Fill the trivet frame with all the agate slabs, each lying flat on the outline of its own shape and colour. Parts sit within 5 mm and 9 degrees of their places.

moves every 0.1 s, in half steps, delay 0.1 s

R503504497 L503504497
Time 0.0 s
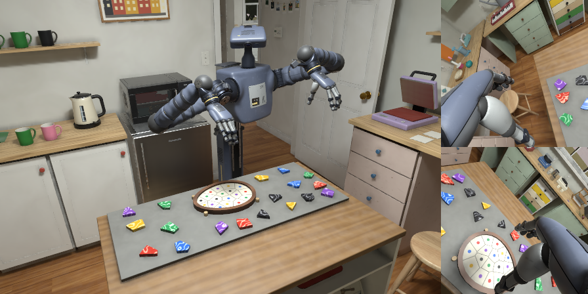C524 R501616529499600500564500423096t515488623i521606624m504606625r487607622l472604602e430616570 L603596559501600500435501576096t515512623i521394624m504394625r487393622l472396602e642569633

Lm500502500
Li498500500m500519499r500511501l500502501
Li496500500m500544485r500542494l502524507
Li495500500m502555462r502563467l506554496
Lm502540456r503550448l507561468
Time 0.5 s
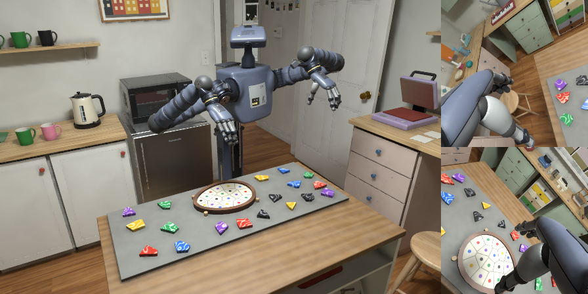C524 R501616529500600500564500424096t515488623i521606624m504606625r487607622l472604602e430617570 L603596559501600500435501576086t515512623i518395624m504428617r487423620l473411608e642569633

Li498500500r502523457l505538455
Ll501511465
Lm500501494l500500486
Lm500500495r500500498l501500497
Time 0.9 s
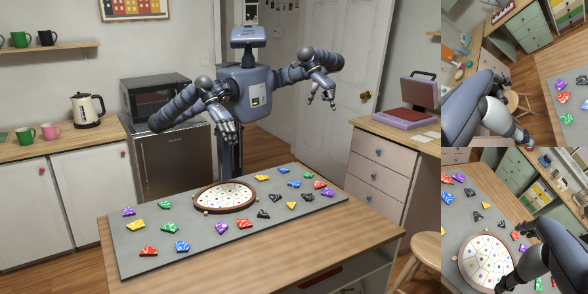C524 R501616529500600500564500424096t515488623i521606624m504606625r487607622l472604602e430617570 L603596559501600500435501576072t515512623i515395624m506457579r490461570l478462564e642569633

Rm500498500 Lr500500498l501500498
Ri498500500m500481499r500489501l500498501 Lr500500498
Ri496500500m500456485r500458494l502476507 Lr500500498
Ri495500500m502445462r502437467l506446496 Ll500500499
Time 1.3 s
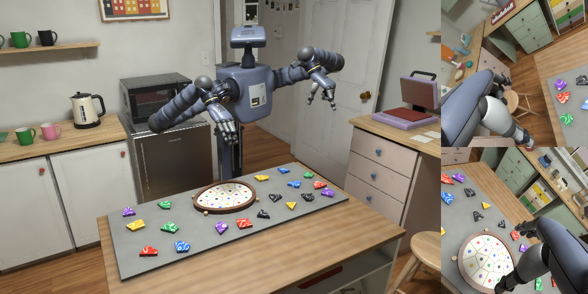C524 R501616529500600500564500424096t515488623i520606624m504594625r487599622l472602603e430617570 L603596559501600500435501576072t515512623i515394624m506456574r490461568l479462561e642569633

Rm502459456r503450448l507439468 Ll500499499
Ri498500500m502483469l505462455 Lr500499499
Rl501489465 Ll500499499
Rm500499494l500500486 Lr500499499
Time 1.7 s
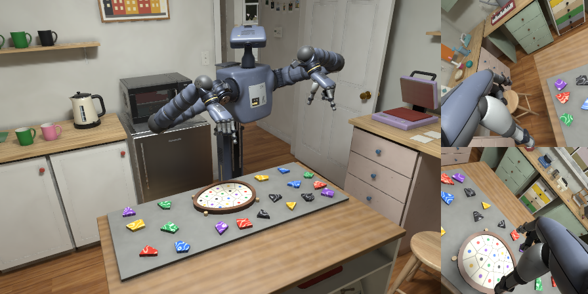C524 R501616529500600500564500424071t515488623i516605624m506544579r490540572l479537570e430617570 L603596559501600500435501576072t515512623i515394624m506456574r490460567l479461560e642569633

Rm500500496r500501495l501500495
Rl501501497
Rl500501497 L497504497501500504500
Rr500500499l500501499 L495508497501500510500
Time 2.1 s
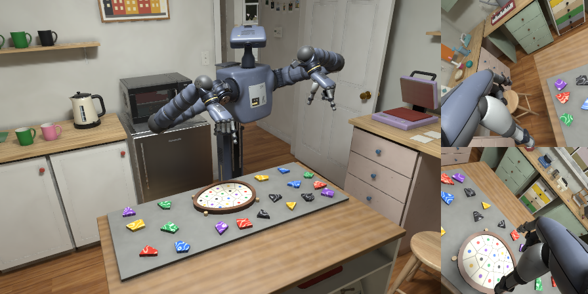C524 R501616529500600500564500424072t515488623i515605624m506544575r490541567l479539561e430617570 L602596559500600500435500576072t515512623i515394624m506456574r490460566l479461560e642570633

L489514497501500516500e505494509
L485516498502498523500e505490512
L477518499503498530500e508494512
L470518500502496536500e512500513
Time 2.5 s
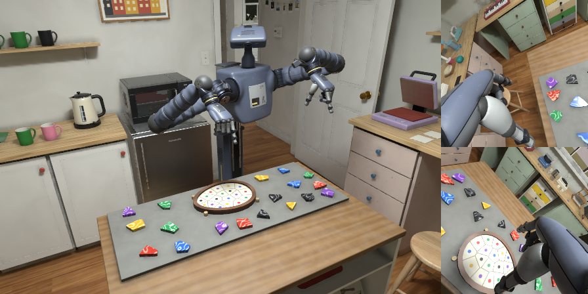C524 R501616529500600500564500424072t515488623i515605624m506544575r490541566l479539560e430617570 L599599559486599501435490576072t515512623i515394624m506456574r490460566l479461560e643571634

L466518501505494541500e513500515
L462516502506492548500e515502516
L457510503506490554500e517504519
L453502504508486560500e519508521
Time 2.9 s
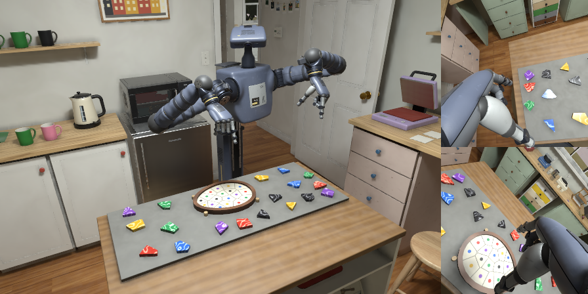C524 R501616529500600500564500424072t515488623i515605624m506544575r490541566l479539560e430617570 L589602560454589502439467572072t515512623i515394624m506456574r490460566l479461560e647574636

L452492503512482567500e519510521
L455478500514480573500e521508527
L459466499518476577500e523510528
L469454495522470582500e524514530
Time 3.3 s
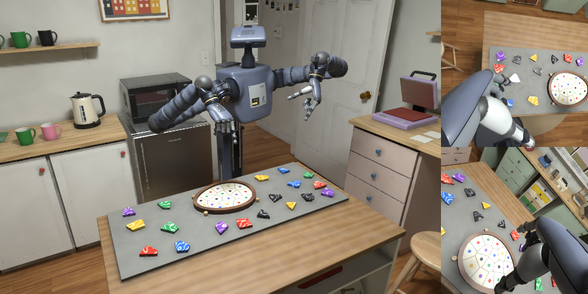C524 R501616529500600500564500424072t515488623i515606624m506544575r490541566l479539560e430617570 L578598561420560500452437561072t515512623i515394624m506456574r490460566l479461560e649578639

L482442489526468586500e525514534
L497434481530464591500e524518532
L517426474535462593500e525518537
L540424467540460596500e525518540
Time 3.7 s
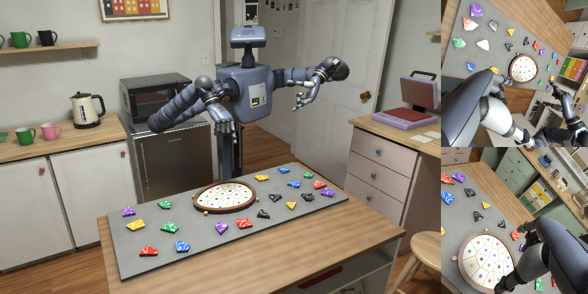C524 R501616529500600500564500424072t515488623i515605624m506544575r490541566l479539560e430617570 L572581558403493478499406535072t515512623i515394624m506456574r490460566l479461560e655585645

L565428458546458599500e525518542
L588438451548460602500e524520545
L612454448550460603500e522518542
L630474448554460605500e523520549
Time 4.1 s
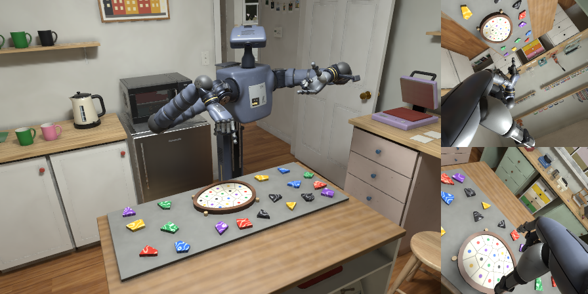C524 R501616529500600500564500424072t515488623i515605624m506544575r490541566l479539560e430617570 L589563548441445441560421513072t515512623i515394624m506456574r490460566l479461560e659591651

L644496451555460606500e520518549
L657522456555460606500e520520552
L666550464558458609500
L671572478559454611500
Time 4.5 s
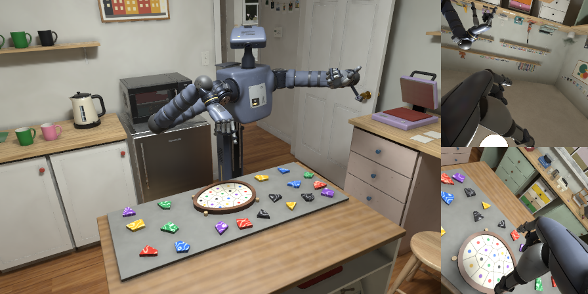C524 R501616529500600500564500424072t515488623i515606624m506544575r490541566l479539560e430616570 L624564537509457410597484517072t515512623i515394624m506456574r490460566l479461560e662597659

L664590498555452606500
L651594515547450597500
L631596530542450589500
L612594544538452581500
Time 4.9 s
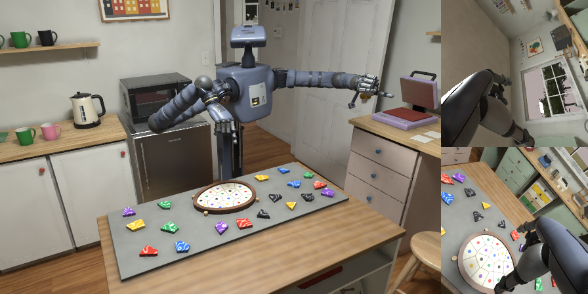C524 R501616529500600500564500424072t515488623i515606624m506544575r490541566l479539560e430617571 L660585539552519417572541555072t515512623i515394624m506456574r490460566l479461560e664599668

L598594555534452577500
L580592562531452571500
L566588567529452565500
L553582571528454561500e506498548
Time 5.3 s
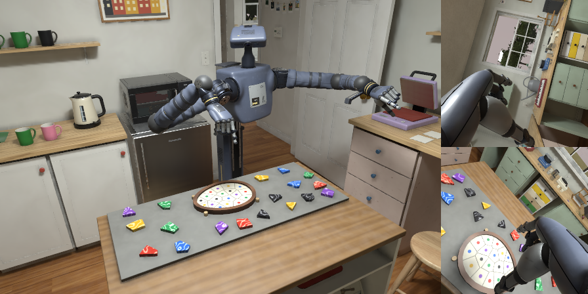C524 R501616529500600500564500424072t515488623i515606624m506544575r490541566l479539560e430617571 L679607554552568448518551584072t515512623i515394624m506456574r490460566l479461560e665603675

L540574572525456555500e506492551
L530566570523458549500
L522560566522462545500
L514552563522464539500
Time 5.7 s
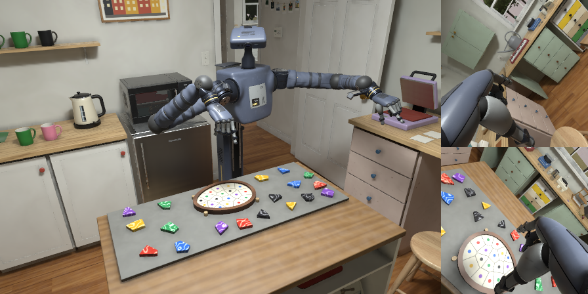C524 R501616529500600500564500424072t515488623i515606624m506544575r490541566l479539560e430617570 L685622569533590473475536590072t515512623i515394624m506456574r490460566l479461560e666603680

L508544557519468534500
L504536550517472528500
L505530544513476523500
L502524536512482519500
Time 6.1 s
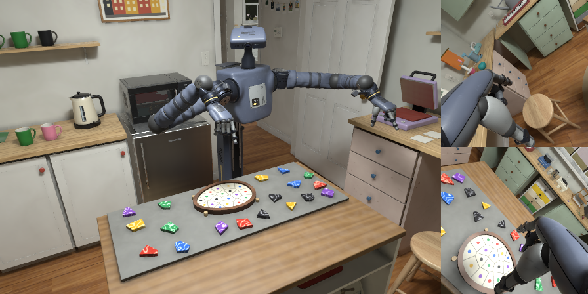C524 R501616529500600500564500424072t515488623i515606624m506544575r490541566l479539560e430617570 L686633585510599493444511582072t515512623i515394624m506456574r490460566l479461560e666604686

L500520527511486515500
L502514517507490510500
L502508509504494504500
hold
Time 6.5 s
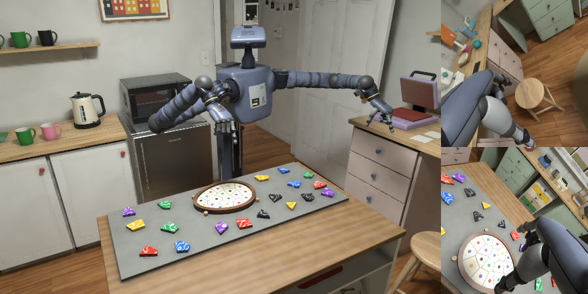C524 R501616529500600500564500424072t515488623i515606624m506544575r490541566l479539560e430617570 L685636591501600499436501577072t515512623i515394624m506456574r490460566l479461560e666604687

L503504497501500501500
hold
hold
L502502496
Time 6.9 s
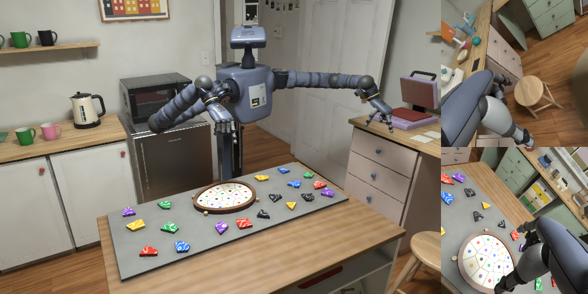C524 R501616529500600500564500424072t515488623i515606624m506544575r490541566l479539560e430617570 L685636592500600500435500576072t515512623i515394624m506456574r490460566l479461560e666604687

hold
L503502495
L505504493
hold
hold
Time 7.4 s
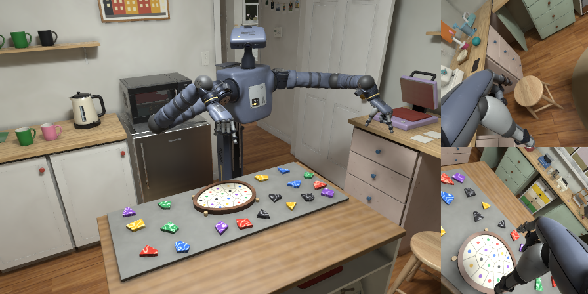C524 R501616529500600500564500424072t515488623i515606624m506544575r490541566l479539560e430617570 L685637591500600500435500576072t515512623i515394624m506456574r490460566l479461560e666604686

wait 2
R502502496
R500504492500502497500
R501504486500506494500
R501504483500508494500e505534512
R501506480500508492500e512542511
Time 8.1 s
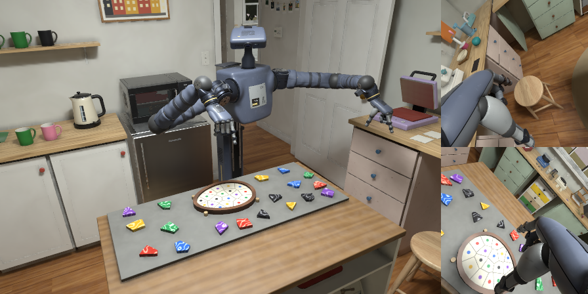C524 R501617527502600500562499422072t515488623i515606624m506544575r490541566l479539560e430619570 L685636591500600500435500576072t515512623i515394624m506456574r490460566l479461560e666603686

R503508476501510489500e512546511
R503510470501512489500e514548506
R506512468502512487500e520552504
R509514465501512486500e525556504
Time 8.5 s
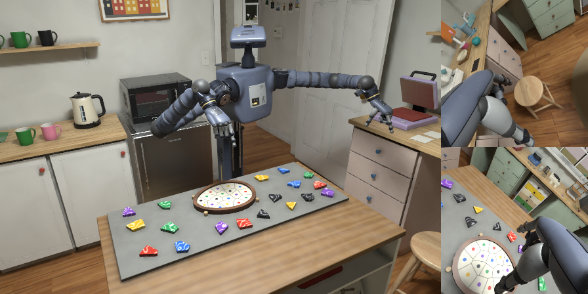C524 R501618523509600500556495418072t515488623i515606624m506544575r490541566l479539560e432624570 L685637591500600500435500576072t515512623i515394624m506456574r490460566l479461560e666603686

R513514464501512483500e531560502
R519514461502512482500e539560495
R526514458502512482500e546558491
R535514455502512482500e553558487
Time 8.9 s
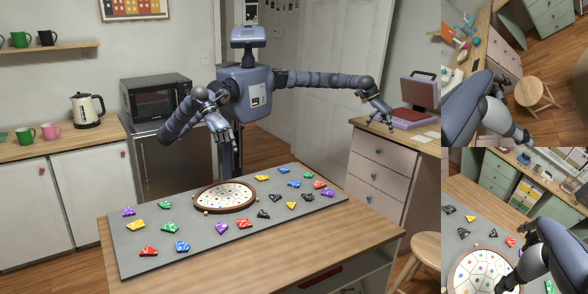C524 R504620516521598500548490413072t515488623i515606624m506544575r490541566l479539560e439633568 L685637591500600500435500576072t515512623i515394624m506456574r490460566l479461560e666603686

R545516454502510482500e559556482
R558516454505508482500e564550478
R569516451508508482500e574544474
R584522449511506482500e582540472
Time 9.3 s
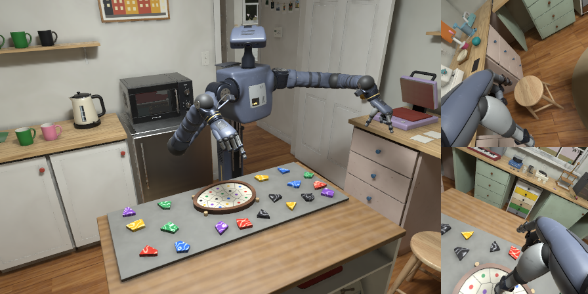C524 R516623505536593502538487408072t515488623i515606624m506544575r490541566l479539560e456644560 L685636591500600500435500576072t515512623i515394624m506456574r490460566l479461560e666603686

R600530450515504484500e589534471
R617540454519502488500e594524470
R633548459522500494500e596514473
R642552470523500498500e595504474
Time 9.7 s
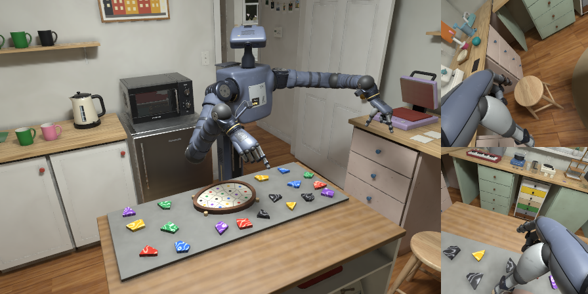C524 R539630496545588513536496407072t515488623i515606624m506544575r490541566l479539560e479649551 L685637591500600500435500576072t515512623i515394624m506456574r490460566l479461560e666603686

R647550481520498504500e592496477
R649546493516496509500
R646538504512496513500
R640530512505496517500e581474486
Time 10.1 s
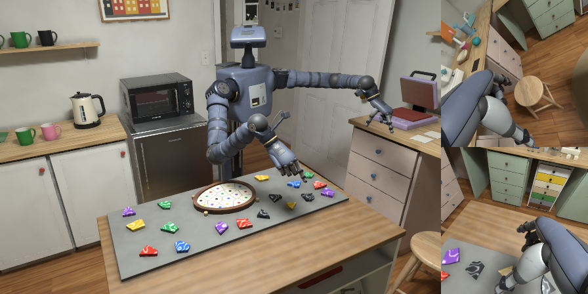C524 R568639494541588526538510408072t515488623i515606624m506544575r490541566l479539560e497646547 L685637591500600500435500576072t515512623i515394624m506456574r490460566l479461560e666603686

R629522516499496520500e576466489
R618516518495498521500e570462491
R607508517492498521500e564460494
R594502515488500519500e557462497
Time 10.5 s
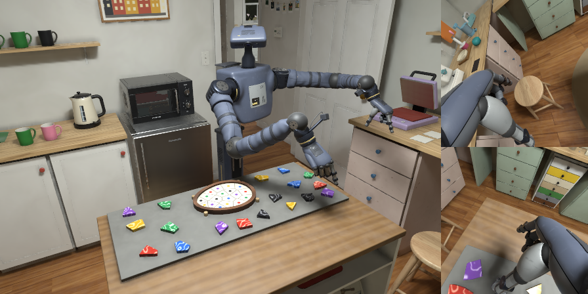C524 R598643499524593527539516409072t515488623i515606624m506544575r490541566l479539560e523634544 L685636591500600500435500576072t515512623i515394624m506456574r490460566l479461560e666603686

R581496513485500519500e551462500
R569492511482500519500e542464502
R559488506482502516500e532466503
R548486503482502513500e527470503
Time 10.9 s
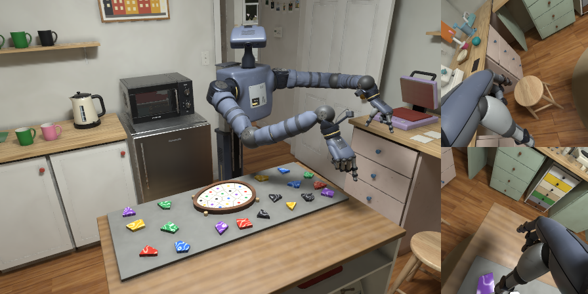C524 R614641502510598515537511408072t515488623i515606624m506544575r490541566l479539560e536624545 L685636591500600500435500576072t515512623i515394624m506456574r490460566l479461560e666603686

R540486499482502510500e520476501
R531486499485502508500e510482499
R524490497488500508500e507486499
R517494495491500505500e500492497
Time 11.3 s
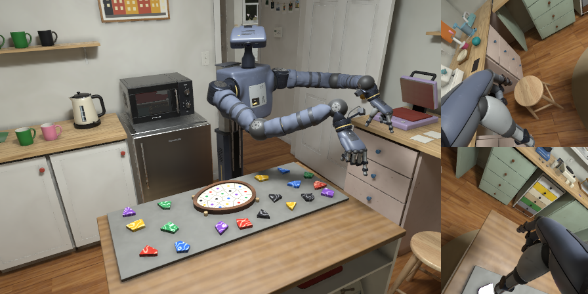C524 R621637503502600503535502406072t515488623i515606624m506544575r490541566l479539560e542618546 L685637591500600500435500576072t515512623i515394624m506456574r490460566l479461560e666603686

R512496495
hold
hold
hold
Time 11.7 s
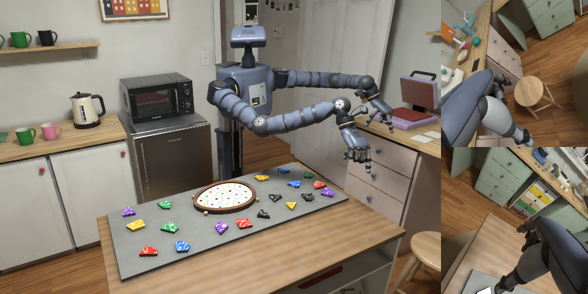C524 R622636503501600500535500406072t515488623i515606624m506544575r490541566l479539560e543617547 L685637591500600500435500576072t515512623i515394624m506456574r490460566l479461560e666603686

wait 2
R507506493
hold
R507504493
R506504495
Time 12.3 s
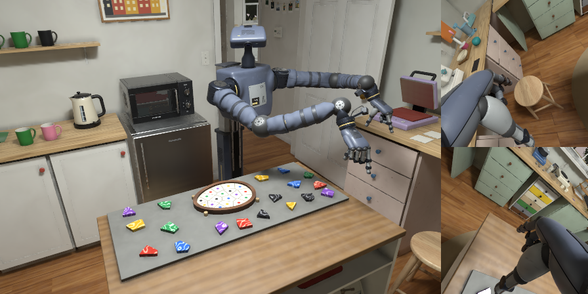C524 R623637502501600500535500406072t515488623i515606624m506544575r490541566l479539560e543616547 L685637591500600500435500576072t515512623i515394624m506456574r490460566l479461560e666603686

hold
hold
B500500498
B500500494
B500500488
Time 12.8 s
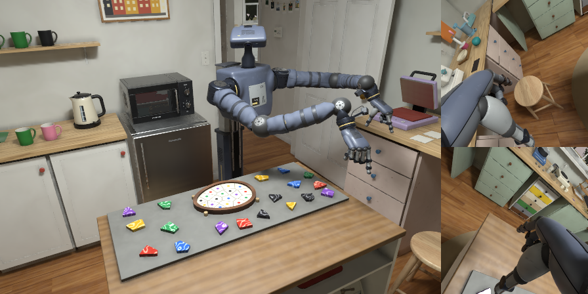C524 R622637502501600500535500406072t515488623i515606624m506544575r490541566l479539560e543617547 L685637591500600500436500577072t515512623i515394624m506456574r490460566l479461560e666603686

B500500481
B500500474
L502502493 B500500469
R502502493500502500500 B500500464
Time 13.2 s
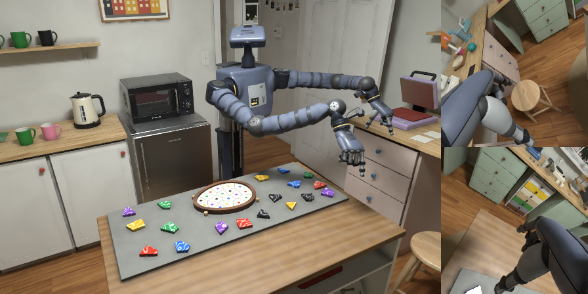C524 R612637496500600500529500404072t515488623i515606624m506544575r490541566l479539560e534617546 L680637581500600500441500581072t515512623i515394624m506456574r490460566l479461560e667603675

B500500458
B500500453
R503504495 L499504496 B500500448
B500500443
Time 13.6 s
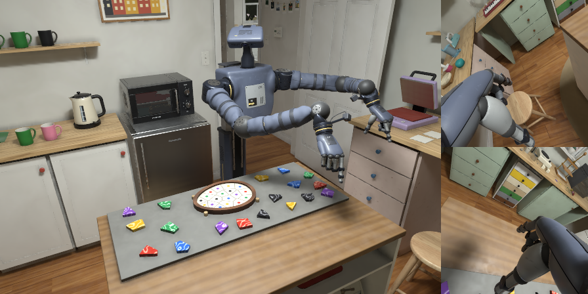C524 R592637488500600500517500401072t515488623i515606624m506544575r490541566l479539560e522616546 L670637564500600500450500587072t515512623i515394624m506456574r490460566l479461560e668603661

R502504493 L500502494 B500500438
B500500435
B500500431
B500500428
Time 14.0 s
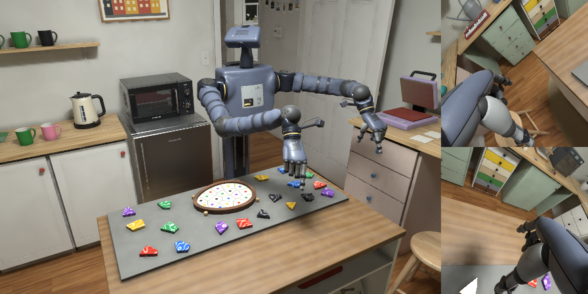C524 R553637478500600500495500400072t515488623i515606624m506544575r490541566l479539560e494617551 L645637536500600500470500595072t515512623i515394624m506456574r490460566l479461560e663603627

B500500425
R500502494 L499502496 B500500423
B500501420
B500501418
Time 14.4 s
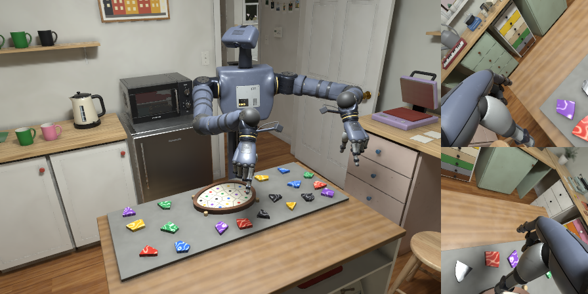C524 R510637478500600500472500404072t515488623i515606624m506544575r490541566l479539560e469617563 L612637512500600500493500600072t515512623i515394624m506456574r490460566l479461560e651603597

B500501417
B500501417
R502502496 B501501414
B501500413
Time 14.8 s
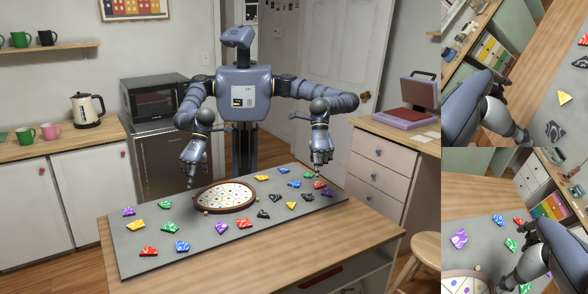C524 R464637489500600499449500414072t515488623i515606624m506544575r490541566l479539560e446617582 L572636497500600500518500598072t515512623i515394624m506456574r490460566l479461560e631603568

B502500416
B501500419
B500500420
B499500422
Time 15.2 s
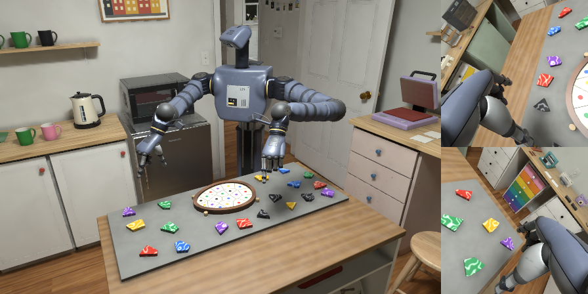C524 R426637508500600500431500428072t515488623i515606624m506544575r490541566l479539560e432617599 L533637491500600500540500592072t515512623i515394624m506456574r490460566l479461560e611603550

B499500424
B500500427
B500500431
R498504491 B500500434
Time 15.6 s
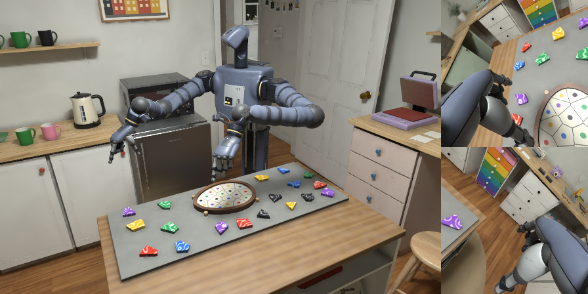C524 R390637540500600499414500448072t515488623i515606624m506544575r490541566l479539560e418617629 L489636496500600500562500578072t515512623i515394624m506456574r490460566l479461560e575603532

L500504497 B500500438
B500500443
R497502494 B500500447
B500500452
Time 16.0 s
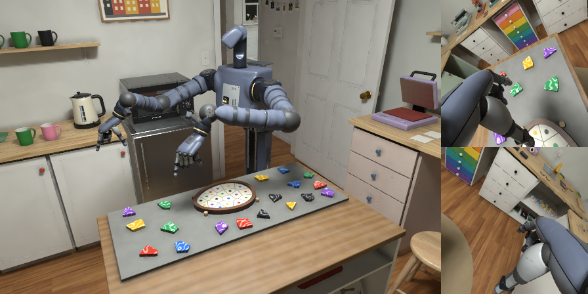C524 R372637565500600499407500463072t515488623i515606624m506544575r490541566l479539560e414617645 L462637505500600500575500567072t515512623i515394624m506456574r490460566l479461560e557603526

B500500458
L499502496 B500500463
R496502493 B501500468
R496502493 L499502496 B501501474
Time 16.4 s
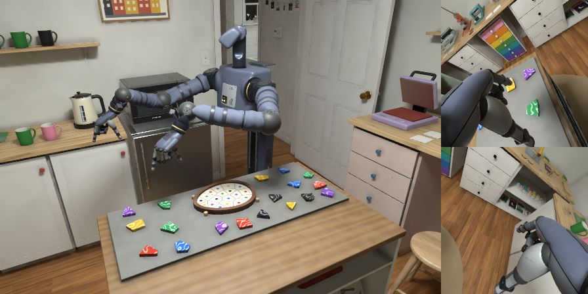C524 R359637589500600499403500477072t515488623i515606624m506544575r490541566l479539560e413617663 L440637517500600500584500555072t515512623i515394624m506456574r490460566l479461560e535603524

R496504493 B500501481
B500501487
R497502494 L500504497 B500501493
L499504496 B502501498
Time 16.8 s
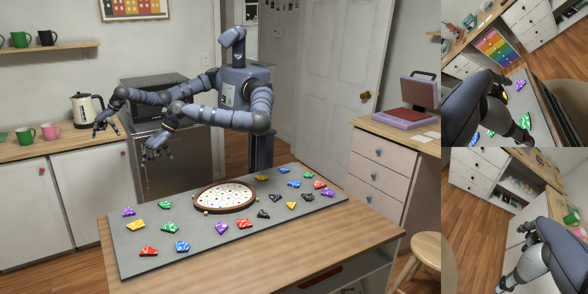C524 R355637598500600499402500483072t515488623i515606624m506544575r490541566l479539560e413617668 L432636521500600500586500550072t515512623i515394624m506456574r490460566l479461560e529603524

B509501500
R493504493 B519501500
R489508491501498499500 B530500497
B541500493
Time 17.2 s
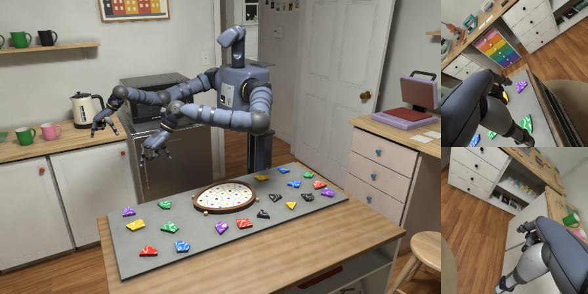C524 R354636595499600499402499482072t515488623i515606624m506544575r490541566l479539560e410617665 L431636519500600500586500551072t515512623i515394624m506456574r490460566l479461560e528603522

R497508497 B550500493
B555500495
B559499495
B562499496
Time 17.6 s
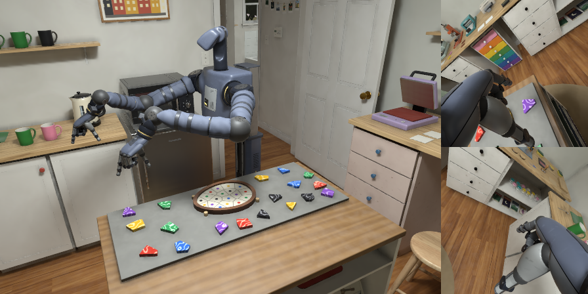C524 R333638583500600500402500481072t515488623i515606624m506544575r490541566l479539560e391618657 L410637507500600500586499551072t515512623i515394624m506456574r490460566l479461560e512603510

B564499498
B564499499
B562499499
B557500500
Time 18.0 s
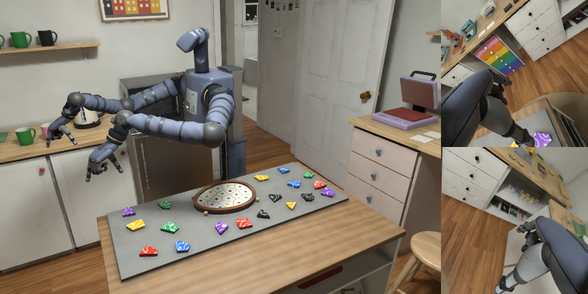C524 R309637571500600500402500482072t515488623i515606624m506544575r490541566l479539560e367618644 L385637494500600500587500550072t515512623i515394624m506456574r490460566l479461560e486603496

B551500501
B543500500
B535499499
B525499500
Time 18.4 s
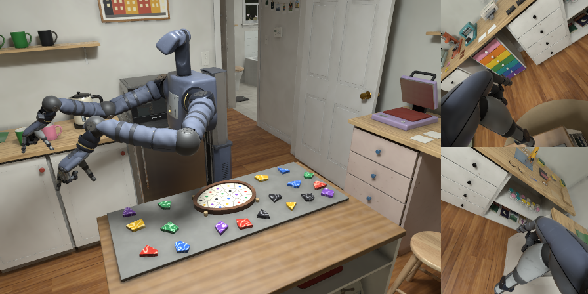C524 R287637558500600500402500482072t515488623i515606624m506544575r490541566l479539560e344618631 L364637482500600500587500550072t515512623i515394624m506456574r490460566l479461560e463603483

B514500502
hold
L508496503 B500500507
R505498503 B499500515
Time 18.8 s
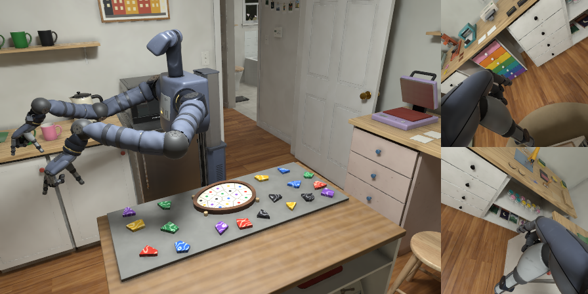C524 R283637556500600500402500482072t515488623i515606624m506544575r490541566l479539560e341618628 L359637479500600500587500550072t515512623i515394624m506456574r490460566l479461560e461603481

B500500524
R499504496 L499506496 B500500531
R500502494 L502504496 B500500538
B500500545
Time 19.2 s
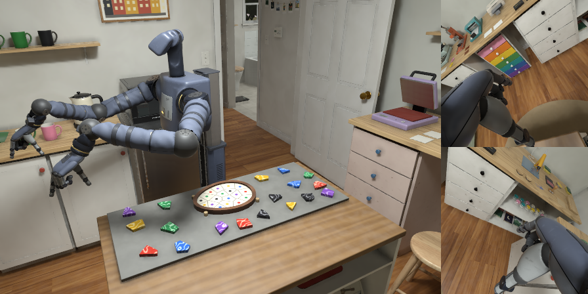C524 R289637542500600500403500474072t515488623i515606624m506544575r490541566l479539560e341618618 L371637472500600500582500557072t515512623i515394624m506456574r490460566l479461560e474603482

B500500551
R503502500 L503502500 B500500557
B500500562
R502504496 B500500568
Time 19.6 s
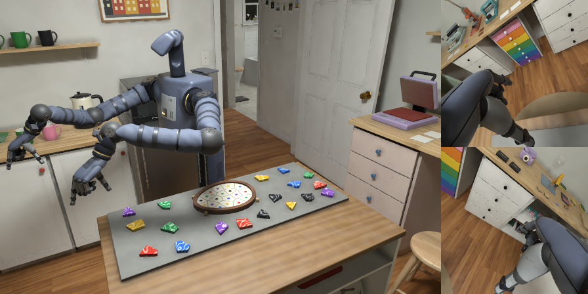C524 R304637516500600500409500459072t515488623i515606624m506544575r490541566l479539560e343618598 L397637460500600500572500569072t515512623i515394624m506456574r490460566l479461560e497603487

L501502499 B500500573
B500500576
R503500500 L504502499 B500500578
B500501580
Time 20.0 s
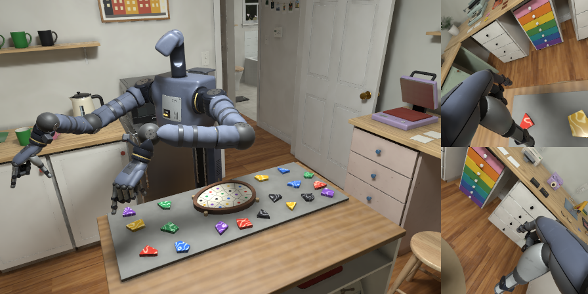C524 R331637484500600500420500440072t515488623i515606624m506544575r490541566l479539560e351618572 L434637450500600500555500584072t515512623i515394624m506456574r490460566l479461560e527603500

B500501581
B500501581
B499501581
B499501580
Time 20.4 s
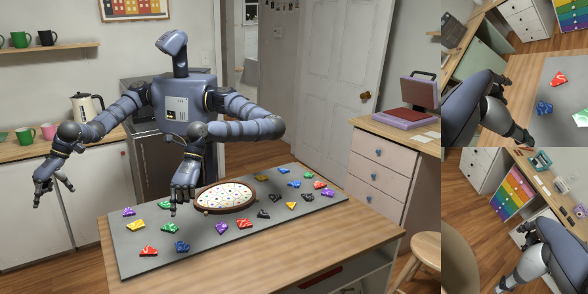C524 R369637457500600500438500422072t515488623i515606624m506544575r490541566l479539560e367618547 L477637450500600500532500595072t515512623i515394624m506456574r490460566l479461560e555603521

B500501579
B500501576
B500501571
B500501567
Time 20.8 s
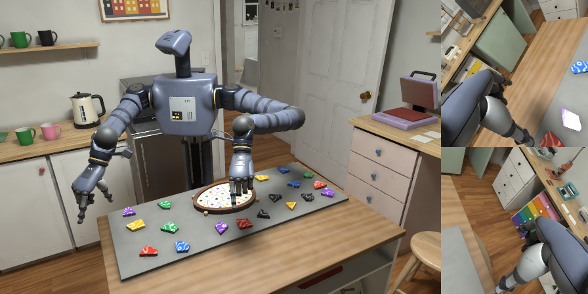C524 R411637441500600500458500409072t515488623i515606624m506544575r490541566l479539560e386618528 L517637459500600500509500600072t515512623i515394624m506456574r490460566l479461560e575603546

B499501562
L497500500 B499501556
B500501551
R497502500 L497502500 B500501544
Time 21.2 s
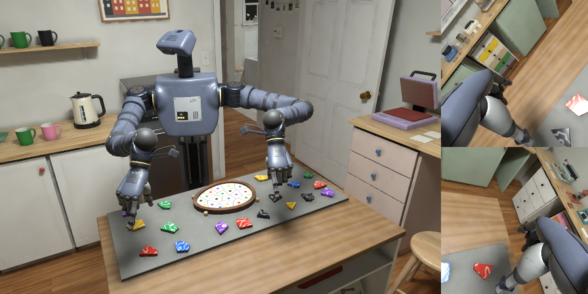C524 R445637435500600500476500403072t515488623i515606624m506544575r490541566l479539560e404618517 L546637473500600500490500600072t515512623i515394624m506456574r490460566l479461560e586603568

B499501536
R496502498 B499501529
R496502501 L497500500 B500501522
B500501514
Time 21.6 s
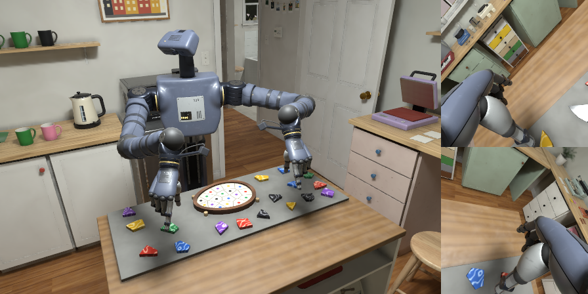C524 R462637435500600500485500401072t515488623i515606624m506544575r490541566l479539560e412618513 L560637482500600500481500598072t515512623i515394624m506456574r490460566l479461560e590603578

R497504497 L496502496
L497504494
R497504497 L499504496
hold
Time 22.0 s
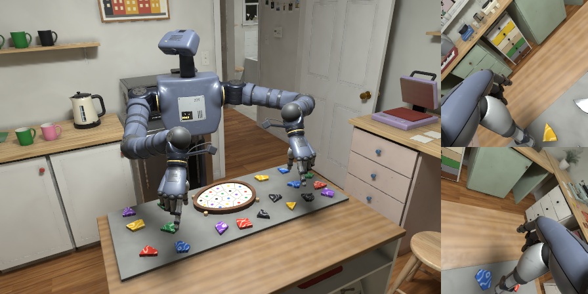C524 R467637435500600500488500401072t515488623i515606624m506544575r490541566l479539560e414618512 L563636485500600500478500598072t515512623i515394624m506456574r490460566l479461560e591603581

hold
hold
hold
hold
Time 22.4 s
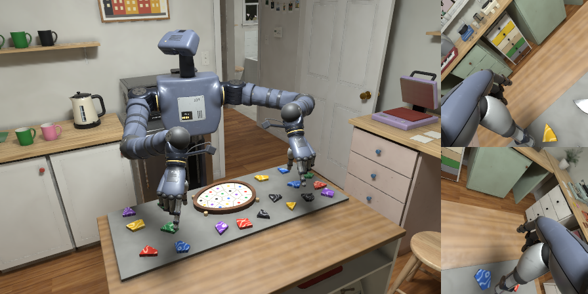C524 R466637435500600500488500401072t515488623i515606624m506544575r490541566l479539560e414618512 L563637485500600500478500598072t515512623i515394624m506456574r490460566l479461560e591603581

L496508498500504500500t500493502i500507502 B500500500
L492514497500510500500t500488501i500511501
L487520498500518500500t500489501i500512501
L482526498500524500500t500490499i500512495
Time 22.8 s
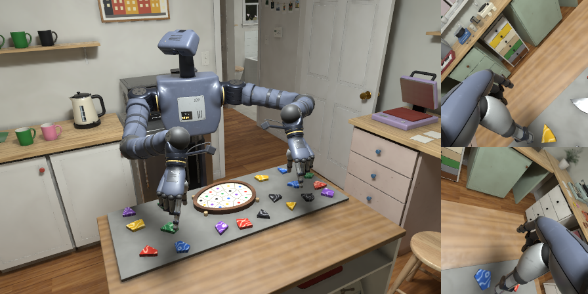C524 R466637435500600500488500401072t515488623i515606624m506544575r490541566l479539560e414618512 L561639485500600500486500599055t515501625i515406625m506456574r490460566l479461560e591604581

L477530499500530500500t500491494i500512487
L475532499500532500500t500489488i501513483
L473534497500532500500t501489484i500503493
L473534497500534500500t500496491i500503495
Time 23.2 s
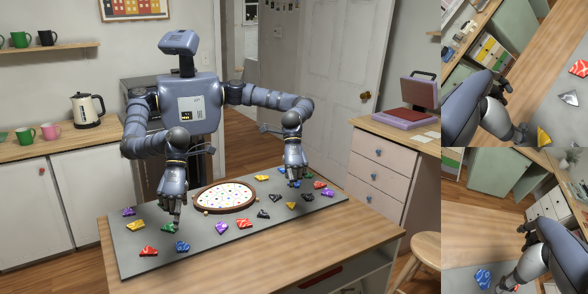C524 R466637435500600500488500401072t515488623i515606624m506544575r490541566l479539560e414618512 L556644485500600500506500600036t516489616i516421611m506456574r490460566l479461560e591606582

L473534497500534500500t499498496i499500500
L475532496500532500500t499496501i500505498m500500499r500500499l500500499
L473534497501532501500t500497497i500501498m501500500r500500499l501500500
L473534497500534503500t500496500i500504499m500500499l500500499
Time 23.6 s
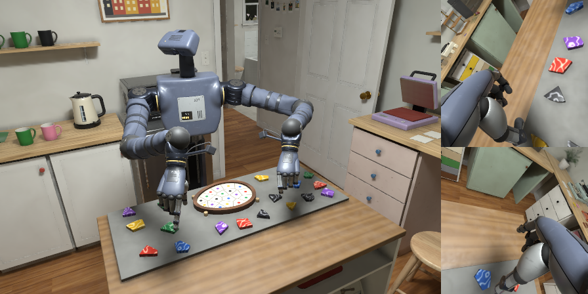C524 R466637435500600500488500401072t515488623i515606624m506544575r490541566l479539560e414618512 L550651485501600500531500595029t515484610i516423609m506456574r490460566l478461559e590609580

L476534497500534500500t500492499i501508498m500500497r500500497l500500498
L475534499500532500500t500501498i500499499m500500501r500500501l500500501
L472534498500532500500t501503498r500500501l500500501
L473534497500532500500e487508479
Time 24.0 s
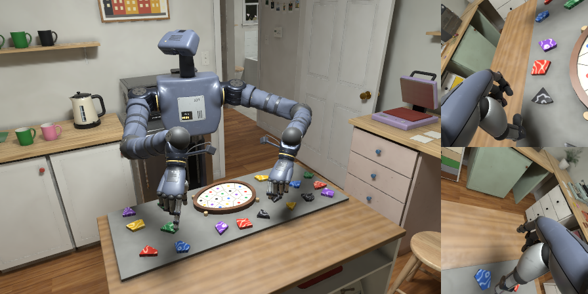C524 R466637435500600500488500401072t515488623i515606624m506544575r490541566l479539560e414618512 L543659484500600500557500582026t516482607i516425607m506457574r490460566l478461559e587614577

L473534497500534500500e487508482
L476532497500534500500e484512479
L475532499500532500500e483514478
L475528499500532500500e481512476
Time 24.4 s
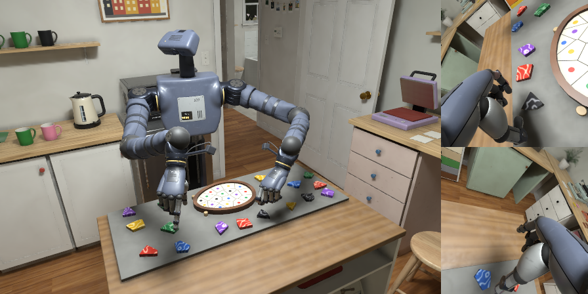C524 R466637435500600500488500401072t515488623i515606624m506544575r490541566l479539560e414618512 L537665484500600500576500565029t516484607i516423607m506456575r490460566l478461559e583617572

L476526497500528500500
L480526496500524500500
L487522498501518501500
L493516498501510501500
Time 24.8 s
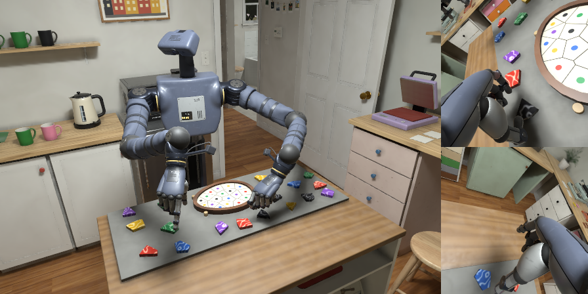C524 R466637435500600500488500401072t515488623i515606624m506544575r490541566l479539560e414618512 L533670484500600500587500549029t516484607i516423607m506456575r490460566l478461559e579620568

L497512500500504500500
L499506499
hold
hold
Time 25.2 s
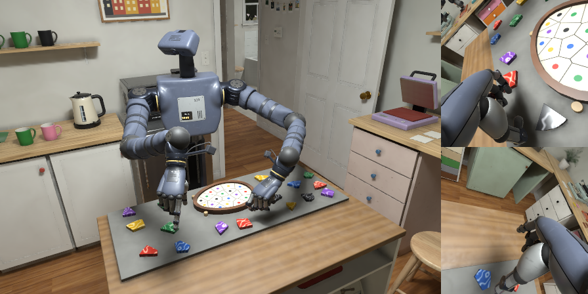C524 R466637435500600500488500401072t515488623i515606624m506544575r490541566l479539560e414618512 L532671484500600500588500548029t516484607i516423607m506456575r490460566l478461559e579620568

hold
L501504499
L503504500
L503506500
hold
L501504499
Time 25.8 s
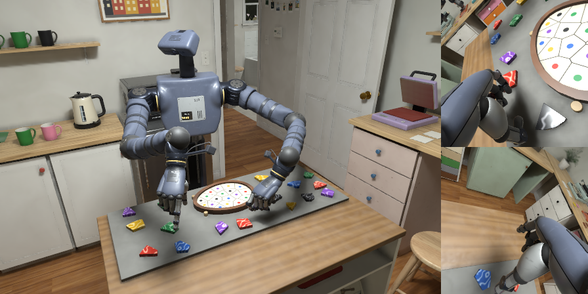C524 R466637435500600500488500401072t515488623i515606624m506544575r490541566l479539560e414618512 L533671484500600500588500548029t516484607i516423607m506456575r490460566l478461559e579620568

hold
hold
L502500511500502500500
L507500526500506500500
L510510542500508500500
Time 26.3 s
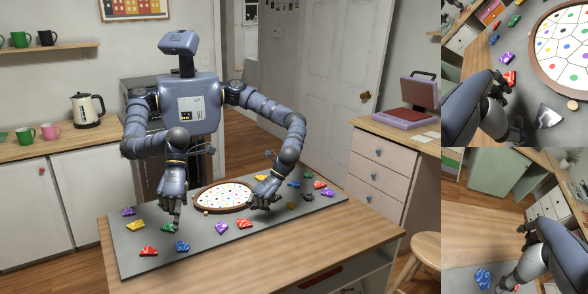C524 R466637435500600500488500401072t515488623i515606624m506544575r490541566l479539560e414618512 L533671487500600500589500546029t516484607i516423607m506456575r490460566l478461559e581620570

L513520550500510500500
L510522542500508500500
L507518526503504500500
L504512510503502500500
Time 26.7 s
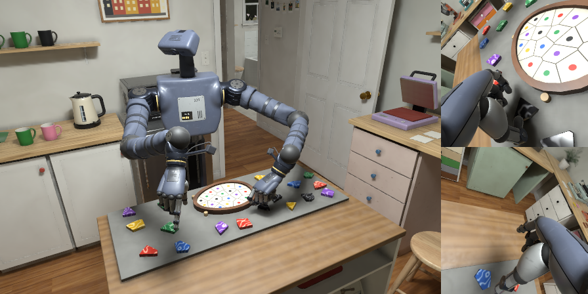C524 R466637435500600500488500401072t515488623i515606624m506544575r490541566l479539560e414618512 L535674497500600500591500541029t516484607i516423607m506456575r490460566l478461559e585621577

hold
hold
hold
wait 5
L500510497
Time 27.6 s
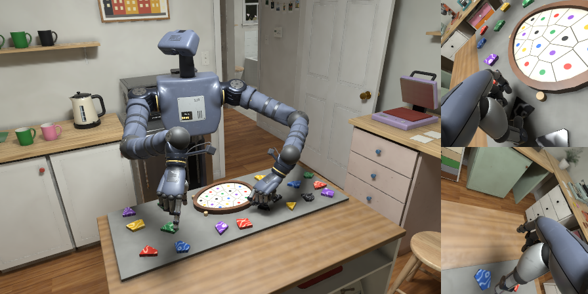C524 R466637435500600500488500401072t515488623i515606624m506544575r490541566l479539560e414618512 L535674497500600500591500541029t516484607i516423607m506456575r490460566l478461559e585622577

L500520497
L499524499
L501522499
L501522499
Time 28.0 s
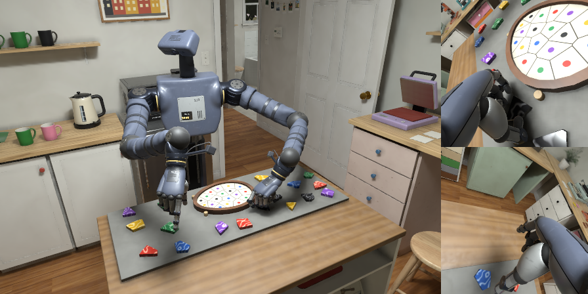C524 R466637435500600500488500401072t515488623i515606624m506544575r490541566l479539560e414618512 L535678497500600500591500541029t516484607i516423607m506456575r490460566l478461559e584623577

L501520499
L500516497
L500514497
hold
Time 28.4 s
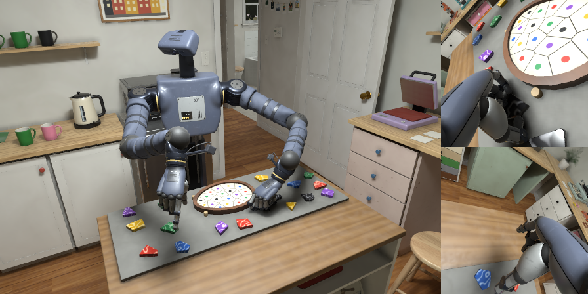C524 R466636435500600500488500401072t515488623i515606624m506544575r490541566l479539560e414618512 L535680497500600500591500541029t517484607i516423607m506456575r490460566l478461559e583624577

Lt499500500
hold
Li500499501
L500512500e503492500
L500504500
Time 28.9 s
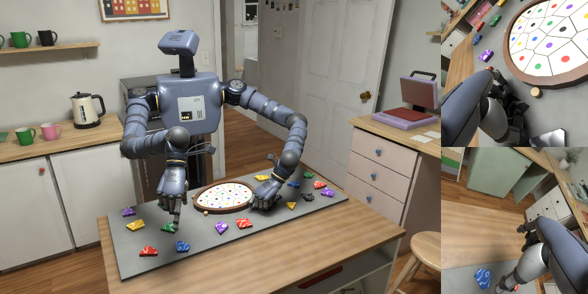C524 R466636435500600500488500401072t515488623i515606624m506544575r490541566l479539560e414618512 L535680497501600500591500541029t516483607i516423607m506456575r490460566l478461559e584623577

L500496500
L501492499
L501490499
hold
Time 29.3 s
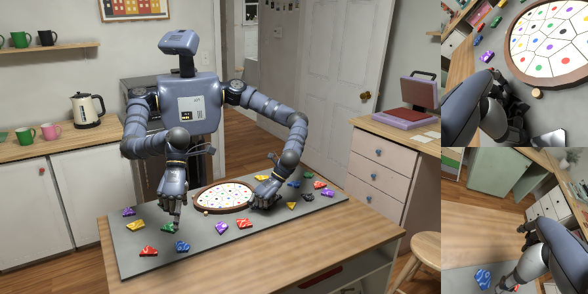C524 R466637435500600500488500401072t515488623i515606624m506544575r490541566l479539560e414618512 L535678497500600500591500541029t516484607i516422608m506456575r490460566l478461559e584622577

hold
hold
Lt501495500i500503500
Lt501494500i500504500
Li501504500
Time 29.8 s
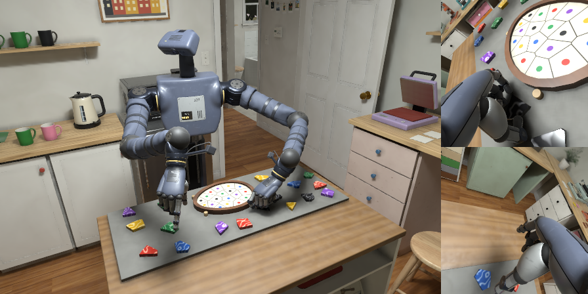C524 R466637435500600500488500401072t515488623i515606624m506544575r490541566l479539560e414618512 L535678497500600500591500541026t516481607i516424608m506456575r490460566l478461559e584622577

Li501505500
Li501505500
Lt500502499i500501499
Lt500499498i500503498m500500498r500500499l501500499
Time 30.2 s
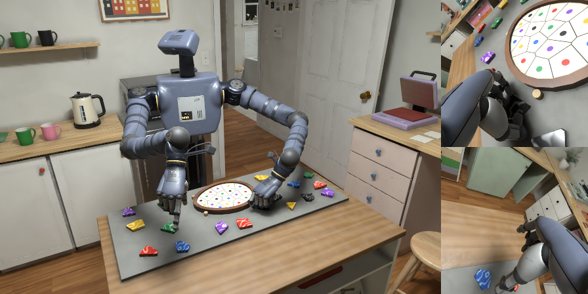C524 R466637435500600500488500401072t515488623i515606624m506544575r490541566l479539560e414618512 L535678497500600500591500541022t517479607i517428608m506456575r490460566l478461559e584622577

Lt500498499m500500497r500500497l501500497
Lt500496499i500505499m500500497
L500498497t500496499i501505499m500500497r500500497l501500497
L499488499500498500500i501506499m500500497r500500497l501500498
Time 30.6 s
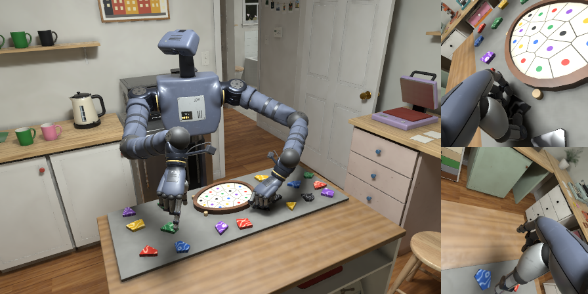C524 R466637435500600500488500401072t515488623i515606624m506544575r490541566l479539560e414618512 L535678497500600500591500541022t517479606i517428608m506456571r490460563l479461556e584622577

L492476500500490500500t500495499m500500497l500500498
L484468501500478500500m500500497r500500497l500500498
L473466503500462500500m500500497l500500498
L464468505500450500500m500500497r500499497l500499498
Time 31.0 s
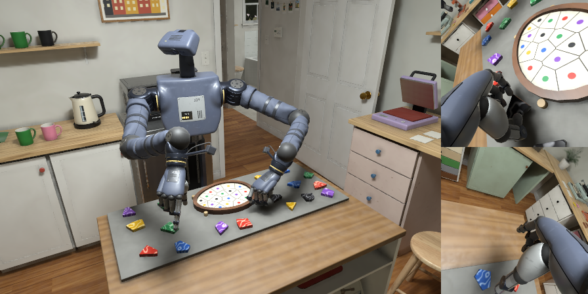C524 R466637435500600500488500401072t515488623i515606624m506544575r490541566l479539560e414618512 L533672497500600500585499552022t517479607i517428608m506456568r490460560l479460554e586620579

L456478507500442500500
L451486509500434500500m500500497l500499498e497512503
L449494508500430500500m500499498r500499499e486526491
L447500507500428500500e477526475
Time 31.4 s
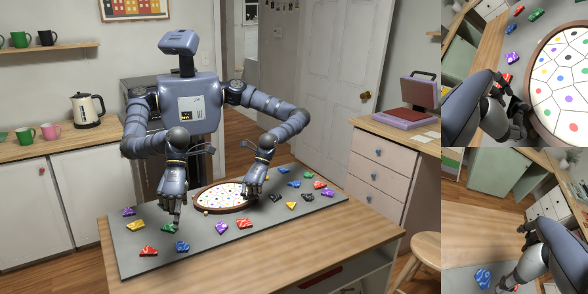C524 R466637435500600500488500401072t515488623i515606624m506544575r490541566l479539560e414618512 L521667500501600501548499588022t517479607i517428608m506456564r490459557l478459551e586621580

L447502504500428500500e467528460
L447504504500428500500m500499499r499499499l500499500e453532448
L447504507500428500500e441536440
L447504507500428500500e430528431
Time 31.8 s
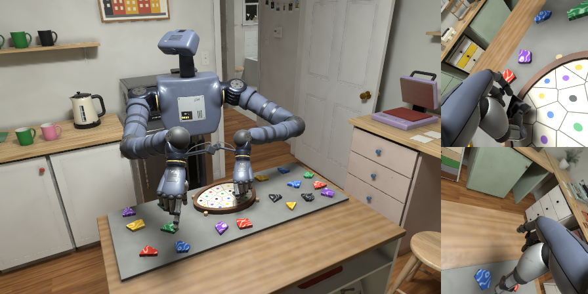C524 R466637435500600500488500401072t515488623i515606624m506544575r490541566l479539560e414618512 L509667501500600500495500600023t517479607i517428608m506455563r490458556l478458551e576628570

L447504507500428500500e421520426
L449502506501428499500e408524430
L451504509501432499500e403526439
L451506509503438500500e419486436
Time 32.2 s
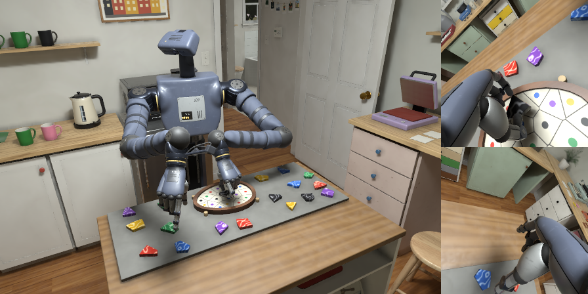C524 R466637435500600500488500401072t515488623i515606624m506544575r490541566l479539560e414618512 L498666503499600499445500583023t517479607i517428608m506455563r490458556l478458551e558634556

L450506507503438500500e432410416
L452504506503434497500e426370411
L454502506503428497500e412382429
L453500507503426500500e406410450
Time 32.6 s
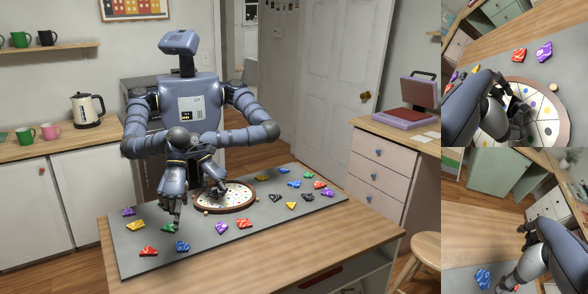C524 R466637435500600500488500401072t515488623i515606624m506544575r490541566l479539560e414618512 L488667505500600499415500553023t517479607i517428608m506455563r490458556l478458551e546619542

L453504507503432500500e413442468
L457512506503442500500e425470482
L469516504501456501500e449488492
L480518502501470501500e468500497
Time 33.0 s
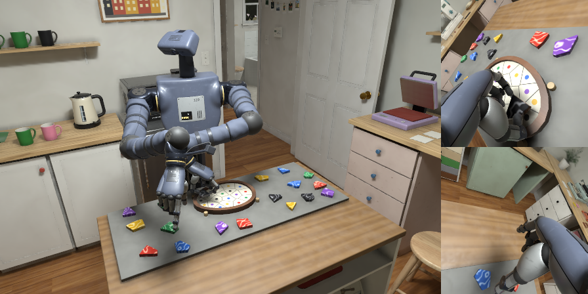C524 R466637435500600500488500401072t515488623i515606624m506544575r490541566l479539560e414618512 L478668507500600500400500504023t517479607i517428608m506455563r490458556l478458551e525606534

L490514501500484500500e483502499
L497508500500494500500
hold
hold
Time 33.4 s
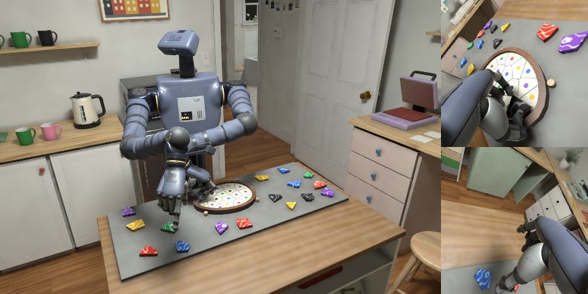C524 R466637435500600500488500401072t515488623i515606624m506544575r490541566l479539560e414618512 L476670507500600500400500496023t517479607i517428608m506455563r490458556l478458551e522607534

hold
L503506500
L503508503
L503514503
L501520499
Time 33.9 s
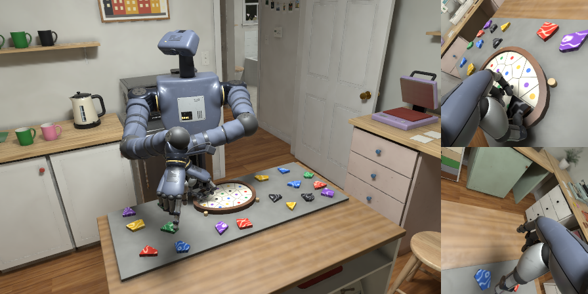C524 R466637435500600500488500401072t515488623i515606624m506544575r490541566l479539560e414618512 L476671508500600500400500496023t517479607i517428608m506455563r490458556l478458551e523608534

L503520497
L500516497
L499512499
L499506499e499508501
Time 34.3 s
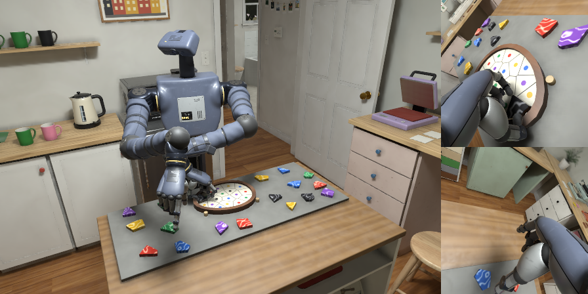C524 R466637435500600500488500401072t515488623i515606624m506544575r490541566l479539560e414618512 L476674508500600500400500496023t517479607i517428608m506455563r490458556l478458551e522610534

hold
L500504497
hold
hold
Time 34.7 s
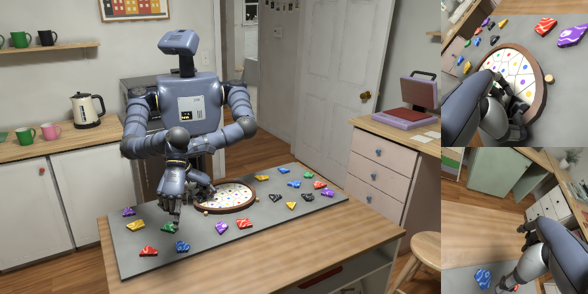C524 R466637435500600500488500401071t515488623i515605624m506544575r490541566l479539560e414618512 L476674508500600500400500496023t517479607i517428608m506455563r490458556l478458551e522611535

Rt500504501i500496501 Lt500496499i500504499r500499499
Rt500512501i500489501 Lt500499500i500501500r500499500
Ri500488501 Lt500501500i500499500r500501500
Rt500511499i500487495 Lt500503500i500498500r500501500
Rt500510494i500487487 Lt499504500i499496500
Rt500513486i500488483 Lt499505501i499494500m500501502r500500501l500501501
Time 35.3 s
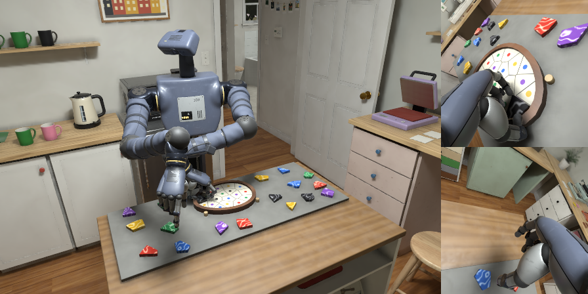C524 R466637435500600500488500401048t515502624i515588622m506544575r490541566l479539560e414618512 L476674508500600500400500496025t516481607i517427608m506455563r490458556l478458551e522611535

Rt501513490i500495497l500500499 Lt500503500m500501505r500502503l500500503
Rt500511496i500492499m500500498r500500498l500500498 L501502499m500500506r500501506l500501504
Rt500502494i500499496m500500499r500499500l500500499 Lm500500506l501503504
Rt500503496i501496496r500500499 Lm500500506r500500503l501502504
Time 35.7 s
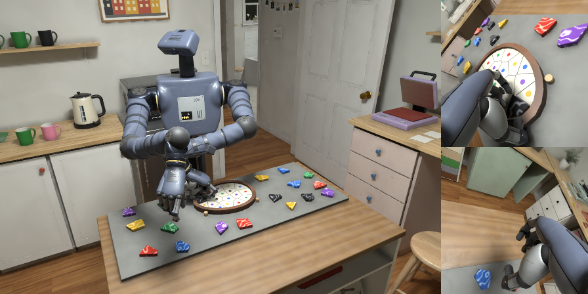C524 R466637435500600500488500401027t516518613i515576613m506544573r490540565l479539559e414618512 L476674508500600500400500496031t516485607i516422608m506455568r490460561l478459555e522611535

Rt500496496i500503496m500500501r500500501l500500501 Lm500501505r500500502l501501504
Rt499501500i500498499r500501500 Lr500500502l501500502
R500504500500498500500t500507499i501492497m500500497r500500498l500500498 Lr500500502l500500502
R498508507500490500500t500499498i500502499m500500501r500500501l500500501 L501496499m500500501r500500502l500500501
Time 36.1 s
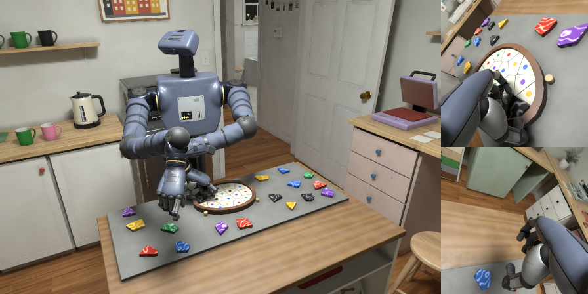C524 R466637435500600500488500401027t515517609i516576608m506544574r490541566l479539559e414618512 L476674508500600500400500496031t516485607i516422608m506456574r490460564l479461559e522611535

R494512514500478500500m500500501r500500501l500500501 L503488497r500500502
R489520523500462500500 L509478489500508500500
R485524535500450500500 L518472481500520500500
R482528543500438500500 L530482470500532500500e533452498
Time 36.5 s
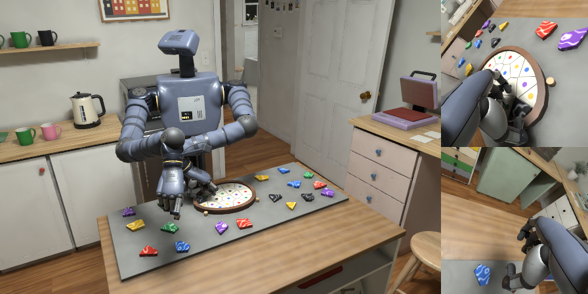C524 R464639440500600499510500400030t516516607i516578607m506544574r490540566l478539560e404625514 L478670506500600500400500501031t516485607i516422608m506456574r490460566l478461559e525607534

R482532549503432500500 L540496461500544500500e540438499
R482532549503430500500 L551502452500554500500e556444506
R482532549501428499500 L558504448500560500500e566456511
R482532549501428499500 L561504445500562500500e575476518
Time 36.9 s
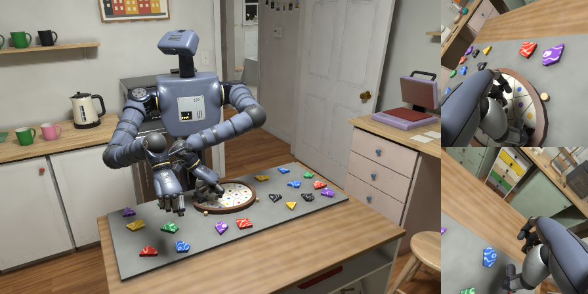C524 R460645451500600500558500418030t516516607i516578607m506544574r490540566l478539560e390632518 L487669498500600500407500536031t516485607i516422608m506456574r490460566l478461559e536597535

R480532550500428500500 L560502444500562500500
R480534550500428500500 L560504447500560500500
R482532549503428500500 L560504447500560500500
R480532550503428500500 L558512445500562500500
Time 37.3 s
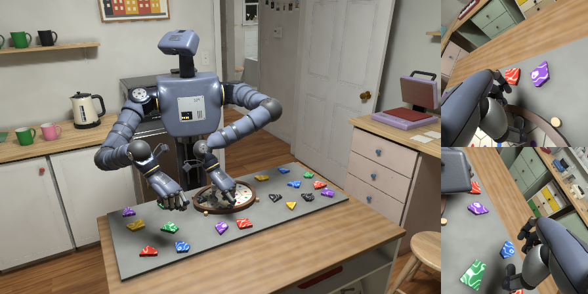C524 R455652462500600499592500461030t516516607i516578607m506544574r490540566l478539560e381635522 L500669486500600500434500575031t516485607i516422608m506456574r490460566l478461559e552594541

R480532550503428500500 L558522445499560501500e563496535
R480534550503428500500 L554526452499554501500e547496528
R480534547503428500500 L543526461499544501500
R479534548503428500500 L530522470499532501500
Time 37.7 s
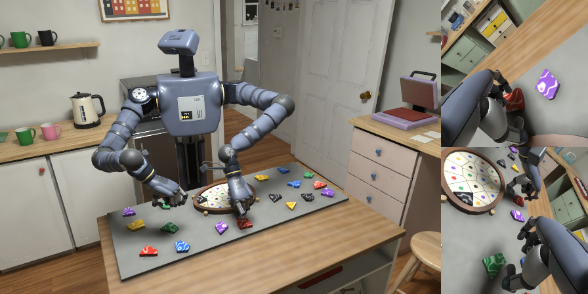C524 R451657472500600499600500508030t516516607i516578607m506544574r490540566l478539560e380636524 L511672476501600500467500595031t516485607i516422608m506456574r490460566l478461559e561594546

R479530548501428501500 L520516480499520501500
R480532550501428501500 L510512491
R482530549501428501500e503484495 L504506496500502500500
R482530549501428501500e492466488
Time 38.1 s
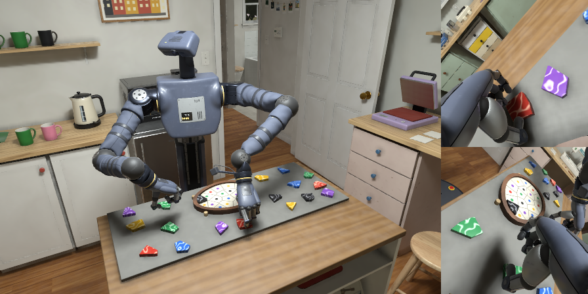C524 R446665485500600499577500564030t516516607i516578607m506544574r490540566l478539560e380636523 L516675472500600500484500599031t516485607i516422608m506456574r490460566l478461559e564595549

R480528550501428501500e485458484
R480528550503428500500e487458482
R480526547501432501500e491458484
R484526542501440501500e495460486
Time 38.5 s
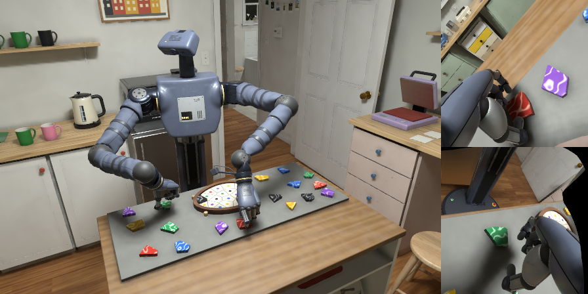C524 R441670496501600499532501595030t516516607i516578607m506544574r490540566l478539560e377627520 L515675472500600500484500599031t516485607i516422608m506456574r490460566l478461559e564595549

R485526535501448501500e496466487
R490522525501462501500e496470490
R494516514501478501500e500476492
R497510505501490501500e500484494
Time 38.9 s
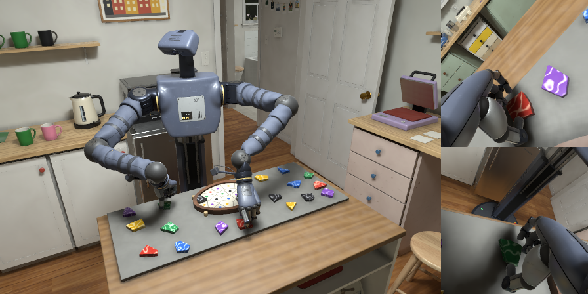C524 R438675503500600499498501600030t516516607i516578607m506544574r490540566l478539560e377621518 L515675472500600500484500599031t516485607i516422608m506456574r490460566l478461559e564595549

hold
hold
hold
hold
hold
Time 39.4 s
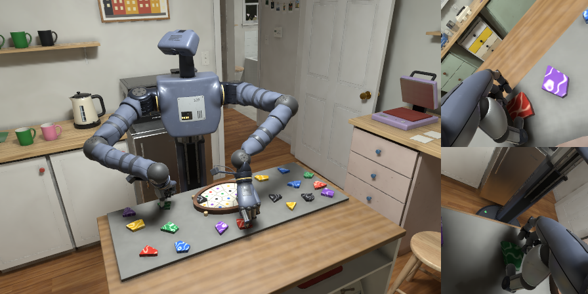C524 R438675504500600500495500600030t516516607i516578607m506544574r490540566l478539560e377621518 L515675472500600500484500599031t516485607i516422608m506456574r490460566l478461559e564595549

R503502500
hold
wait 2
R503510497 L501512499
R504516496 L500518500
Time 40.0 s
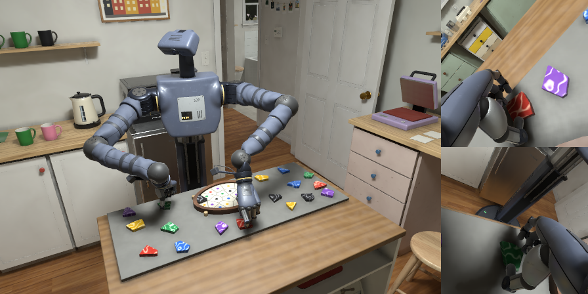C524 R438675504500600500495500600030t516516607i516578607m506544574r490540566l478539560e377621518 L515675472500600500484500599031t516485607i516422608m506456574r490460566l478461559e564595549

R503518497 L500520500501500501500
R501518499 L501516499
R501516499 L501510499
R501516499 L500506497
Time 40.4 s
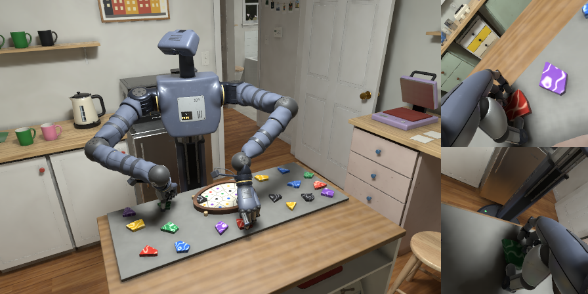C524 R439678504500600500495500600030t516516607i516578607m506544574r490540566l478539560e378622518 L515678472500600500484500599031t516485607i516422608m506456574r490460566l478461559e564597548

R500514497
R500510497
L501504499
R501508499
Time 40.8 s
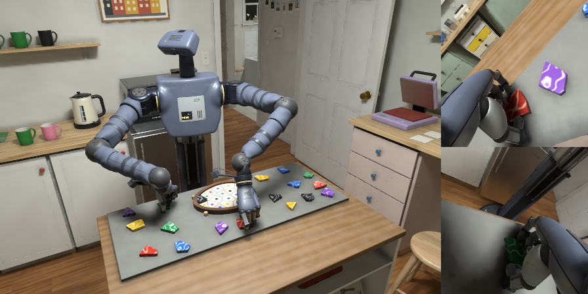C524 R439680504500600499495501600030t515516607i516578607m506544574r490540566l478539560e378623518 L515678472500600500484500599031t516485607i516422608m506456574r490460566l478461559e564597548

hold
R501508499501500499500i500500501
hold
Rt501499501 Lt500497499i501504499
Lt500495499
Li500505500
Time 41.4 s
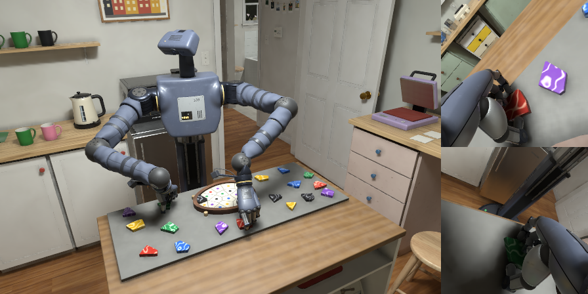C524 R439680504500600500495500600030t516516607i516578607m506544574r490540566l478539560e378623518 L515678472500600500484500599028t516483607i516424608m506456574r490460566l478461559e564597548

R500508497 Lt500496500i500505500
Rt500499500 Lt500501500i500501500
Ri499501501 Lt500498500i500502499m500500498r500500499l501500499
R500506497 Lt500496499i501504498m500500497r500500497l501500497
R500500497 L500498497m500500497
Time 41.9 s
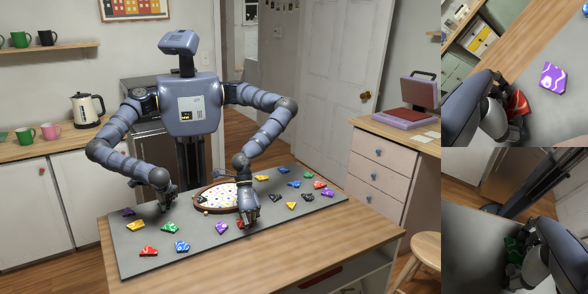C524 R439680504500600500495500600030t516516607i516578608m506544574r490540566l478539560e378623518 L515678472500600500484500599025t516481607i516426607m506456573r490460565l479461558e564597548

R501494499 L501490499t500495499i501505499m500500497r500500497l501500497
R501492499 L503478503500510500500m500500497r500500497l501500497
R500494500i500500499 L501468510500522500500m500500497
L502464517500536500500m500500497r500500497l500500498
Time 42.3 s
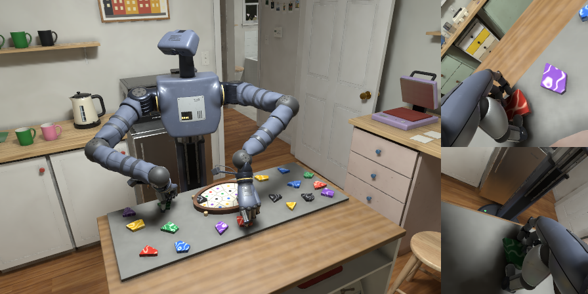C524 R439678504500600500495500600031t516515607i516579608m506544574r490540566l478539560e378623518 L515673474500600500492500600025t516481607i517426608m506456569r490460561l479461555e567594550

R501502499 L504466526500548500500m500500497r500499497l500500498
L505476530500558500500e538466536
L505486533501564501500m500500497r500499498l500499498e532468533
L505494533501562501500e525476528
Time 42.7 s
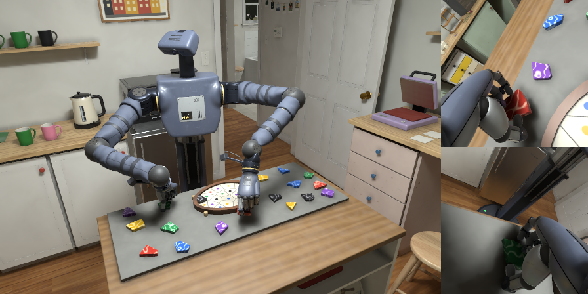C524 R439678504500600500495500600031t516515607i516579607m506544574r490540566l478539560e378622518 L516667480500600500534500594025t516481607i517426608m506456565r490459558l479461553e574588558

L505500530500560500500e524494527
L504504529500560500500m500499498r500499499l500499499e527530527
L504502529501560501500e528554526
L505504533501564501500e520548520
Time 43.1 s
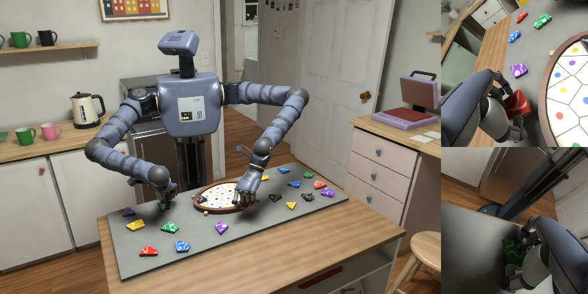C524 R439678504500600500495500600031t516515607i516579607m506544574r490540566l478539560e378623518 L517666486501600500568500574025t516481607i517426608m506455563r490459557l478459551e578590562

R501504499 L507506534500566500500r499499499l500499500
L504506534500568500500
L504502534500568500500
L504504534501568499500
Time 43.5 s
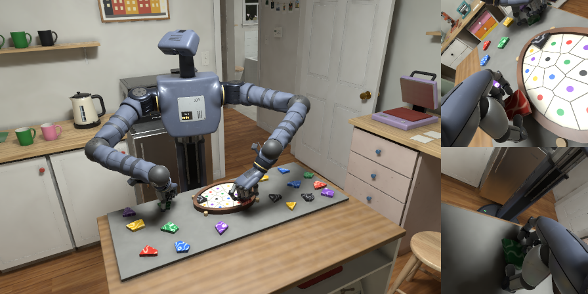C524 R439678504500600500495500600031t516515607i516579607m506544574r490540566l478539560e378623518 L518666496500600499597500526025t516481607i517426608m506455563r490458556l478458551e581601565

L504504534501568499500e487504485
L505504536501568499500
L504502534501568499500
L504504534501568499500
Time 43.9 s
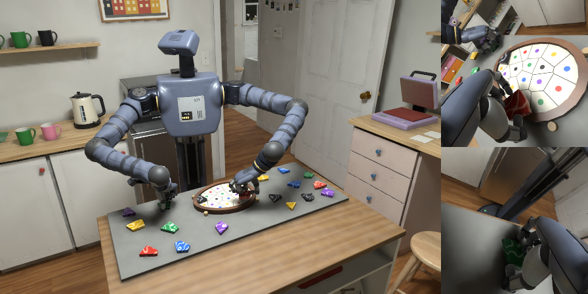C524 R439678504500600500495500600031t516515607i516579607m506544574r490540566l478539560e378623518 L518666504500600499597500474025t516481607i517426608m506455562r490458556l478458551e578604561

L505504533501568499500e477494475
L505504533501568499500e477490475
L504504534501568499500e481494482
L505504536501568499500e481494482
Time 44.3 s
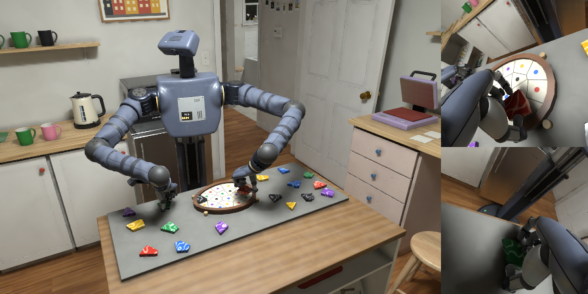C524 R439678504500600500495500600031t516515607i516579607m506544574r490540566l478539560e378623518 L519666511500600499576500434025t516481607i517426608m506455562r490458556l478458551e574603557

L507504534501568499500e482484483
L504508531501562499500e484484485
L503514527501554499500e488490489
L502516520500542500500e489498491
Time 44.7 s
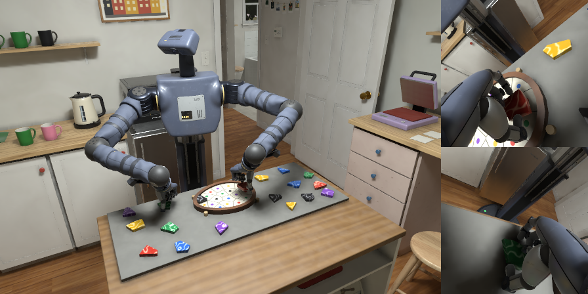C524 R439678504500600500495500600031t516515607i516579607m506544574r490540566l478539560e378622518 L520667518500600500536500407025t516481607i517426608m506455562r490458556l478458551e571602554

L504516513500528500500e495496494
L503514506500514500500e496500496
L501508501501506499500e497498497
Le499494499
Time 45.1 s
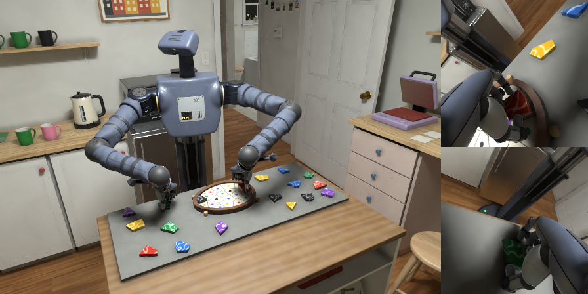C524 R439678504500600500495500600031t516515607i516579607m506544574r490540566l478539560e378622518 L520670521500600500517500401025t516481607i517426608m506455562r490458556l478458551e569602552

hold
hold
L501506499
L500510497
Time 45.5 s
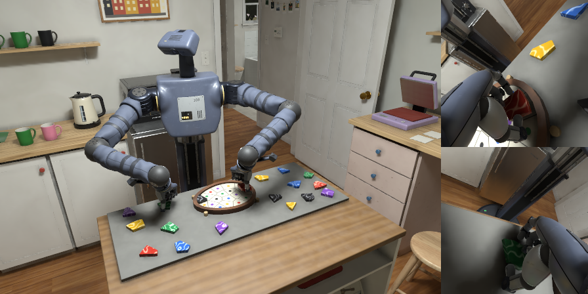C524 R439678504500600500495500600031t516515607i516579607m506544574r490540566l478539560e378622518 L520670521500600500517500401025t516481607i517426608m506455562r490458556l478458551e569602552

L500516497
L501520499
L501520499
L501516499
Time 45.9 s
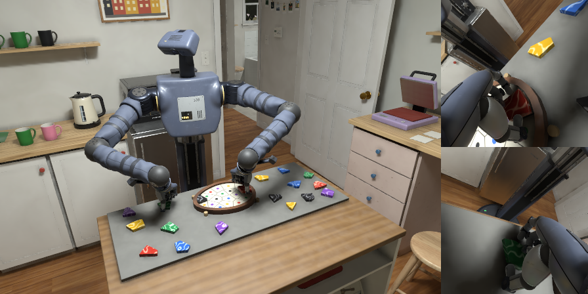C524 R439678504500600500495500600031t516515607i516579607m506544574r490540566l478539560e378623518 L520673521500600500517500401025t516481607i517426608m506455562r490458556l478458551e568603552

L501510499
L503506500500498500500
hold
hold
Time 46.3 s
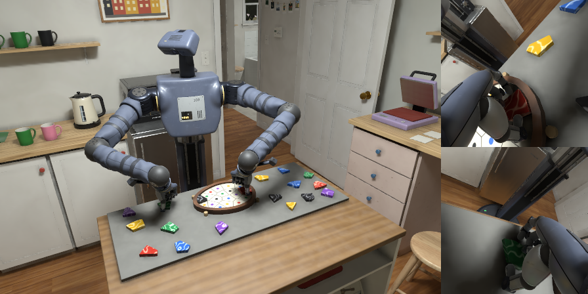C524 R439678504500600500495500600031t516515607i516579607m506544574r490540566l478539560e378623518 L520674521500600500518500402025t516481607i517426608m506455562r490458556l478458551e568605552

hold
Rt501505499i501495500 Lt500497499i500502499
Lt500499500i500501500
Rt500505499i500495500 Lt499502500i500498500
Rt500504500i500495500 Lt498503501i500497500
Ri500495500 Lt500504501i500496500
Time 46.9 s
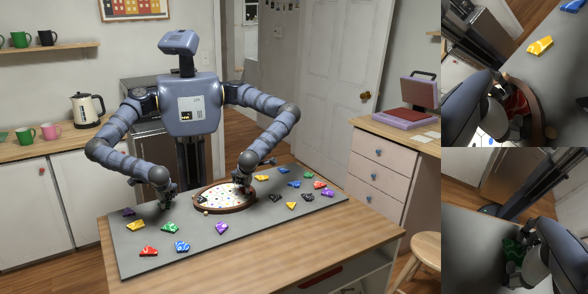C524 R439678504500600500495500600023t517520606i516573607m506544574r490540566l478539560e378623518 L520674522500600500518500402027t516482607i517425608m506455562r490458556l478458551e568605552

Rt500498500i500499500 Lt500502500m500501505r500502503l500500502
Rt500501499i501497499m500500499r500500499l501500499 Lm500502507r500502506l501502505
Rt500504499i501496498m500500497r500500497l501500497 Li499499500m500501508r500502506l500501503
R500500497t500504499 L502500496m500500506r500500503l501502505
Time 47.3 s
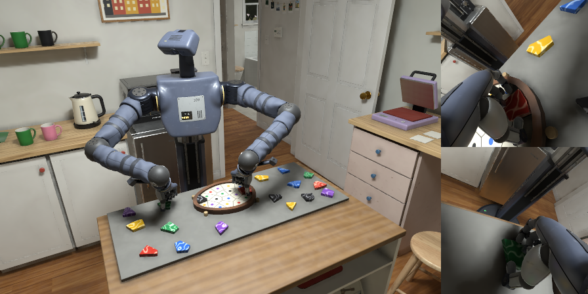C524 R439678504500600500495500600023t517519606i517572608m506544574r490540566l479539559e378622518 L520674522500600500518500402030t516484607i516422608m506457568r490460560l478460554e568605552

R501494499t500504499i500495498m500500497r500500497l501500497 L500492497m500500504r500500502l501501504
R508482500500506500500t500505499i500494499m500500497r500500497l501500497 L504482499500496500500m500500503r500500502l501501503
R521470500500516500500m500500497 L511474501500484500500r500500502l500500502
R540466502500528500500i501494498m500500497r500500497l500500498 L520476504500470500500r500500502
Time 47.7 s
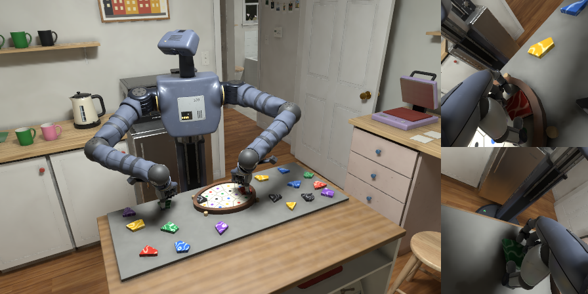C524 R440675504500600500499500600023t517520607i517572608m506544570r491540562l480539555e378621518 L521671521500600500521500402030t516484607i516421608m506457574r490460564l479461558e570603554

R559466503500544500500m500500497l500500498 L529490506500456500500r500500502e540484536
R575470503500558500500t500505498m500500497r499500497l500500498 L539502508501444501500
R585480502500566500500e512496495 L545504508501434501500
R590490505501568499500m500500497r500501498l500501499e512498495 L545504508500430500500
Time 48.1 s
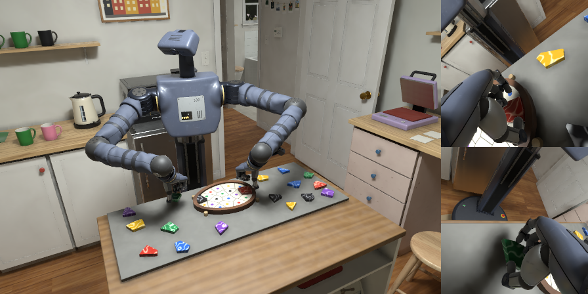C524 R451668505500600499529501596023t517520607i517572608m506544566r490540559l479539553e380621517 L526668523500600500549500413030t515484607i516421608m506457574r490460566l478461559e577601561

R592496506501570499500 L545502508500430500500
R592502506499572499500 L545502511500430500500
R592504506499572499500m500501499r499501499l500501499 L545504511500430500500e545488583
R590502505499572499500 L546504510500430500500
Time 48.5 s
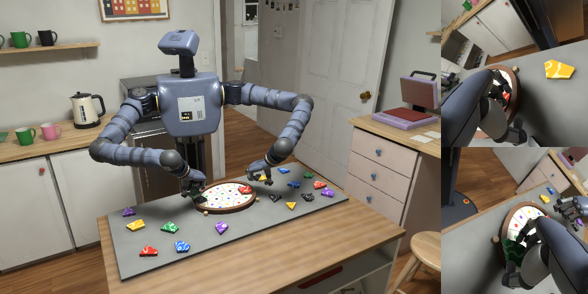C524 R473667507499600500578501563023t517520607i517572608m506544563r491541557l479540552e384623516 L537668526501600501590500457030t515484607i516421608m506457574r490460566l478461559e591601581

R590502505499572499500 L545502508500430500500
R592504506499572499500i501494498r500501499l500501499 L545502508499430501500
R593504505499572499500 L546504510499430501500
R593504505499570499500 L545504511500430500500
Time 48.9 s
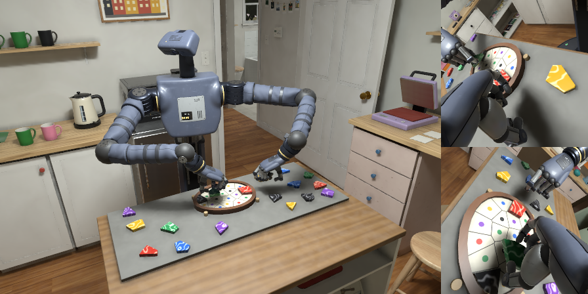C524 R493667509499600501599501513023t517520607i517572608m506545563r490542556l478542551e394623514 L547668528500600500599500510030t515484607i516421608m506457574r490460566l478461559e597600600

R592504506499570499500 L545504511500430500500
R585506505497568500500 L545504508500430500500
R575512503497560500500 L545502508500430500500
R558518502497546500500 L545502508499430499500
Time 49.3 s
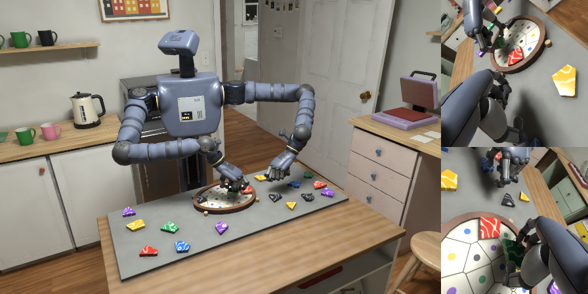C524 R513667510499600501593501462023t517520607i517572608m506545563r490542556l478542550e412626514 L557669531500600501580500560030t515484607i516421608m506457574r490460566l478461559e599599617

R538520501497530500500 L543502509499430499500
R520514498499516499500 L543508509500430500500
R506508497 L543518509501430501500
L539524508500434500500
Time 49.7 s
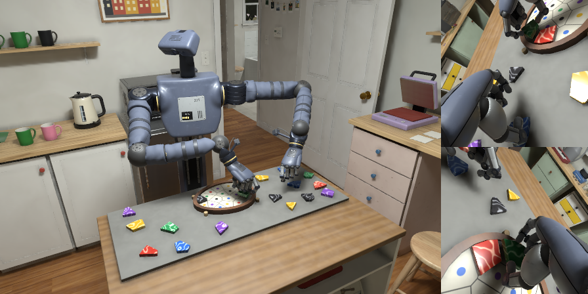C524 R520670511500600501583500445023t517520607i517572608m506545563r490542556l478542550e419629516 L566669533500600500544500590030t515484607i516421608m506457574r490460566l478461559e598598626

R500504497499500501500 L535526506500442500500
L528524504500454500500
R501502499 L520520501500470500500
L511514501501482499500
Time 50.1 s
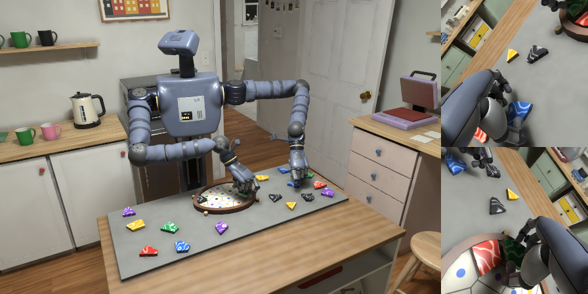C524 R520670511500600500583500444023t517520607i517572608m506545563r490542556l478542550e419629516 L574674535499600500499500600030t515484607i516421608m506457574r490460566l478461559e597598630

hold
L500504497
hold
hold
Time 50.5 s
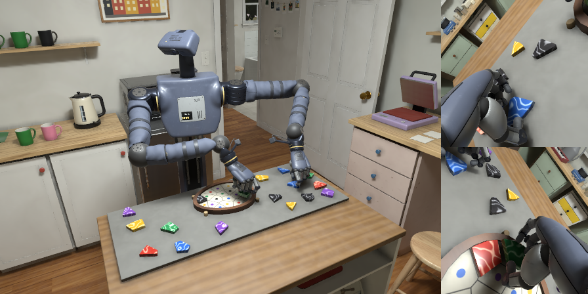C524 R520670511500600500583500444023t517520607i517572608m506545563r490542556l478542550e419629516 L575675535500600501494499600030t515484607i516421608m506457574r490460566l478461559e597598630

R500506500 L501510499
R501510501500502500500 L500516500
R501516499 L499518499
R500518497 L500514497
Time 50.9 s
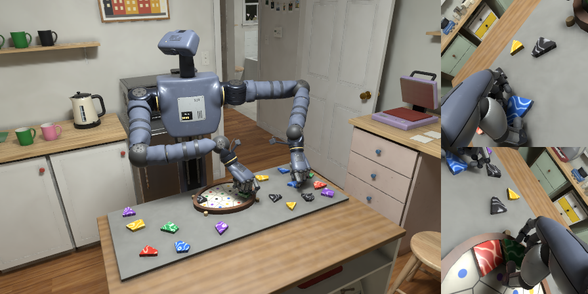C524 R520671511500600500583500444023t517520607i517572608m506545563r490542556l478542550e419630516 L575677535500600500494500600030t515484607i516421608m506457574r490460566l478461559e598598629

R500516497 L501510499
R501514499
R503510500 L499506499
R504506502
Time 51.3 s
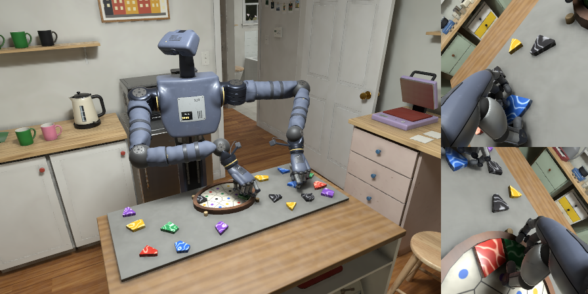C524 R520674511500600500583500444023t517520607i517572608m506545563r490542556l478542550e419631517 L575678535500600501494499600030t515484607i516421608m506457574r490460566l478461559e598598629

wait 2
R501502499
hold
Rt500504499i500496499r500501500 Lt501497499i501504500
Rt500501500i500498500r500501500 L501502499t501495499i501505500
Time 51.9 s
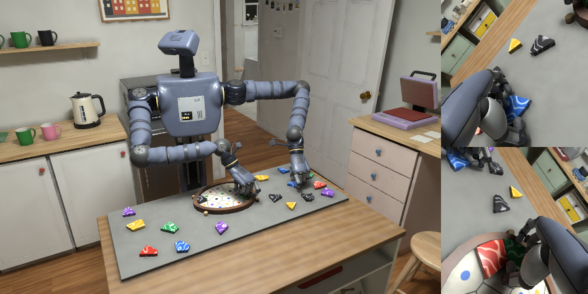C524 R521674511500600500583500444023t517520607i517572608m506545563r490542556l478542550e420631517 L575678535500600501494499600030t516484607i516422608m506457574r490460566l478461559e598598629

Rt500499500i500501500r500499500 Li501505500
Rt500497500i500502500r500499500 L500502497t500496500i500505500
Rt499496500i500504500 Lt500498500i500505500
R500504497i499505499m500499505r500499502l500499501 Lt500499500i500502499
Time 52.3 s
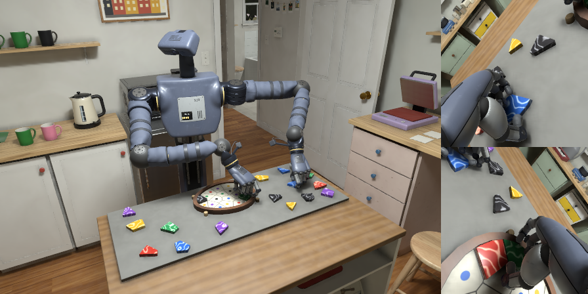C524 R521674511500600500583500444027t516517607i517574608m506545563r490542556l478542550e420631517 L575678535500600500494500600024t516481607i516427608m506457574r490460566l478461559e598598629

Rm500498507r500499506l501498505 Lt500497499i500504498m500500497r500499498l501500498
Rm500498508r500499505l500498504 Lt500496499i501504498r500500497
Rm500500506l501499506 L500502500t500495498i501505498m500500497l501499497
R500496497m500501504r500500502 L499496499m500500497r500500497
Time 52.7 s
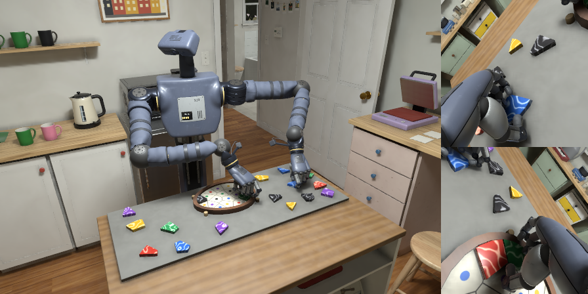C524 R521674511500600500583500444029t516516607i516578607m506543571r490541561l478540555e420631517 L575678535500600501494499600024t516481607i517427608m506457571r490460564l479461558e598598629

R500488497r500500502l501499504 L497490497500502500500m500500497r500500497l501500498
R495480491501510499500r500500502l500500502 L487478498500506500500m500500497r500500497l500500498
R490476482501524499500m500500501r500500502 L472468498500512500500
R482484471500538500500r500500502l500500501 L451466496500520500500m500500497r500499497l500500498
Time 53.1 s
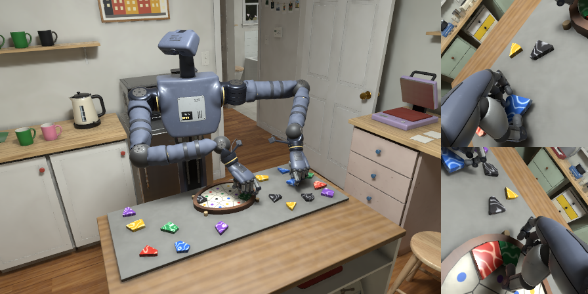C524 R520669509500600500577500437030t516516607i516578607m506544574r490541564l479539559e420629517 L572673535500600500499500600024t516480607i517427608m506457568r490460560l479460555e597598630

R477496459500550500500r500500502 L432468493500526500500
R472502450500562500500 L420476491500532500500m500500497r500499497l500499498
R468504446500570500500e518498502 L411486491500538500500
R466504444500572503500e524494503 L408494494501538501500
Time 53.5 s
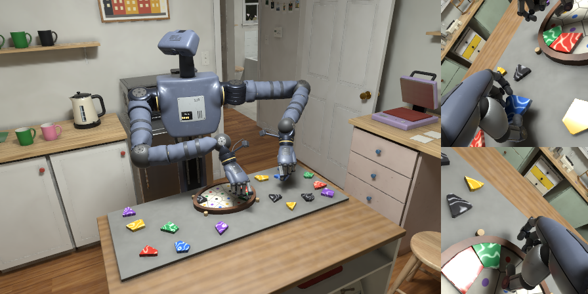C524 R514668501501600500548500412030t516516607i516578607m506544574r490541566l479539560e421631517 L558667534501600500519500598024t516480607i517427608m506457565r490459558l478459553e598598627

R468504443500572503500e531494505 L408500494501538501500m500499499r500499499l500499498
R469504444500572500500 L410504492500538500500
R466504444499572501500 L408504494500538500500
R466504444500572503500e538470498 L407502492501538501500m500499499r500499499
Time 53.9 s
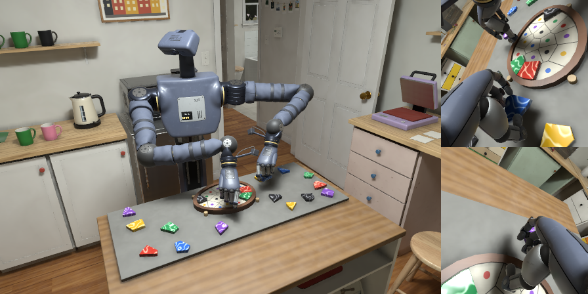C524 R506668487500600500487500401030t516516607i516578607m506544574r490541566l479539560e428631519 L535667533501600500550499586024t516480607i517427608m506456563r490458556l478458551e598601612

R468506446501572501500e536446489 L410504492501536501500e491504424
R468514443500572500500e539444492 L421510493499532501500e488502430
R468522446499570501500e545452500 L434516495499526501500
R473524452499562501500e546460507 L453516496500518500500
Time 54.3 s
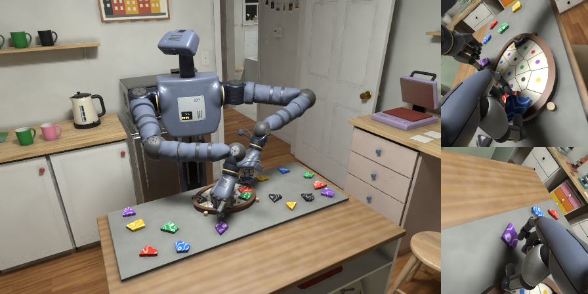C524 R499670477500600501443501418030t516516607i516578607m506544574r490541566l479539560e435622518 L518668531500600500568500573025t516480607i517427608m506455563r490457556l478458550e597602599

R477524459500552500500e549468510 L472516498500512500500
R485520471500538500500e536474513 L487510498
R490514482500524500500
R495508491
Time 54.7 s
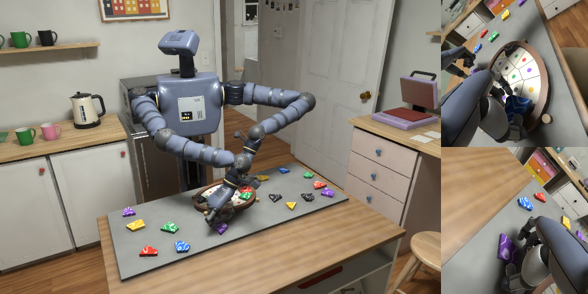C524 R495674469500600500417500445030t516516607i516578607m506544574r490541566l479539560e446616521 L513670531501600500574500568025t516480607i517427608m506455563r490457556l478458550e595604592

R499508496500502500500
hold
R500504497
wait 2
R501510499i500499500 L500506500501502501500
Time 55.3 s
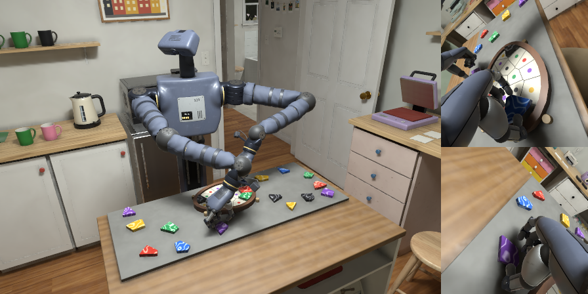C524 R495675469500600500416500446030t516516607i516578607m506544574r490541566l479539560e446616521 L513670531500600500574500568025t516480607i517427608m506455563r490457556l478458550e595604592

R501516499t500503500i500496499m500500498r500500499l500500498 L500512500501502504500
R501518499t500501500i500499500m501500500r500499500l501500500 L501518499
R500514497t500503500i500497500m500500499r500500499l500500499 L503520497
R501510499t500500499i500500501m500500501r500500501l500500501 L500518497
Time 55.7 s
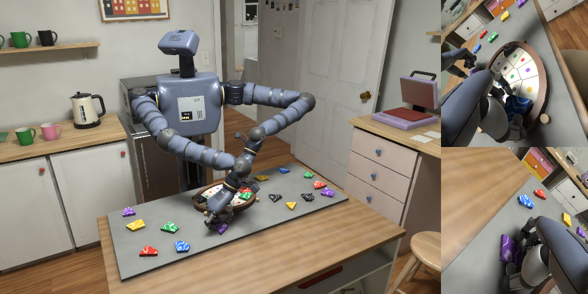C524 R495677469500600500416500446027t516517607i516576607m506544573r490540565l479539559e447617522 L513672531498600500574501567025t516480607i517427608m506455563r490457556l478458550e595605592

R501508499 L499516499
L504512499
L509506498
hold
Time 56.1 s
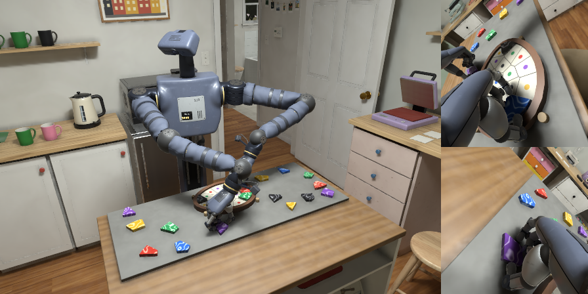C524 R495678469500600500416500445027t516518606i516575608m506544574r490540566l479539560e447617522 L514675531499600500574501567025t516480607i517427608m506455563r490457556l478458550e595606592

hold
hold
Rt501504500i501496500 Lt500497499i500504499
Rt501505500i501495500 Lt500499500i500501500
Ri501495500 L501504499t500501500i500499500
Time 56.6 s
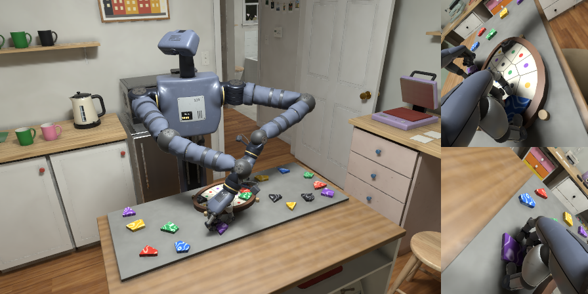C524 R495678469500600500416500445024t516519606i517573608m506544574r490540566l479539560e447617522 L514674531499600500574501567025t516480607i516427608m506455563r490457556l478458550e595606593

Ri500495500 Lt498502500i500498500
Rt500499500i500499499 Lt499504500i500496500
Rt499501499i500497498m500500498r500500498l500500498 Li500496500m500501503r500501502l500501501
Rt500503499i501496498m500500497r500500497l501500497 Lm500501506r500502506l501502505
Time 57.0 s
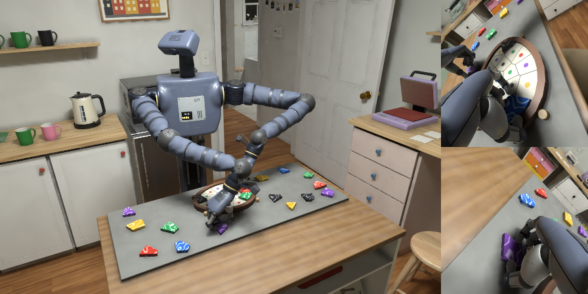C524 R495678469500600500416500446021t517520607i517570608m506544574r490540566l479539560e447617522 L514675531499600500574501567029t515483607i516424608m506455563r490457556l478458550e595606593

Rm500500497 Lr500501504l500501504
R500502497t500505499i501495499m500500497r500500497l501501497 L499502499m500500506r500501503l501502504
R500498497m500500497r500500497 L499496499m500500505r500501505l501501504
R500490497500498500500m500500497r500500497l500500498 L501488499m500501505l501501504
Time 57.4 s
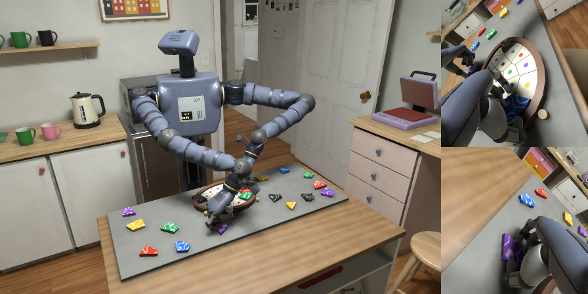C524 R495678469500600500416500445021t517521607i517570607m506544571r490540563l479539557e447617522 L514675531499600500574501567030t515484607i516422608m506456569r490459560l478460555e595606593

R503478503500490500500m500500497r500500497l500500498 L515478508501498499500r500500504
R505468509500478500500 L532472517501494499500
R509464519500462500500m500500497r500501497l500501498 L551480530500488500500l500500501
R510466526500448500500 L569494541500482500500
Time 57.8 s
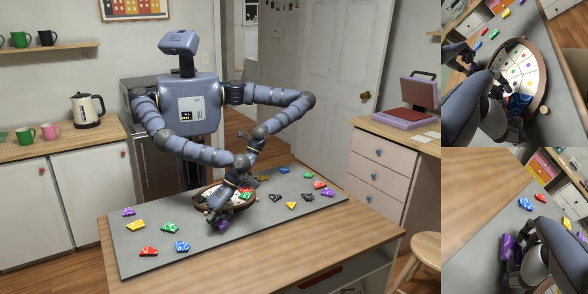C524 R496672470500600500424500435020t517521607i517571608m506544567r490540559l479540554e440615518 L519669534499600500572500570030t515484607i516422608m506457574r490460566l479461559e597602603

R511476533500438500500m500500497l500501498e435478470 L582502550500478500500
R512484535500430500500m500501498r499501499 L592504555501476499500
R514494536501428501500 L596504556501476499500
R514500536503428500500 L596504556500476500500
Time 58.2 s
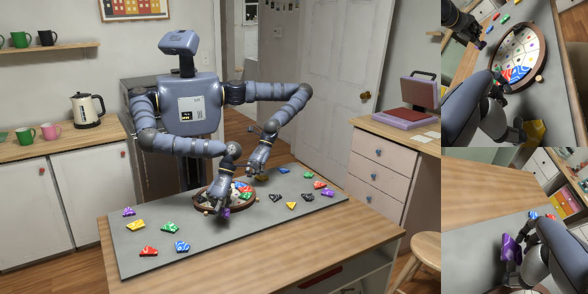C524 R498667477500600499457499410021t517521607i517571608m506544564r490541557l478541552e429612513 L535668544499600500561500580030t515484607i516422608m506457574r490460566l479461559e598599623

R514504536501428499500t500504498r500501499l500501499e443488487 L596514556501474499500
R512504535501428499500e447484489 L595522555501474499500e465482601
R512502535500428500500e449486492 L584526549501478499500e466488582
R514504536500428500500e454486493 L570526539500482500500
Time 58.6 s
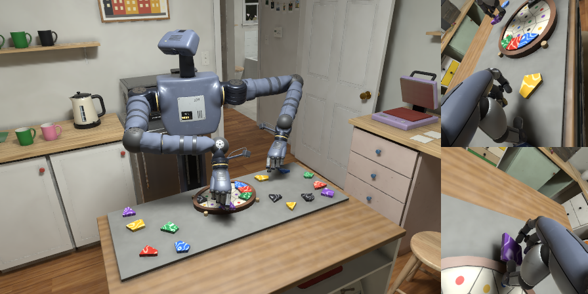C524 R501667487499600500518500402021t517522607i517571608m506545563r490542556l478542551e414610510 L559671559499600500542500591030t515484607i516422608m506457574r490460566l479461559e590593652

R515502535501428499500 L549522528501488499500
R514504533503428500500 L530518516501492499500
R514504533501428499500 L515512505
R514504533501428499500 L506506500
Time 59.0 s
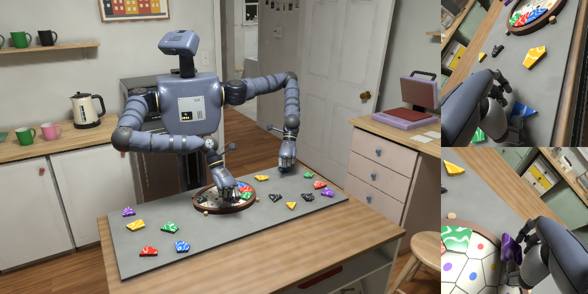C524 R504667495499600500568500426021t517522607i517571608m506545563r490542556l478542551e406609509 L568675565500600500534500594030t515484607i516422608m506457574r490460566l479461559e588592656

R515502535501428499500e485480498
R515502535501430499500e495476497
R514502533503430500500e499486499
R514504533503428500500e513498499
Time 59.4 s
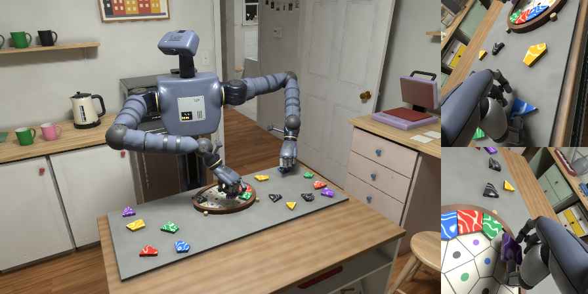C524 R506666503500600499594500466021t517522607i517571608m506545563r490542556l478542551e404606509 L568675565500600500534500594030t515484607i516422608m506457574r490460566l479461559e588592656

R515502535501428499500
R515504535501430499500
R514510531500436500500
R511516525500446500500
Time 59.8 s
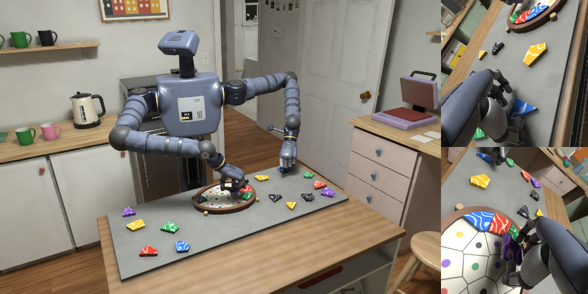C524 R509667512500600500597500526021t517522607i517571608m506545563r490542556l478542551e409610509 L568675565500600500534500594030t515484607i516422608m506457574r490460566l479461559e588592656

R508518517500462500500
R504516510500476500500
R500510503500488500500
hold
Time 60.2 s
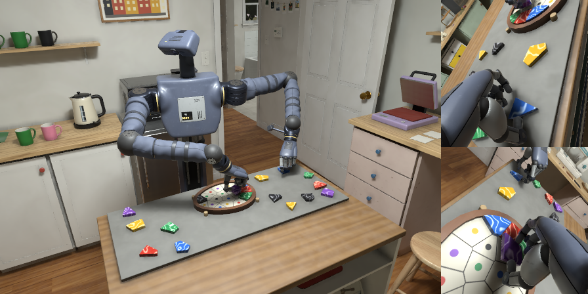C524 R511670515500600499587500550021t517522607i517571608m506545563r490542556l478542551e413614510 L569675565500600500534500594030t515484607i516422608m506457574r490460566l479461559e588592656

hold
R503508497 L499510499t501497500i500504500
R503512497501498501500 L499516499t501498500i500502500
R500514497 L501516499t501495499i500504498m500500498r500500498l500499498
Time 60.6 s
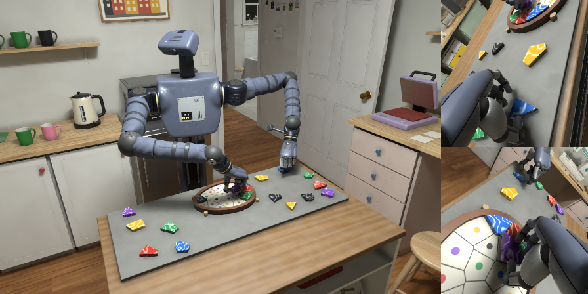C524 R511670515500600500586500550021t517522607i517571608m506545563r490542556l478542551e414615511 L568676565500600500534500594028t516483607i516424608m506457574r490460566l479461559e588592656

R500516497500500500500 L501514499t500499499i500501499m500499500r499500500l500499500
R500516497 L500510497t500498499i500503499m500500499r500500499l500500499
R501512499 L499508499t500501500i500500501m500500501r500500501l500500501
R503508500 Lt500499500i500501500
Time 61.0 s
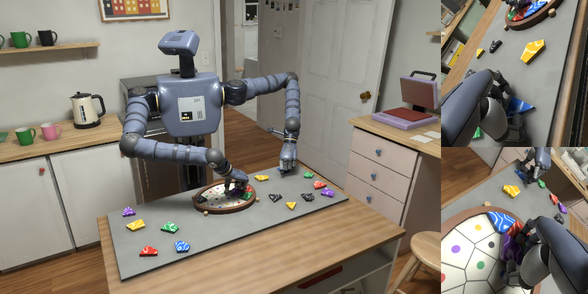C524 R511673515500600500586500551021t517522607i517571608m506545563r490542556l478542551e414616511 L568678565500600500534500594024t516480606i517426607m506457573r490460565l479461559e589592655

R504506499 Lt500501501i500499501m500500501r500500501
R504504499
L500502497t500501500
hold
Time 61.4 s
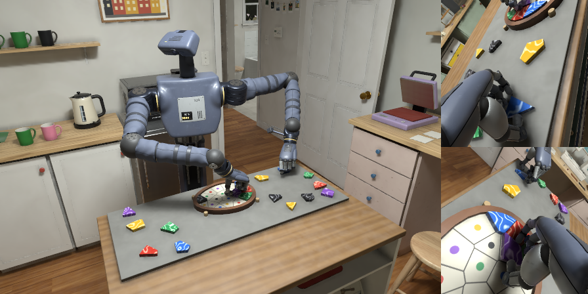C524 R511674516500600500586500551021t517522607i517571608m506545563r490542556l478542551e415616511 L568678565500600500534500594024t516481607i517426608m506457574r490460566l478461559e589592655

hold
Rt500503499i501496499 Lt500496500i500504500
Rt500501500i500498500 Li500505500
Rt500499500i500501500 Lt501496500i501505500
Rt500498500i500502500 Li501505500
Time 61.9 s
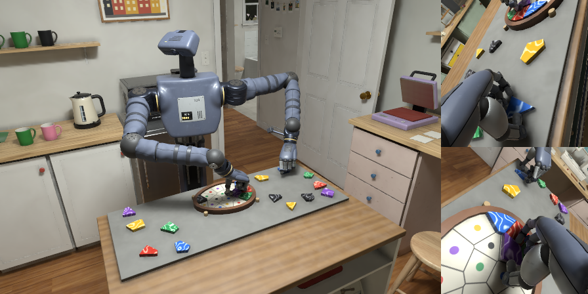C524 R511674516500600500586500551021t517521607i517571608m506545563r490542556l478542551e415616511 L568678565500600500534500594020t516478606i517430608m506457574r490460566l478460559e589592655

Rt499496500i499504500 Lt500502500i500501500
Rt499495500i499505500 Lt499499499i500503498m500500498r500500499l501500499
Ri499508500m500499505r500500503l500498504 Lt500497499i501504498m500500497r500500497l501500497
Rm500498507r500499504l500499503 Lt500497499m500500497
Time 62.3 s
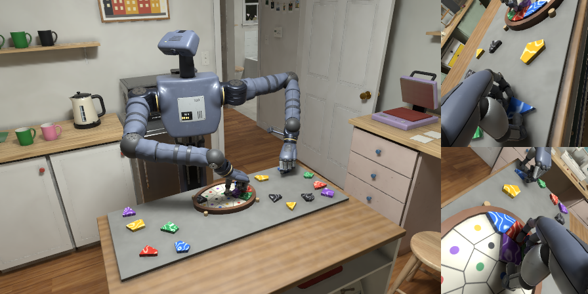C524 R511674516500600500586500551028t516516607i516576608m506544564r490542557l478541551e415616511 L568678565500600500534500594020t516478606i517431607m506457572r490460565l479460558e589592655

Ri499506499m500499507r500498507l501498506 Lt501496499i501506499m500500497r500500497
Rm500500506r500500504l501500503 Lt500496499m500500497r500500497l500500498
Ri500501500r500500504l500500503 Lm500500497l500500498
R500498497i500498500m500500503r500500502l500500502 L501498499m500500497r500500497l500499498
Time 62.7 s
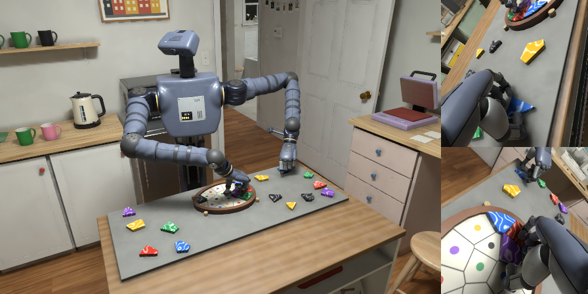C524 R511674516500600500586500551031t516516607i516582607m506543573r490541563l478540557e415616511 L568678565500600500534500594019t517478607i517431608m506457568r490460561l479460555e589592655

R497488497i500497500r500500502e493480495 L500490497500502500500
R485478492500508500500r500500502 L489478488500510500500t500496498m500500497r500499497l500499498
R467476484500516500500r500499501l500500501 L478468479500520500500
R446486473500524500500r500499501 L462464467500536500500
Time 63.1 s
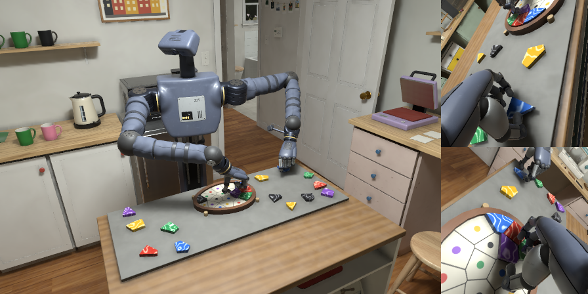C524 R508669514500600500589501545030t516516607i516579607m506543574r490541565l478540558e410613510 L566673563500600500542500591019t517478607i517431608m506456565r490459558l479459553e589592654

R425496465500534500500 L450466453500548500500m500499498r499499498l500499498
R410502457501542499500l501499501e395476506 L442476444500558500500
R401504452501544499500e392476514 L435486440500564500500
R398504452500546500500e395474521 L433494437500566500500m500499499r500498499
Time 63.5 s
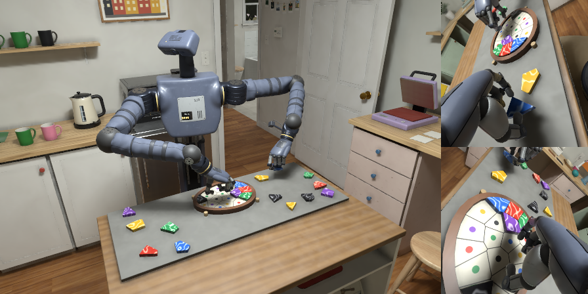C524 R492668506500600500598500521030t516516607i516579607m506543574r490540566l479539559e394610510 L556667553500600500571500570019t517478607i517431608m506456563r490458556l478458551e594595643

R396502453500548500500 L434500438501568501500
R396504453501548501500 L434502438501568501500
R398504452501546501500 L433504440500566500500
R398504452501546501500 L433504440500566500500e482506360
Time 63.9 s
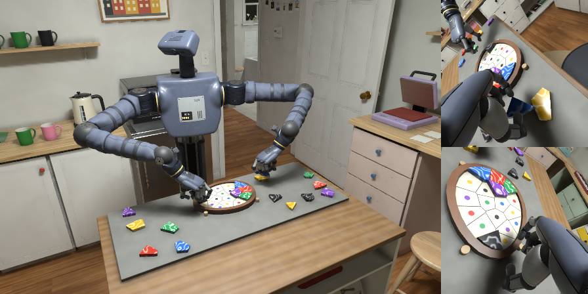C524 R466668495500600500598500480030t516516607i516579607m506543574r490540566l479539560e367605519 L539667538500600500598500519020t517478607i517431608m506455563r490457556l478458551e598601607

R398504455500548500500 L434502438500566500500
R396504453500548500500 L434502435499566499500
R398504452501546501500e442486546 L433504440500566500500
R399514453501546501500e449490545 L433502440500566500500
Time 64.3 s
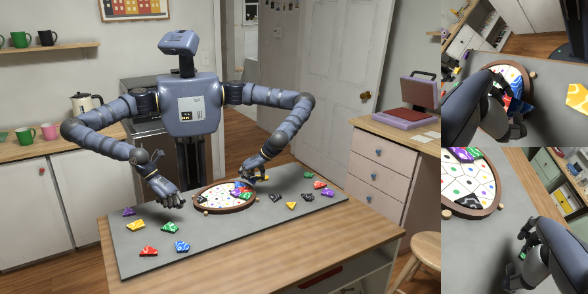C524 R443668485500600500585500447030t516516607i516579607m506543574r490540566l479539560e351604530 L524666525500600500595500468020t517478607i517431608m506455563r490457556l478458551e588603577

R401524455499546501500e458498543 L434504438500566500500
R410528460499540501500e464498538 L434504438499568499500
R425524465500534500500 L433502440499568499500
R449520473500524500500 L434502438500566500500
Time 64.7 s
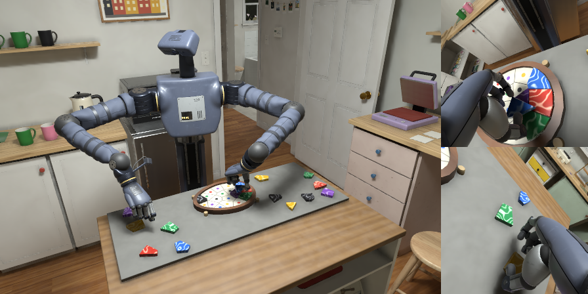C524 R425673477500600500566500425030t516516607i516579607m506543574r490540566l479539560e345603536 L511667513500600500571500429020t517478607i517431608m506455563r490457556l478458551e574604557

R470516484500516503500 L437504438500564500500e375492421
R485512492 L443512446499558499500
R497506497500502500500 L451516455499548499500
L466518468499534499500
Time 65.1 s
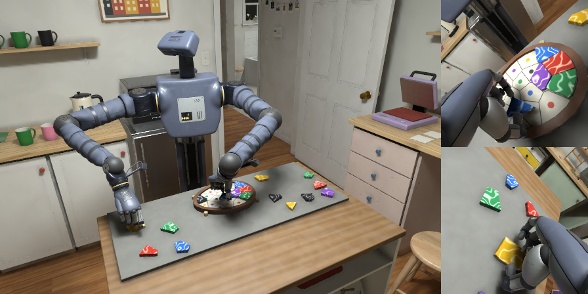C524 R418675474500600500558500419030t516516607i516579607m506543574r490540566l479539560e343604539 L497667501500600500532500405020t517478607i517431608m506455563r490457556l478458551e547605540

L481516479497522500500
L493512490
L502506496500504500500
R503502497 L503504497
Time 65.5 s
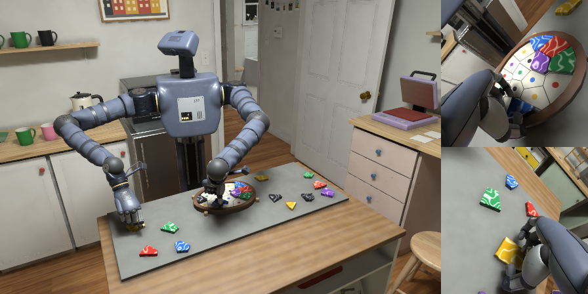C524 R418675474500600500558500419030t516516607i516579607m506543574r490540566l479539560e342604539 L493670497500600500517500402020t517478607i517431608m506455563r490457556l478458551e534607536

hold
hold
R501510499 L501506499499502501500
R503516500 L503510500499504501500
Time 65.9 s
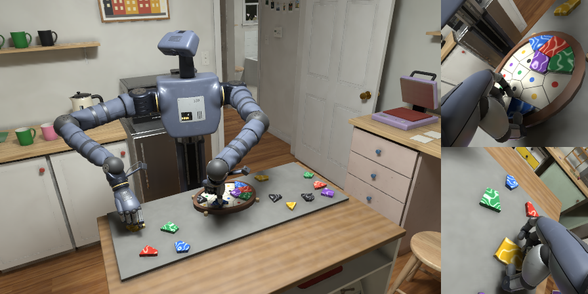C524 R418676474500600500558500419030t516516607i516579607m506543574r490540566l479539560e343605539 L493670497500600499516499401020t517478607i517431608m506455563r490457556l478458551e534607536

R503516500 L501516499
R501514499 L501520499
L501520499
R501506499 L500516497
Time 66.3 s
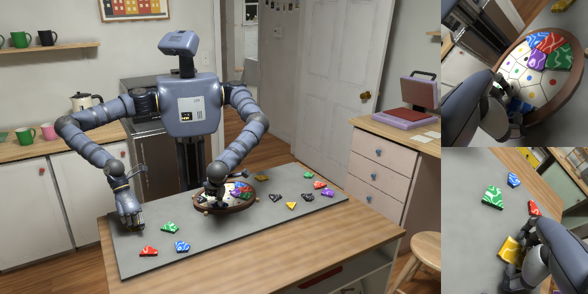C524 R419678474500600500558500419030t516516607i516579607m506543574r490540566l479539560e343606538 L493673498500600499515499401020t517478607i517431608m506455563r490457556l478458551e534609536

L500512497
R501504499 L502508496
hold
L503504497
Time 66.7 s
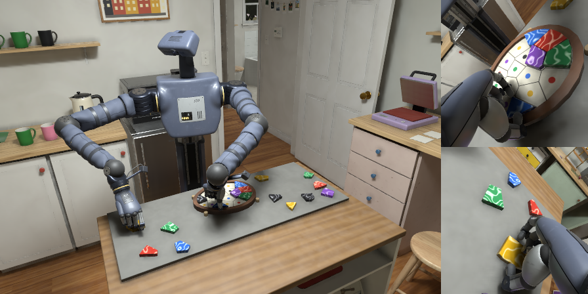C524 R419678474500600500558500419030t516516607i516579607m506543574r490540566l479539560e343606538 L493674497500600499515499401020t517478607i517431608m506455563r490457556l478458551e533610536

hold
hold
Rt501503500i501495501 Lt499497498i501505498
Rt501505499 Lt499499499i500502499
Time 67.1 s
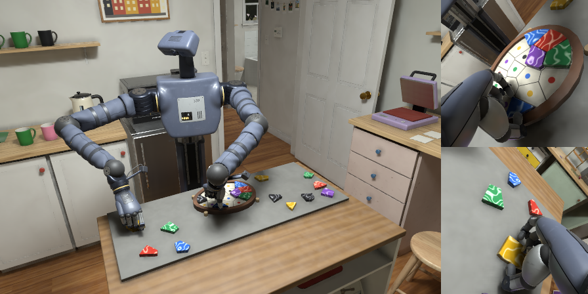C524 R419678474500600500558500419029t516516607i516578607m506543574r490540566l479539560e343606538 L493674497500600499515499401020t517478607i517431608m506455563r490457556l478458551e533610536

Ri501495500 Lt500501500i500499500
Rt500504500i500495500 Lt500503500i500498500
Rt500499500i500498499 Lt500504500i500496500
Rt499502500i500496499m500500498r500500499l500500499 Lt499505500i499493500m500500501r500501501l500500501
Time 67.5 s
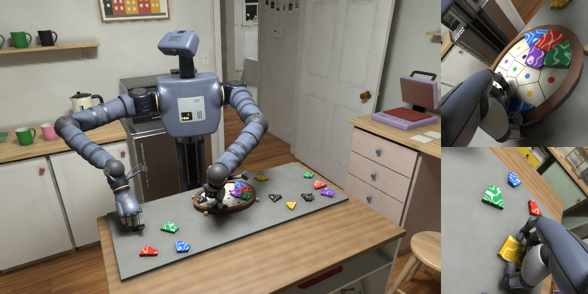C524 R419678474500600500558500419024t517519607i516574608m506543574r490540566l479539560e343606538 L493674497500600499515499401022t517479607i517430608m506455563r490457556l478458551e533610536

Rt500504499i501495498m500500497r500500497l500500497 L500504497501502501500t499505500i499492499m500501505r500502504l500502504
Ri501496499m500500497l501500497 Li499495499m500502507l500501503
Rt501506499i501495499m500500497r500500497 Lm500502508r500501506l501502505
Rm500500497r500500497l501501497 Lm500500506l500500503
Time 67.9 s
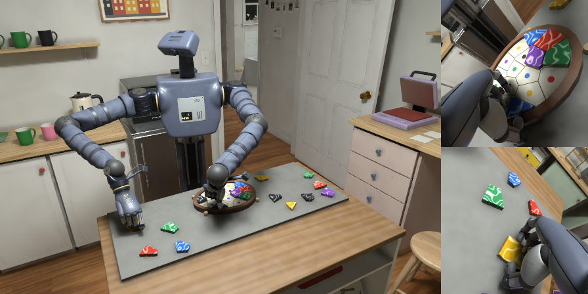C524 R419678474500600500558500419024t516519607i517573608m506543571r490540563l479539557e343606538 L493674497499600500515500401031t516485607i516422607m506457570r490459560l478460555e533610536

Rt500505498m500500497 L501502499m500500504r500500502l500500503
R501498499m500500497r500500497l500500498 L501496499r500500502l500500502
R504488499m500500497r500500497l500500498 L504488499500498500500m500500501r500500502
R517476507500502500500 L514478501500490500500m500500501
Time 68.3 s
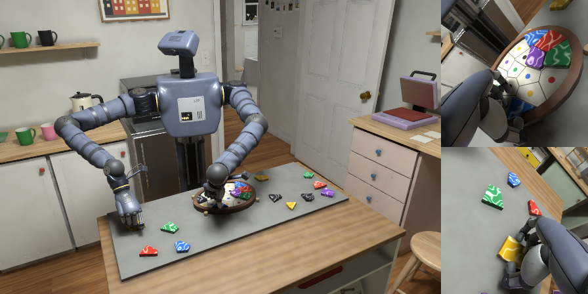C524 R419677474500600500558500419024t517519607i517574608m506543567r490540559l479540554e343605539 L493673497499600500515500401031t516485607i516422607m506457573r490459564l478460558e533609536

R531468520500504500500m500500497r500501498l500501498 L525472504500478500500r500500502l501500501e545474508
R553464533500508500500 L541480509500464500500e567480518
R573466545500512500500 L556496512501454501500r500501501e583490527
R586476554501514501500m500501499r499501499l500501499 L567506515501444501500l500501501
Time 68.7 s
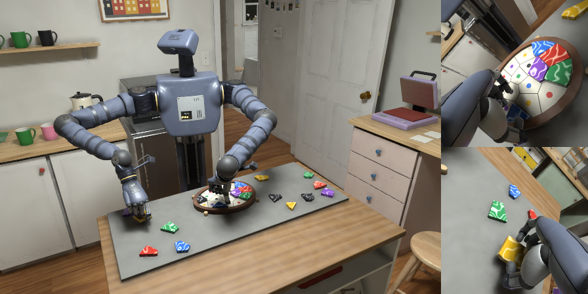C524 R429669481501600500553500415024t517519607i517574608m506543564r491541558l479540552e345604536 L501668500500600499539499408031t516485607i516422607m506457574r490459566l479460559e547606540

R593484559501516501500 L573504515501436501500
R597494563500516500500 L574502517501434501500
R597502563500516500500m500501499r500501499e578518441 L575502518500434500500e595492568
R596504565501516501500e594518437 L574502520500436500500e588488574
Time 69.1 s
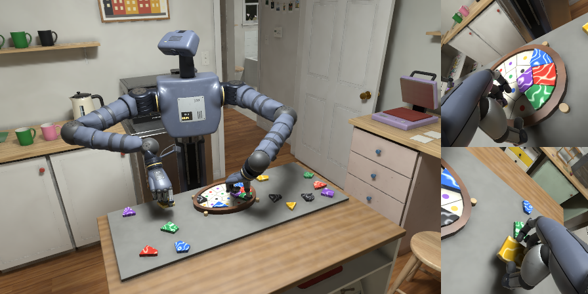C524 R450667495500600500542500409024t517519607i517574608m506544563r490542557l478541551e359609524 L517668504500600499579499438031t516485607i516422607m506457574r490460566l478461560e569606553

R594502563501516501500e607522442 L573504518501436501500e581490578
R596504562500516500500e619528450 L574504517501434501500
R597504563500516500500e628526458 L574504517500434500500
R596504565500516500500e636524469 L575514518500436500500
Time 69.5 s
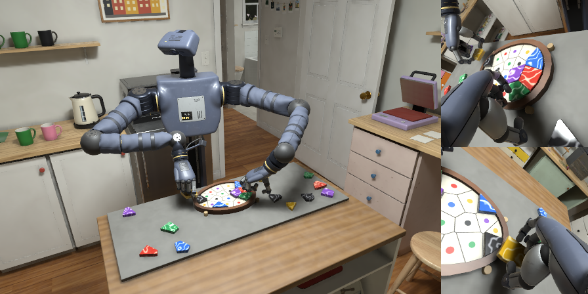C524 R471667510500600500531500405025t517519607i517574608m506545562r490542556l478541551e384615514 L533669508500600500599500484031t516485607i516422607m506457574r490460566l478461560e585604571

R594502563500516500500e637524482 L573522518500438500500
R596502562501516501500e640522495 L563524516500444500500
R593504562501516501500e637522509 L552524513500452500500
R582510556500514500500e618512515 L539522508500466500500
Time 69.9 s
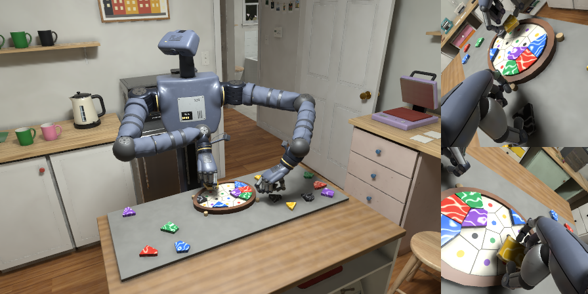C524 R489666523500600500520500402025t517519607i517574608m506545562r490542556l478541551e407620512 L546672512500600500597500523031t516485607i516422607m506457574r490460566l478461560e592604584

R567516545500512500500e598490514 L522518504500480500500
R548516530500508500500 L508512500500490500500
R529514517500504500500e537512515
R512510508 L500502497
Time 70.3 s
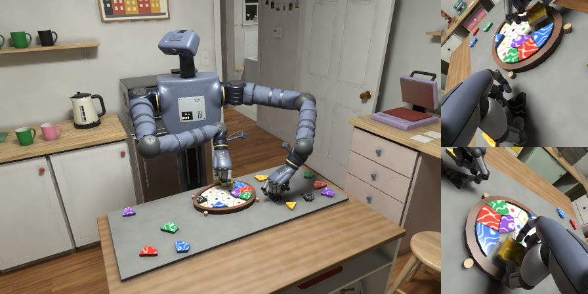C524 R503669532499600500512500401025t517519607i517574608m506545562r490542556l478541551e430622516 L551675513500600500593500537031t516485607i516422607m506457574r490460566l478461560e594604591

hold
R501502499500500497500
hold
R500504497500500500500
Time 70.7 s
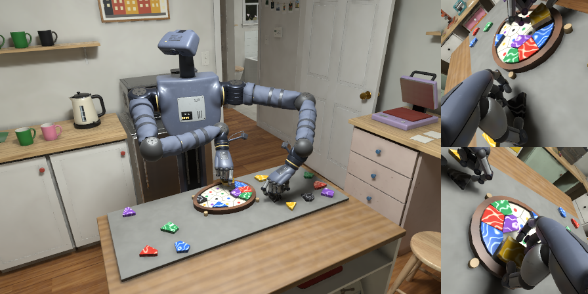C524 R503670533500600500511500401025t517519607i517574608m506545562r490542556l478541551e431623517 L551675513500600500593500537031t516485607i516422607m506457574r490460566l478461560e594604590

L501504499
R500506497 L500510500
R500510500500502500500 L500518500
R500516500 L501518499
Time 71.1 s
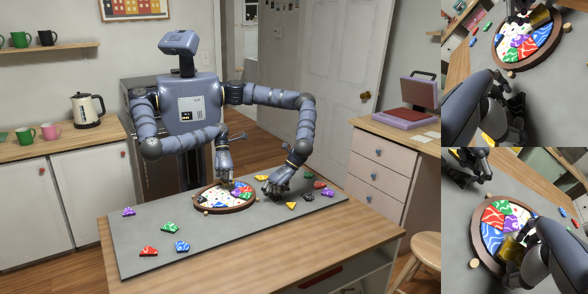C524 R503671533500600500511500401025t517519607i517574608m506545562r490542556l478541551e431623517 L551677513500600500593500537031t516485607i516422607m506457574r490460566l478461560e594605590

R501520499 L500514497
R500518497 L500510497
R499516499
R501512501
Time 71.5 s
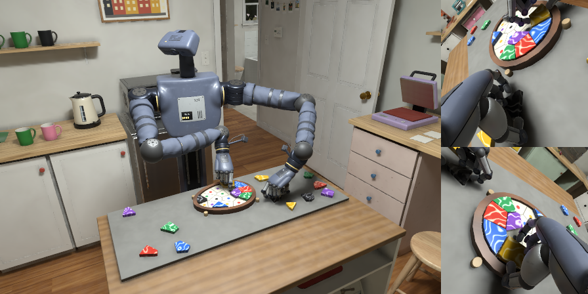C524 R503674533500600500511500401025t517519607i517574608m506545562r490542556l478541551e430625517 L551678513500600500593500537031t516485607i516422607m506457574r490460566l478461560e594605590

R504506502
hold
hold
R500504500
hold
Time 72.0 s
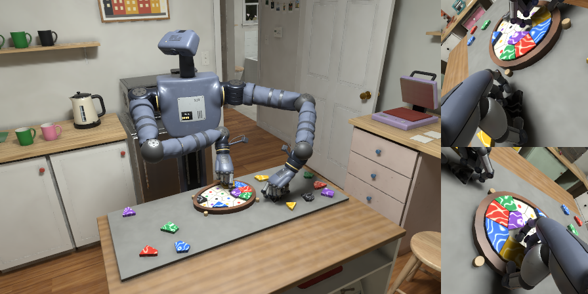C524 R504674533500600500510500401025t517519607i517574608m506545562r490542556l478541551e431626518 L551678513500600500593500537031t516485607i516422607m506457574r490460566l478461560e594605590

Rt500503499i500496498r500501500 Lt500496499i500504500
Rt500501500i500498500 Lt501495499i501505500
Rt500499500i500501500r500499500 Li501505500
Rt499498500i500502500r500499500 Lt501496500i501505500
Rt499496501i500504500 Lt500501500i500501500
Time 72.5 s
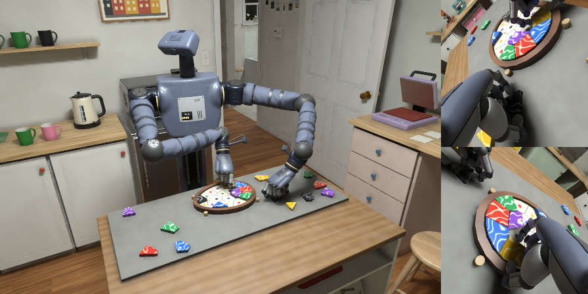C524 R504674533500600500510500401025t517519607i517574608m506545562r490542556l478541551e431626518 L551678513500600500593500537025t517481606i517426608m506457574r490460566l478461560e594605590

Rt500498500 Lt499498499i500503499m500500499r500500499l500500499
Rt500499500i499503500m500499504r500500503l500500502 Lt499496499i500504498m500500497r500500497l501500497
Rt500499500m500498507r500499504l500499503 Lt500495499
R500502497m500498508l501498506 Li501505499m500500497r500500497l501499497
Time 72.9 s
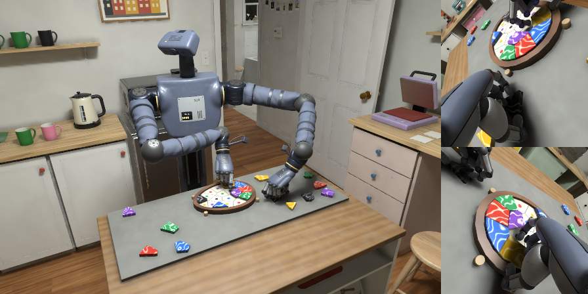C524 R504675534500600500511500401030t516516607i516578608m506544565r490541558l478541552e431626518 L551678513500600500593500537025t516481607i516426607m506457572r490460564l479461558e594605590

R500496497m500500506r500499506 L500498497m500500497r500500497l501499497
R499488496m500501505l500500503 L499490499m500500497
R491476484500502500500r500500504l500500502 L487476501500498500500m500500497r500500497l500500498
R480470469m500500502l500500502e477458477 L474468504
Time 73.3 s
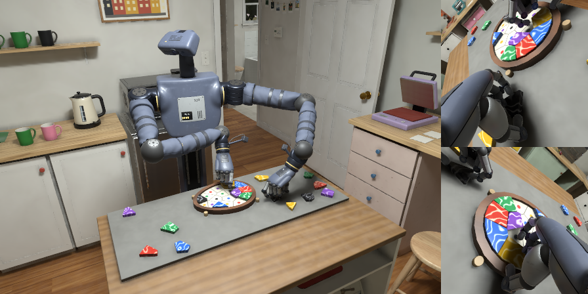C524 R503672533500600500510500401031t516515607i516579608m506544573r490540564l479540557e430624517 L550676513500600500593500537025t516481607i517426608m506457569r490460561l479460555e594604591

R464480451501506499500r500500501e459448472 L456464507500496500500m500500497r500499497l500500498
R450496432500508500500r500500501e436462474 L438468512500494500500
R442502418500510500500e422476479 L425476516500492500500m500500497l500499498
R437502409500510500500e416480484 L421484517501490501500
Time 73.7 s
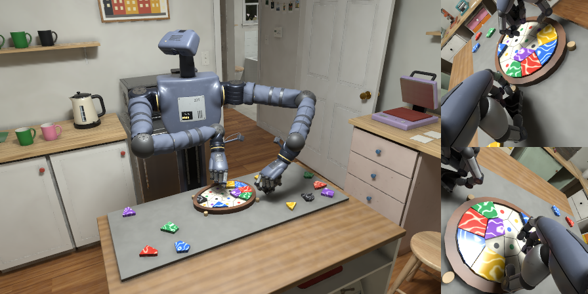C524 R495668521500600500506500400031t516515607i516579608m506544574r490540566l479539559e417616512 L539668516500600500591500540025t517481607i517426608m506457565r490459558l479460553e595601591

R434502406500510500500e416480490 L417492518501490501500m500499498r499499499
R434504406500510500500e418482495 L417500518500490500500
R434504406500512500500e425484500 L418504520500490500500m500499499r500499499l500499499
R433502407500512500500e430482503 L420504518501492501500
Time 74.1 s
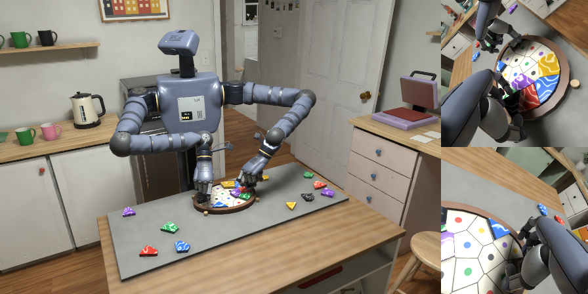C524 R482668503500600500499500400031t516515607i516579608m506544574r490540566l479539559e403614510 L523667519501600500589500547025t517481607i517426608m506456563r490459557l478459552e594600588

R433502407500510500500e434492508 L428510516501492501500
R434504406500510500500 L441516512500492500500r499499499
R436504407500510500500 L459516508
R436502407500512500500 L474516504500498503500
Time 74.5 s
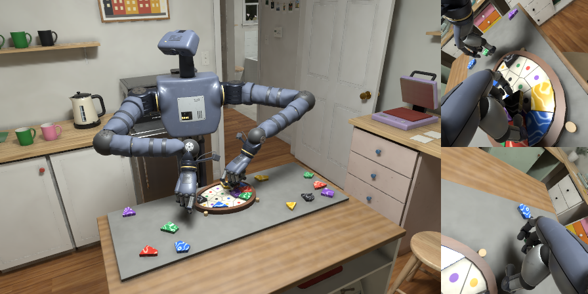C524 R465668480500600500489501401031t516515607i516579608m506544574r490540566l479539559e386612512 L506668523501600500585499552025t517481607i517426608m506455563r490458556l478458551e590600578

R436502407500512500500 L489512502
R436506407499510501500
R434514406499510501500e480488505 L501502499
R434524409500512500500
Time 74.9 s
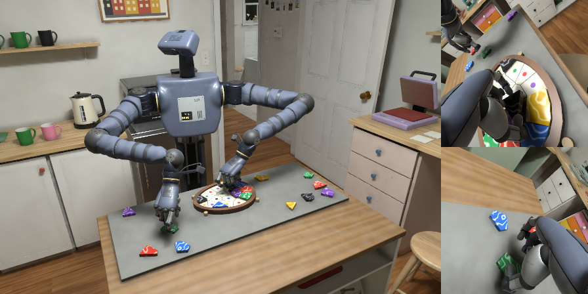C524 R453668462500600501482501402031t516515607i516579608m506544574r490540566l479539559e381611513 L504670524499600500585500553025t517481607i517426608m506455563r489458556l478458551e589601578

R444526419499510499500
R454526434497508500500
R469522453
R482516471500502500500
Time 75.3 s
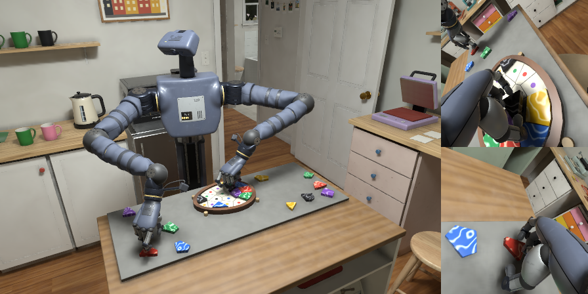C524 R439674443500600500474500403031t516515607i516579608m506544574r490540566l479539559e381612514 L504670524499600500585501553025t517481607i517426608m506455563r489458556l478458551e589601578

R492510485500502500500
hold
R501504499
hold
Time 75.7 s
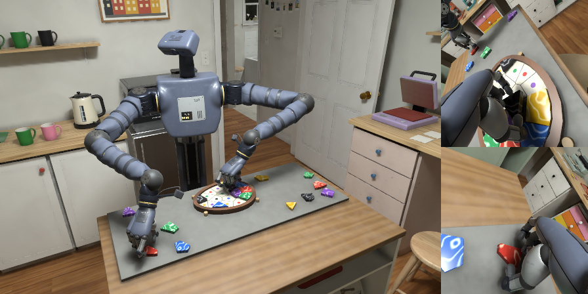C524 R437675440500600500473500404031t516515607i516579608m506544574r490540566l479539559e381613514 L504670524499600500585501553025t517481607i517426608m506455563r489458556l478458551e589601578

R501506499t500503499i500496499
R501512499t501505499i501495500 L503506500501498499500
R501516499 L503510503500496497500
R501518499t500502500i500498500 L501516501
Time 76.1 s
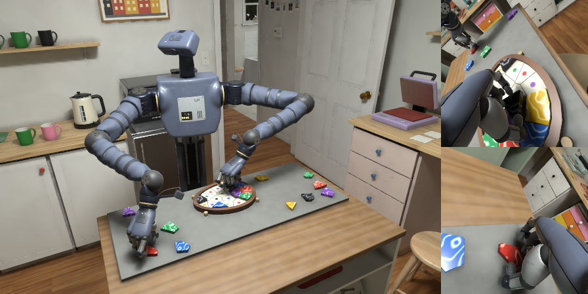C524 R437676440500600500473500404024t517519606i517574608m506544574r490540566l479539559e382614514 L504670524500600500584500554025t517481607i517426608m506455563r489458556l478458551e589602578

R501516499t500504499i500496498m500500498r500500498l500500498 L501518499
R501512499t500499500i500499500m500500501r499500500l500499500 L500516497
Rt500501500i500497500m500500499r500500499l500500499 L501514499
Rt500498500i500500501m500500501r500500501l501500501 L503510500
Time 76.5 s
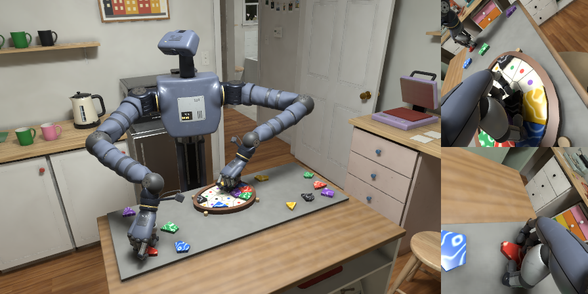C524 R437678440500600500473500404022t517521606i517572607m506543574r490540565l478539559e382614514 L504673524501600500584499554025t517481607i517426608m506455563r489458556l478458551e589603577

Rt500501500i500501500 L507506502
hold
hold
hold
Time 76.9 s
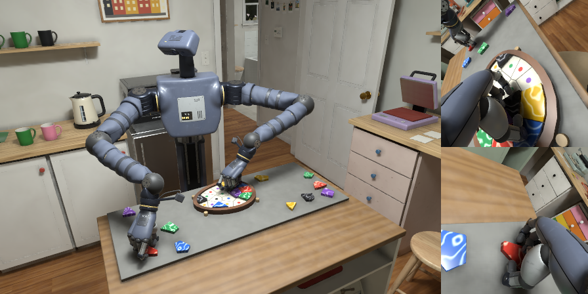C524 R437678440500600500473500404021t516521606i517573607m506543574r490540566l479539559e382615514 L505674525501600500584499554025t517481607i517426608m506455563r489458556l478458551e589603578

Rt500499500 Lt500498499i500503499
Lt500500501i500501500
Lt499502500i500498500
Lt498503501i500497500
Lt500504502i500496500
hold
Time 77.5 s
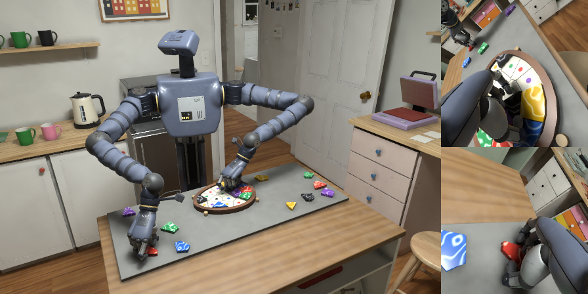C524 R437678440500600500473500404022t516521606i517573607m506543574r490540566l479539559e382614514 L505674525501600500584500554029t515483607i517423608m506455563r489458556l478458551e589603578

hold
Lt500502501
L501502499t500503501
L501496499
L511486498501494501500
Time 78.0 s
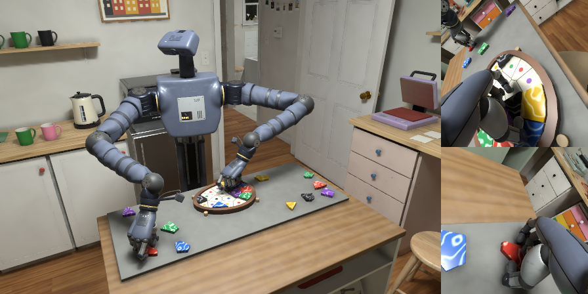C524 R437678440500600500473500404022t516521606i517573607m506543574r490540566l479539559e382615514 L505673525501600500584499554032t516485609i517422608m506455563r489458556l478458551e589603578

L526476496500486503500t500499499i499499500m500501504r500502502l500501501
L547480496499474501500t500498498m500501506r500502506l501502505
L571492493500460500500m500500506r500501505l500501504e525484558
L591500491500448500500m500500506r500500503l500501503
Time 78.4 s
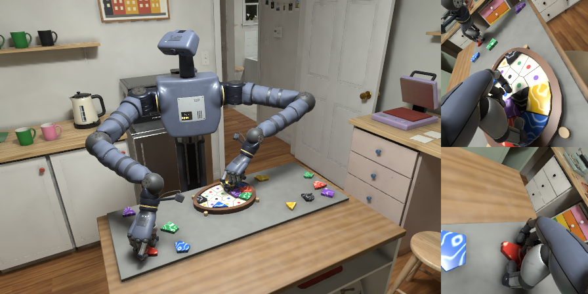C524 R437678440500600500473500404022t516521606i517573607m506543574r490540566l479539559e382615514 L513669524500600500575500566031t516485608i516421608m506456567r490460559l478460554e594600588

L603502489500440500500m500500505r500500502l500500502
L610504490501436499500m500500504
L611504489500434500500r500500502l501500502
L613504488500434500500r500500502
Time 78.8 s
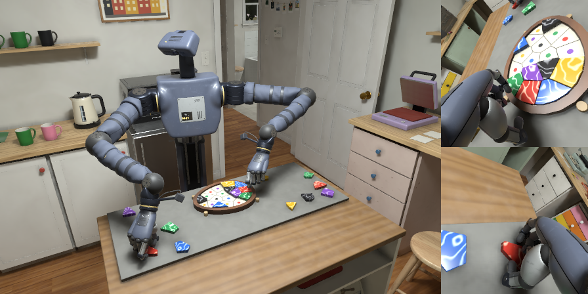C524 R437678440500600500473500404022t516521606i517573607m506543574r490540566l479539559e382615514 L532668523500600500543500590031t516484607i516421608m506456573r490460562l478460556e597601600

L613504488501434499500l501500502
L613504488501436499500r500500502
L611502486500436500500r500500502e502490523
L610504488500434500500l500500501
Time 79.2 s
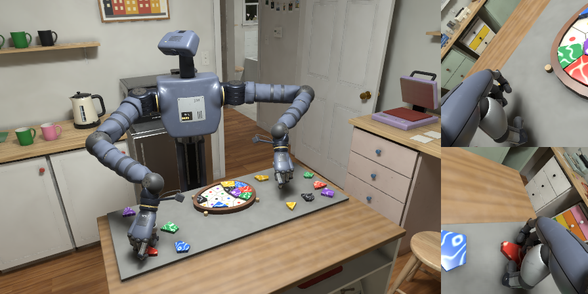C524 R437678440500600500473500404022t516521606i517573607m506543574r490540566l479539559e382615514 L557668521500600500494500600031t516484607i516421608m506456574r490459564l479460558e598601611

L610504488500434497500
L611510489501436499500l500501501
L611518489500436500500
L603524489500440500500
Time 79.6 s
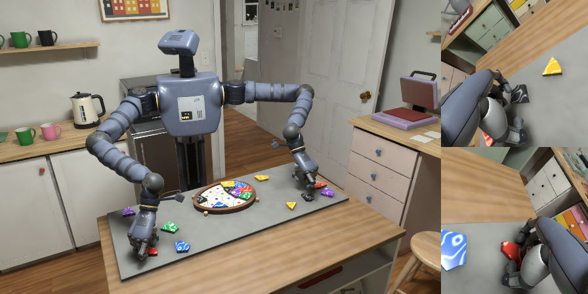C524 R437678440500600500473500404022t516521606i517573607m506543574r490540566l479539559e382614514 L582669519499600500447499585031t516484607i516421608m506456574r490460566l478461559e598600612

L588526488500448497500
L569524490500460497500
L544520493501474499500e498498480
L524516497501484499500
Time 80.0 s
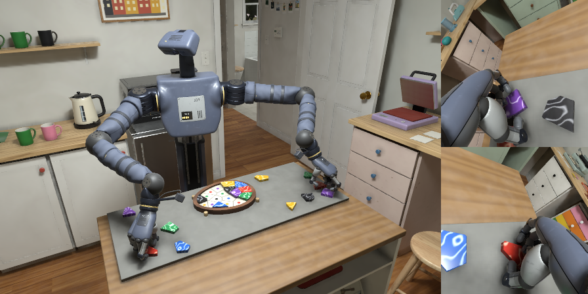C524 R437678440500600500473500404022t516521606i517573607m506543574r490540566l479539559e382614514 L603674517500600500417500555031t516484607i516421608m506456574r490460566l478461560e598602606

hold
L501504499500500500500
hold
hold
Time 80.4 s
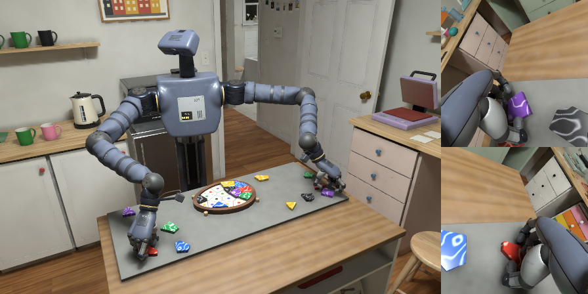C524 R437678440500600500473500404022t516521606i517573607m506543574r490540566l479539559e382614514 L605675517500600500414500551031t516484607i516421608m506456574r490460566l478461560e598602605

L500510497
L500518497
L500518497
L500514497
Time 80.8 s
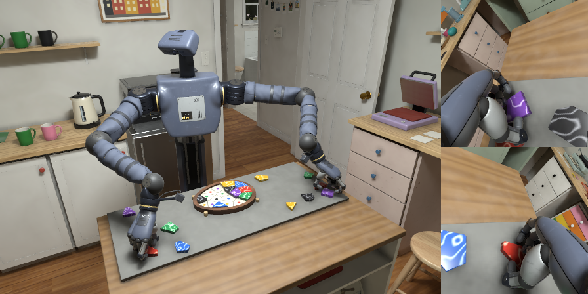C524 R437678440500600500473500404022t516521606i517573607m506543574r490540566l479539559e382614514 L605676517500600500414500551031t516484607i516421608m506456574r490460566l478461560e598602605

L501510499
hold
hold
L499504499
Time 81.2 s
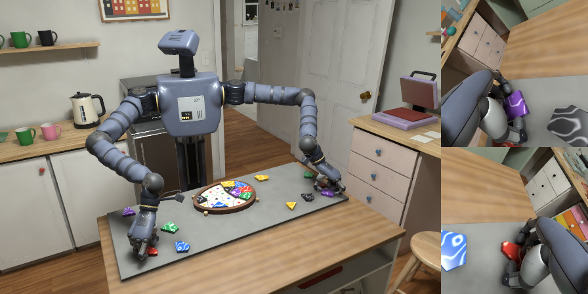C524 R437678440500600500473500404022t516521606i517573607m506543574r490540566l479539559e382614514 L605678517500600500414500551031t516484607i516421608m506456574r490460566l478461560e598603605

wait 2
Lt500497499i500504499
Lt501496499i501505499
Lt501495500i501504500
Lt501496500i501505500
Lt500501500i500501500
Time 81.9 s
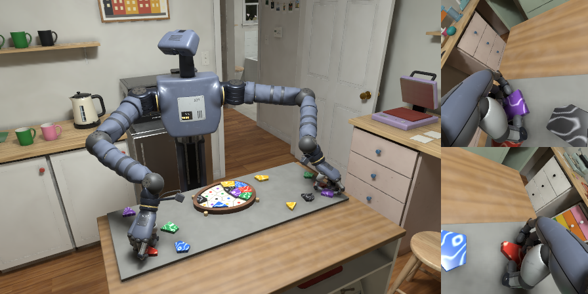C524 R437678440500600500473500404022t516521606i517573607m506543574r490540566l479539559e382614514 L605678517500600500414500551025t517481607i517426608m506456574r490460566l478461560e598603605

Lt500498499i500503499m500500499r500500499l501500499
Lt499496498i500505498m500500497r500500497l501500497
L500498497t500495499
L499488499m500500497r500500497l501500497
L484476501500502500500m500500497r500500497l501499497
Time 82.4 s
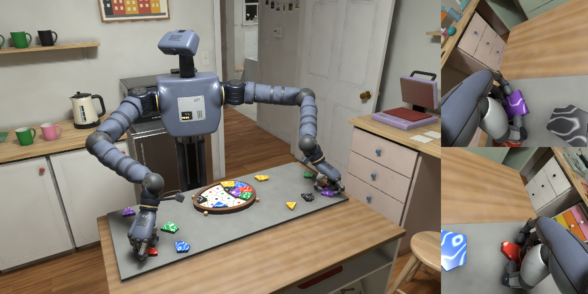C524 R437678440500600500473500404022t516521606i517573607m506543574r490540566l479539559e382614514 L605677517500600500414500552025t517481607i516426607m506456571r490460563l479461557e598602605

L466468501m500500497
L442466504500504500500m500500497r500500497l500500498
L417468507500508500500m500500497r500499497l500500498
L402476507500510500500
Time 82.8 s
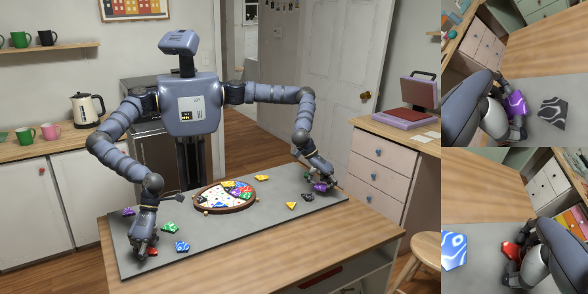C524 R437678440500600500473500404022t516521606i517573607m506543574r490540566l479539559e382614514 L592669518500600500416500555025t517481607i516426607m506456567r490460559l479461554e598601606

L392486508501510501500m500500497r500499498l500499498e497494476
L388496509503508500500e495496461
L388500509501510499500e490500450
L388504509501510501500i501505499m500499498r500499499l500499499
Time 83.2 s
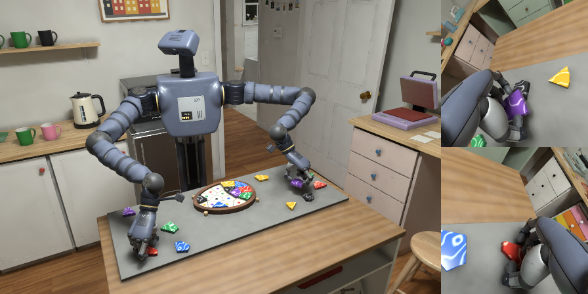C524 R437678440500600500473500404022t516521606i517573607m506543574r490540566l479539559e382615514 L568666521501600500421501561025t517481607i516426607m506456564r490459557l478460552e597601598

L386504508501510501500
L388504509501510501500
L389502508500510500500r500499499
L388504509500510500500e458514414
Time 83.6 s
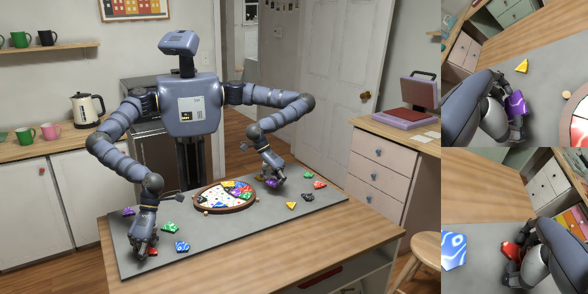C524 R437678440500600500473500404022t516521606i517573607m506543574r490540566l479539559e382615514 L546666523500600500425500566026t517481607i517426608m506455562r490458557l478459551e593604587

L388504509501510501500e447514411
L389504508501508501500e438516410
L388504509501510501500e427512410
L386504511501510501500e415486405
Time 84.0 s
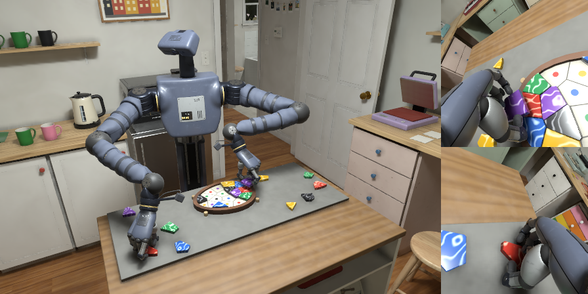C524 R437678440500600500473500404022t516521606i517573607m506543574r490540566l479539559e382614514 L517667525500600500430500572026t517481607i517426608m506455562r490457556l478459551e577609562

L389504508500510500500e402454403
L402508507501508499500e401448417
L420514507503506500500e415464442
L445516504501506501500e440484466
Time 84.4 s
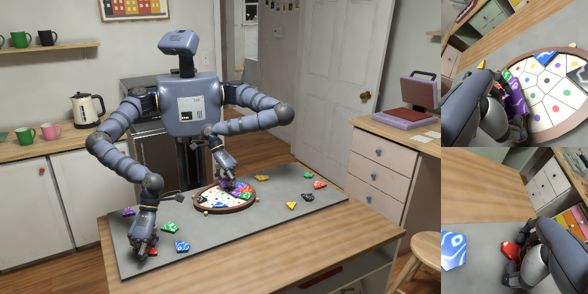C524 R437678440500600500473500404022t516521606i517573607m506543574r490540566l479539559e382614514 L495668527500600500435500576026t517481607i517426608m506455562r490457556l478459551e556601544

L467516502e464496481
L487510501e485498492
Le497500500
hold
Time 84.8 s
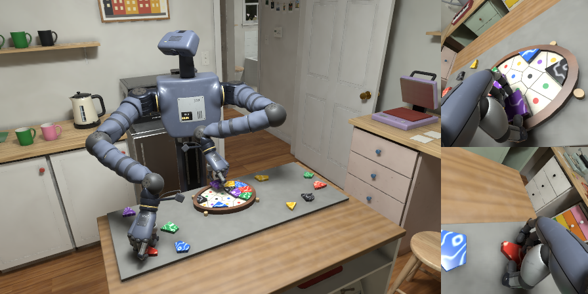C524 R437678440500600500473500404022t516521606i517573607m506543574r490540566l479539559e382614514 L491670528500600500436500577026t517481607i517426608m506455562r490457556l478459551e551601541

L501504499
hold
L501506499500502500500
L501512499
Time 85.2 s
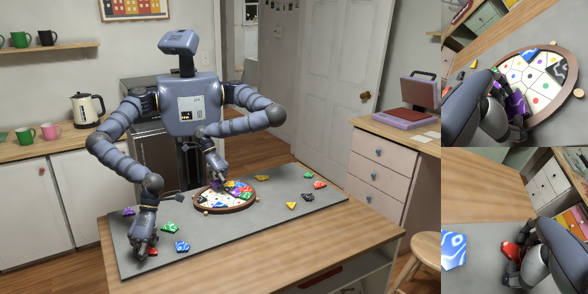C524 R437678440500600500473500404022t516521606i517573607m506543574r490540566l479539559e382614514 L491670528500600500436500577026t517481607i517426608m506455562r490457556l478459551e552602541

L501518499
L501520499
L501518499
L501516499500502500500
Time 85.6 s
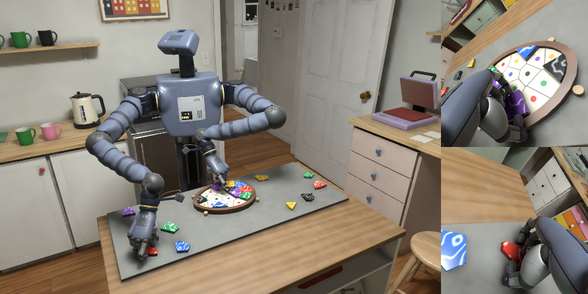C524 R437678440500600500473500404022t516521606i517573607m506543574r490540566l479539559e382614514 L491673528500600500437500577026t517481607i517426608m506455562r490457556l478459551e551604541

L503512500500504500500
L503506503500504500500
L503504503500504500500
L503504500
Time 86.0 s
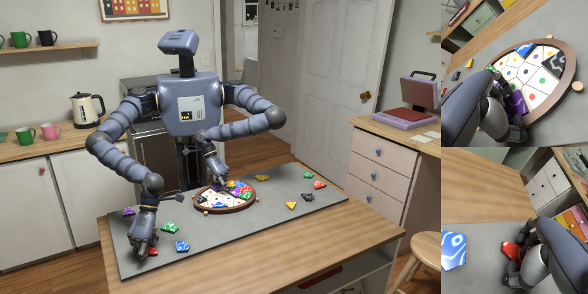C524 R437678440500600500473500404022t516521606i517573607m506543574r490540566l479539559e382614514 L491674528500600500439500579026t517481607i517426608m506455562r490457556l478459551e552604542

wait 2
Rt501505500i501495500 Lt500498499i500503499
R501504499 Lt500501500i500501500
Ri500495500 Lt499502500i500498500
Rt500502500i500495500 Lt498503501i500497500
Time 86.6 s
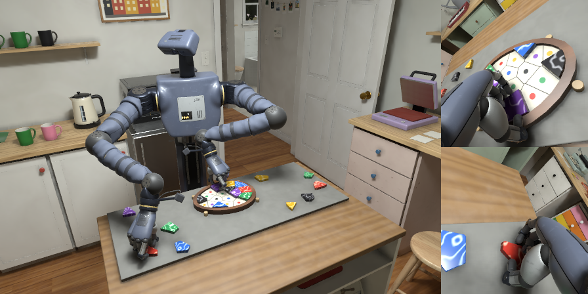C524 R437678440500600500473500404016t517525606i517569607m506543574r490540566l479539559e382614514 L491675528500600500439500579026t517482607i517426608m506455562r490457556l478459551e552604542

Rt500499500i499500500 Lt500503501i500496500
Ri500498499m500500499r500500499 Lt500502501i499497501m500501504r500500503l500500502
Rt500502499i501497498m500500497r500500497l500500497 Lm500502507r500501504l500501503
Rt500504499i501495499 Lm500501508r500502507l501502506
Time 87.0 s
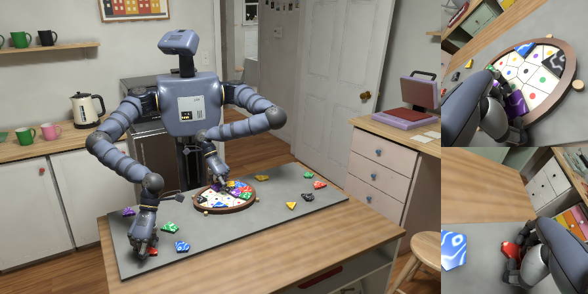C524 R437678440500600500473500404016t517524606i517567607m506543574r490540565l479539559e382614514 L491675528500600500439500579031t516485608i516422608m506456565r490457558l478459552e552604542

Rt500503499m500500497r500500497 Lm500500506
Rt500503499m500500497r500500497l500500498 Lr500502503l501501504
R500502497m500500497l500501498 L501500499r500500502
R501494499m500500497r500500497l501501498 L501494499
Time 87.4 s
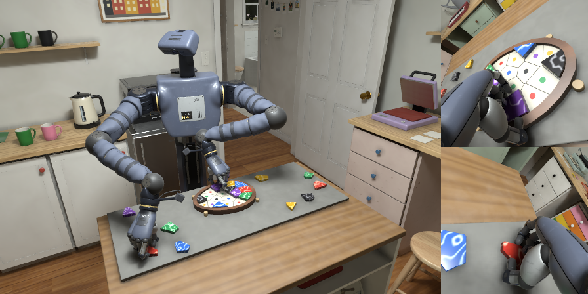C524 R437678440500600500473500404015t517525607i518567608m506544569r490540561l479539556e382614514 L491675528500600500439500579031t516485608i516421609m506456572r490460564l479461558e552604542

R507482505m500500497l501501498 L509484498m500500501
R513472518500502500500m500500497r500501498l500501498 L526472499m500500502r500500501l500500501
R523466538500506500500r500501498 L548474500e548464524
R537464556500508500500i501495497m500501498l500501498e496478496 L569488502r500500501e567466542
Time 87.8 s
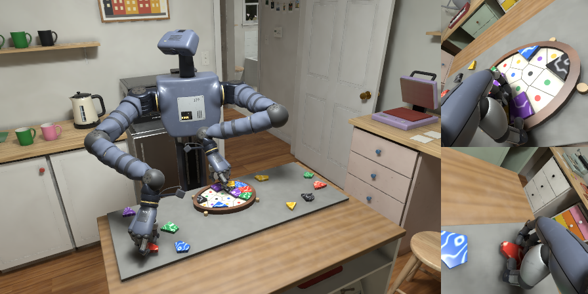C524 R439673443500600500472500404015t518525607i517567608m506544566r490541559l479541553e381612514 L495670528500600500439500580031t516485608i516421609m506456573r490460565l479461559e558600545

R546470569501510501500t500504498i501494497m500501498r499501498e503478495 L588498502e585472556
R552480582501510501500 L602502500e594472575
R557488588501510501500r500501499 L608504500e593474589
R556498589501512501500m500500499r500501499 L609504502e588480601
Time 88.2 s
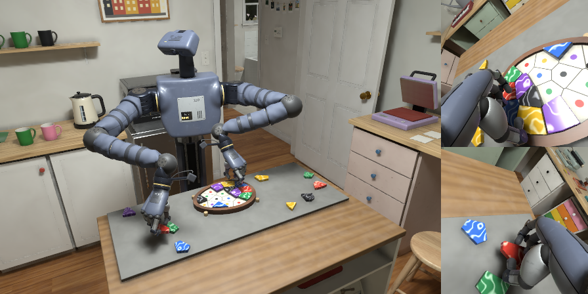C524 R449667460500600500465500406016t518525607i518567608m506545564r490542557l478542551e383610513 L515668529500600500439500579031t516485608i516421609m506456574r490459566l479461559e578594560

R556504589501512501500 L607504503e579482609
R556504589501512499500 L606502502e573484617
R556504589501512499500 L608502500e560488621
R556504589501512501500e561504491 L609504502e547498622
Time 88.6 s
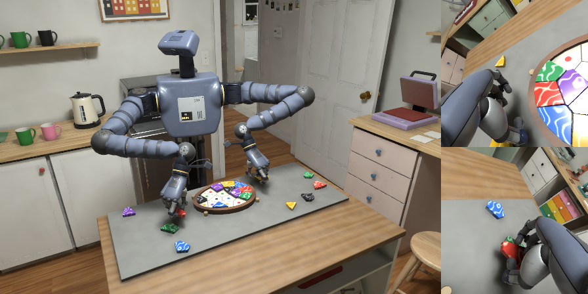C524 R459666477500600499458500409016t518525607i518567608m506545563r490542556l479542551e390612511 L535668530500600500439500580031t516485608i516421609m506456574r490459566l479461559e590592579

R556504589501512501500e569480487 L607504503e536516624
R555502588501512501500e577462487 L609502502
R555502588503512500500e583452490 L609502502
R555502588503510500500e588450496 L606504502
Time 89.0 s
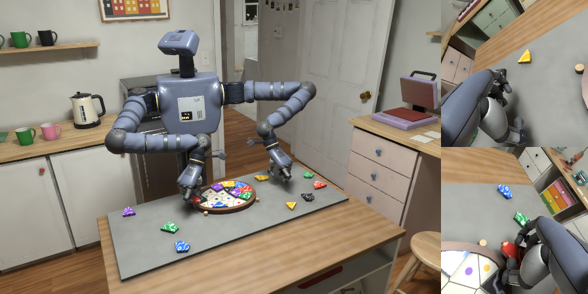C524 R471667498500600499450500414016t518525607i518567608m506545563r490542556l479542551e405610509 L559668531500600500439500580031t516485608i516421609m506456574r490459566l479461559e598594605

R549508582501510501500e589452503 L606510502
R544514570501510501500e584462510 L608516500
R534516553501508501500e567470512 L600524501
R524518535e543482509 L586526501
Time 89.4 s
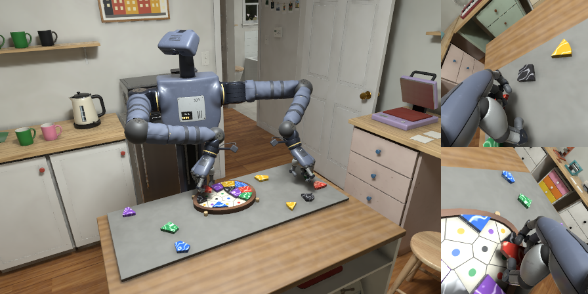C524 R482668518500600500442500418016t518525607i518567608m506545563r490542556l479542551e427600511 L586670532500600500439500580031t516485608i516421609m506456574r490459566l479461559e598596624

R513514518501502499500e525494507 L564524499
Re507496502 L541520498
L523512498
R499502499 L510506499
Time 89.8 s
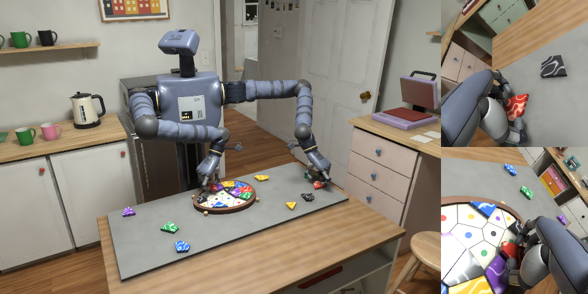C524 R485670521500600500441500419016t518525607i518567608m506545563r490542556l479542551e430599512 L598675532500600500439500580031t516485608i516421609m506456574r490459566l479461559e598597625

hold
hold
hold
R500508497500502500500 L500512497500502500500
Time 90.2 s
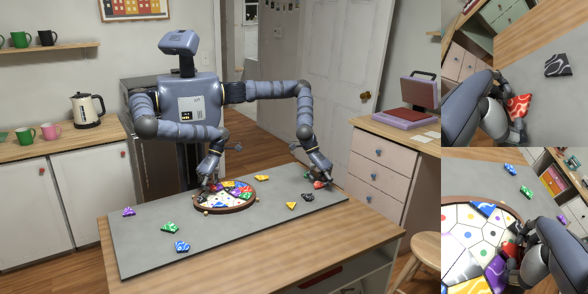C524 R485670521500600500441500419016t518525607i518567608m506545563r490542556l479542551e430599512 L600675532500600500439500579031t516485608i516421609m506456574r490459566l479461559e598597626

R500512500 L500518497
R500514500501502501500 L500518497
R501516499 L499514499
R501516499500500500500 L499510499
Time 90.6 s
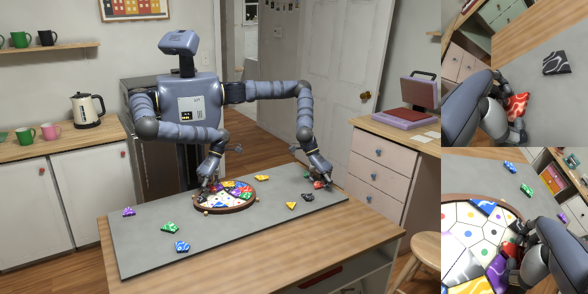C524 R485672522500600500440500420016t518525607i518567608m506545563r490542556l479542551e431601512 L600678532500600500440500580031t516485608i516421609m506456574r490459566l479461559e598597625

R500512497 L500506497
R500508500
R500506503
L499504499
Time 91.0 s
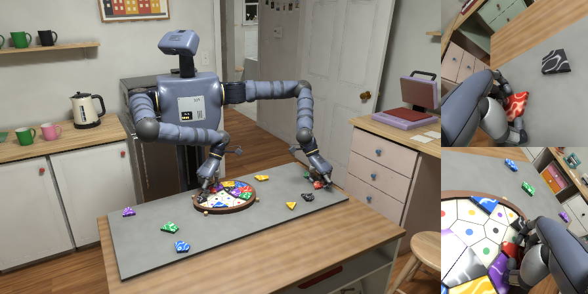C524 R485674522500600500440500420016t518525607i518567608m506545563r490542556l479542551e431602512 L600678532500600500440500580031t516485608i516421609m506456574r490459566l479461559e598597624

hold
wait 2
Rt499502499i500497499 Lt501496498i501505499
Rt499500500i500499500
Rt500498500i500502500 Lt500496499
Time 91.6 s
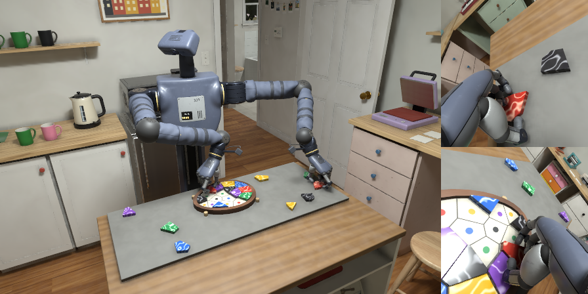C524 R485674522500600500440500420016t518525607i517567608m506545563r490542556l479542551e431602512 L599678532500600500440500580027t517482606i516425608m506456574r490459566l479461559e598597624

Rt500496501i500503500 Lt500495500i500505500
Rt500495500i500505500 Lt500496500i500505500
Rt499492501i499508500m500499503r500499502l500499501 Li500505500
Rt498492500i499507499m500499506r500497503l500498504 L501504499t500500499i501502499
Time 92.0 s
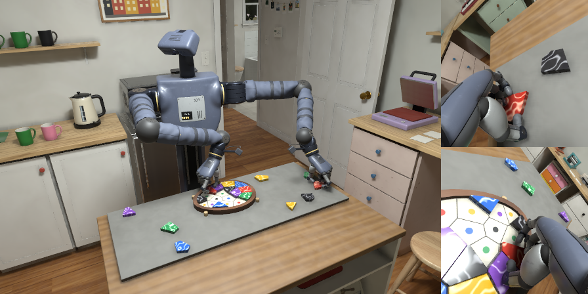C524 R485674522500600500440500420022t517521607i517571608m506545563r490542556l479542551e431602512 L599678532500600500440500580023t517480607i516427608m506456574r490459566l479461559e598597624

Rt498494500m500500506r500499506l500499503 Lt500497499i501504498m500500497r500500498l500499498
Rt498496500m500500506r500499504l501499505 Li501504498r500500497l501500497
Rm500500505r500500503 Lt500494498i500506498m500500497l501500497
R501502499m500500504r500500502l501499504 L500500497m500500497r500500497l501500498
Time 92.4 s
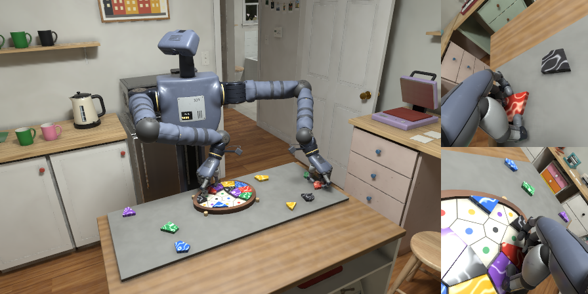C524 R485673522500600500440500420030t515515607i516577607m506544571r490540562l479540556e431602512 L599678532500600500440500580023t517480607i517428608m506456571r490459563l479461557e598597624

R501494499r500500502l500500502 L500494497i501506498m500500497r500500497l500500498
R498484491t501500499r500500502l500500502 L493482495t500495499m500500497l500500498
R493476477t501502499m500500501r500500502 L478472490m500500497r499500497l500500498
R487478455t501502499r500500502 L457466485501498499500
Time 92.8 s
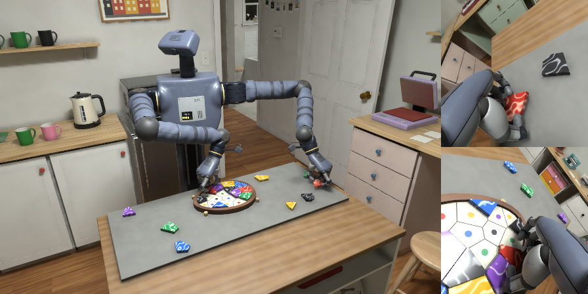C524 R484671521500600500440500420031t515514607i516577607m506544573r490540565l479539559e430601512 L598675532500600500440500580023t517480607i517428608m506456568r491460560l479461555e598597625

R481490434 L436466477m500500497r500499497l500499498
R476500417e455476489 L420472470500498500500
R473504404500498500500e451476490 L410480465500496500500
R472504399e452484492 L403488463501496501500t500495498m500499498r499499499l500499499
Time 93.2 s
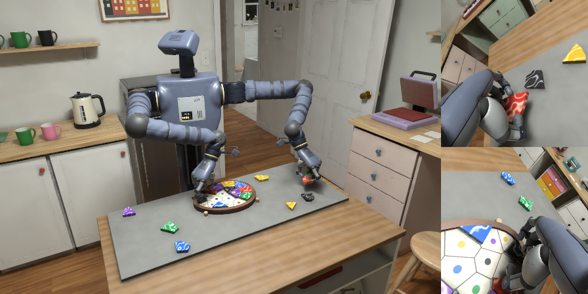C524 R479668503500600500441500420029t516516607i516577607m506544574r490540566l479539560e420596509 L581667526500600500438501579023t517480607i517428608m506456564r490459557l479460552e599595615

R472504399e458486495 L400498463e494496412
R472504399499498499500e465488497 L401502465500498500500e485500406
R472502399e470494497 L403506466500496500500r500499499l500499499
R472502399e475494499 L403502463500496500500
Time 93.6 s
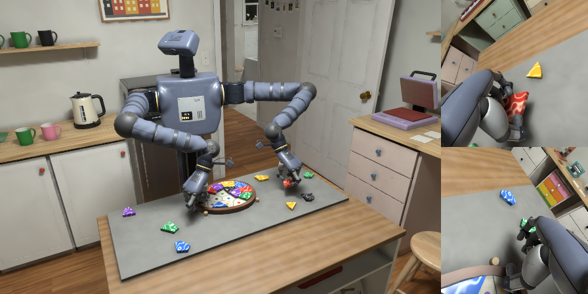C524 R473668481500600500442500419029t516516607i516577607m506544574r490540566l479539560e412594508 L559666518500600500436500577024t517480607i517428608m506455563r490458556l478459551e596594594

R472504399500498500500e483498499 L401504465
R472508399e492502500 L401502465501498501500
R472520399e501512499 L401502465501496501500
R475528407 L403504466
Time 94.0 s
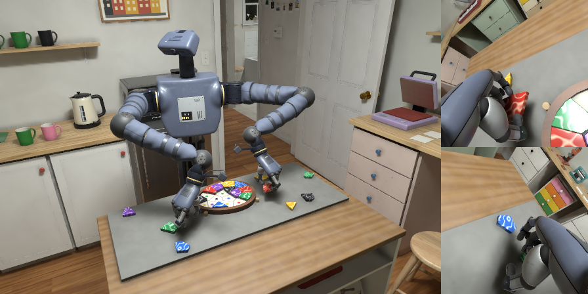C524 R467670458500600501442501418029t516516607i516577607m506544574r490540566l479539560e411596508 L537667511500600500434500575024t517480607i517428608m506455563r490457556l478458551e585594571

R479528420 L403502463500498500500
R483524440497498500500 L408508467500498500500
R490520458 L419514473500498500500e431508435
R496516477 L440516478e445504453
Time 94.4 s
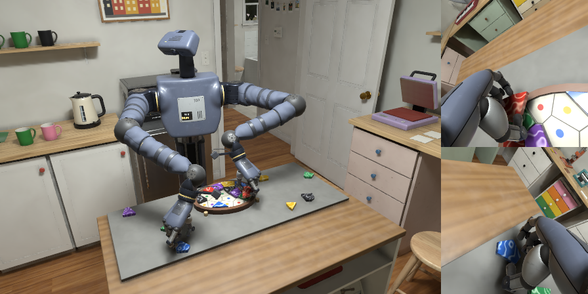C524 R462674444500600500443500418029t516516607i516577607m506544574r490540566l479539560e414601509 L517668504500600500433500574024t517480607i517428608m506455563r490457556l478458551e571597554

R500508492500500500500 L461516487499498501500
L479512492
L493508495
hold
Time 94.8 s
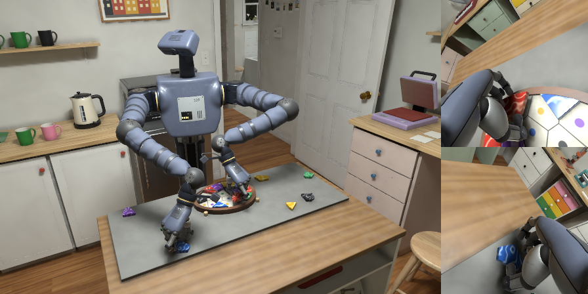C524 R462675444500600500443500418029t516516607i516577607m506544574r490540566l479539560e414602509 L511670502500600500432500574024t517480607i517428608m506455563r490457556l478458551e565599549

hold
R500504497 L501502499
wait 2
L501502499
hold
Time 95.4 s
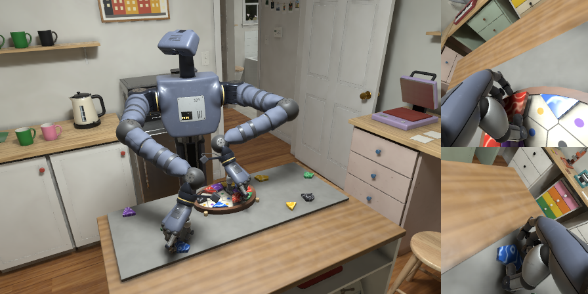C524 R462675443500600500443500418029t516516607i516577607m506544574r490540566l479539560e414602509 L511670502500600500432500574024t517480607i517428608m506455563r490457556l478458551e566599550

L501502499
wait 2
R501510499 L501506499
R501516499 L500512497
R501518499 L500518497
R501516499 L499520499
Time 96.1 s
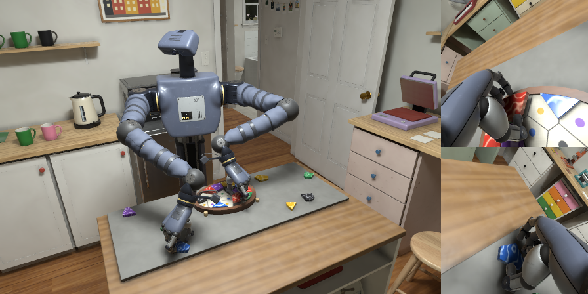C524 R463676444500600500443500418029t516516607i516577607m506544574r490540566l479539560e415603509 L511671502500600500432500574024t517480607i517428608m506455563r490457556l478458551e566599550

L501520499
R500506497 L501516499
L504510499501496499500
L507506499501494499500
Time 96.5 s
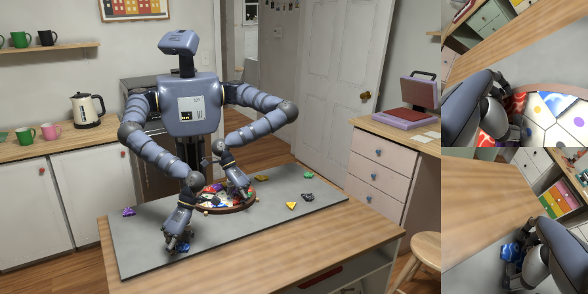C524 R463678443500600500443500418029t516516607i516577607m506544574r490540566l479539560e415604509 L511674502500600500432500573024t517480607i517428608m506455563r490457556l478458551e565602549

hold
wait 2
L501504499t500497499i500503499
Lt501500500i500501500
Lt500502500i500498500
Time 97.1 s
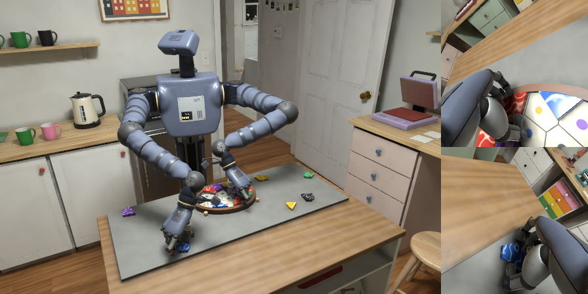C524 R463678443500600500443500418029t516516607i516577607m506544574r490540566l479539560e415604509 L512675502500600500430500572024t517480607i517428608m506455563r490457556l478458551e565602549

Lt499503500i500497500
Lt499504500i500495500
Lt499503500i499495499m500501505r500500503l501502502
Lm500501506r500501504l500501503
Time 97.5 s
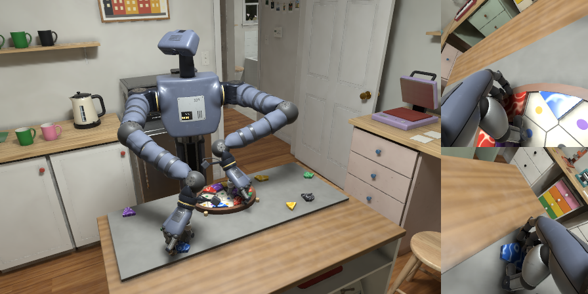C524 R463678443500600500443500418029t516516607i516577607m506544574r490540566l479539560e415604509 L512675502500600500430500572028t516483607i517425608m506455563r490457556l478458551e565602549

Lm500500507r500502507l501502506
L500500497m500500506r500501504l500501503
L500492497i500501500m500500505r500500504l501502503
L508482503r500500502l501501503
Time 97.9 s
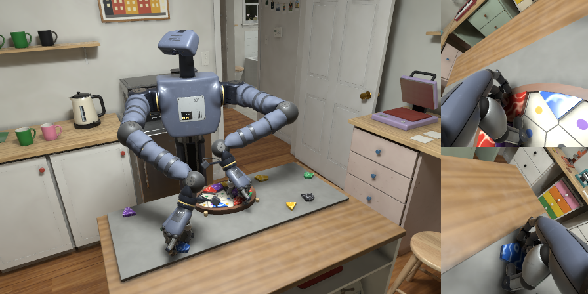C524 R463678443500600500443500418029t516516607i516577607m506544574r490540566l479539560e415604509 L512674502500600500430500572031t516484607i516421607m506456572r490459562l478460556e565601549

L522472513500498500500m500500502r500500502
L541476522500496500500r500500502e535474527
L559490533500494500500e551478542
L575500545501492501500r500501501l500500501e561488559
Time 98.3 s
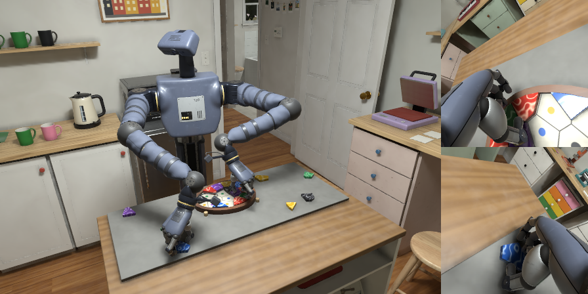C524 R462678443500600500443500418029t516516607i516577607m506544574r490540566l479539560e415604509 L518669506500600500429500570030t516484607i516422607m506456574r490459565l479461559e573597556

L586502552501490501500e568488573
L592504555500490500500e569488583
L593504556500492500500e563492594
L592502555501492499500e560494600
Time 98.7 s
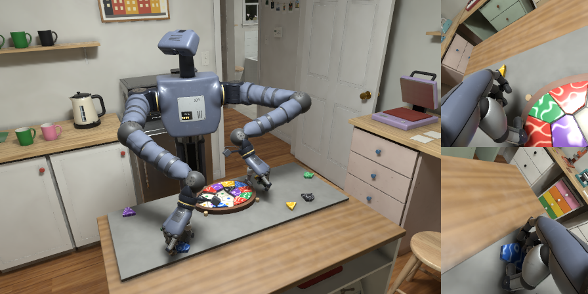C524 R463678443500600500443500418029t516516607i516577607m506544574r490540566l479539560e415604509 L537668518500600500424500565030t516484607i516422607m506456574r490460566l479461560e587596574

L593502553501490499500e552496606
L592504555500490500500e545498613
L592504555500490500500e535498617
L592504555501490499500e526500619
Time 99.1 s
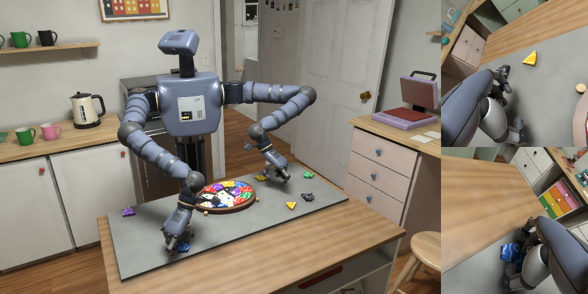C524 R463678443500600500443500418029t516516607i516577607m506544574r490540566l479539560e415604509 L558668531499600500420500560030t516484607i516422607m506456574r490460566l479461560e597596599

L593504556501492499500e516504623
L592508555500492500500
L592518555500490500500
L588524550500490500500
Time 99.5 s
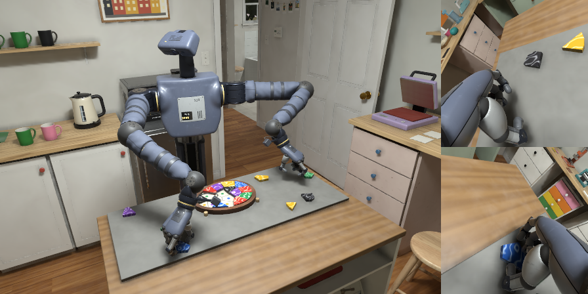C524 R463678443500600500443500418029t516516607i516577607m506544574r490540566l479539560e415604509 L578669543499600500416500554030t516484607i516422607m506456574r490460566l479461560e598598625

L574526544500492500500
L556524533
L538520522501496499500
L522514510
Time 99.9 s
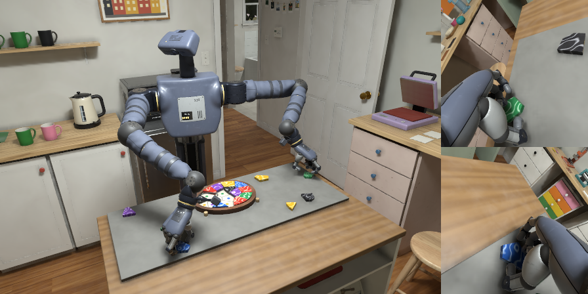C524 R463678444500600500443500418029t516516607i516577607m506544574r490540566l479539560e415604509 L593674553499600500413500550030t516484607i516422607m506456574r490460566l479461560e596598638

L510508502
hold
hold
hold
hold
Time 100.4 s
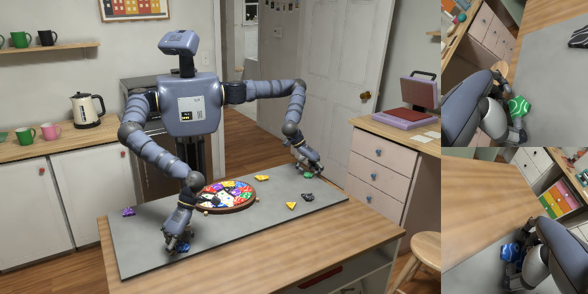C524 R463678443500600500443500418029t516516607i516577607m506544574r490540566l479539560e415604509 L595675554500600500413500549030t516484607i516422607m506456574r490460566l479461560e595598638

hold
L499502496
hold
hold
L499504499
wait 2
L501510499
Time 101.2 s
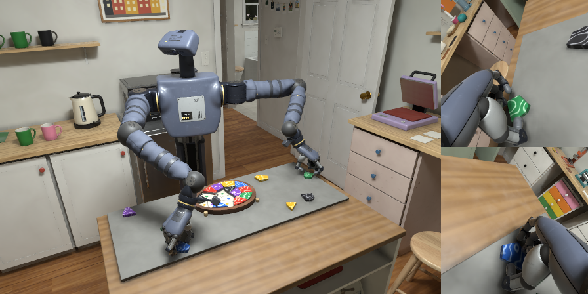C524 R463678443500600500443500418029t516516607i516577607m506544574r490540566l479539560e415604509 L594675554500600500413500549030t516484607i516422607m506456574r490460566l479461560e596598638

L501518499
L500518497
L500516497
hold
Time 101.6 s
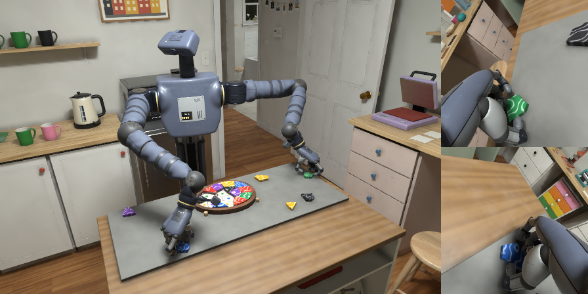C524 R463678443500600500443500418029t516516607i516577607m506544574r490540566l479539560e415604509 L594677554500600500413500549030t516484607i516422607m506456574r490460566l479461560e596598637

L500506500
hold
hold
hold
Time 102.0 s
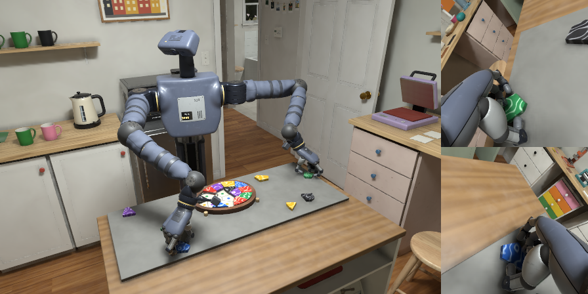C524 R463678443500600500443500418029t516516607i516577607m506544574r490540566l479539560e415604509 L594678554500600500413500549030t516484607i516422607m506456574r490460566l479461560e596598636

Lt501495499i501505500
hold
Li501505501
Lt500497500i500505500
Lt500497500i500505500
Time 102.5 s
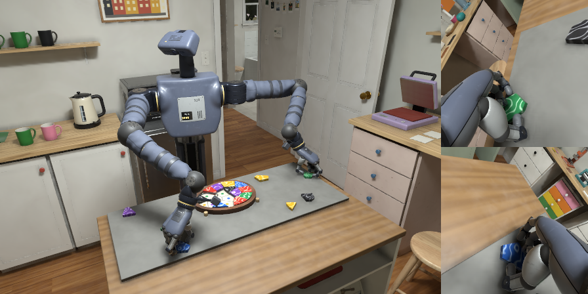C524 R463678443500600500443500418029t516516607i516577607m506544574r490540566l479539560e415604509 L594678554500600500413500549022t517479606i517428608m506456574r490460566l479461560e596598636

Li500505500
Lt500501500i500501500
Lt500498499i501503498m500500498r500500498l500499498
Lt500497499i501504498m500500497r500500497l501500497
Lm500500497r500500497l501500497
L500500497t500496499i501506498m500500497r500500497l501499497
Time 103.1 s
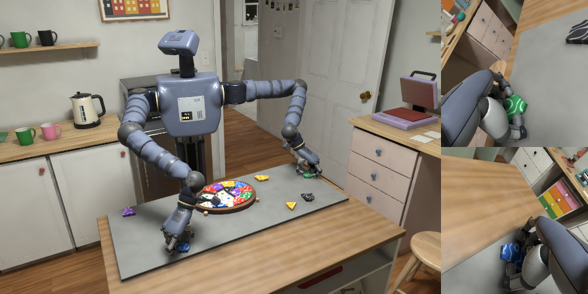C524 R463678443500600500443500418029t516516607i516577607m506544574r490540566l479539560e415604509 L594678554500600500413500549021t517479607i517429608m506456572r490460564l479461557e596598636

L500494497m500500497r500500497l501500497
L493484495m500500497r500500497l500500498
L477472489500502500500m500500497r500500497l500500498
L453466480500506500500
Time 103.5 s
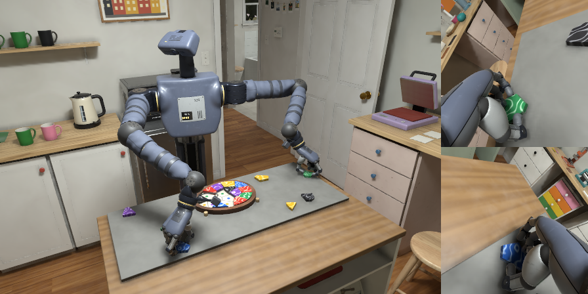C524 R463678443500600500443500418029t516516607i516577607m506544574r490540566l479539560e415604509 L594676553500600500413500549021t517479607i517430608m506456569r490460560l479461554e596598637

L431466474500510500500m500500497r500499498l500499498
L413472465500514500500
L397482460500516500500m500500497r500499498
Re499496499 L390490459500516500500e509488393
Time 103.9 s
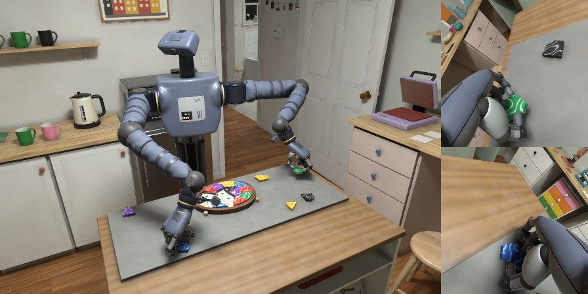C524 R463678444500600500443500418029t516516607i516577607m506544574r490540566l479539560e415604509 L576668547500600500418500557021t517479607i517430608m506456565r490459558l479460552e598598624

L390498459501514501500m500499498r499499499l500499499
L392500457501514501500
L390504459501516501500
L392504460500516500500r500498499e463496366
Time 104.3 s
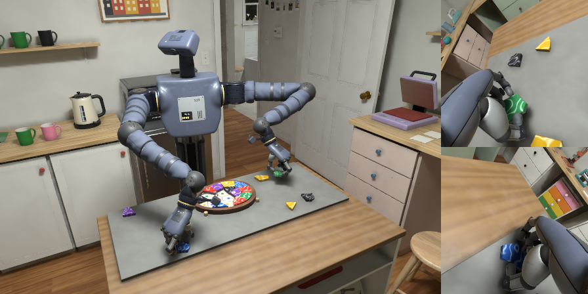C524 R463678443500600500443500418029t516516607i516577607m506544574r490540566l479539560e415604509 L555666539500600500424500564022t517479607i517430608m506455563r490459557l478459551e598596602

L392504460500516500500e451494370
L390504459500516500500e442498378
L390502459501516501500e430504388
L390502459501516501500e422504398
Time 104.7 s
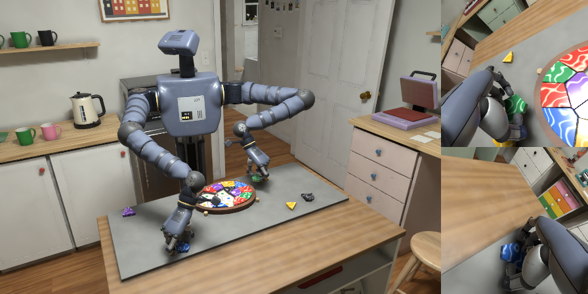C524 R463678443500600500443500418029t516516607i516577607m506544574r490540566l479539560e415604509 L528667529500600500433500575022t517479607i517430608m506455563r490457556l478459551e583597567

L392502460499516501500e420506411
L397506463499516501500e422508425
L413512468500514500500e431508441
L435518475501510501500e446510460
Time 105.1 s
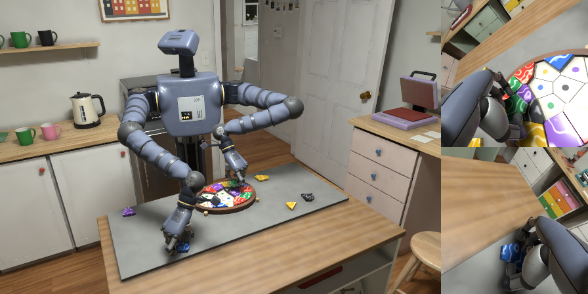C524 R462678443500600500443500418029t516516607i516577607m506544574r490540566l479539560e415604509 L504667521500600500443500582022t517479607i517430608m506455563r490457556l478459551e565600549

R501502499 L457516482500506503500e463508477
L477514489499504501500e477502486
Le490500495
L500502497
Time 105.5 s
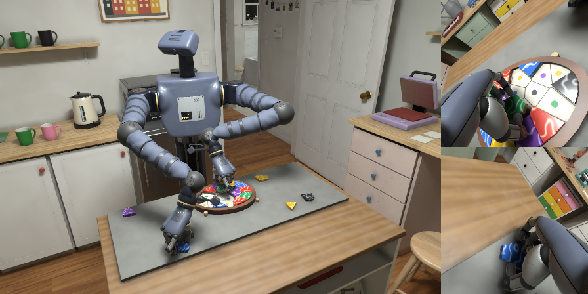C524 R463678444500600500443500418029t516516607i516577607m506544574r490540566l479539560e415604509 L496670518500600500446500584022t517479607i517430608m506455563r490457556l478459551e560601546

hold
hold
hold
L501504499
L503504500
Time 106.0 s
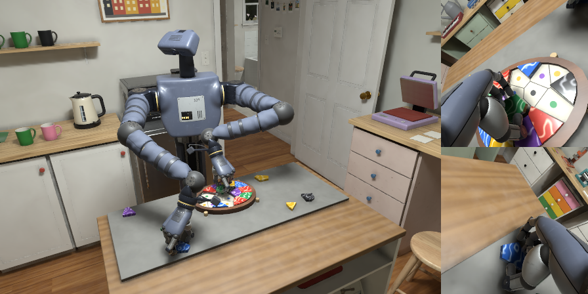C524 R462678444500600500443500418029t516516607i516577607m506544574r490540566l479539560e415604509 L496670518500600500446500584022t517479607i517430608m506455563r490457556l478459551e560601546

hold
hold
hold
L500506497
L500510497501498499500
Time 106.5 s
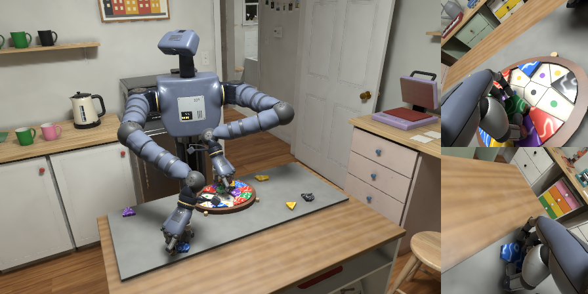C524 R463678444500600500443500418029t516516607i516577607m506544574r490540566l479539560e415604509 L496670518500600500446500584022t517479607i517430608m506455563r490457556l478459551e560602546

L500514497
L501516499
L501516499
L501514499
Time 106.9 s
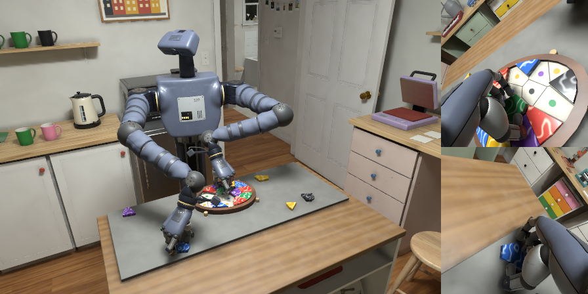C524 R462678444500600500443500418029t516516607i516577607m506544574r490540566l479539560e415604509 L496673518500600500445500584022t517479607i517430608m506455563r490457556l478459551e559603546

L500508500
L501506501499502501500
L501504501
hold
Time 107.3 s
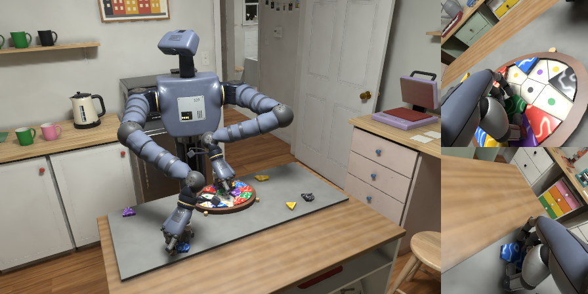C524 R462678444500600500443500418029t516516607i516577607m506544574r490540566l479539560e415604509 L496674518500600500446500584022t517479607i517430608m506455563r490457556l478459551e560604546

hold
hold
Rt501505500i500495501 Lt500498499i500503500
Lt500500499i500501500
Ri501495500 Lt500502500i500498500
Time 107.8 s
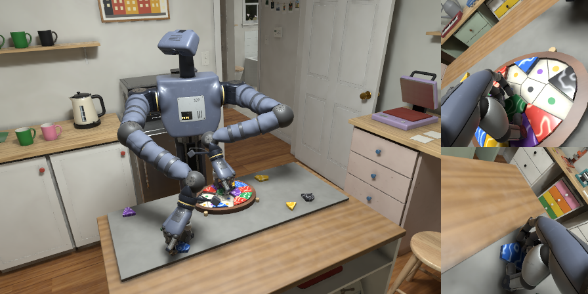C524 R462678444500600500443500418025t516518607i516575608m506544574r490540566l479539560e415604509 L496674518500600500446500584022t517479607i517429608m506455563r490457556l478459551e560604546

Rt501503500i501495500 Lt500503500i500497499
Rt500499499i500498499 Lt499505501i499494500m500500501r500501501l500500501
Rt500502499i500496499m500500498r500500498l500500498 Li499494500m500501505r500502504l500500503
Rt499504498i500496498m500500497r500500497 Lm500501506r500501503l500501503
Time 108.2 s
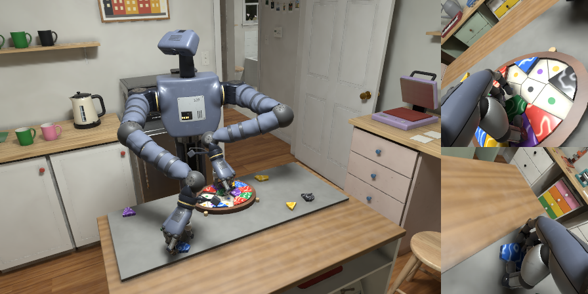C524 R462678444500600500443500418023t517519607i517572608m506544574r490540566l479539559e415604509 L496674518500600500446500584029t516483607i516424608m506455564r490458557l478459552e560604546

Rm500500497r500500497l501500497 Lt499501500m500500506r500501506l501502505
Rt500505499i501495499m500500497r500500497 Lm500500506r500501505
Rm500500497r500500497l501501498 Lm500500505r500500504l500500503
R500500497m500500497r500500497l500500498 L500500497r500500502l500500502
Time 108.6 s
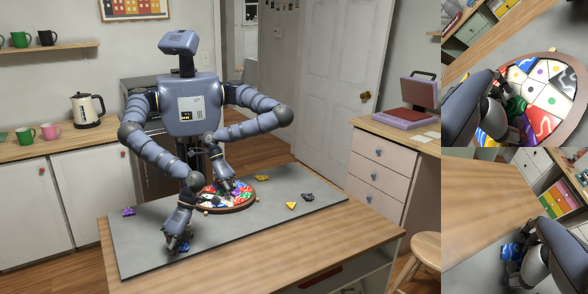C524 R463678444500600500443500418023t516520607i517572608m506544570r490540562l479540556e415604509 L496674518500600500446500584030t515484607i516422608m506456572r490459564l478461557e560604546

R501494499 L500494497m500500502r500500502
R504484502500494500500m500500497r500500497l500500498 L507484496500502500500l501500501
R507472507500484500500 L523476493500504500500t501500500l501500501
R513466518500470500500m500500497r500501498l500501498e463460495 L542480484500510500500
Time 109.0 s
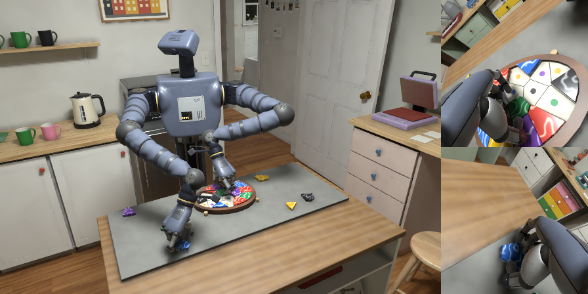C524 R463674444500600500448500415023t516520607i517572608m506544566r490540559l479540554e412601509 L498670518500600500447500585030t515484607i516422608m506456574r490459565l479461559e563601548

R520464528500456500500e452454497 L562492477500514500500e561468544
R524472535500446500500m500501498r500501498l500501498e446460500 L581500470500518500500e575468559
R526480541501436499500e443468503 L594502467500520500500e581472575
R527492545503432500500e446478506 L600504464500522500500e576478582
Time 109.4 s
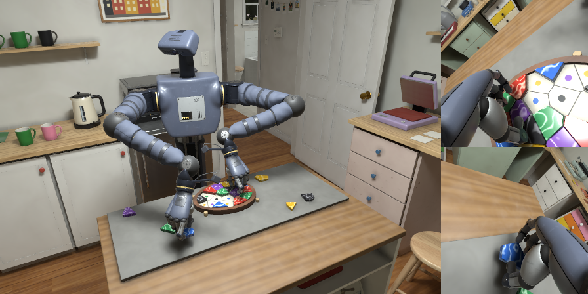C524 R468667452500600500486500401023t516520607i517572608m506545564r490541557l478541552e401593508 L515668512500600500459500591030t516484607i516422608m506456574r490459566l479461559e577596560

R527496543500432500500m500500499r499502499l500501499e452484506 L600502464500522500500e563484583
R527502543500430500500e457488506 L600502464500522500500e552486579
R527504543501430499500e461488508 L600502464500524500500e544482573
R529504544501430499500 L600510464500524500500
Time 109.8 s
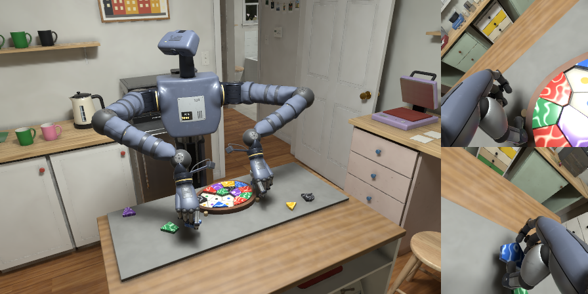C524 R474666463499600500538500408023t516520607i517572608m506545563r490542556l478542551e392591509 L537668504500600501476500597030t516484607i516422608m506456574r490459566l479461559e589593577

R529504544501430499500 L600518464500522500500
R527504543501432499500 L594524467500520500500
R527504543501432499500e494486503 L580526469499518501500
R527504543500430500500e500496500 L562524477499514501500
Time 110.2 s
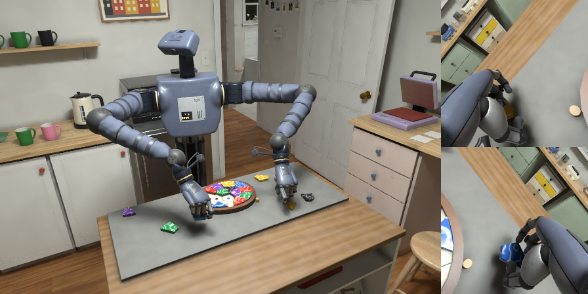C524 R480667473500600500580500440023t516520607i517572608m506545563r490543556l478542551e389590510 L557672498500600500492499600030t516484607i516422608m506456574r490459566l479461559e593593585

R527502543500430500500 L542520484499508499500
R527504543501430499500 L523514490499504499500
R527504543501430499500 L507508496500502500500
R529504544501430501500 L501504499
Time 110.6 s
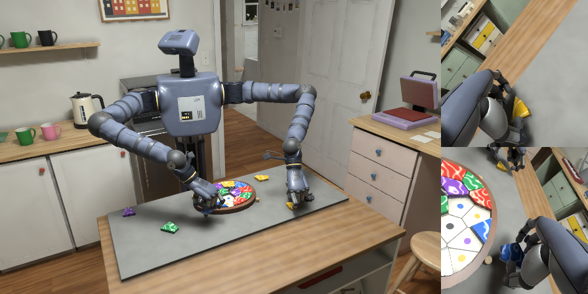C524 R486666483500600500599500489023t516520607i517572608m506545563r490543556l478542551e390597510 L563675495500600500496500600030t516484607i516422608m506456574r490459566l479461559e593593586

R529504544500430500500
R529504544500430500500e541528495
R529504544500430500500e554520494
R529502544500430500500e561520496
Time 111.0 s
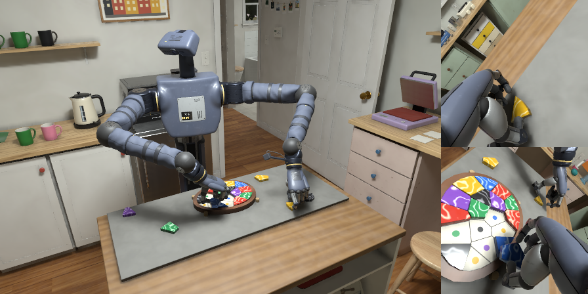C524 R492667493500600499591500541023t516520607i517572608m506545563r490543556l478542551e399605509 L563675496500600500496500600030t516484607i516422608m506456574r490459566l479461559e593594586

R526502544500430500500e565512498
R526504544500430500500e571508501
R529504544501430501500e578504506
R528506540501436501500e577502509
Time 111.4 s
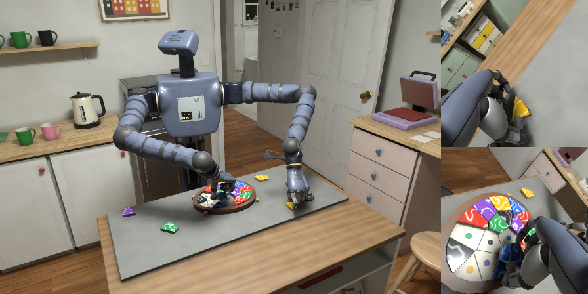C524 R498667504500600500557500582023t516520607i517572608m506545563r490543556l478542551e415608509 L563675495500600500496500600030t516484607i516422608m506456574r490459566l479461559e593594586

R522512534500444500500e566504511
R517516525500458500500e550506511
R510518518500472500500e536504508
R505514509500484500500e520496504
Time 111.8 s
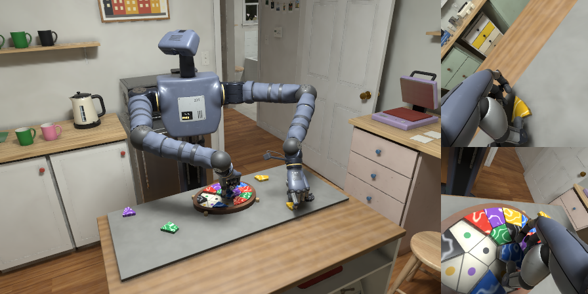C524 R502669510500600500527500596023t516520607i517572608m506545563r490543556l478542551e427609512 L563675496500600500496500600030t516484607i516422608m506456574r490459566l479461559e593594586

Re508496500
R501504499
hold
hold
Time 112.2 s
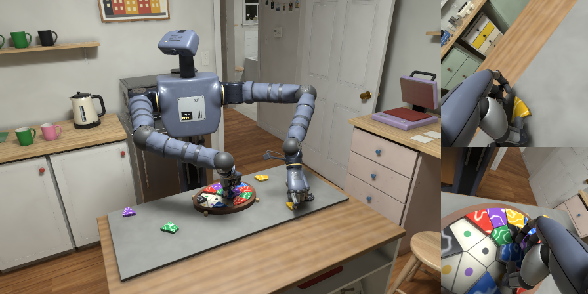C524 R502670511500600500524500597023t516520607i517572608m506545563r490543556l478542551e428610512 L563675496500600500496500600030t516484607i516422608m506456574r490459566l479461559e593594586

R500506497500502503500 L500512497
R500510497 L500518497
R501514499501502501500 L499518499
R501518499 L500514497
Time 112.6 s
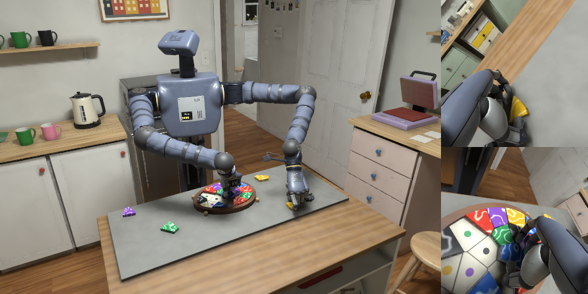C524 R502671511499600500525500597023t516520607i517572608m506545563r490543556l478542551e428610512 L563677496500600500496500600030t516484607i516422608m506456574r490459566l479461559e593594585

R500516497 L500510497
R500512497
R503510500
R505506503
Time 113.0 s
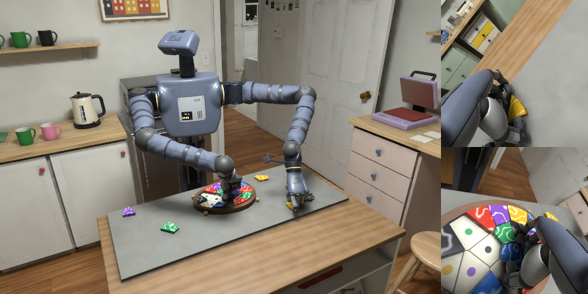C524 R502674511499600500526500597023t516520607i517572608m506545563r490543556l478542551e429612513 L563678495500600500496500600030t516484607i516422608m506456574r490459566l479461559e593595585

hold
L501506499
hold
Rt501505498i500495498
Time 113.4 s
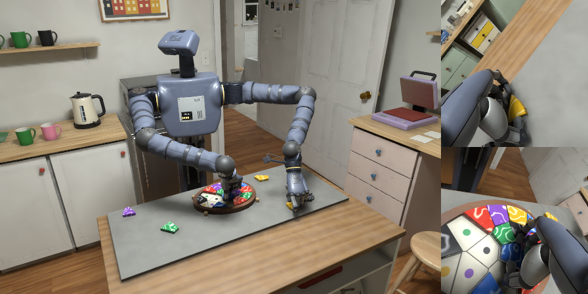C524 R502674511499600500526500597023t517520607i517572608m506545563r490543556l478542551e429612513 L563678495500600500496500600030t516484607i516422608m506456574r490459566l479461559e593595585

hold
hold
Rt500502499i500497499 Lt500496499i500504500
Rt499500500i501500500
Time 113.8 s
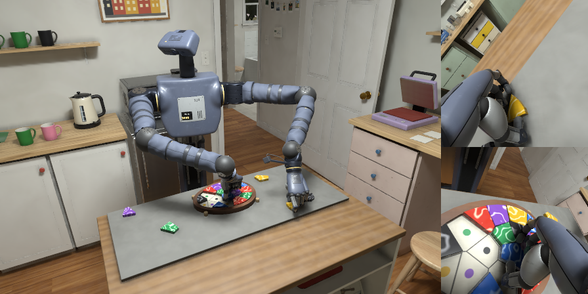C524 R502674511499600500526500597023t517520607i517572608m506545563r490543556l478542551e429612513 L563678495500600500496500600029t516483607i516423608m506456574r490459566l479461559e593595585

Rt499498500i500501500 L499502499t500494500i500505500
Rt498497500i500503500 Lt501496500i501505500
Rt499495500i499505500 L501502499t500501500i500501499
Ri499505500 Lt500498499i500503499m500500498r500500499l500500499
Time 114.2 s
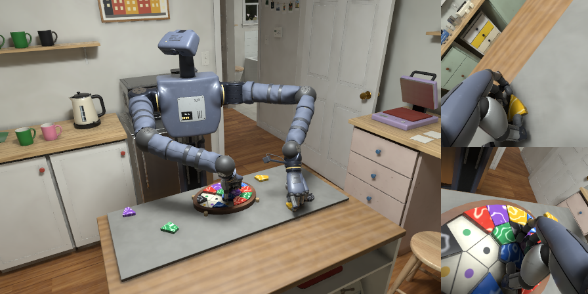C524 R502674511499600500526500597026t516518607i517574608m506545563r490543556l478542551e429612513 L563678495500600500496500600024t517480607i516426608m506456574r490459566l479461559e593595585

Li501503499m500500497r500500497l500500497
R501504499i500503500m500500502r500499502l500499501 Lt500496499i500504499m500500497
R501500499 L500502497t501495499i501505499m500500497r500500497l501500497
R501494499 L500496497t500495499m500500497r500500497l501499498
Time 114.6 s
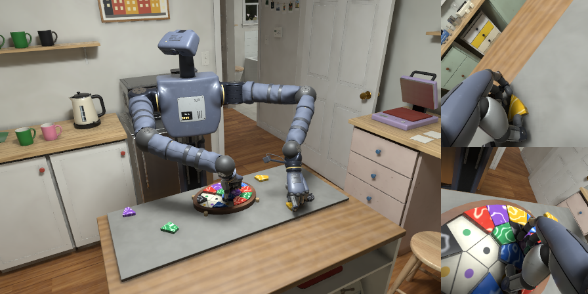C524 R503673511499600500526500597032t516515607i516579608m506545564r490542557l478541551e429612513 L563678496500600500496500600024t516480607i516427608m506456571r490459562l479461556e593595585

R493484493t500501500m500499503r500500502l501500501 L490484498m500500497l501499498
R482476483500502500500i500499500m500499505r500500503l500500501 L476472500500496500500t500494498m500500497r500500497l500500498e499482499
R466478471500506500500m500500506r500499503l501498505 L455464500500490500500m500500497l500500498e496476493
R450490459500508500500m500500506r500500502l500499503 L433464501500486500500
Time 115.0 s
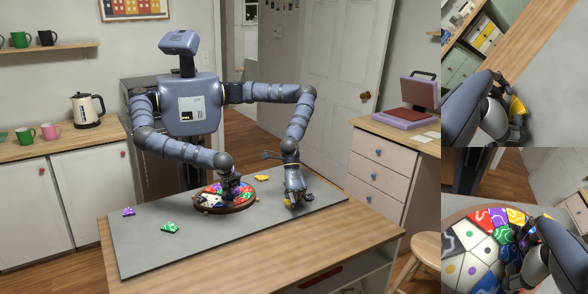C524 R499669508499600500527500596030t516516607i516578608m506544569r490541560l478540554e425609511 L558672496499600500492500600024t516480607i517427608m507456567r490460559l479460553e592592584

R436500447500510500500r500500502e447488489 L415472501501482499500m500500497r500499498l500499498
R428504438500512500500m500500503r500500502l500500502e441486491 L401480500501478499500
R424506436500512500500r500500502e442490493 L397490501500478500500
R424504436500512500500m500500501r500500502 L395500503500478500500t500495499m500499498r499499499l500499499
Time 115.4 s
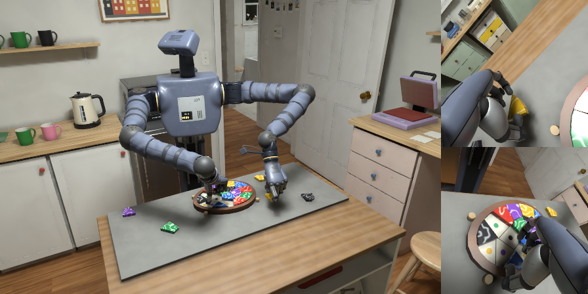C524 R483668496499600500536500593030t516516607i516578608m506544574r490541563l478540557e413608509 L537667496500600500477500597024t516480607i517427608m507456564r490459557l479459552e587591573

R426502435500514500500r500500502l501500502 L395504503501476501500
R424502436500514500500r500500502 L395504503501476501500e432504418
R423510435500512500500 L396504504501478499500i501506498r500499499e426500421
R423520435500512500500r500499501l500500501 L395502503501478499500e415506423
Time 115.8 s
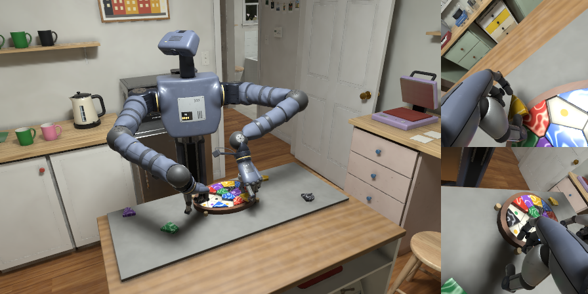C524 R467669482500600500545500589030t516516607i516578608m506544574r490541565l479540559e403608509 L514666497500600500460500592024t516480607i517427608m507455563r490458557l478458551e573593555

R431526441500512500500r500499501 L395504503500478500500e410510430
R441528449500510500500 L398504503500478500500e403510437
R456522459499508501500 L405506502500478500500e407510447
R470520473e501500501 L416512502501482501500e416516460
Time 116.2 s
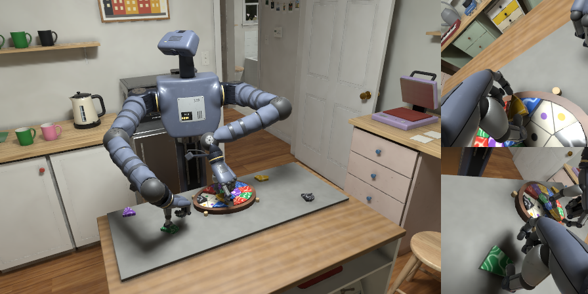C524 R453674470500600500552500585030t516516607i516578608m506544574r490540566l478539559e401610510 L491667498500600500445500583024t516480607i517427608m507455562r490457556l478458551e552596541

R484514485500502500500e503498500 L438518502501486501500e433516474
L460518501500490500500
L477512499
hold
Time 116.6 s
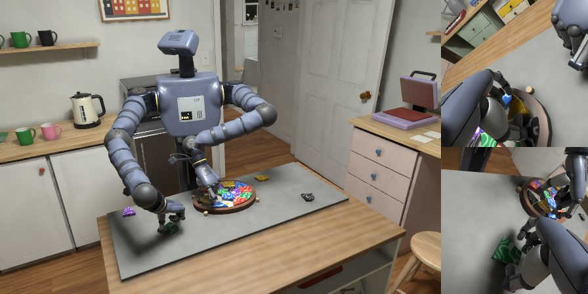C524 R451675469501600500553500585030t516516607i516578608m506544574r490540566l478539559e402611510 L481670499500600500438500579024t516480607i517427608m507455562r490457556l478458551e540600537

L501504499
hold
hold
R500510497 L500506500500498500500
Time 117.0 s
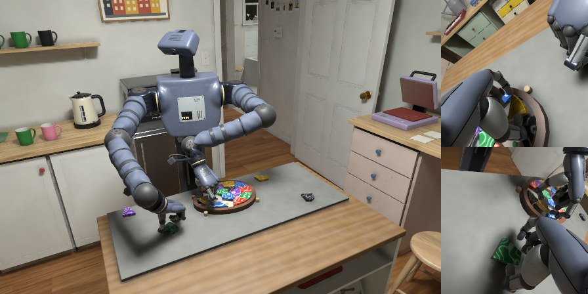C524 R451675469500600500553500585030t516516607i516578608m506544574r490540566l478539559e402611510 L481670499500600500439500579024t516480607i517427608m507455562r490457556l478458551e541600537

R502518496t500503500i500497499m500500499r500500499l501500499 L501510501500496500500
R503520497t500502499i500497500m499500500r500500501l501500500 L501514499
R503514497t500501500i500499500m500499500r500501500 L503518497
R503510497t500504499i500496500m500500498r500500498l500500499 L501518499
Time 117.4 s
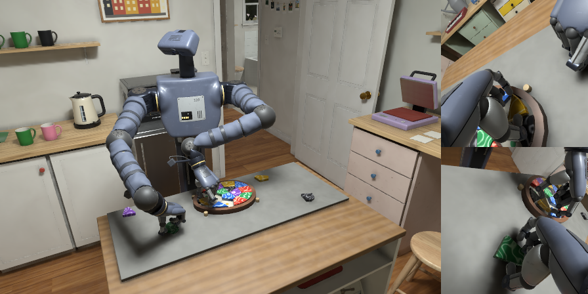C524 R451678469500600500553500585027t516518607i516576607m506544574r490540566l479539559e403612510 L481672499500600500437500578024t516480607i517427608m507455562r490457556l478458551e540601537

Rt500501500i500499500m501500500r500500499l500499500 L500514500
Rt501504499i501496499m500500499r500500499l500500499 L496508498
Rt501499500i500501500m500500501r500500501l500500501 L495506497
Rt500499500m500500501
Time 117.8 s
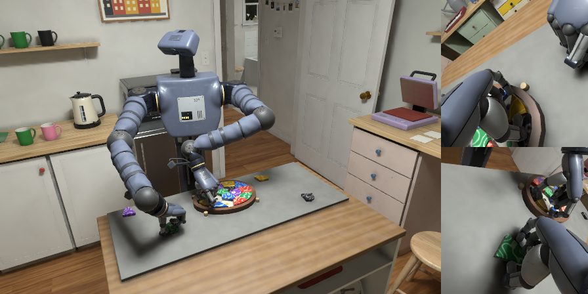C524 R451678469500600500553500585022t516520606i517573607m506543573r490540565l479539559e404613510 L480674499500600500437500578024t516480607i517427608m507455562r490457556l478458551e539603537

Rr500500501
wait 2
Rt501505500i501495500 L500502497t500497499i500503499
Lt499500500i500501500
Ri500495500 Lt500502500i500498500
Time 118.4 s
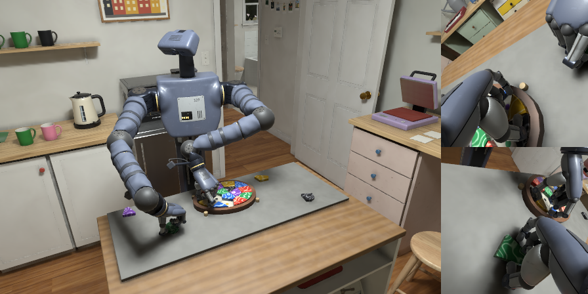C524 R451678468500600500553500585021t517521606i517572607m506543574r490540566l478539559e404613510 L480674499500600500437500578024t516480607i516427608m507455562r490457556l478458551e539603537

Rt500498500 Lt499503500i500497500
Rt500499499 Lt499505501i499495500m500501502r500501501l500501501
Rt500502499i501496499m500500497r500500497l501500497 Lt500503500m500501506r500503503
Rt500502499i501498499 Li500498499r500502506l501502505
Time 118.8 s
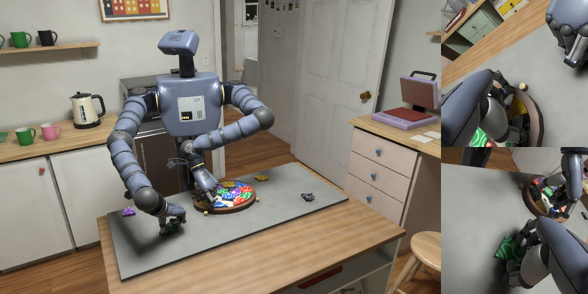C524 R451678469500600500553500585020t517521606i517569608m506543574r490540566l479539559e404613510 L480674499500600500437500578030t515484607i516423608m507456564r490458557l478459551e539603537

Rt500505499i501495498m500500497r500500497 Lt500501500m500500506
R501500499m500500497r500500497l500500498 L501500499m500500504
R501494499m500500497l500500498 L501494499r500500502l500500502
R503484500500506500500i501494498m500500497r500500497l501501498 L510484499500506500500m500500502r500500502
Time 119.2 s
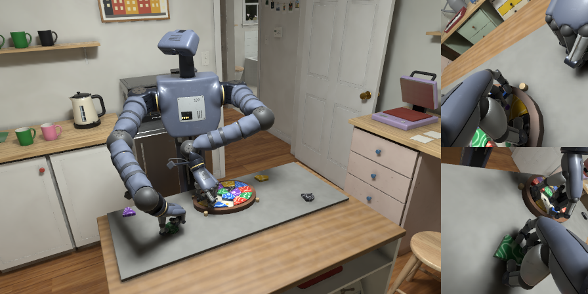C524 R451678469500600500553500585019t517522607i517570608m506543570r490540562l479539556e403612510 L480673499500600500437500578031t515485607i516422607m507456570r490460562l479460556e539603537

R505472506500514500500m500500497r500500497l501501498 L527476503500514500500m500500502r500500502l500500502
R509466513500528500500 L549480504501528501500t501499500m500500502r500500502e568462522
R516466521500542500500m500500497r500501498l500500498 L575492506501542501500r500500502l500500502e598464541
R520470525500554500500 L596500508500552500500m500500501
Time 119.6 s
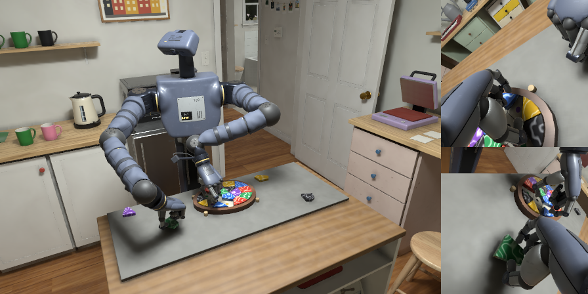C524 R452671471500600500566500575019t517522607i517570608m507544566r490540559l479540553e391609511 L488669500500600500451500587031t516485607i516422607m507456573r490460565l478461558e553596542

R524476530500562500500 L608502510500562500500e634470590
R522488534501566499500m500501498r499501498l500501499e422478521 L615504512500566500500e630468609
R522498534501568499500 L618502512501566501500e618468623
R520502531500564500500 L610504512501562501500e590472615
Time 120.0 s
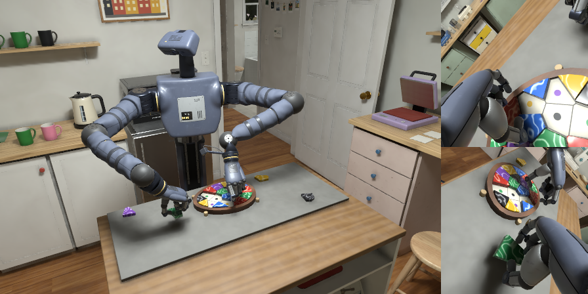C524 R457666478499600500593501537019t517522607i517570608m507544564r490541557l479541552e375604515 L512668502501600500496500600030t516484607i516422607m506456574r490460566l478461559e581590564

R518504527500556500500r500502499l500501499 L597504510500556500500e561470595
R517504522500552497500 L587504508500552500500e534456568
R515504519500544497500 L573504504501544501500
R512504516500534500500 L561502502500534500500
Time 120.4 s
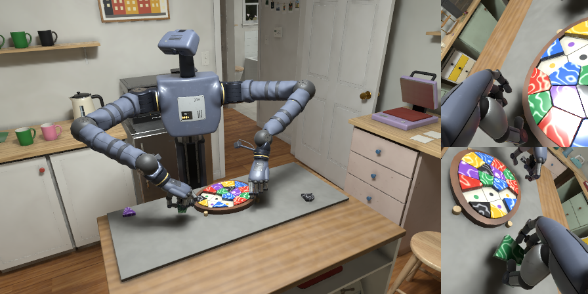C524 R461667484500600500600500496019t517522607i517570608m507545563r490543556l478542551e369598517 L533669505500600501537499593030t516484607i516422607m506456574r490460566l478461559e590583580

R509502513500530500500 L554502500500530500500e512492532
R512502513500530500500 L552504501500530500500e519520539
R513502515501532501500 L555504504500532500500e523542544
R513502518503536500500e499500501 L563504505500538500500e523560544
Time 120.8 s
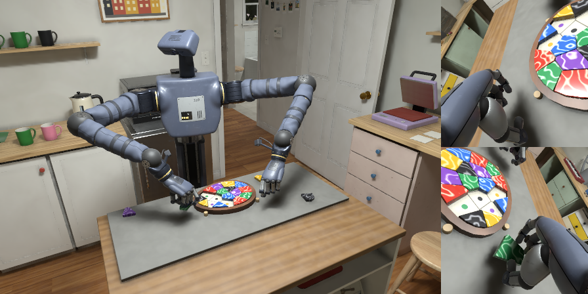C524 R463667488500600499596500472019t517522607i517570608m507545563r490543556l478542551e369594517 L544668506500600500557500582030t516484607i516422607m506456574r490460566l478461559e593586588

R515504519501540499500e494526503 L570504507500542500500e517558533
R513506521500546500500e501536501 L576506507500546500500e510548523
R517502525500556500500e514532495 L593514508501556499500e501542501
R523502528500564500500 L606524510501562499500e491532475
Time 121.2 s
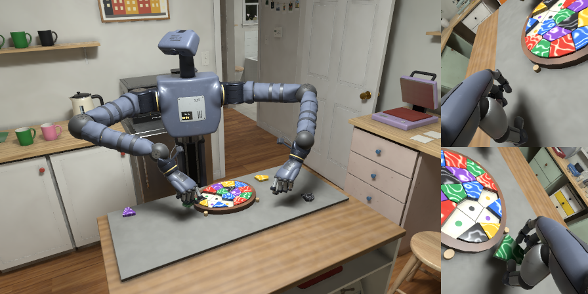C524 R466667493500600500582501443019t517522607i517570608m507545563r490543556l478542551e369601517 L561669508500600500581500559030t516484607i516422607m506456574r490460566l478461559e595598593

R527502530500566500500 L599528508500558500500
R525502531499568501500 L583528506500548500500
R522504534499568501500 L556522503500534500500
R521504532500568500500 L533516500501522499500
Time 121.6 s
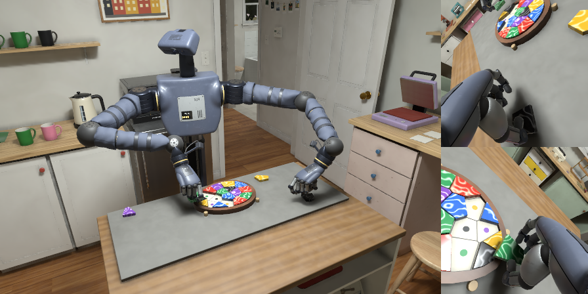C524 R471666500500600500544500410019t517522607i517570608m507545563r490543556l478542551e382607513 L581674510499600500597501524030t516484607i516422607m506456574r490460566l478461559e592604585

R521504532501568501500e596512478 L516510499
R524504532501568501500e602504482
R525504534501568501500e603500489
R522504534501566501500e602486494 L501504499500500500500
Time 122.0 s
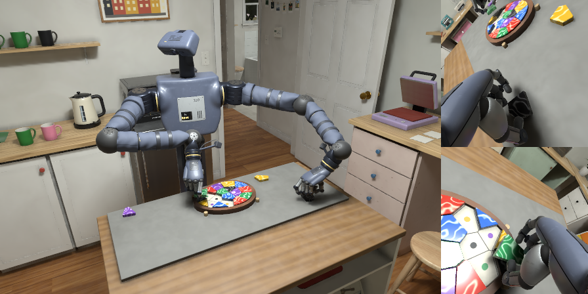C524 R476666508501600500494500400019t517522607i517570608m507545563r490543556l478542551e402610510 L584675511500600500599500517030t516484607i516422607m506456574r490460566l478461559e591605583

R518512529501558504500e588474496
R514516522501548504500e574476501
R511518515501534501500e548484503
R507516507500520500500e525490501
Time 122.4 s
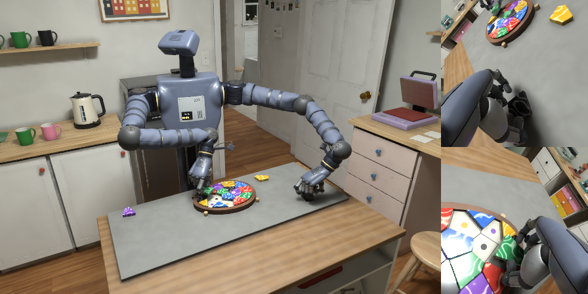C524 R479668514500600500454500411019t517522607i517570608m507545563r490543556l478542551e418607510 L584675511500600500599500517030t516484607i516422607m506456574r490460566l478461559e591605583

R503510503500510500500e514492501
Re506494500
hold
hold
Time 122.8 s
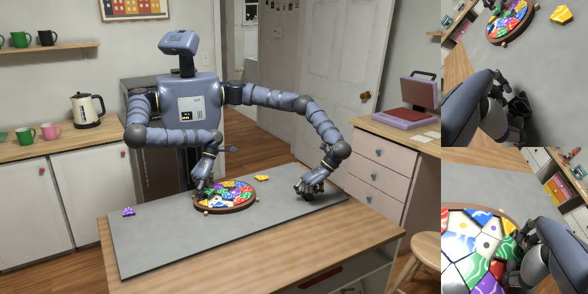C524 R480670515500600499448500414019t517522607i517570608m507545563r490543556l478542551e420606510 L584675511500600500599500517030t516484607i516422607m506456574r490460566l478461559e591605583

R500506497503498500500 L500510497
R499510499504496502500e501486499 L502518496
R500514500e507480499 L500518497
R501516499e504484499 L501514499500502500500
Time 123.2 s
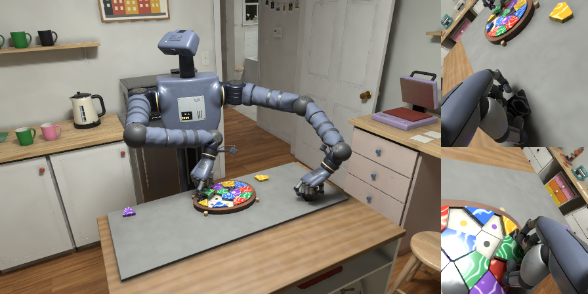C524 R480671515499600501450501413019t517522607i517570608m507545563r490543556l478542551e420606510 L584677510500600500599500517030t516484607i516422607m506456574r490460566l478461559e591605582

R500516497e506490500 L501510499
R499512499e503496500 L499508499
R497508500e497502500
R496504501
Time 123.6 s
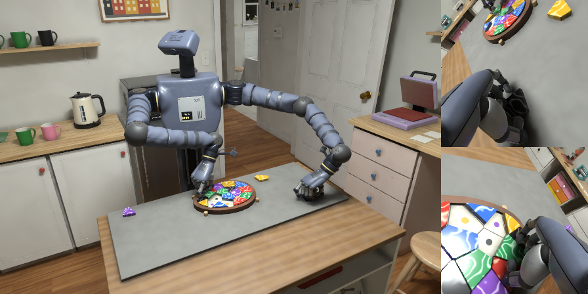C524 R480674515499600501450501413019t517522607i517570608m507545563r490543556l478542551e421605510 L584678511500600500599500516030t516484607i516422607m506456574r490460566l478461559e591606582

hold
hold
hold
R499504499t500502499i500497499 Lt500496499i500505500
Rt499500500i500499500
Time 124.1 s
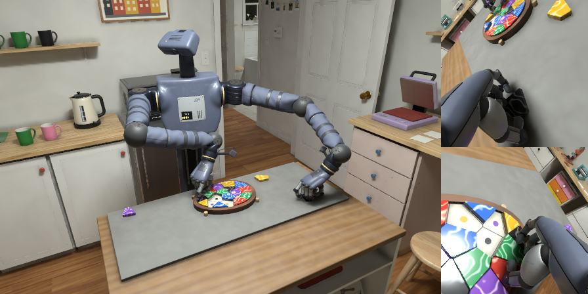C524 R479674515499600501450501413019t517522607i517570608m507545563r490543556l478542551e420605510 L584678511500600500599500516030t516484607i516422607m506456574r490460566l478461559e591606582

Rt500498500i500502500 Lt500494499i500505500
Rt500497500i500503500 Li501505500
Rt500495500i500505500 Li500505500
Rt499495500i499507500m500499503r500499502l500499501 Lt500501500i500501500
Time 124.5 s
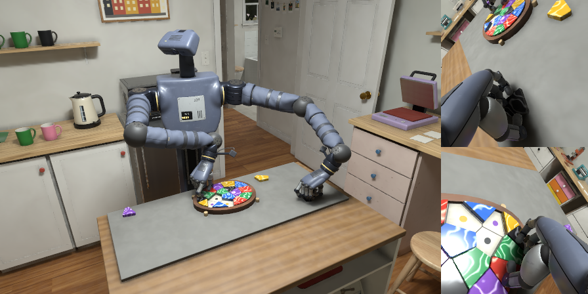C524 R479674515499600501450501413023t517520607i517572608m507545563r490543556l478542551e420605510 L584678511500600500599500516023t516479606i517427608m506456574r490460566l478461559e591606582

Ri499507500m500500506r500496503l501497503 Lt500498500i500503499m500500498r500500498l501500499
Ri499506500m500498507r500499505l500499504 Lt500497499i500504498m500500497r500500497l501500497
Rm500500506r500499504l500499503 Lm500500497
R501504499i499502500m500500505r500501505l501499506 Lt501495499i501506499m500500497r500500497l501500498
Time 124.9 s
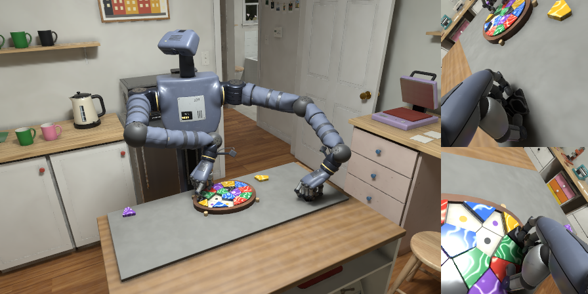C524 R479674515499600501450501413030t516516607i516579607m507543570r490541560l478540554e420605510 L584678511500600500599500516023t516480607i517428608m507456571r490460563l479460557e591606582

R501500499r500499505 L501500499m500500497r500500497l501499498
R500494497m500500502 L501494499t500495499m500500497l500499498
R492484494i500498500r500500502 L492484497500498500500i501505498m500500497r500500497l500500498
R476476492r500500501 L476472497500494500500m500500497l500500498e510474518
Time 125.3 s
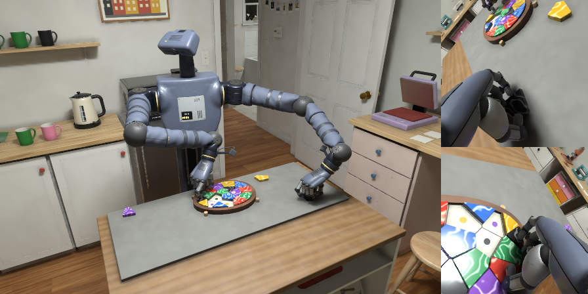C524 R478671515499600501450501413031t516516607i516580607m506543574r490540565l479539559e419604510 L583676511500600500599500517023t517480607i517428608m507456567r490460560l479460554e591605583

R453478486500504500500i500498500m500500501 L455466498500488500500m500500497r500499497l500499498
R429490478500506500500e434462492 L434464498500482500500
R411500470500506500500e422452494 L417470497500476500500m500499498r500499498l500499498
R398504467500508500500e404460503 L405478496500474500500e509486519
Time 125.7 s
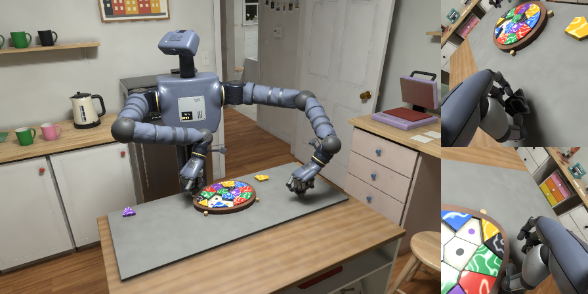C524 R467668512499600501448501415030t516516607i516578607m506543574r490540566l479539559e410599508 L572669510500600500596500527023t517480607i517428608m507456565r490459558l478459552e593601587

R391504466500508500500e392474511 L400488496500472500500e506478513
R390504464500508500500e390482521 L397496496499470501500m500500499r499499499
R390502464500508500500e385484530 L395500497500472503500
R391502466500508500500e390484539 L397504499501472501500
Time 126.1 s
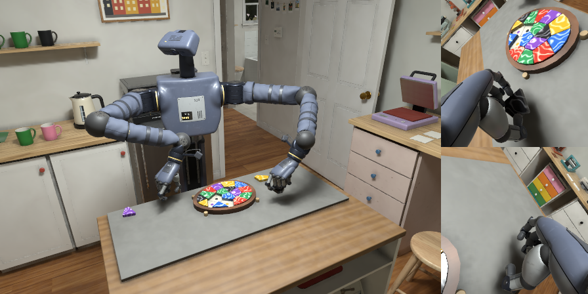C524 R440668503500600501442501419030t516516607i516578607m506543574r490540566l479539559e381593512 L547667510500600500587500549023t517480607i517428608m507455563r490458556l478458551e594596589

R391508466500508500500e395494548 L398504497500472500500
R391520466499510501500e398506554 L397502496499472501500
R397528469499508501500 L397502496499470501500
R412526471500506500500 L397502496501470501500
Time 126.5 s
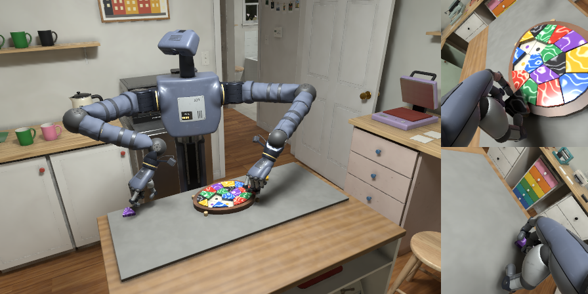C524 R416671496500600500437500423030t516516607i516578607m506543574r490540566l479539559e358594524 L524667509501600500574500567023t517480607i517428608m507455563r490458556l478458551e590591580

R433522476500506500500 L398502497501470501500
R457520485 L401504497500470500500
R478514490 L407508495499472501500
L420514494499476501500
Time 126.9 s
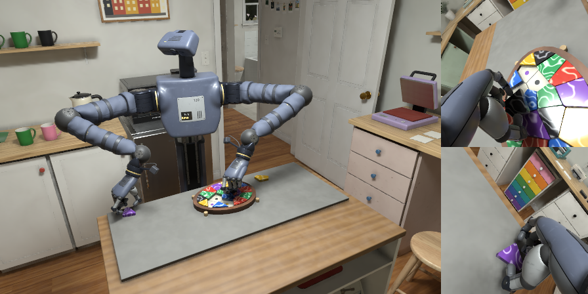C524 R405675492500600500435500424030t516516607i516578607m506543574r490540566l479539559e350595530 L501667509501600500559499581023t517480607i517428608m507455563r490458556l478458551e581592565

L438516497499482501500
R501502499 L458516498500488500500
R501502499500502500500 L479514497500492500500
L493508498
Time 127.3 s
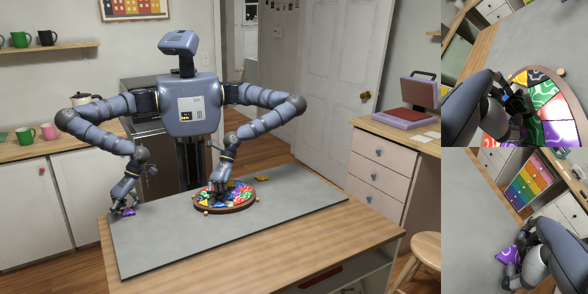C524 R405675492500600500434500425030t516516607i516578607m506543574r490540566l479539559e350595530 L491670508501600500550500587023t517480607i517428608m507455563r490458556l478458551e575598558

hold
hold
hold
R500510500 L501506499
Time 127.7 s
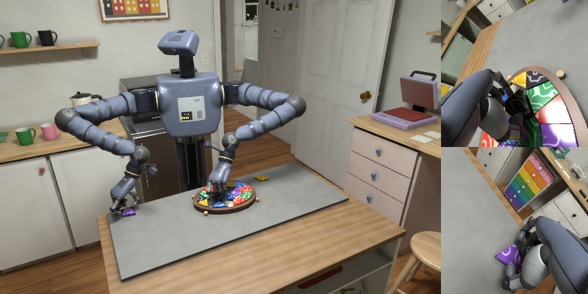C524 R405675492500600500434500425030t516516607i516578607m506543574r490540566l479539559e350595530 L491670508500600500550500587023t517480607i517428608m507455563r490458556l478458551e575598558

R501516501 L501510499
R501516499 L501514499
R502514496e506496497 L501518499
R501510499 L501518499
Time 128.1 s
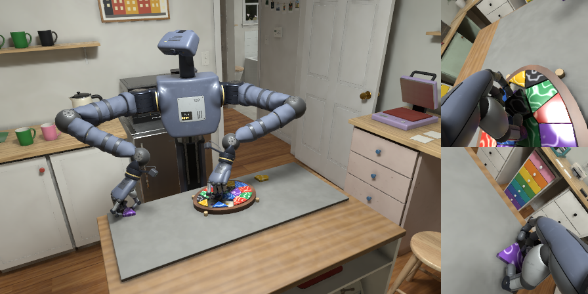C524 R405677492500600500434501425030t516516607i516578607m506543574r490540566l479539559e351596530 L491672508500600500550500587023t517480607i517428608m507455563r490458556l478458551e575599558

R501506499 L501514499
L501508501
L503504506
hold
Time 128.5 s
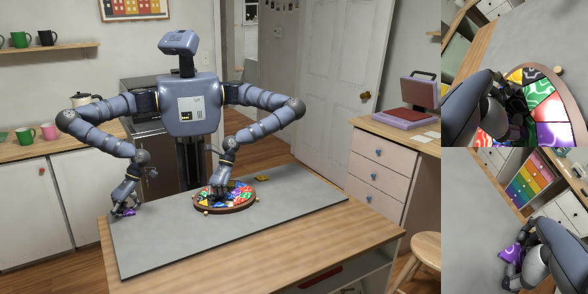C524 R405678492500600500434500425030t516516607i516578607m506543574r490540566l479539559e351596529 L491674509500600500550500587023t517480607i517428608m507455563r490458556l478458551e575601558

hold
hold
Rt501505499i501495500 Lt500497499i501503499
R501502499 Lt501500500i500501500
Rt501505500i501495500 Lt500502500i500498500
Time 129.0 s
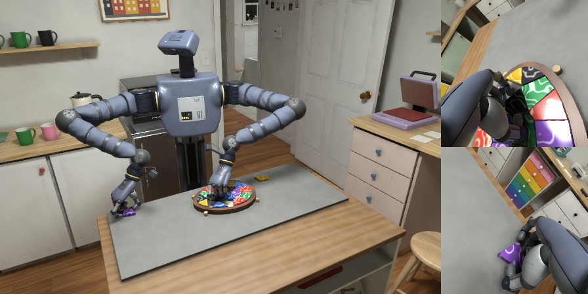C524 R405678492500600500434500425026t516518606i516576608m506543574r490540566l479539559e351596529 L491674509500600500550500587023t517480607i517428608m507455563r490458556l478458551e575601558

Rt500503500i500495500 Lt499503500i499497500
Rt500499500i500499500 Lt499504500i499494500m500500502r500501501l500501501
Rt500502499i500497499m500500498r500500499l500501499 Lm500501506r501503503
Rt500504499i501496499m500500497r500500497l500500497 Lr500501506l501502505
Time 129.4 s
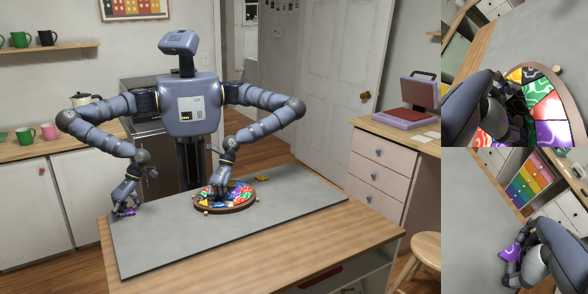C524 R405678492500600500434500425024t516519607i517573608m506543574r490540566l479539559e351596529 L491674509500600500550500587029t516483607i516424608m507455564r490459557l478459551e575601558

R501502499m500500497 Lm500500506r500500505l501501504
R501498499t500505499i501495499m500500497r500500497l501500497 L501500499m500500505r500500503
R501494499t500506498m500500497r500500497 L501494499m500500504r500500502l500500502
R509484498500494500500i500494498m500500497l501501498 L504484502500506500500m500500503r500500502
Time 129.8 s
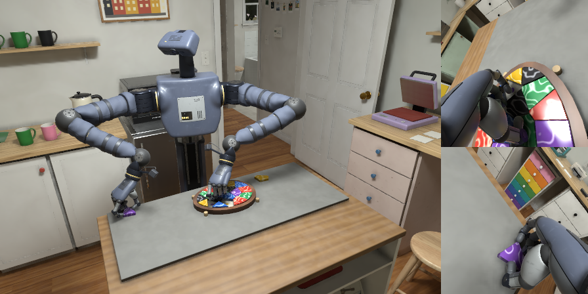C524 R405677493500600500434500425023t516520607i517573608m507543570r490540562l479539556e351596529 L491673509500600500550500587030t516484607i516422608m507456572r490460562l479460556e575600558

R518472500500484500500m500500497r500500497l500500498 L512476508501516501500r500500502l500500502
R535466503500470500500 L523480517501530501500r500500502l500500502
R554466506500454500500i501494498m500500497r500501497l500500498 L534492526501546499500r500500502e525448531
R561472505500450500500 L539502529501552499500e521434529
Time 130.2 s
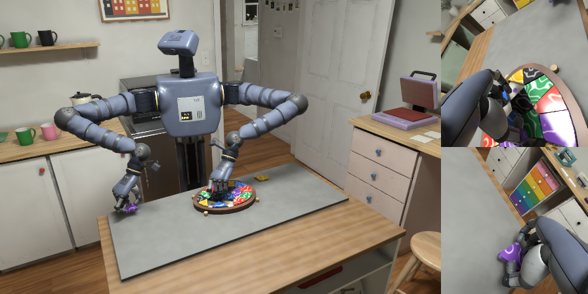C524 R409672493501600500444500417023t516520607i516573608m507544567r490540559l479539554e350594530 L493669511500600500561500580030t516484607i516422608m507456574r490460564l478460558e578595561

R556484503500452500500m500500497l500501498 L538504525501550501500l501500501e516440526
R554492503500454500500m500501498r499501498 L534504520501546501500
R554496503500454500500e512484492 L533502522500546500500e522508531
R559498503500450500500 L537504526500552500500e536544543
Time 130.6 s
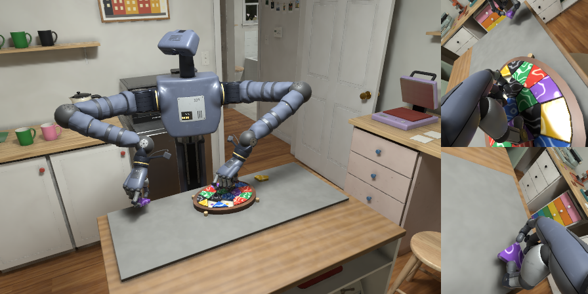C524 R423667495500600500483500401023t516520607i517573608m507544564r490541557l479540552e353590528 L502668518501600500588499548030t516484607i516422608m507456574r490460566l479461559e584587569

R563500505500448500500m500501499r500502499l500501500 L541504531500556500500e534564544
R570504507500442500500 L546504534500562500500
R578504506501434499500 L549504537501568501500
R580502506501430499500 L549502537501572501500
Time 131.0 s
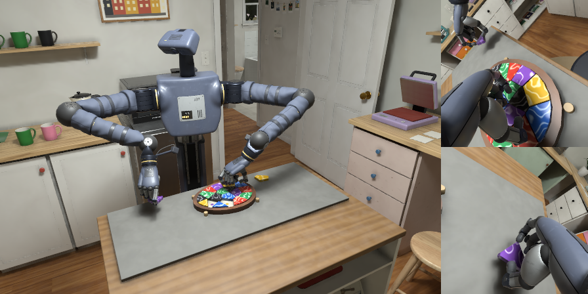C524 R438667496499600500526500403024t516520607i517573608m507545563r490543556l478541551e357588525 L511668526500600499600500506030t516484607i516422608m507456574r490460566l479461559e589598577

R580502506499430499500 L550504538501574499500
R583502506500430497500e544474477 L553504538500574497500
R585502507501430499500 L553504538501574499500e500492497
R582502507500430500500e560470474 L553504538501572499500e497488494
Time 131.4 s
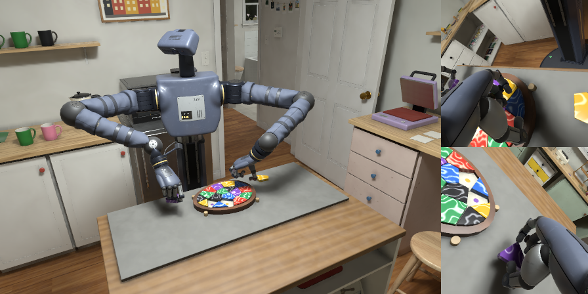C524 R453667498499600500567500426024t516520607i517573608m507545563r490543556l478541551e364585521 L521668534500600499591500458030t516484607i516422608m507456574r490460566l479461559e590600578

R580502506500432500500e555488475 L552504537501570499500e496488496
R575504506501436499500e564488475 L546508534500566497500
R566502502501442499500e559492479 L542516529500560497500
R562502501500448497500e541522482 L541522528500556497500
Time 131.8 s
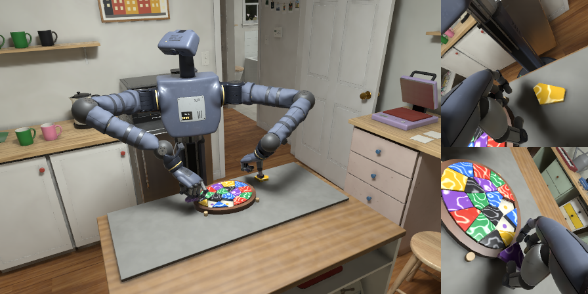C524 R472667500499600500597501474024t516520607i517573608m507545563r490543556l478541551e382581513 L532669543499600499553500415030t516484607i516422608m507456574r490460566l479461559e589598578

R561508505500450497500e535554482 L538524528500552497500
R556514506500450500500 L534524526500550497500e500494500
R542518505500460500500 L527522519501538499500e500494500
R528516502500476497500 L518518511501524499500e500492497
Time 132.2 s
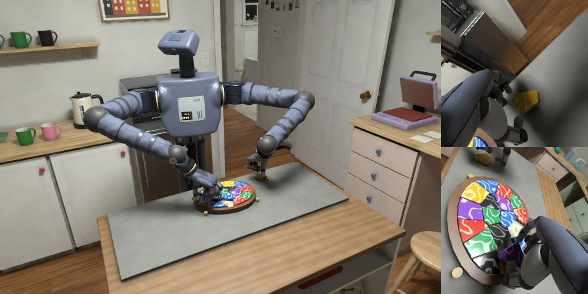C524 R485668501499600500599501512024t516520607i517573608m507545563r490543556l478541551e390593510 L540673550500600499517499401030t516484607i516422608m507456574r490460566l479461559e589598578

R514512501501488499500 L510512505501512499500
R504506499500496500500
hold
hold
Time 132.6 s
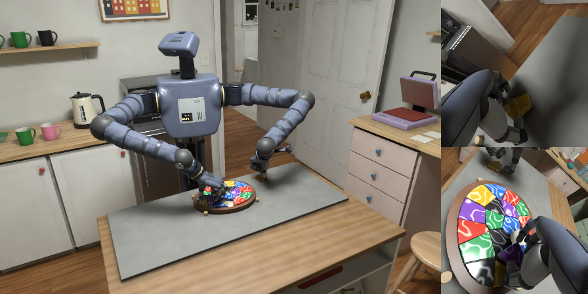C524 R488670502500600500598500519024t516520607i517573608m507545563r490543556l478541551e392596509 L542675551500600500509500400030t516484607i516422608m507456574r490460566l479461559e589598577

hold
hold
hold
R497504497
hold
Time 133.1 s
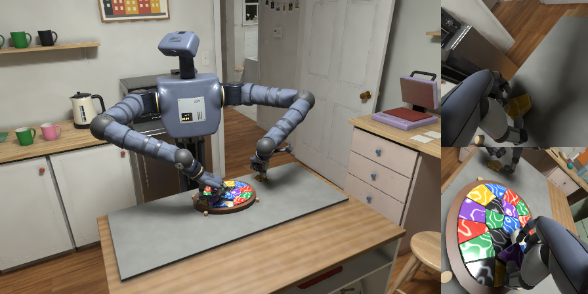C524 R488670502500600500598500519024t516520607i517573608m507545563r490543556l478541551e391596509 L542675551500600500509500400030t516484607i516422608m507456574r490460566l479461559e589598577

hold
hold
R503504497500502500500 L500510500500502500500
R501508499500504500500 L500518500
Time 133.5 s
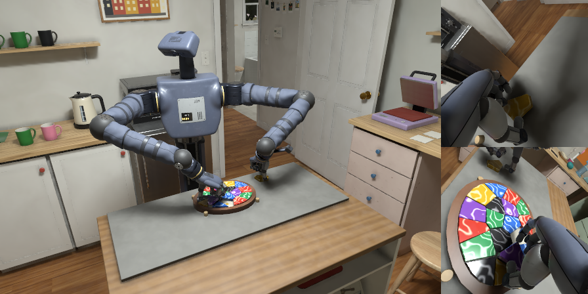C524 R487670502500600500598500519024t516520607i517573608m507545563r490543556l478541551e391596510 L542675551500600500509500400030t516484607i516422608m507456574r490460566l479461559e589598577

R501514499 L501518499
R500516497 L501516499
R500516497
R501512499 L500506497
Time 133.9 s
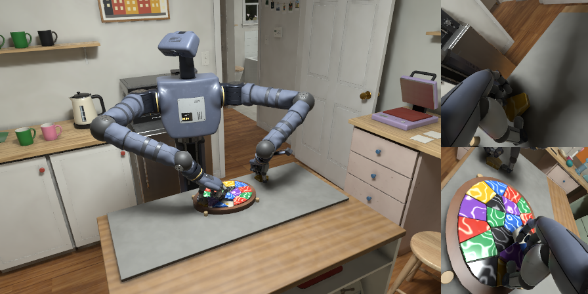C524 R488672502500600500598500518024t516520607i517573608m507545563r490543556l478541551e392597509 L542678551500600500508500400030t516484607i516422608m507456574r490460566l479461559e589599577

R501508499 L500504497
R501506499
hold
hold
Rt501504499i501495499 Lt500498499i501503499
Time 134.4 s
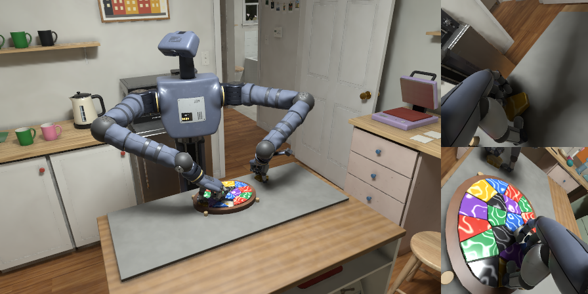C524 R488674502500600500598500518024t516520607i517573608m507545563r490543556l478541551e392598509 L542678551500600500508500400030t516484607i516422608m507456574r490460566l479461559e589600577

Rt500501500i500498500 Lt500496499i500504499
Rt500499500i500501500 Lt500495500i500505500
Rt499498500i500503500 Lt500495500i500505500
Rt499496500i500504500 Li501505500
Ri499505500m500500501r500500501 Li501505500
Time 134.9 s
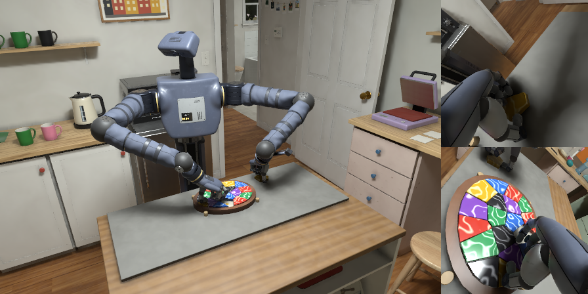C524 R488674502500600500598500518026t516519607i517574608m507545563r490543556l478541551e392598509 L542678551500600500508500400021t516478607i517429608m507456574r490460566l479461559e589600577

Rm500499502r500499502l500500502 Lt501499500i501505500
Rm500498506r500498504 Lt500501499i500501499
Rm500498507r500500504l501498505 Lt500498499i500503498m500500498r500499498l500500498
Rm500499507r500500504l500499503 Lt500497499i500503498m500500497r500500497
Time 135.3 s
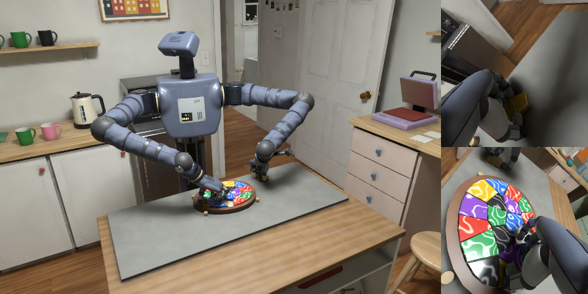C524 R488674502500600500598500518030t516516607i516578608m507544567r490542559l478541553e392598509 L542678551500600500508500400021t517479606i517431608m507456574r490460566l479461559e589600577

Rr500500503l500500503 Lt500495499i501505499m500500497r500500497l501500497
R500496497l500500502 L501496499m500500497r500500497
R497490497r500500502 L500488497500498500500m500500497r500500497l501500498
R485480498m500501501r500500502 L495478491500490500500i501506498m500500497r500500497l500500498
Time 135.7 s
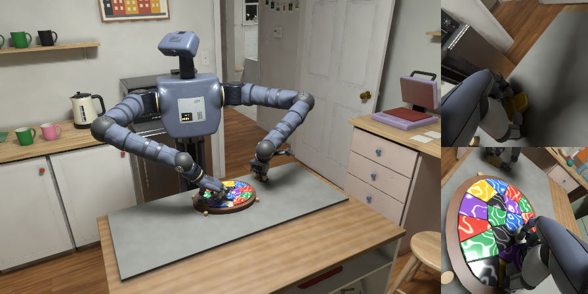C524 R488673501500600500598500518030t516516607i516578608m506543572r490542562l478540557e391598509 L542677551500600500508500400020t517478607i517430608m507456570r490460562l479460556e589599577

R469476495m500500502l501500501 L487468485500480500500m500500497r500500497l500500498
R447482491r500499501e450482513 L479464476500466500500
R427490490m500500501r500499501l500500501e437486519 L473466467500452500500m500500497r500499497l500499498
R411480488r500499501e419486530 L468476459500442500500
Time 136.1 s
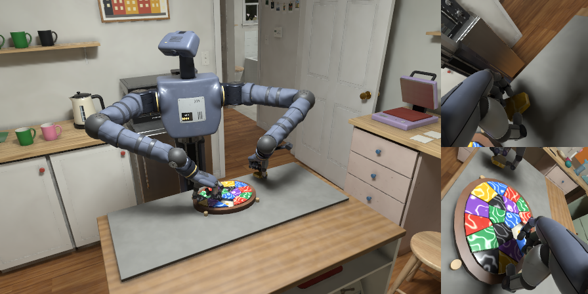C524 R479668500500600499598500518030t516516607i516578608m506543574r490541564l479540558e381594512 L539670547500600500528499404020t517478607i517430608m507456566r490460559l479460554e589596577

R404464486501500501500r500499501l500499501e411484539 L466486456500436500500m500500497l500499498e501494499
R402454486e411484545 L464492454501434501500
R402454486e419482548 L464498454499434501500m500499498r499499499l500499499
R413462487 L463504455499434501500
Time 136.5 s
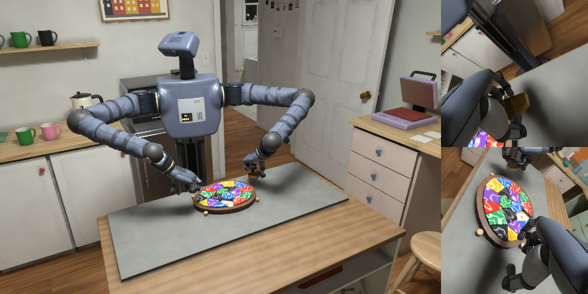C524 R457659498500600499598500517030t516516607i516578608m506543574r490540566l478539559e361592522 L531666537501600500570500429020t517478607i517430608m507456563r490459557l479459552e589596577

R430468490 L464504454499434501500
R451478490 L466504453499434501500r500498499e504494507
R469488493 L464504454499434501500e503492503
R486496496 L464504454499434501500e501488504
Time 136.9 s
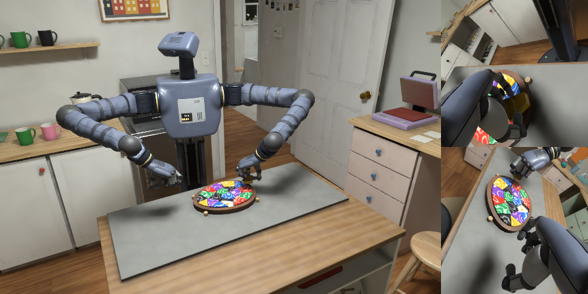C524 R443652496500600500598500517030t516516607i516578608m506543574r490540566l478539559e353590528 L523666528501600500596500472020t517478607i517430608m507455562r490457556l478458551e589596577

L464504454499434501500
L463504455500434500500
L463502455497434500500
L464504457497438500500e483458478
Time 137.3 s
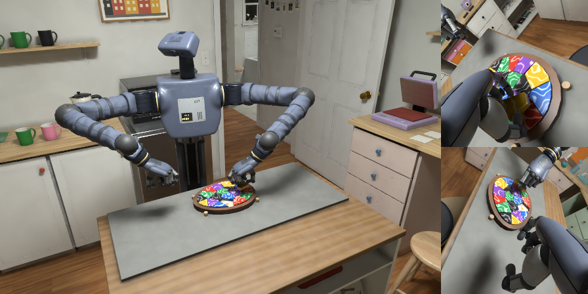C524 R442652496500600500598500518030t516516607i516578608m506543574r490540566l478539559e352591528 L516666519500600501599499516020t517478607i517430608m507455562r490457556l478458551e588594576

L467504460500440500500
L469502463500444500500
L472502466497450500500e477476472
L475504469497454500500e484514476
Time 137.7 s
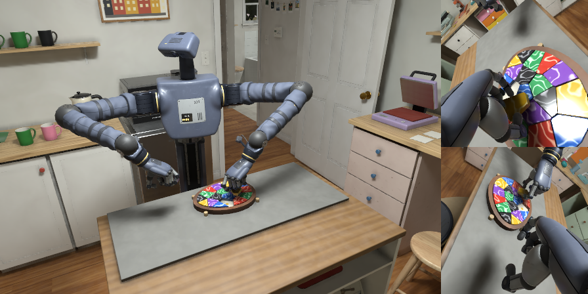C524 R442652496500600500598500517030t516516607i516578608m506543574r490540566l478539559e353591528 L507666509500600501578499562020t517478607i517430608m507455562r490457556l478458551e582585567

L475510469500454500500e487536477
L476516468500454500500
L482518473499464501500
L487516482499476501500
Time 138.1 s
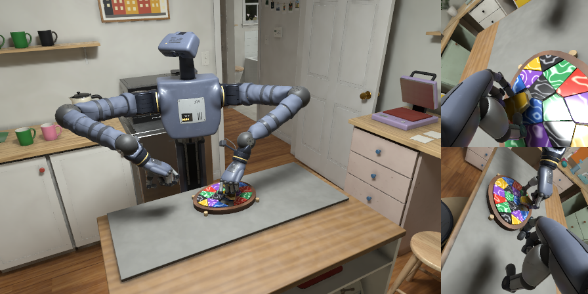C524 R442652496500600500598500518030t516516607i516578608m506543574r490540566l478539559e353591528 L502668503500600501556499583020t517478607i517430608m507455562r490457556l478458551e579591563

L495510491499488499500
L500506497
hold
hold
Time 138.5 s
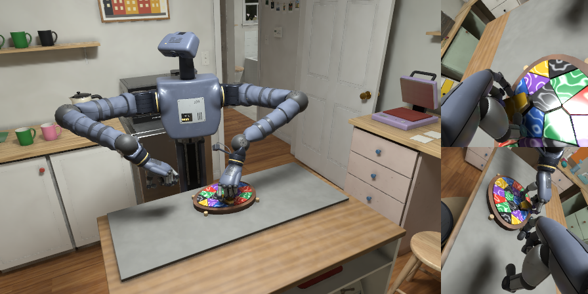C524 R442652496500600500598500518030t516516607i516578608m506543574r490540566l478539559e352591528 L501670501501600500547500588020t517478607i517430608m507455562r490457556l478458551e577594560

L500506497
L499510499
L499514499
L501516499
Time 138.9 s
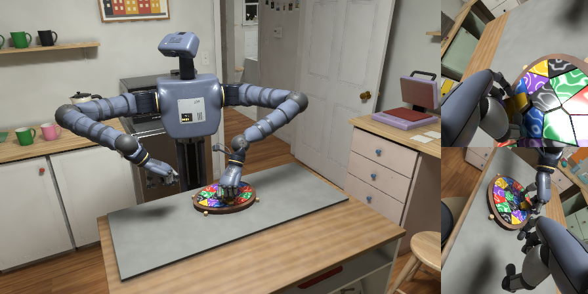C524 R442652496500600500598500517030t516516607i516578608m506543574r490540566l478539559e352591528 L500671501501600500547500588020t517478607i517430608m507455562r490457556l478458551e577595560

L501516499
L501512499
L500508500501502501500
L500506500
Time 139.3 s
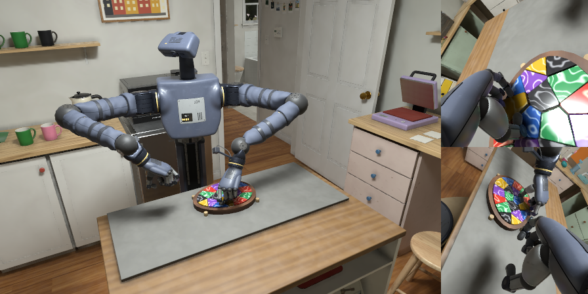C524 R442652496500600500598500517030t516516607i516578608m506543574r490540566l478539559e352591528 L500673501500600500547500588020t517478607i517430608m507455562r490457556l478458551e577596560

hold
hold
L501504499t500497499i500505498
Lt500499500i500502500
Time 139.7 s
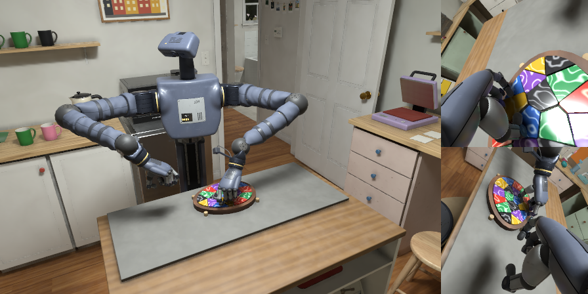C524 R442652496500600500598500517030t516516607i516578608m506543574r490540566l478539559e352591528 L500674501500600501548500588020t517478607i517430608m507455562r490457556l478458551e577596560

Lt500501500i500499500
Lt499502500i500497500
Lt500504500i500496500
Lt499505500i500495500
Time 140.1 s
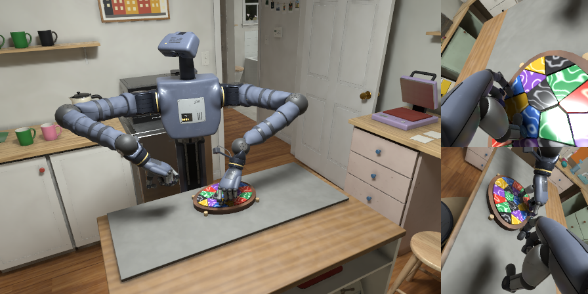C524 R442652496500600500598500517030t516516607i516578608m506543574r490540566l478539559e352591528 L500674501500600501548500588023t516479607i517429608m507455562r490457556l478458551e577597560

Li499493500m500501505r500502504l501502502
Li499493500m500502507l501503503
Li498495500m500501508r500502507l500502505
Lm500500506r500500504
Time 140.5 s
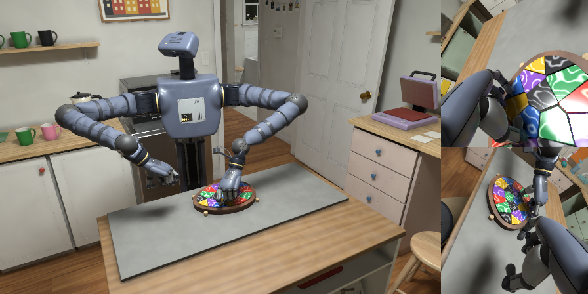C524 R442652496500600500598500517030t516516607i516578608m506543574r490540566l478539559e353591528 L500674501500600501548500588030t516484607i516422608m507457568r490459559l479461554e577597560

Li499499500m500500505r500500502l500500503
L500498497r500500502
L503490497r500500502l501500502
L515480502i500502500r500500502
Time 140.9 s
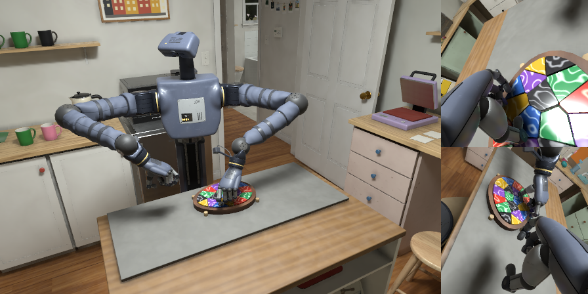C524 R442652496500600500598500517030t516516607i516578608m506543574r490540566l478539559e352591528 L500672501500600501548500588030t516484607i516420608m507457574r490459564l479461558e577596560

L531474510r500500502l500500502
L553484517
L572496524500500500500r500501501l500500501e542482559
L585490529e548476575
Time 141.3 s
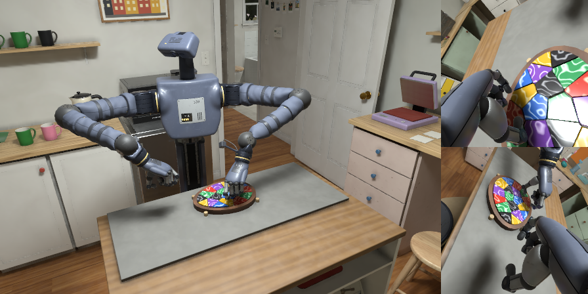C524 R442652496500600500598500517030t516516607i516578608m506543574r490540566l478539559e352591528 L511668505500600500548500588029t516484607i516422608m507457574r490459566l478461559e584592570

L593476532e549470588
L596468532e546476599
L594466534e538486600
R500502497 L594466534e533496602
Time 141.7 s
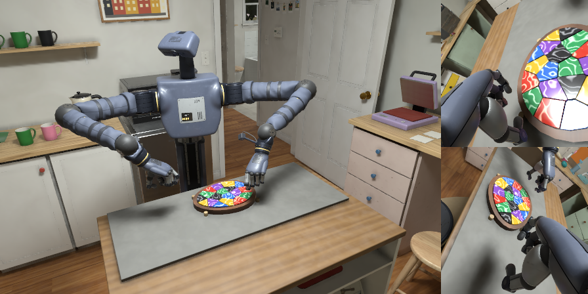C524 R442652496500600500598500517030t516516607i516578608m506543574r490540566l478539559e353591528 L532661513500600500547500588029t516484607i516422608m507457574r490460566l479461560e594588591

L595464531e526498601
L585472529
L568476522
L549484515
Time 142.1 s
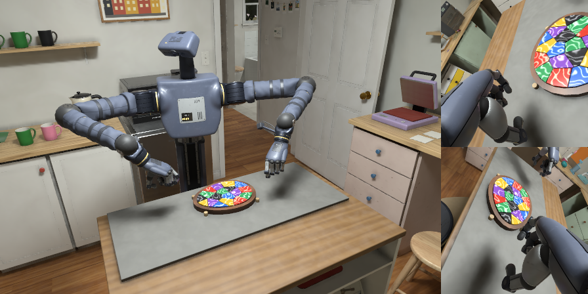C524 R442652496500600500598500518030t516516607i516578608m506543574r490540566l478539559e353591528 L550654520500600500548500588029t516484607i516422608m507457574r490460566l479461560e598590609

L532492509
L517496501
hold
hold
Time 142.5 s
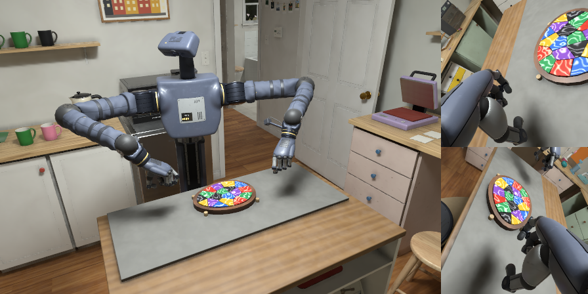C524 R442652496500600500598500517030t516516607i516578608m506543574r490540566l478539559e353591528 L554652521500600500548500588029t516484607i516422608m507457574r490460566l479461560e598591613

hold
hold
hold
hold
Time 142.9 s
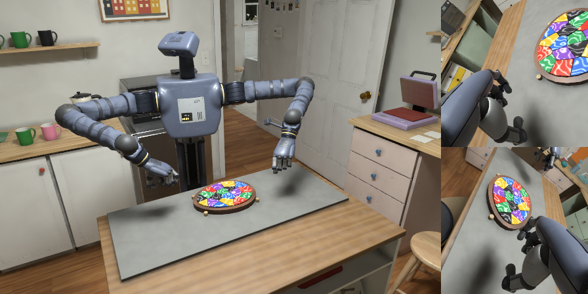C524 R442652496500600500598500517030t516516607i516578608m506543574r490540566l478539559e353591528 L554652521500600500548500588029t516484607i516422608m507457574r490460566l479461560e598591613

hold
hold
hold
hold
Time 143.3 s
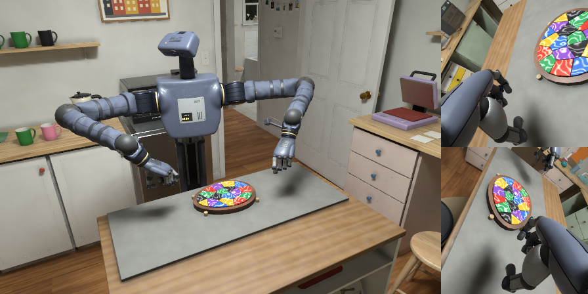C524 R442652496500600500598500517030t516516607i516578608m506543574r490540566l478539559e353591528 L554652521500600500548500588029t516484607i516422608m507457574r490460566l479461560e598591613

done
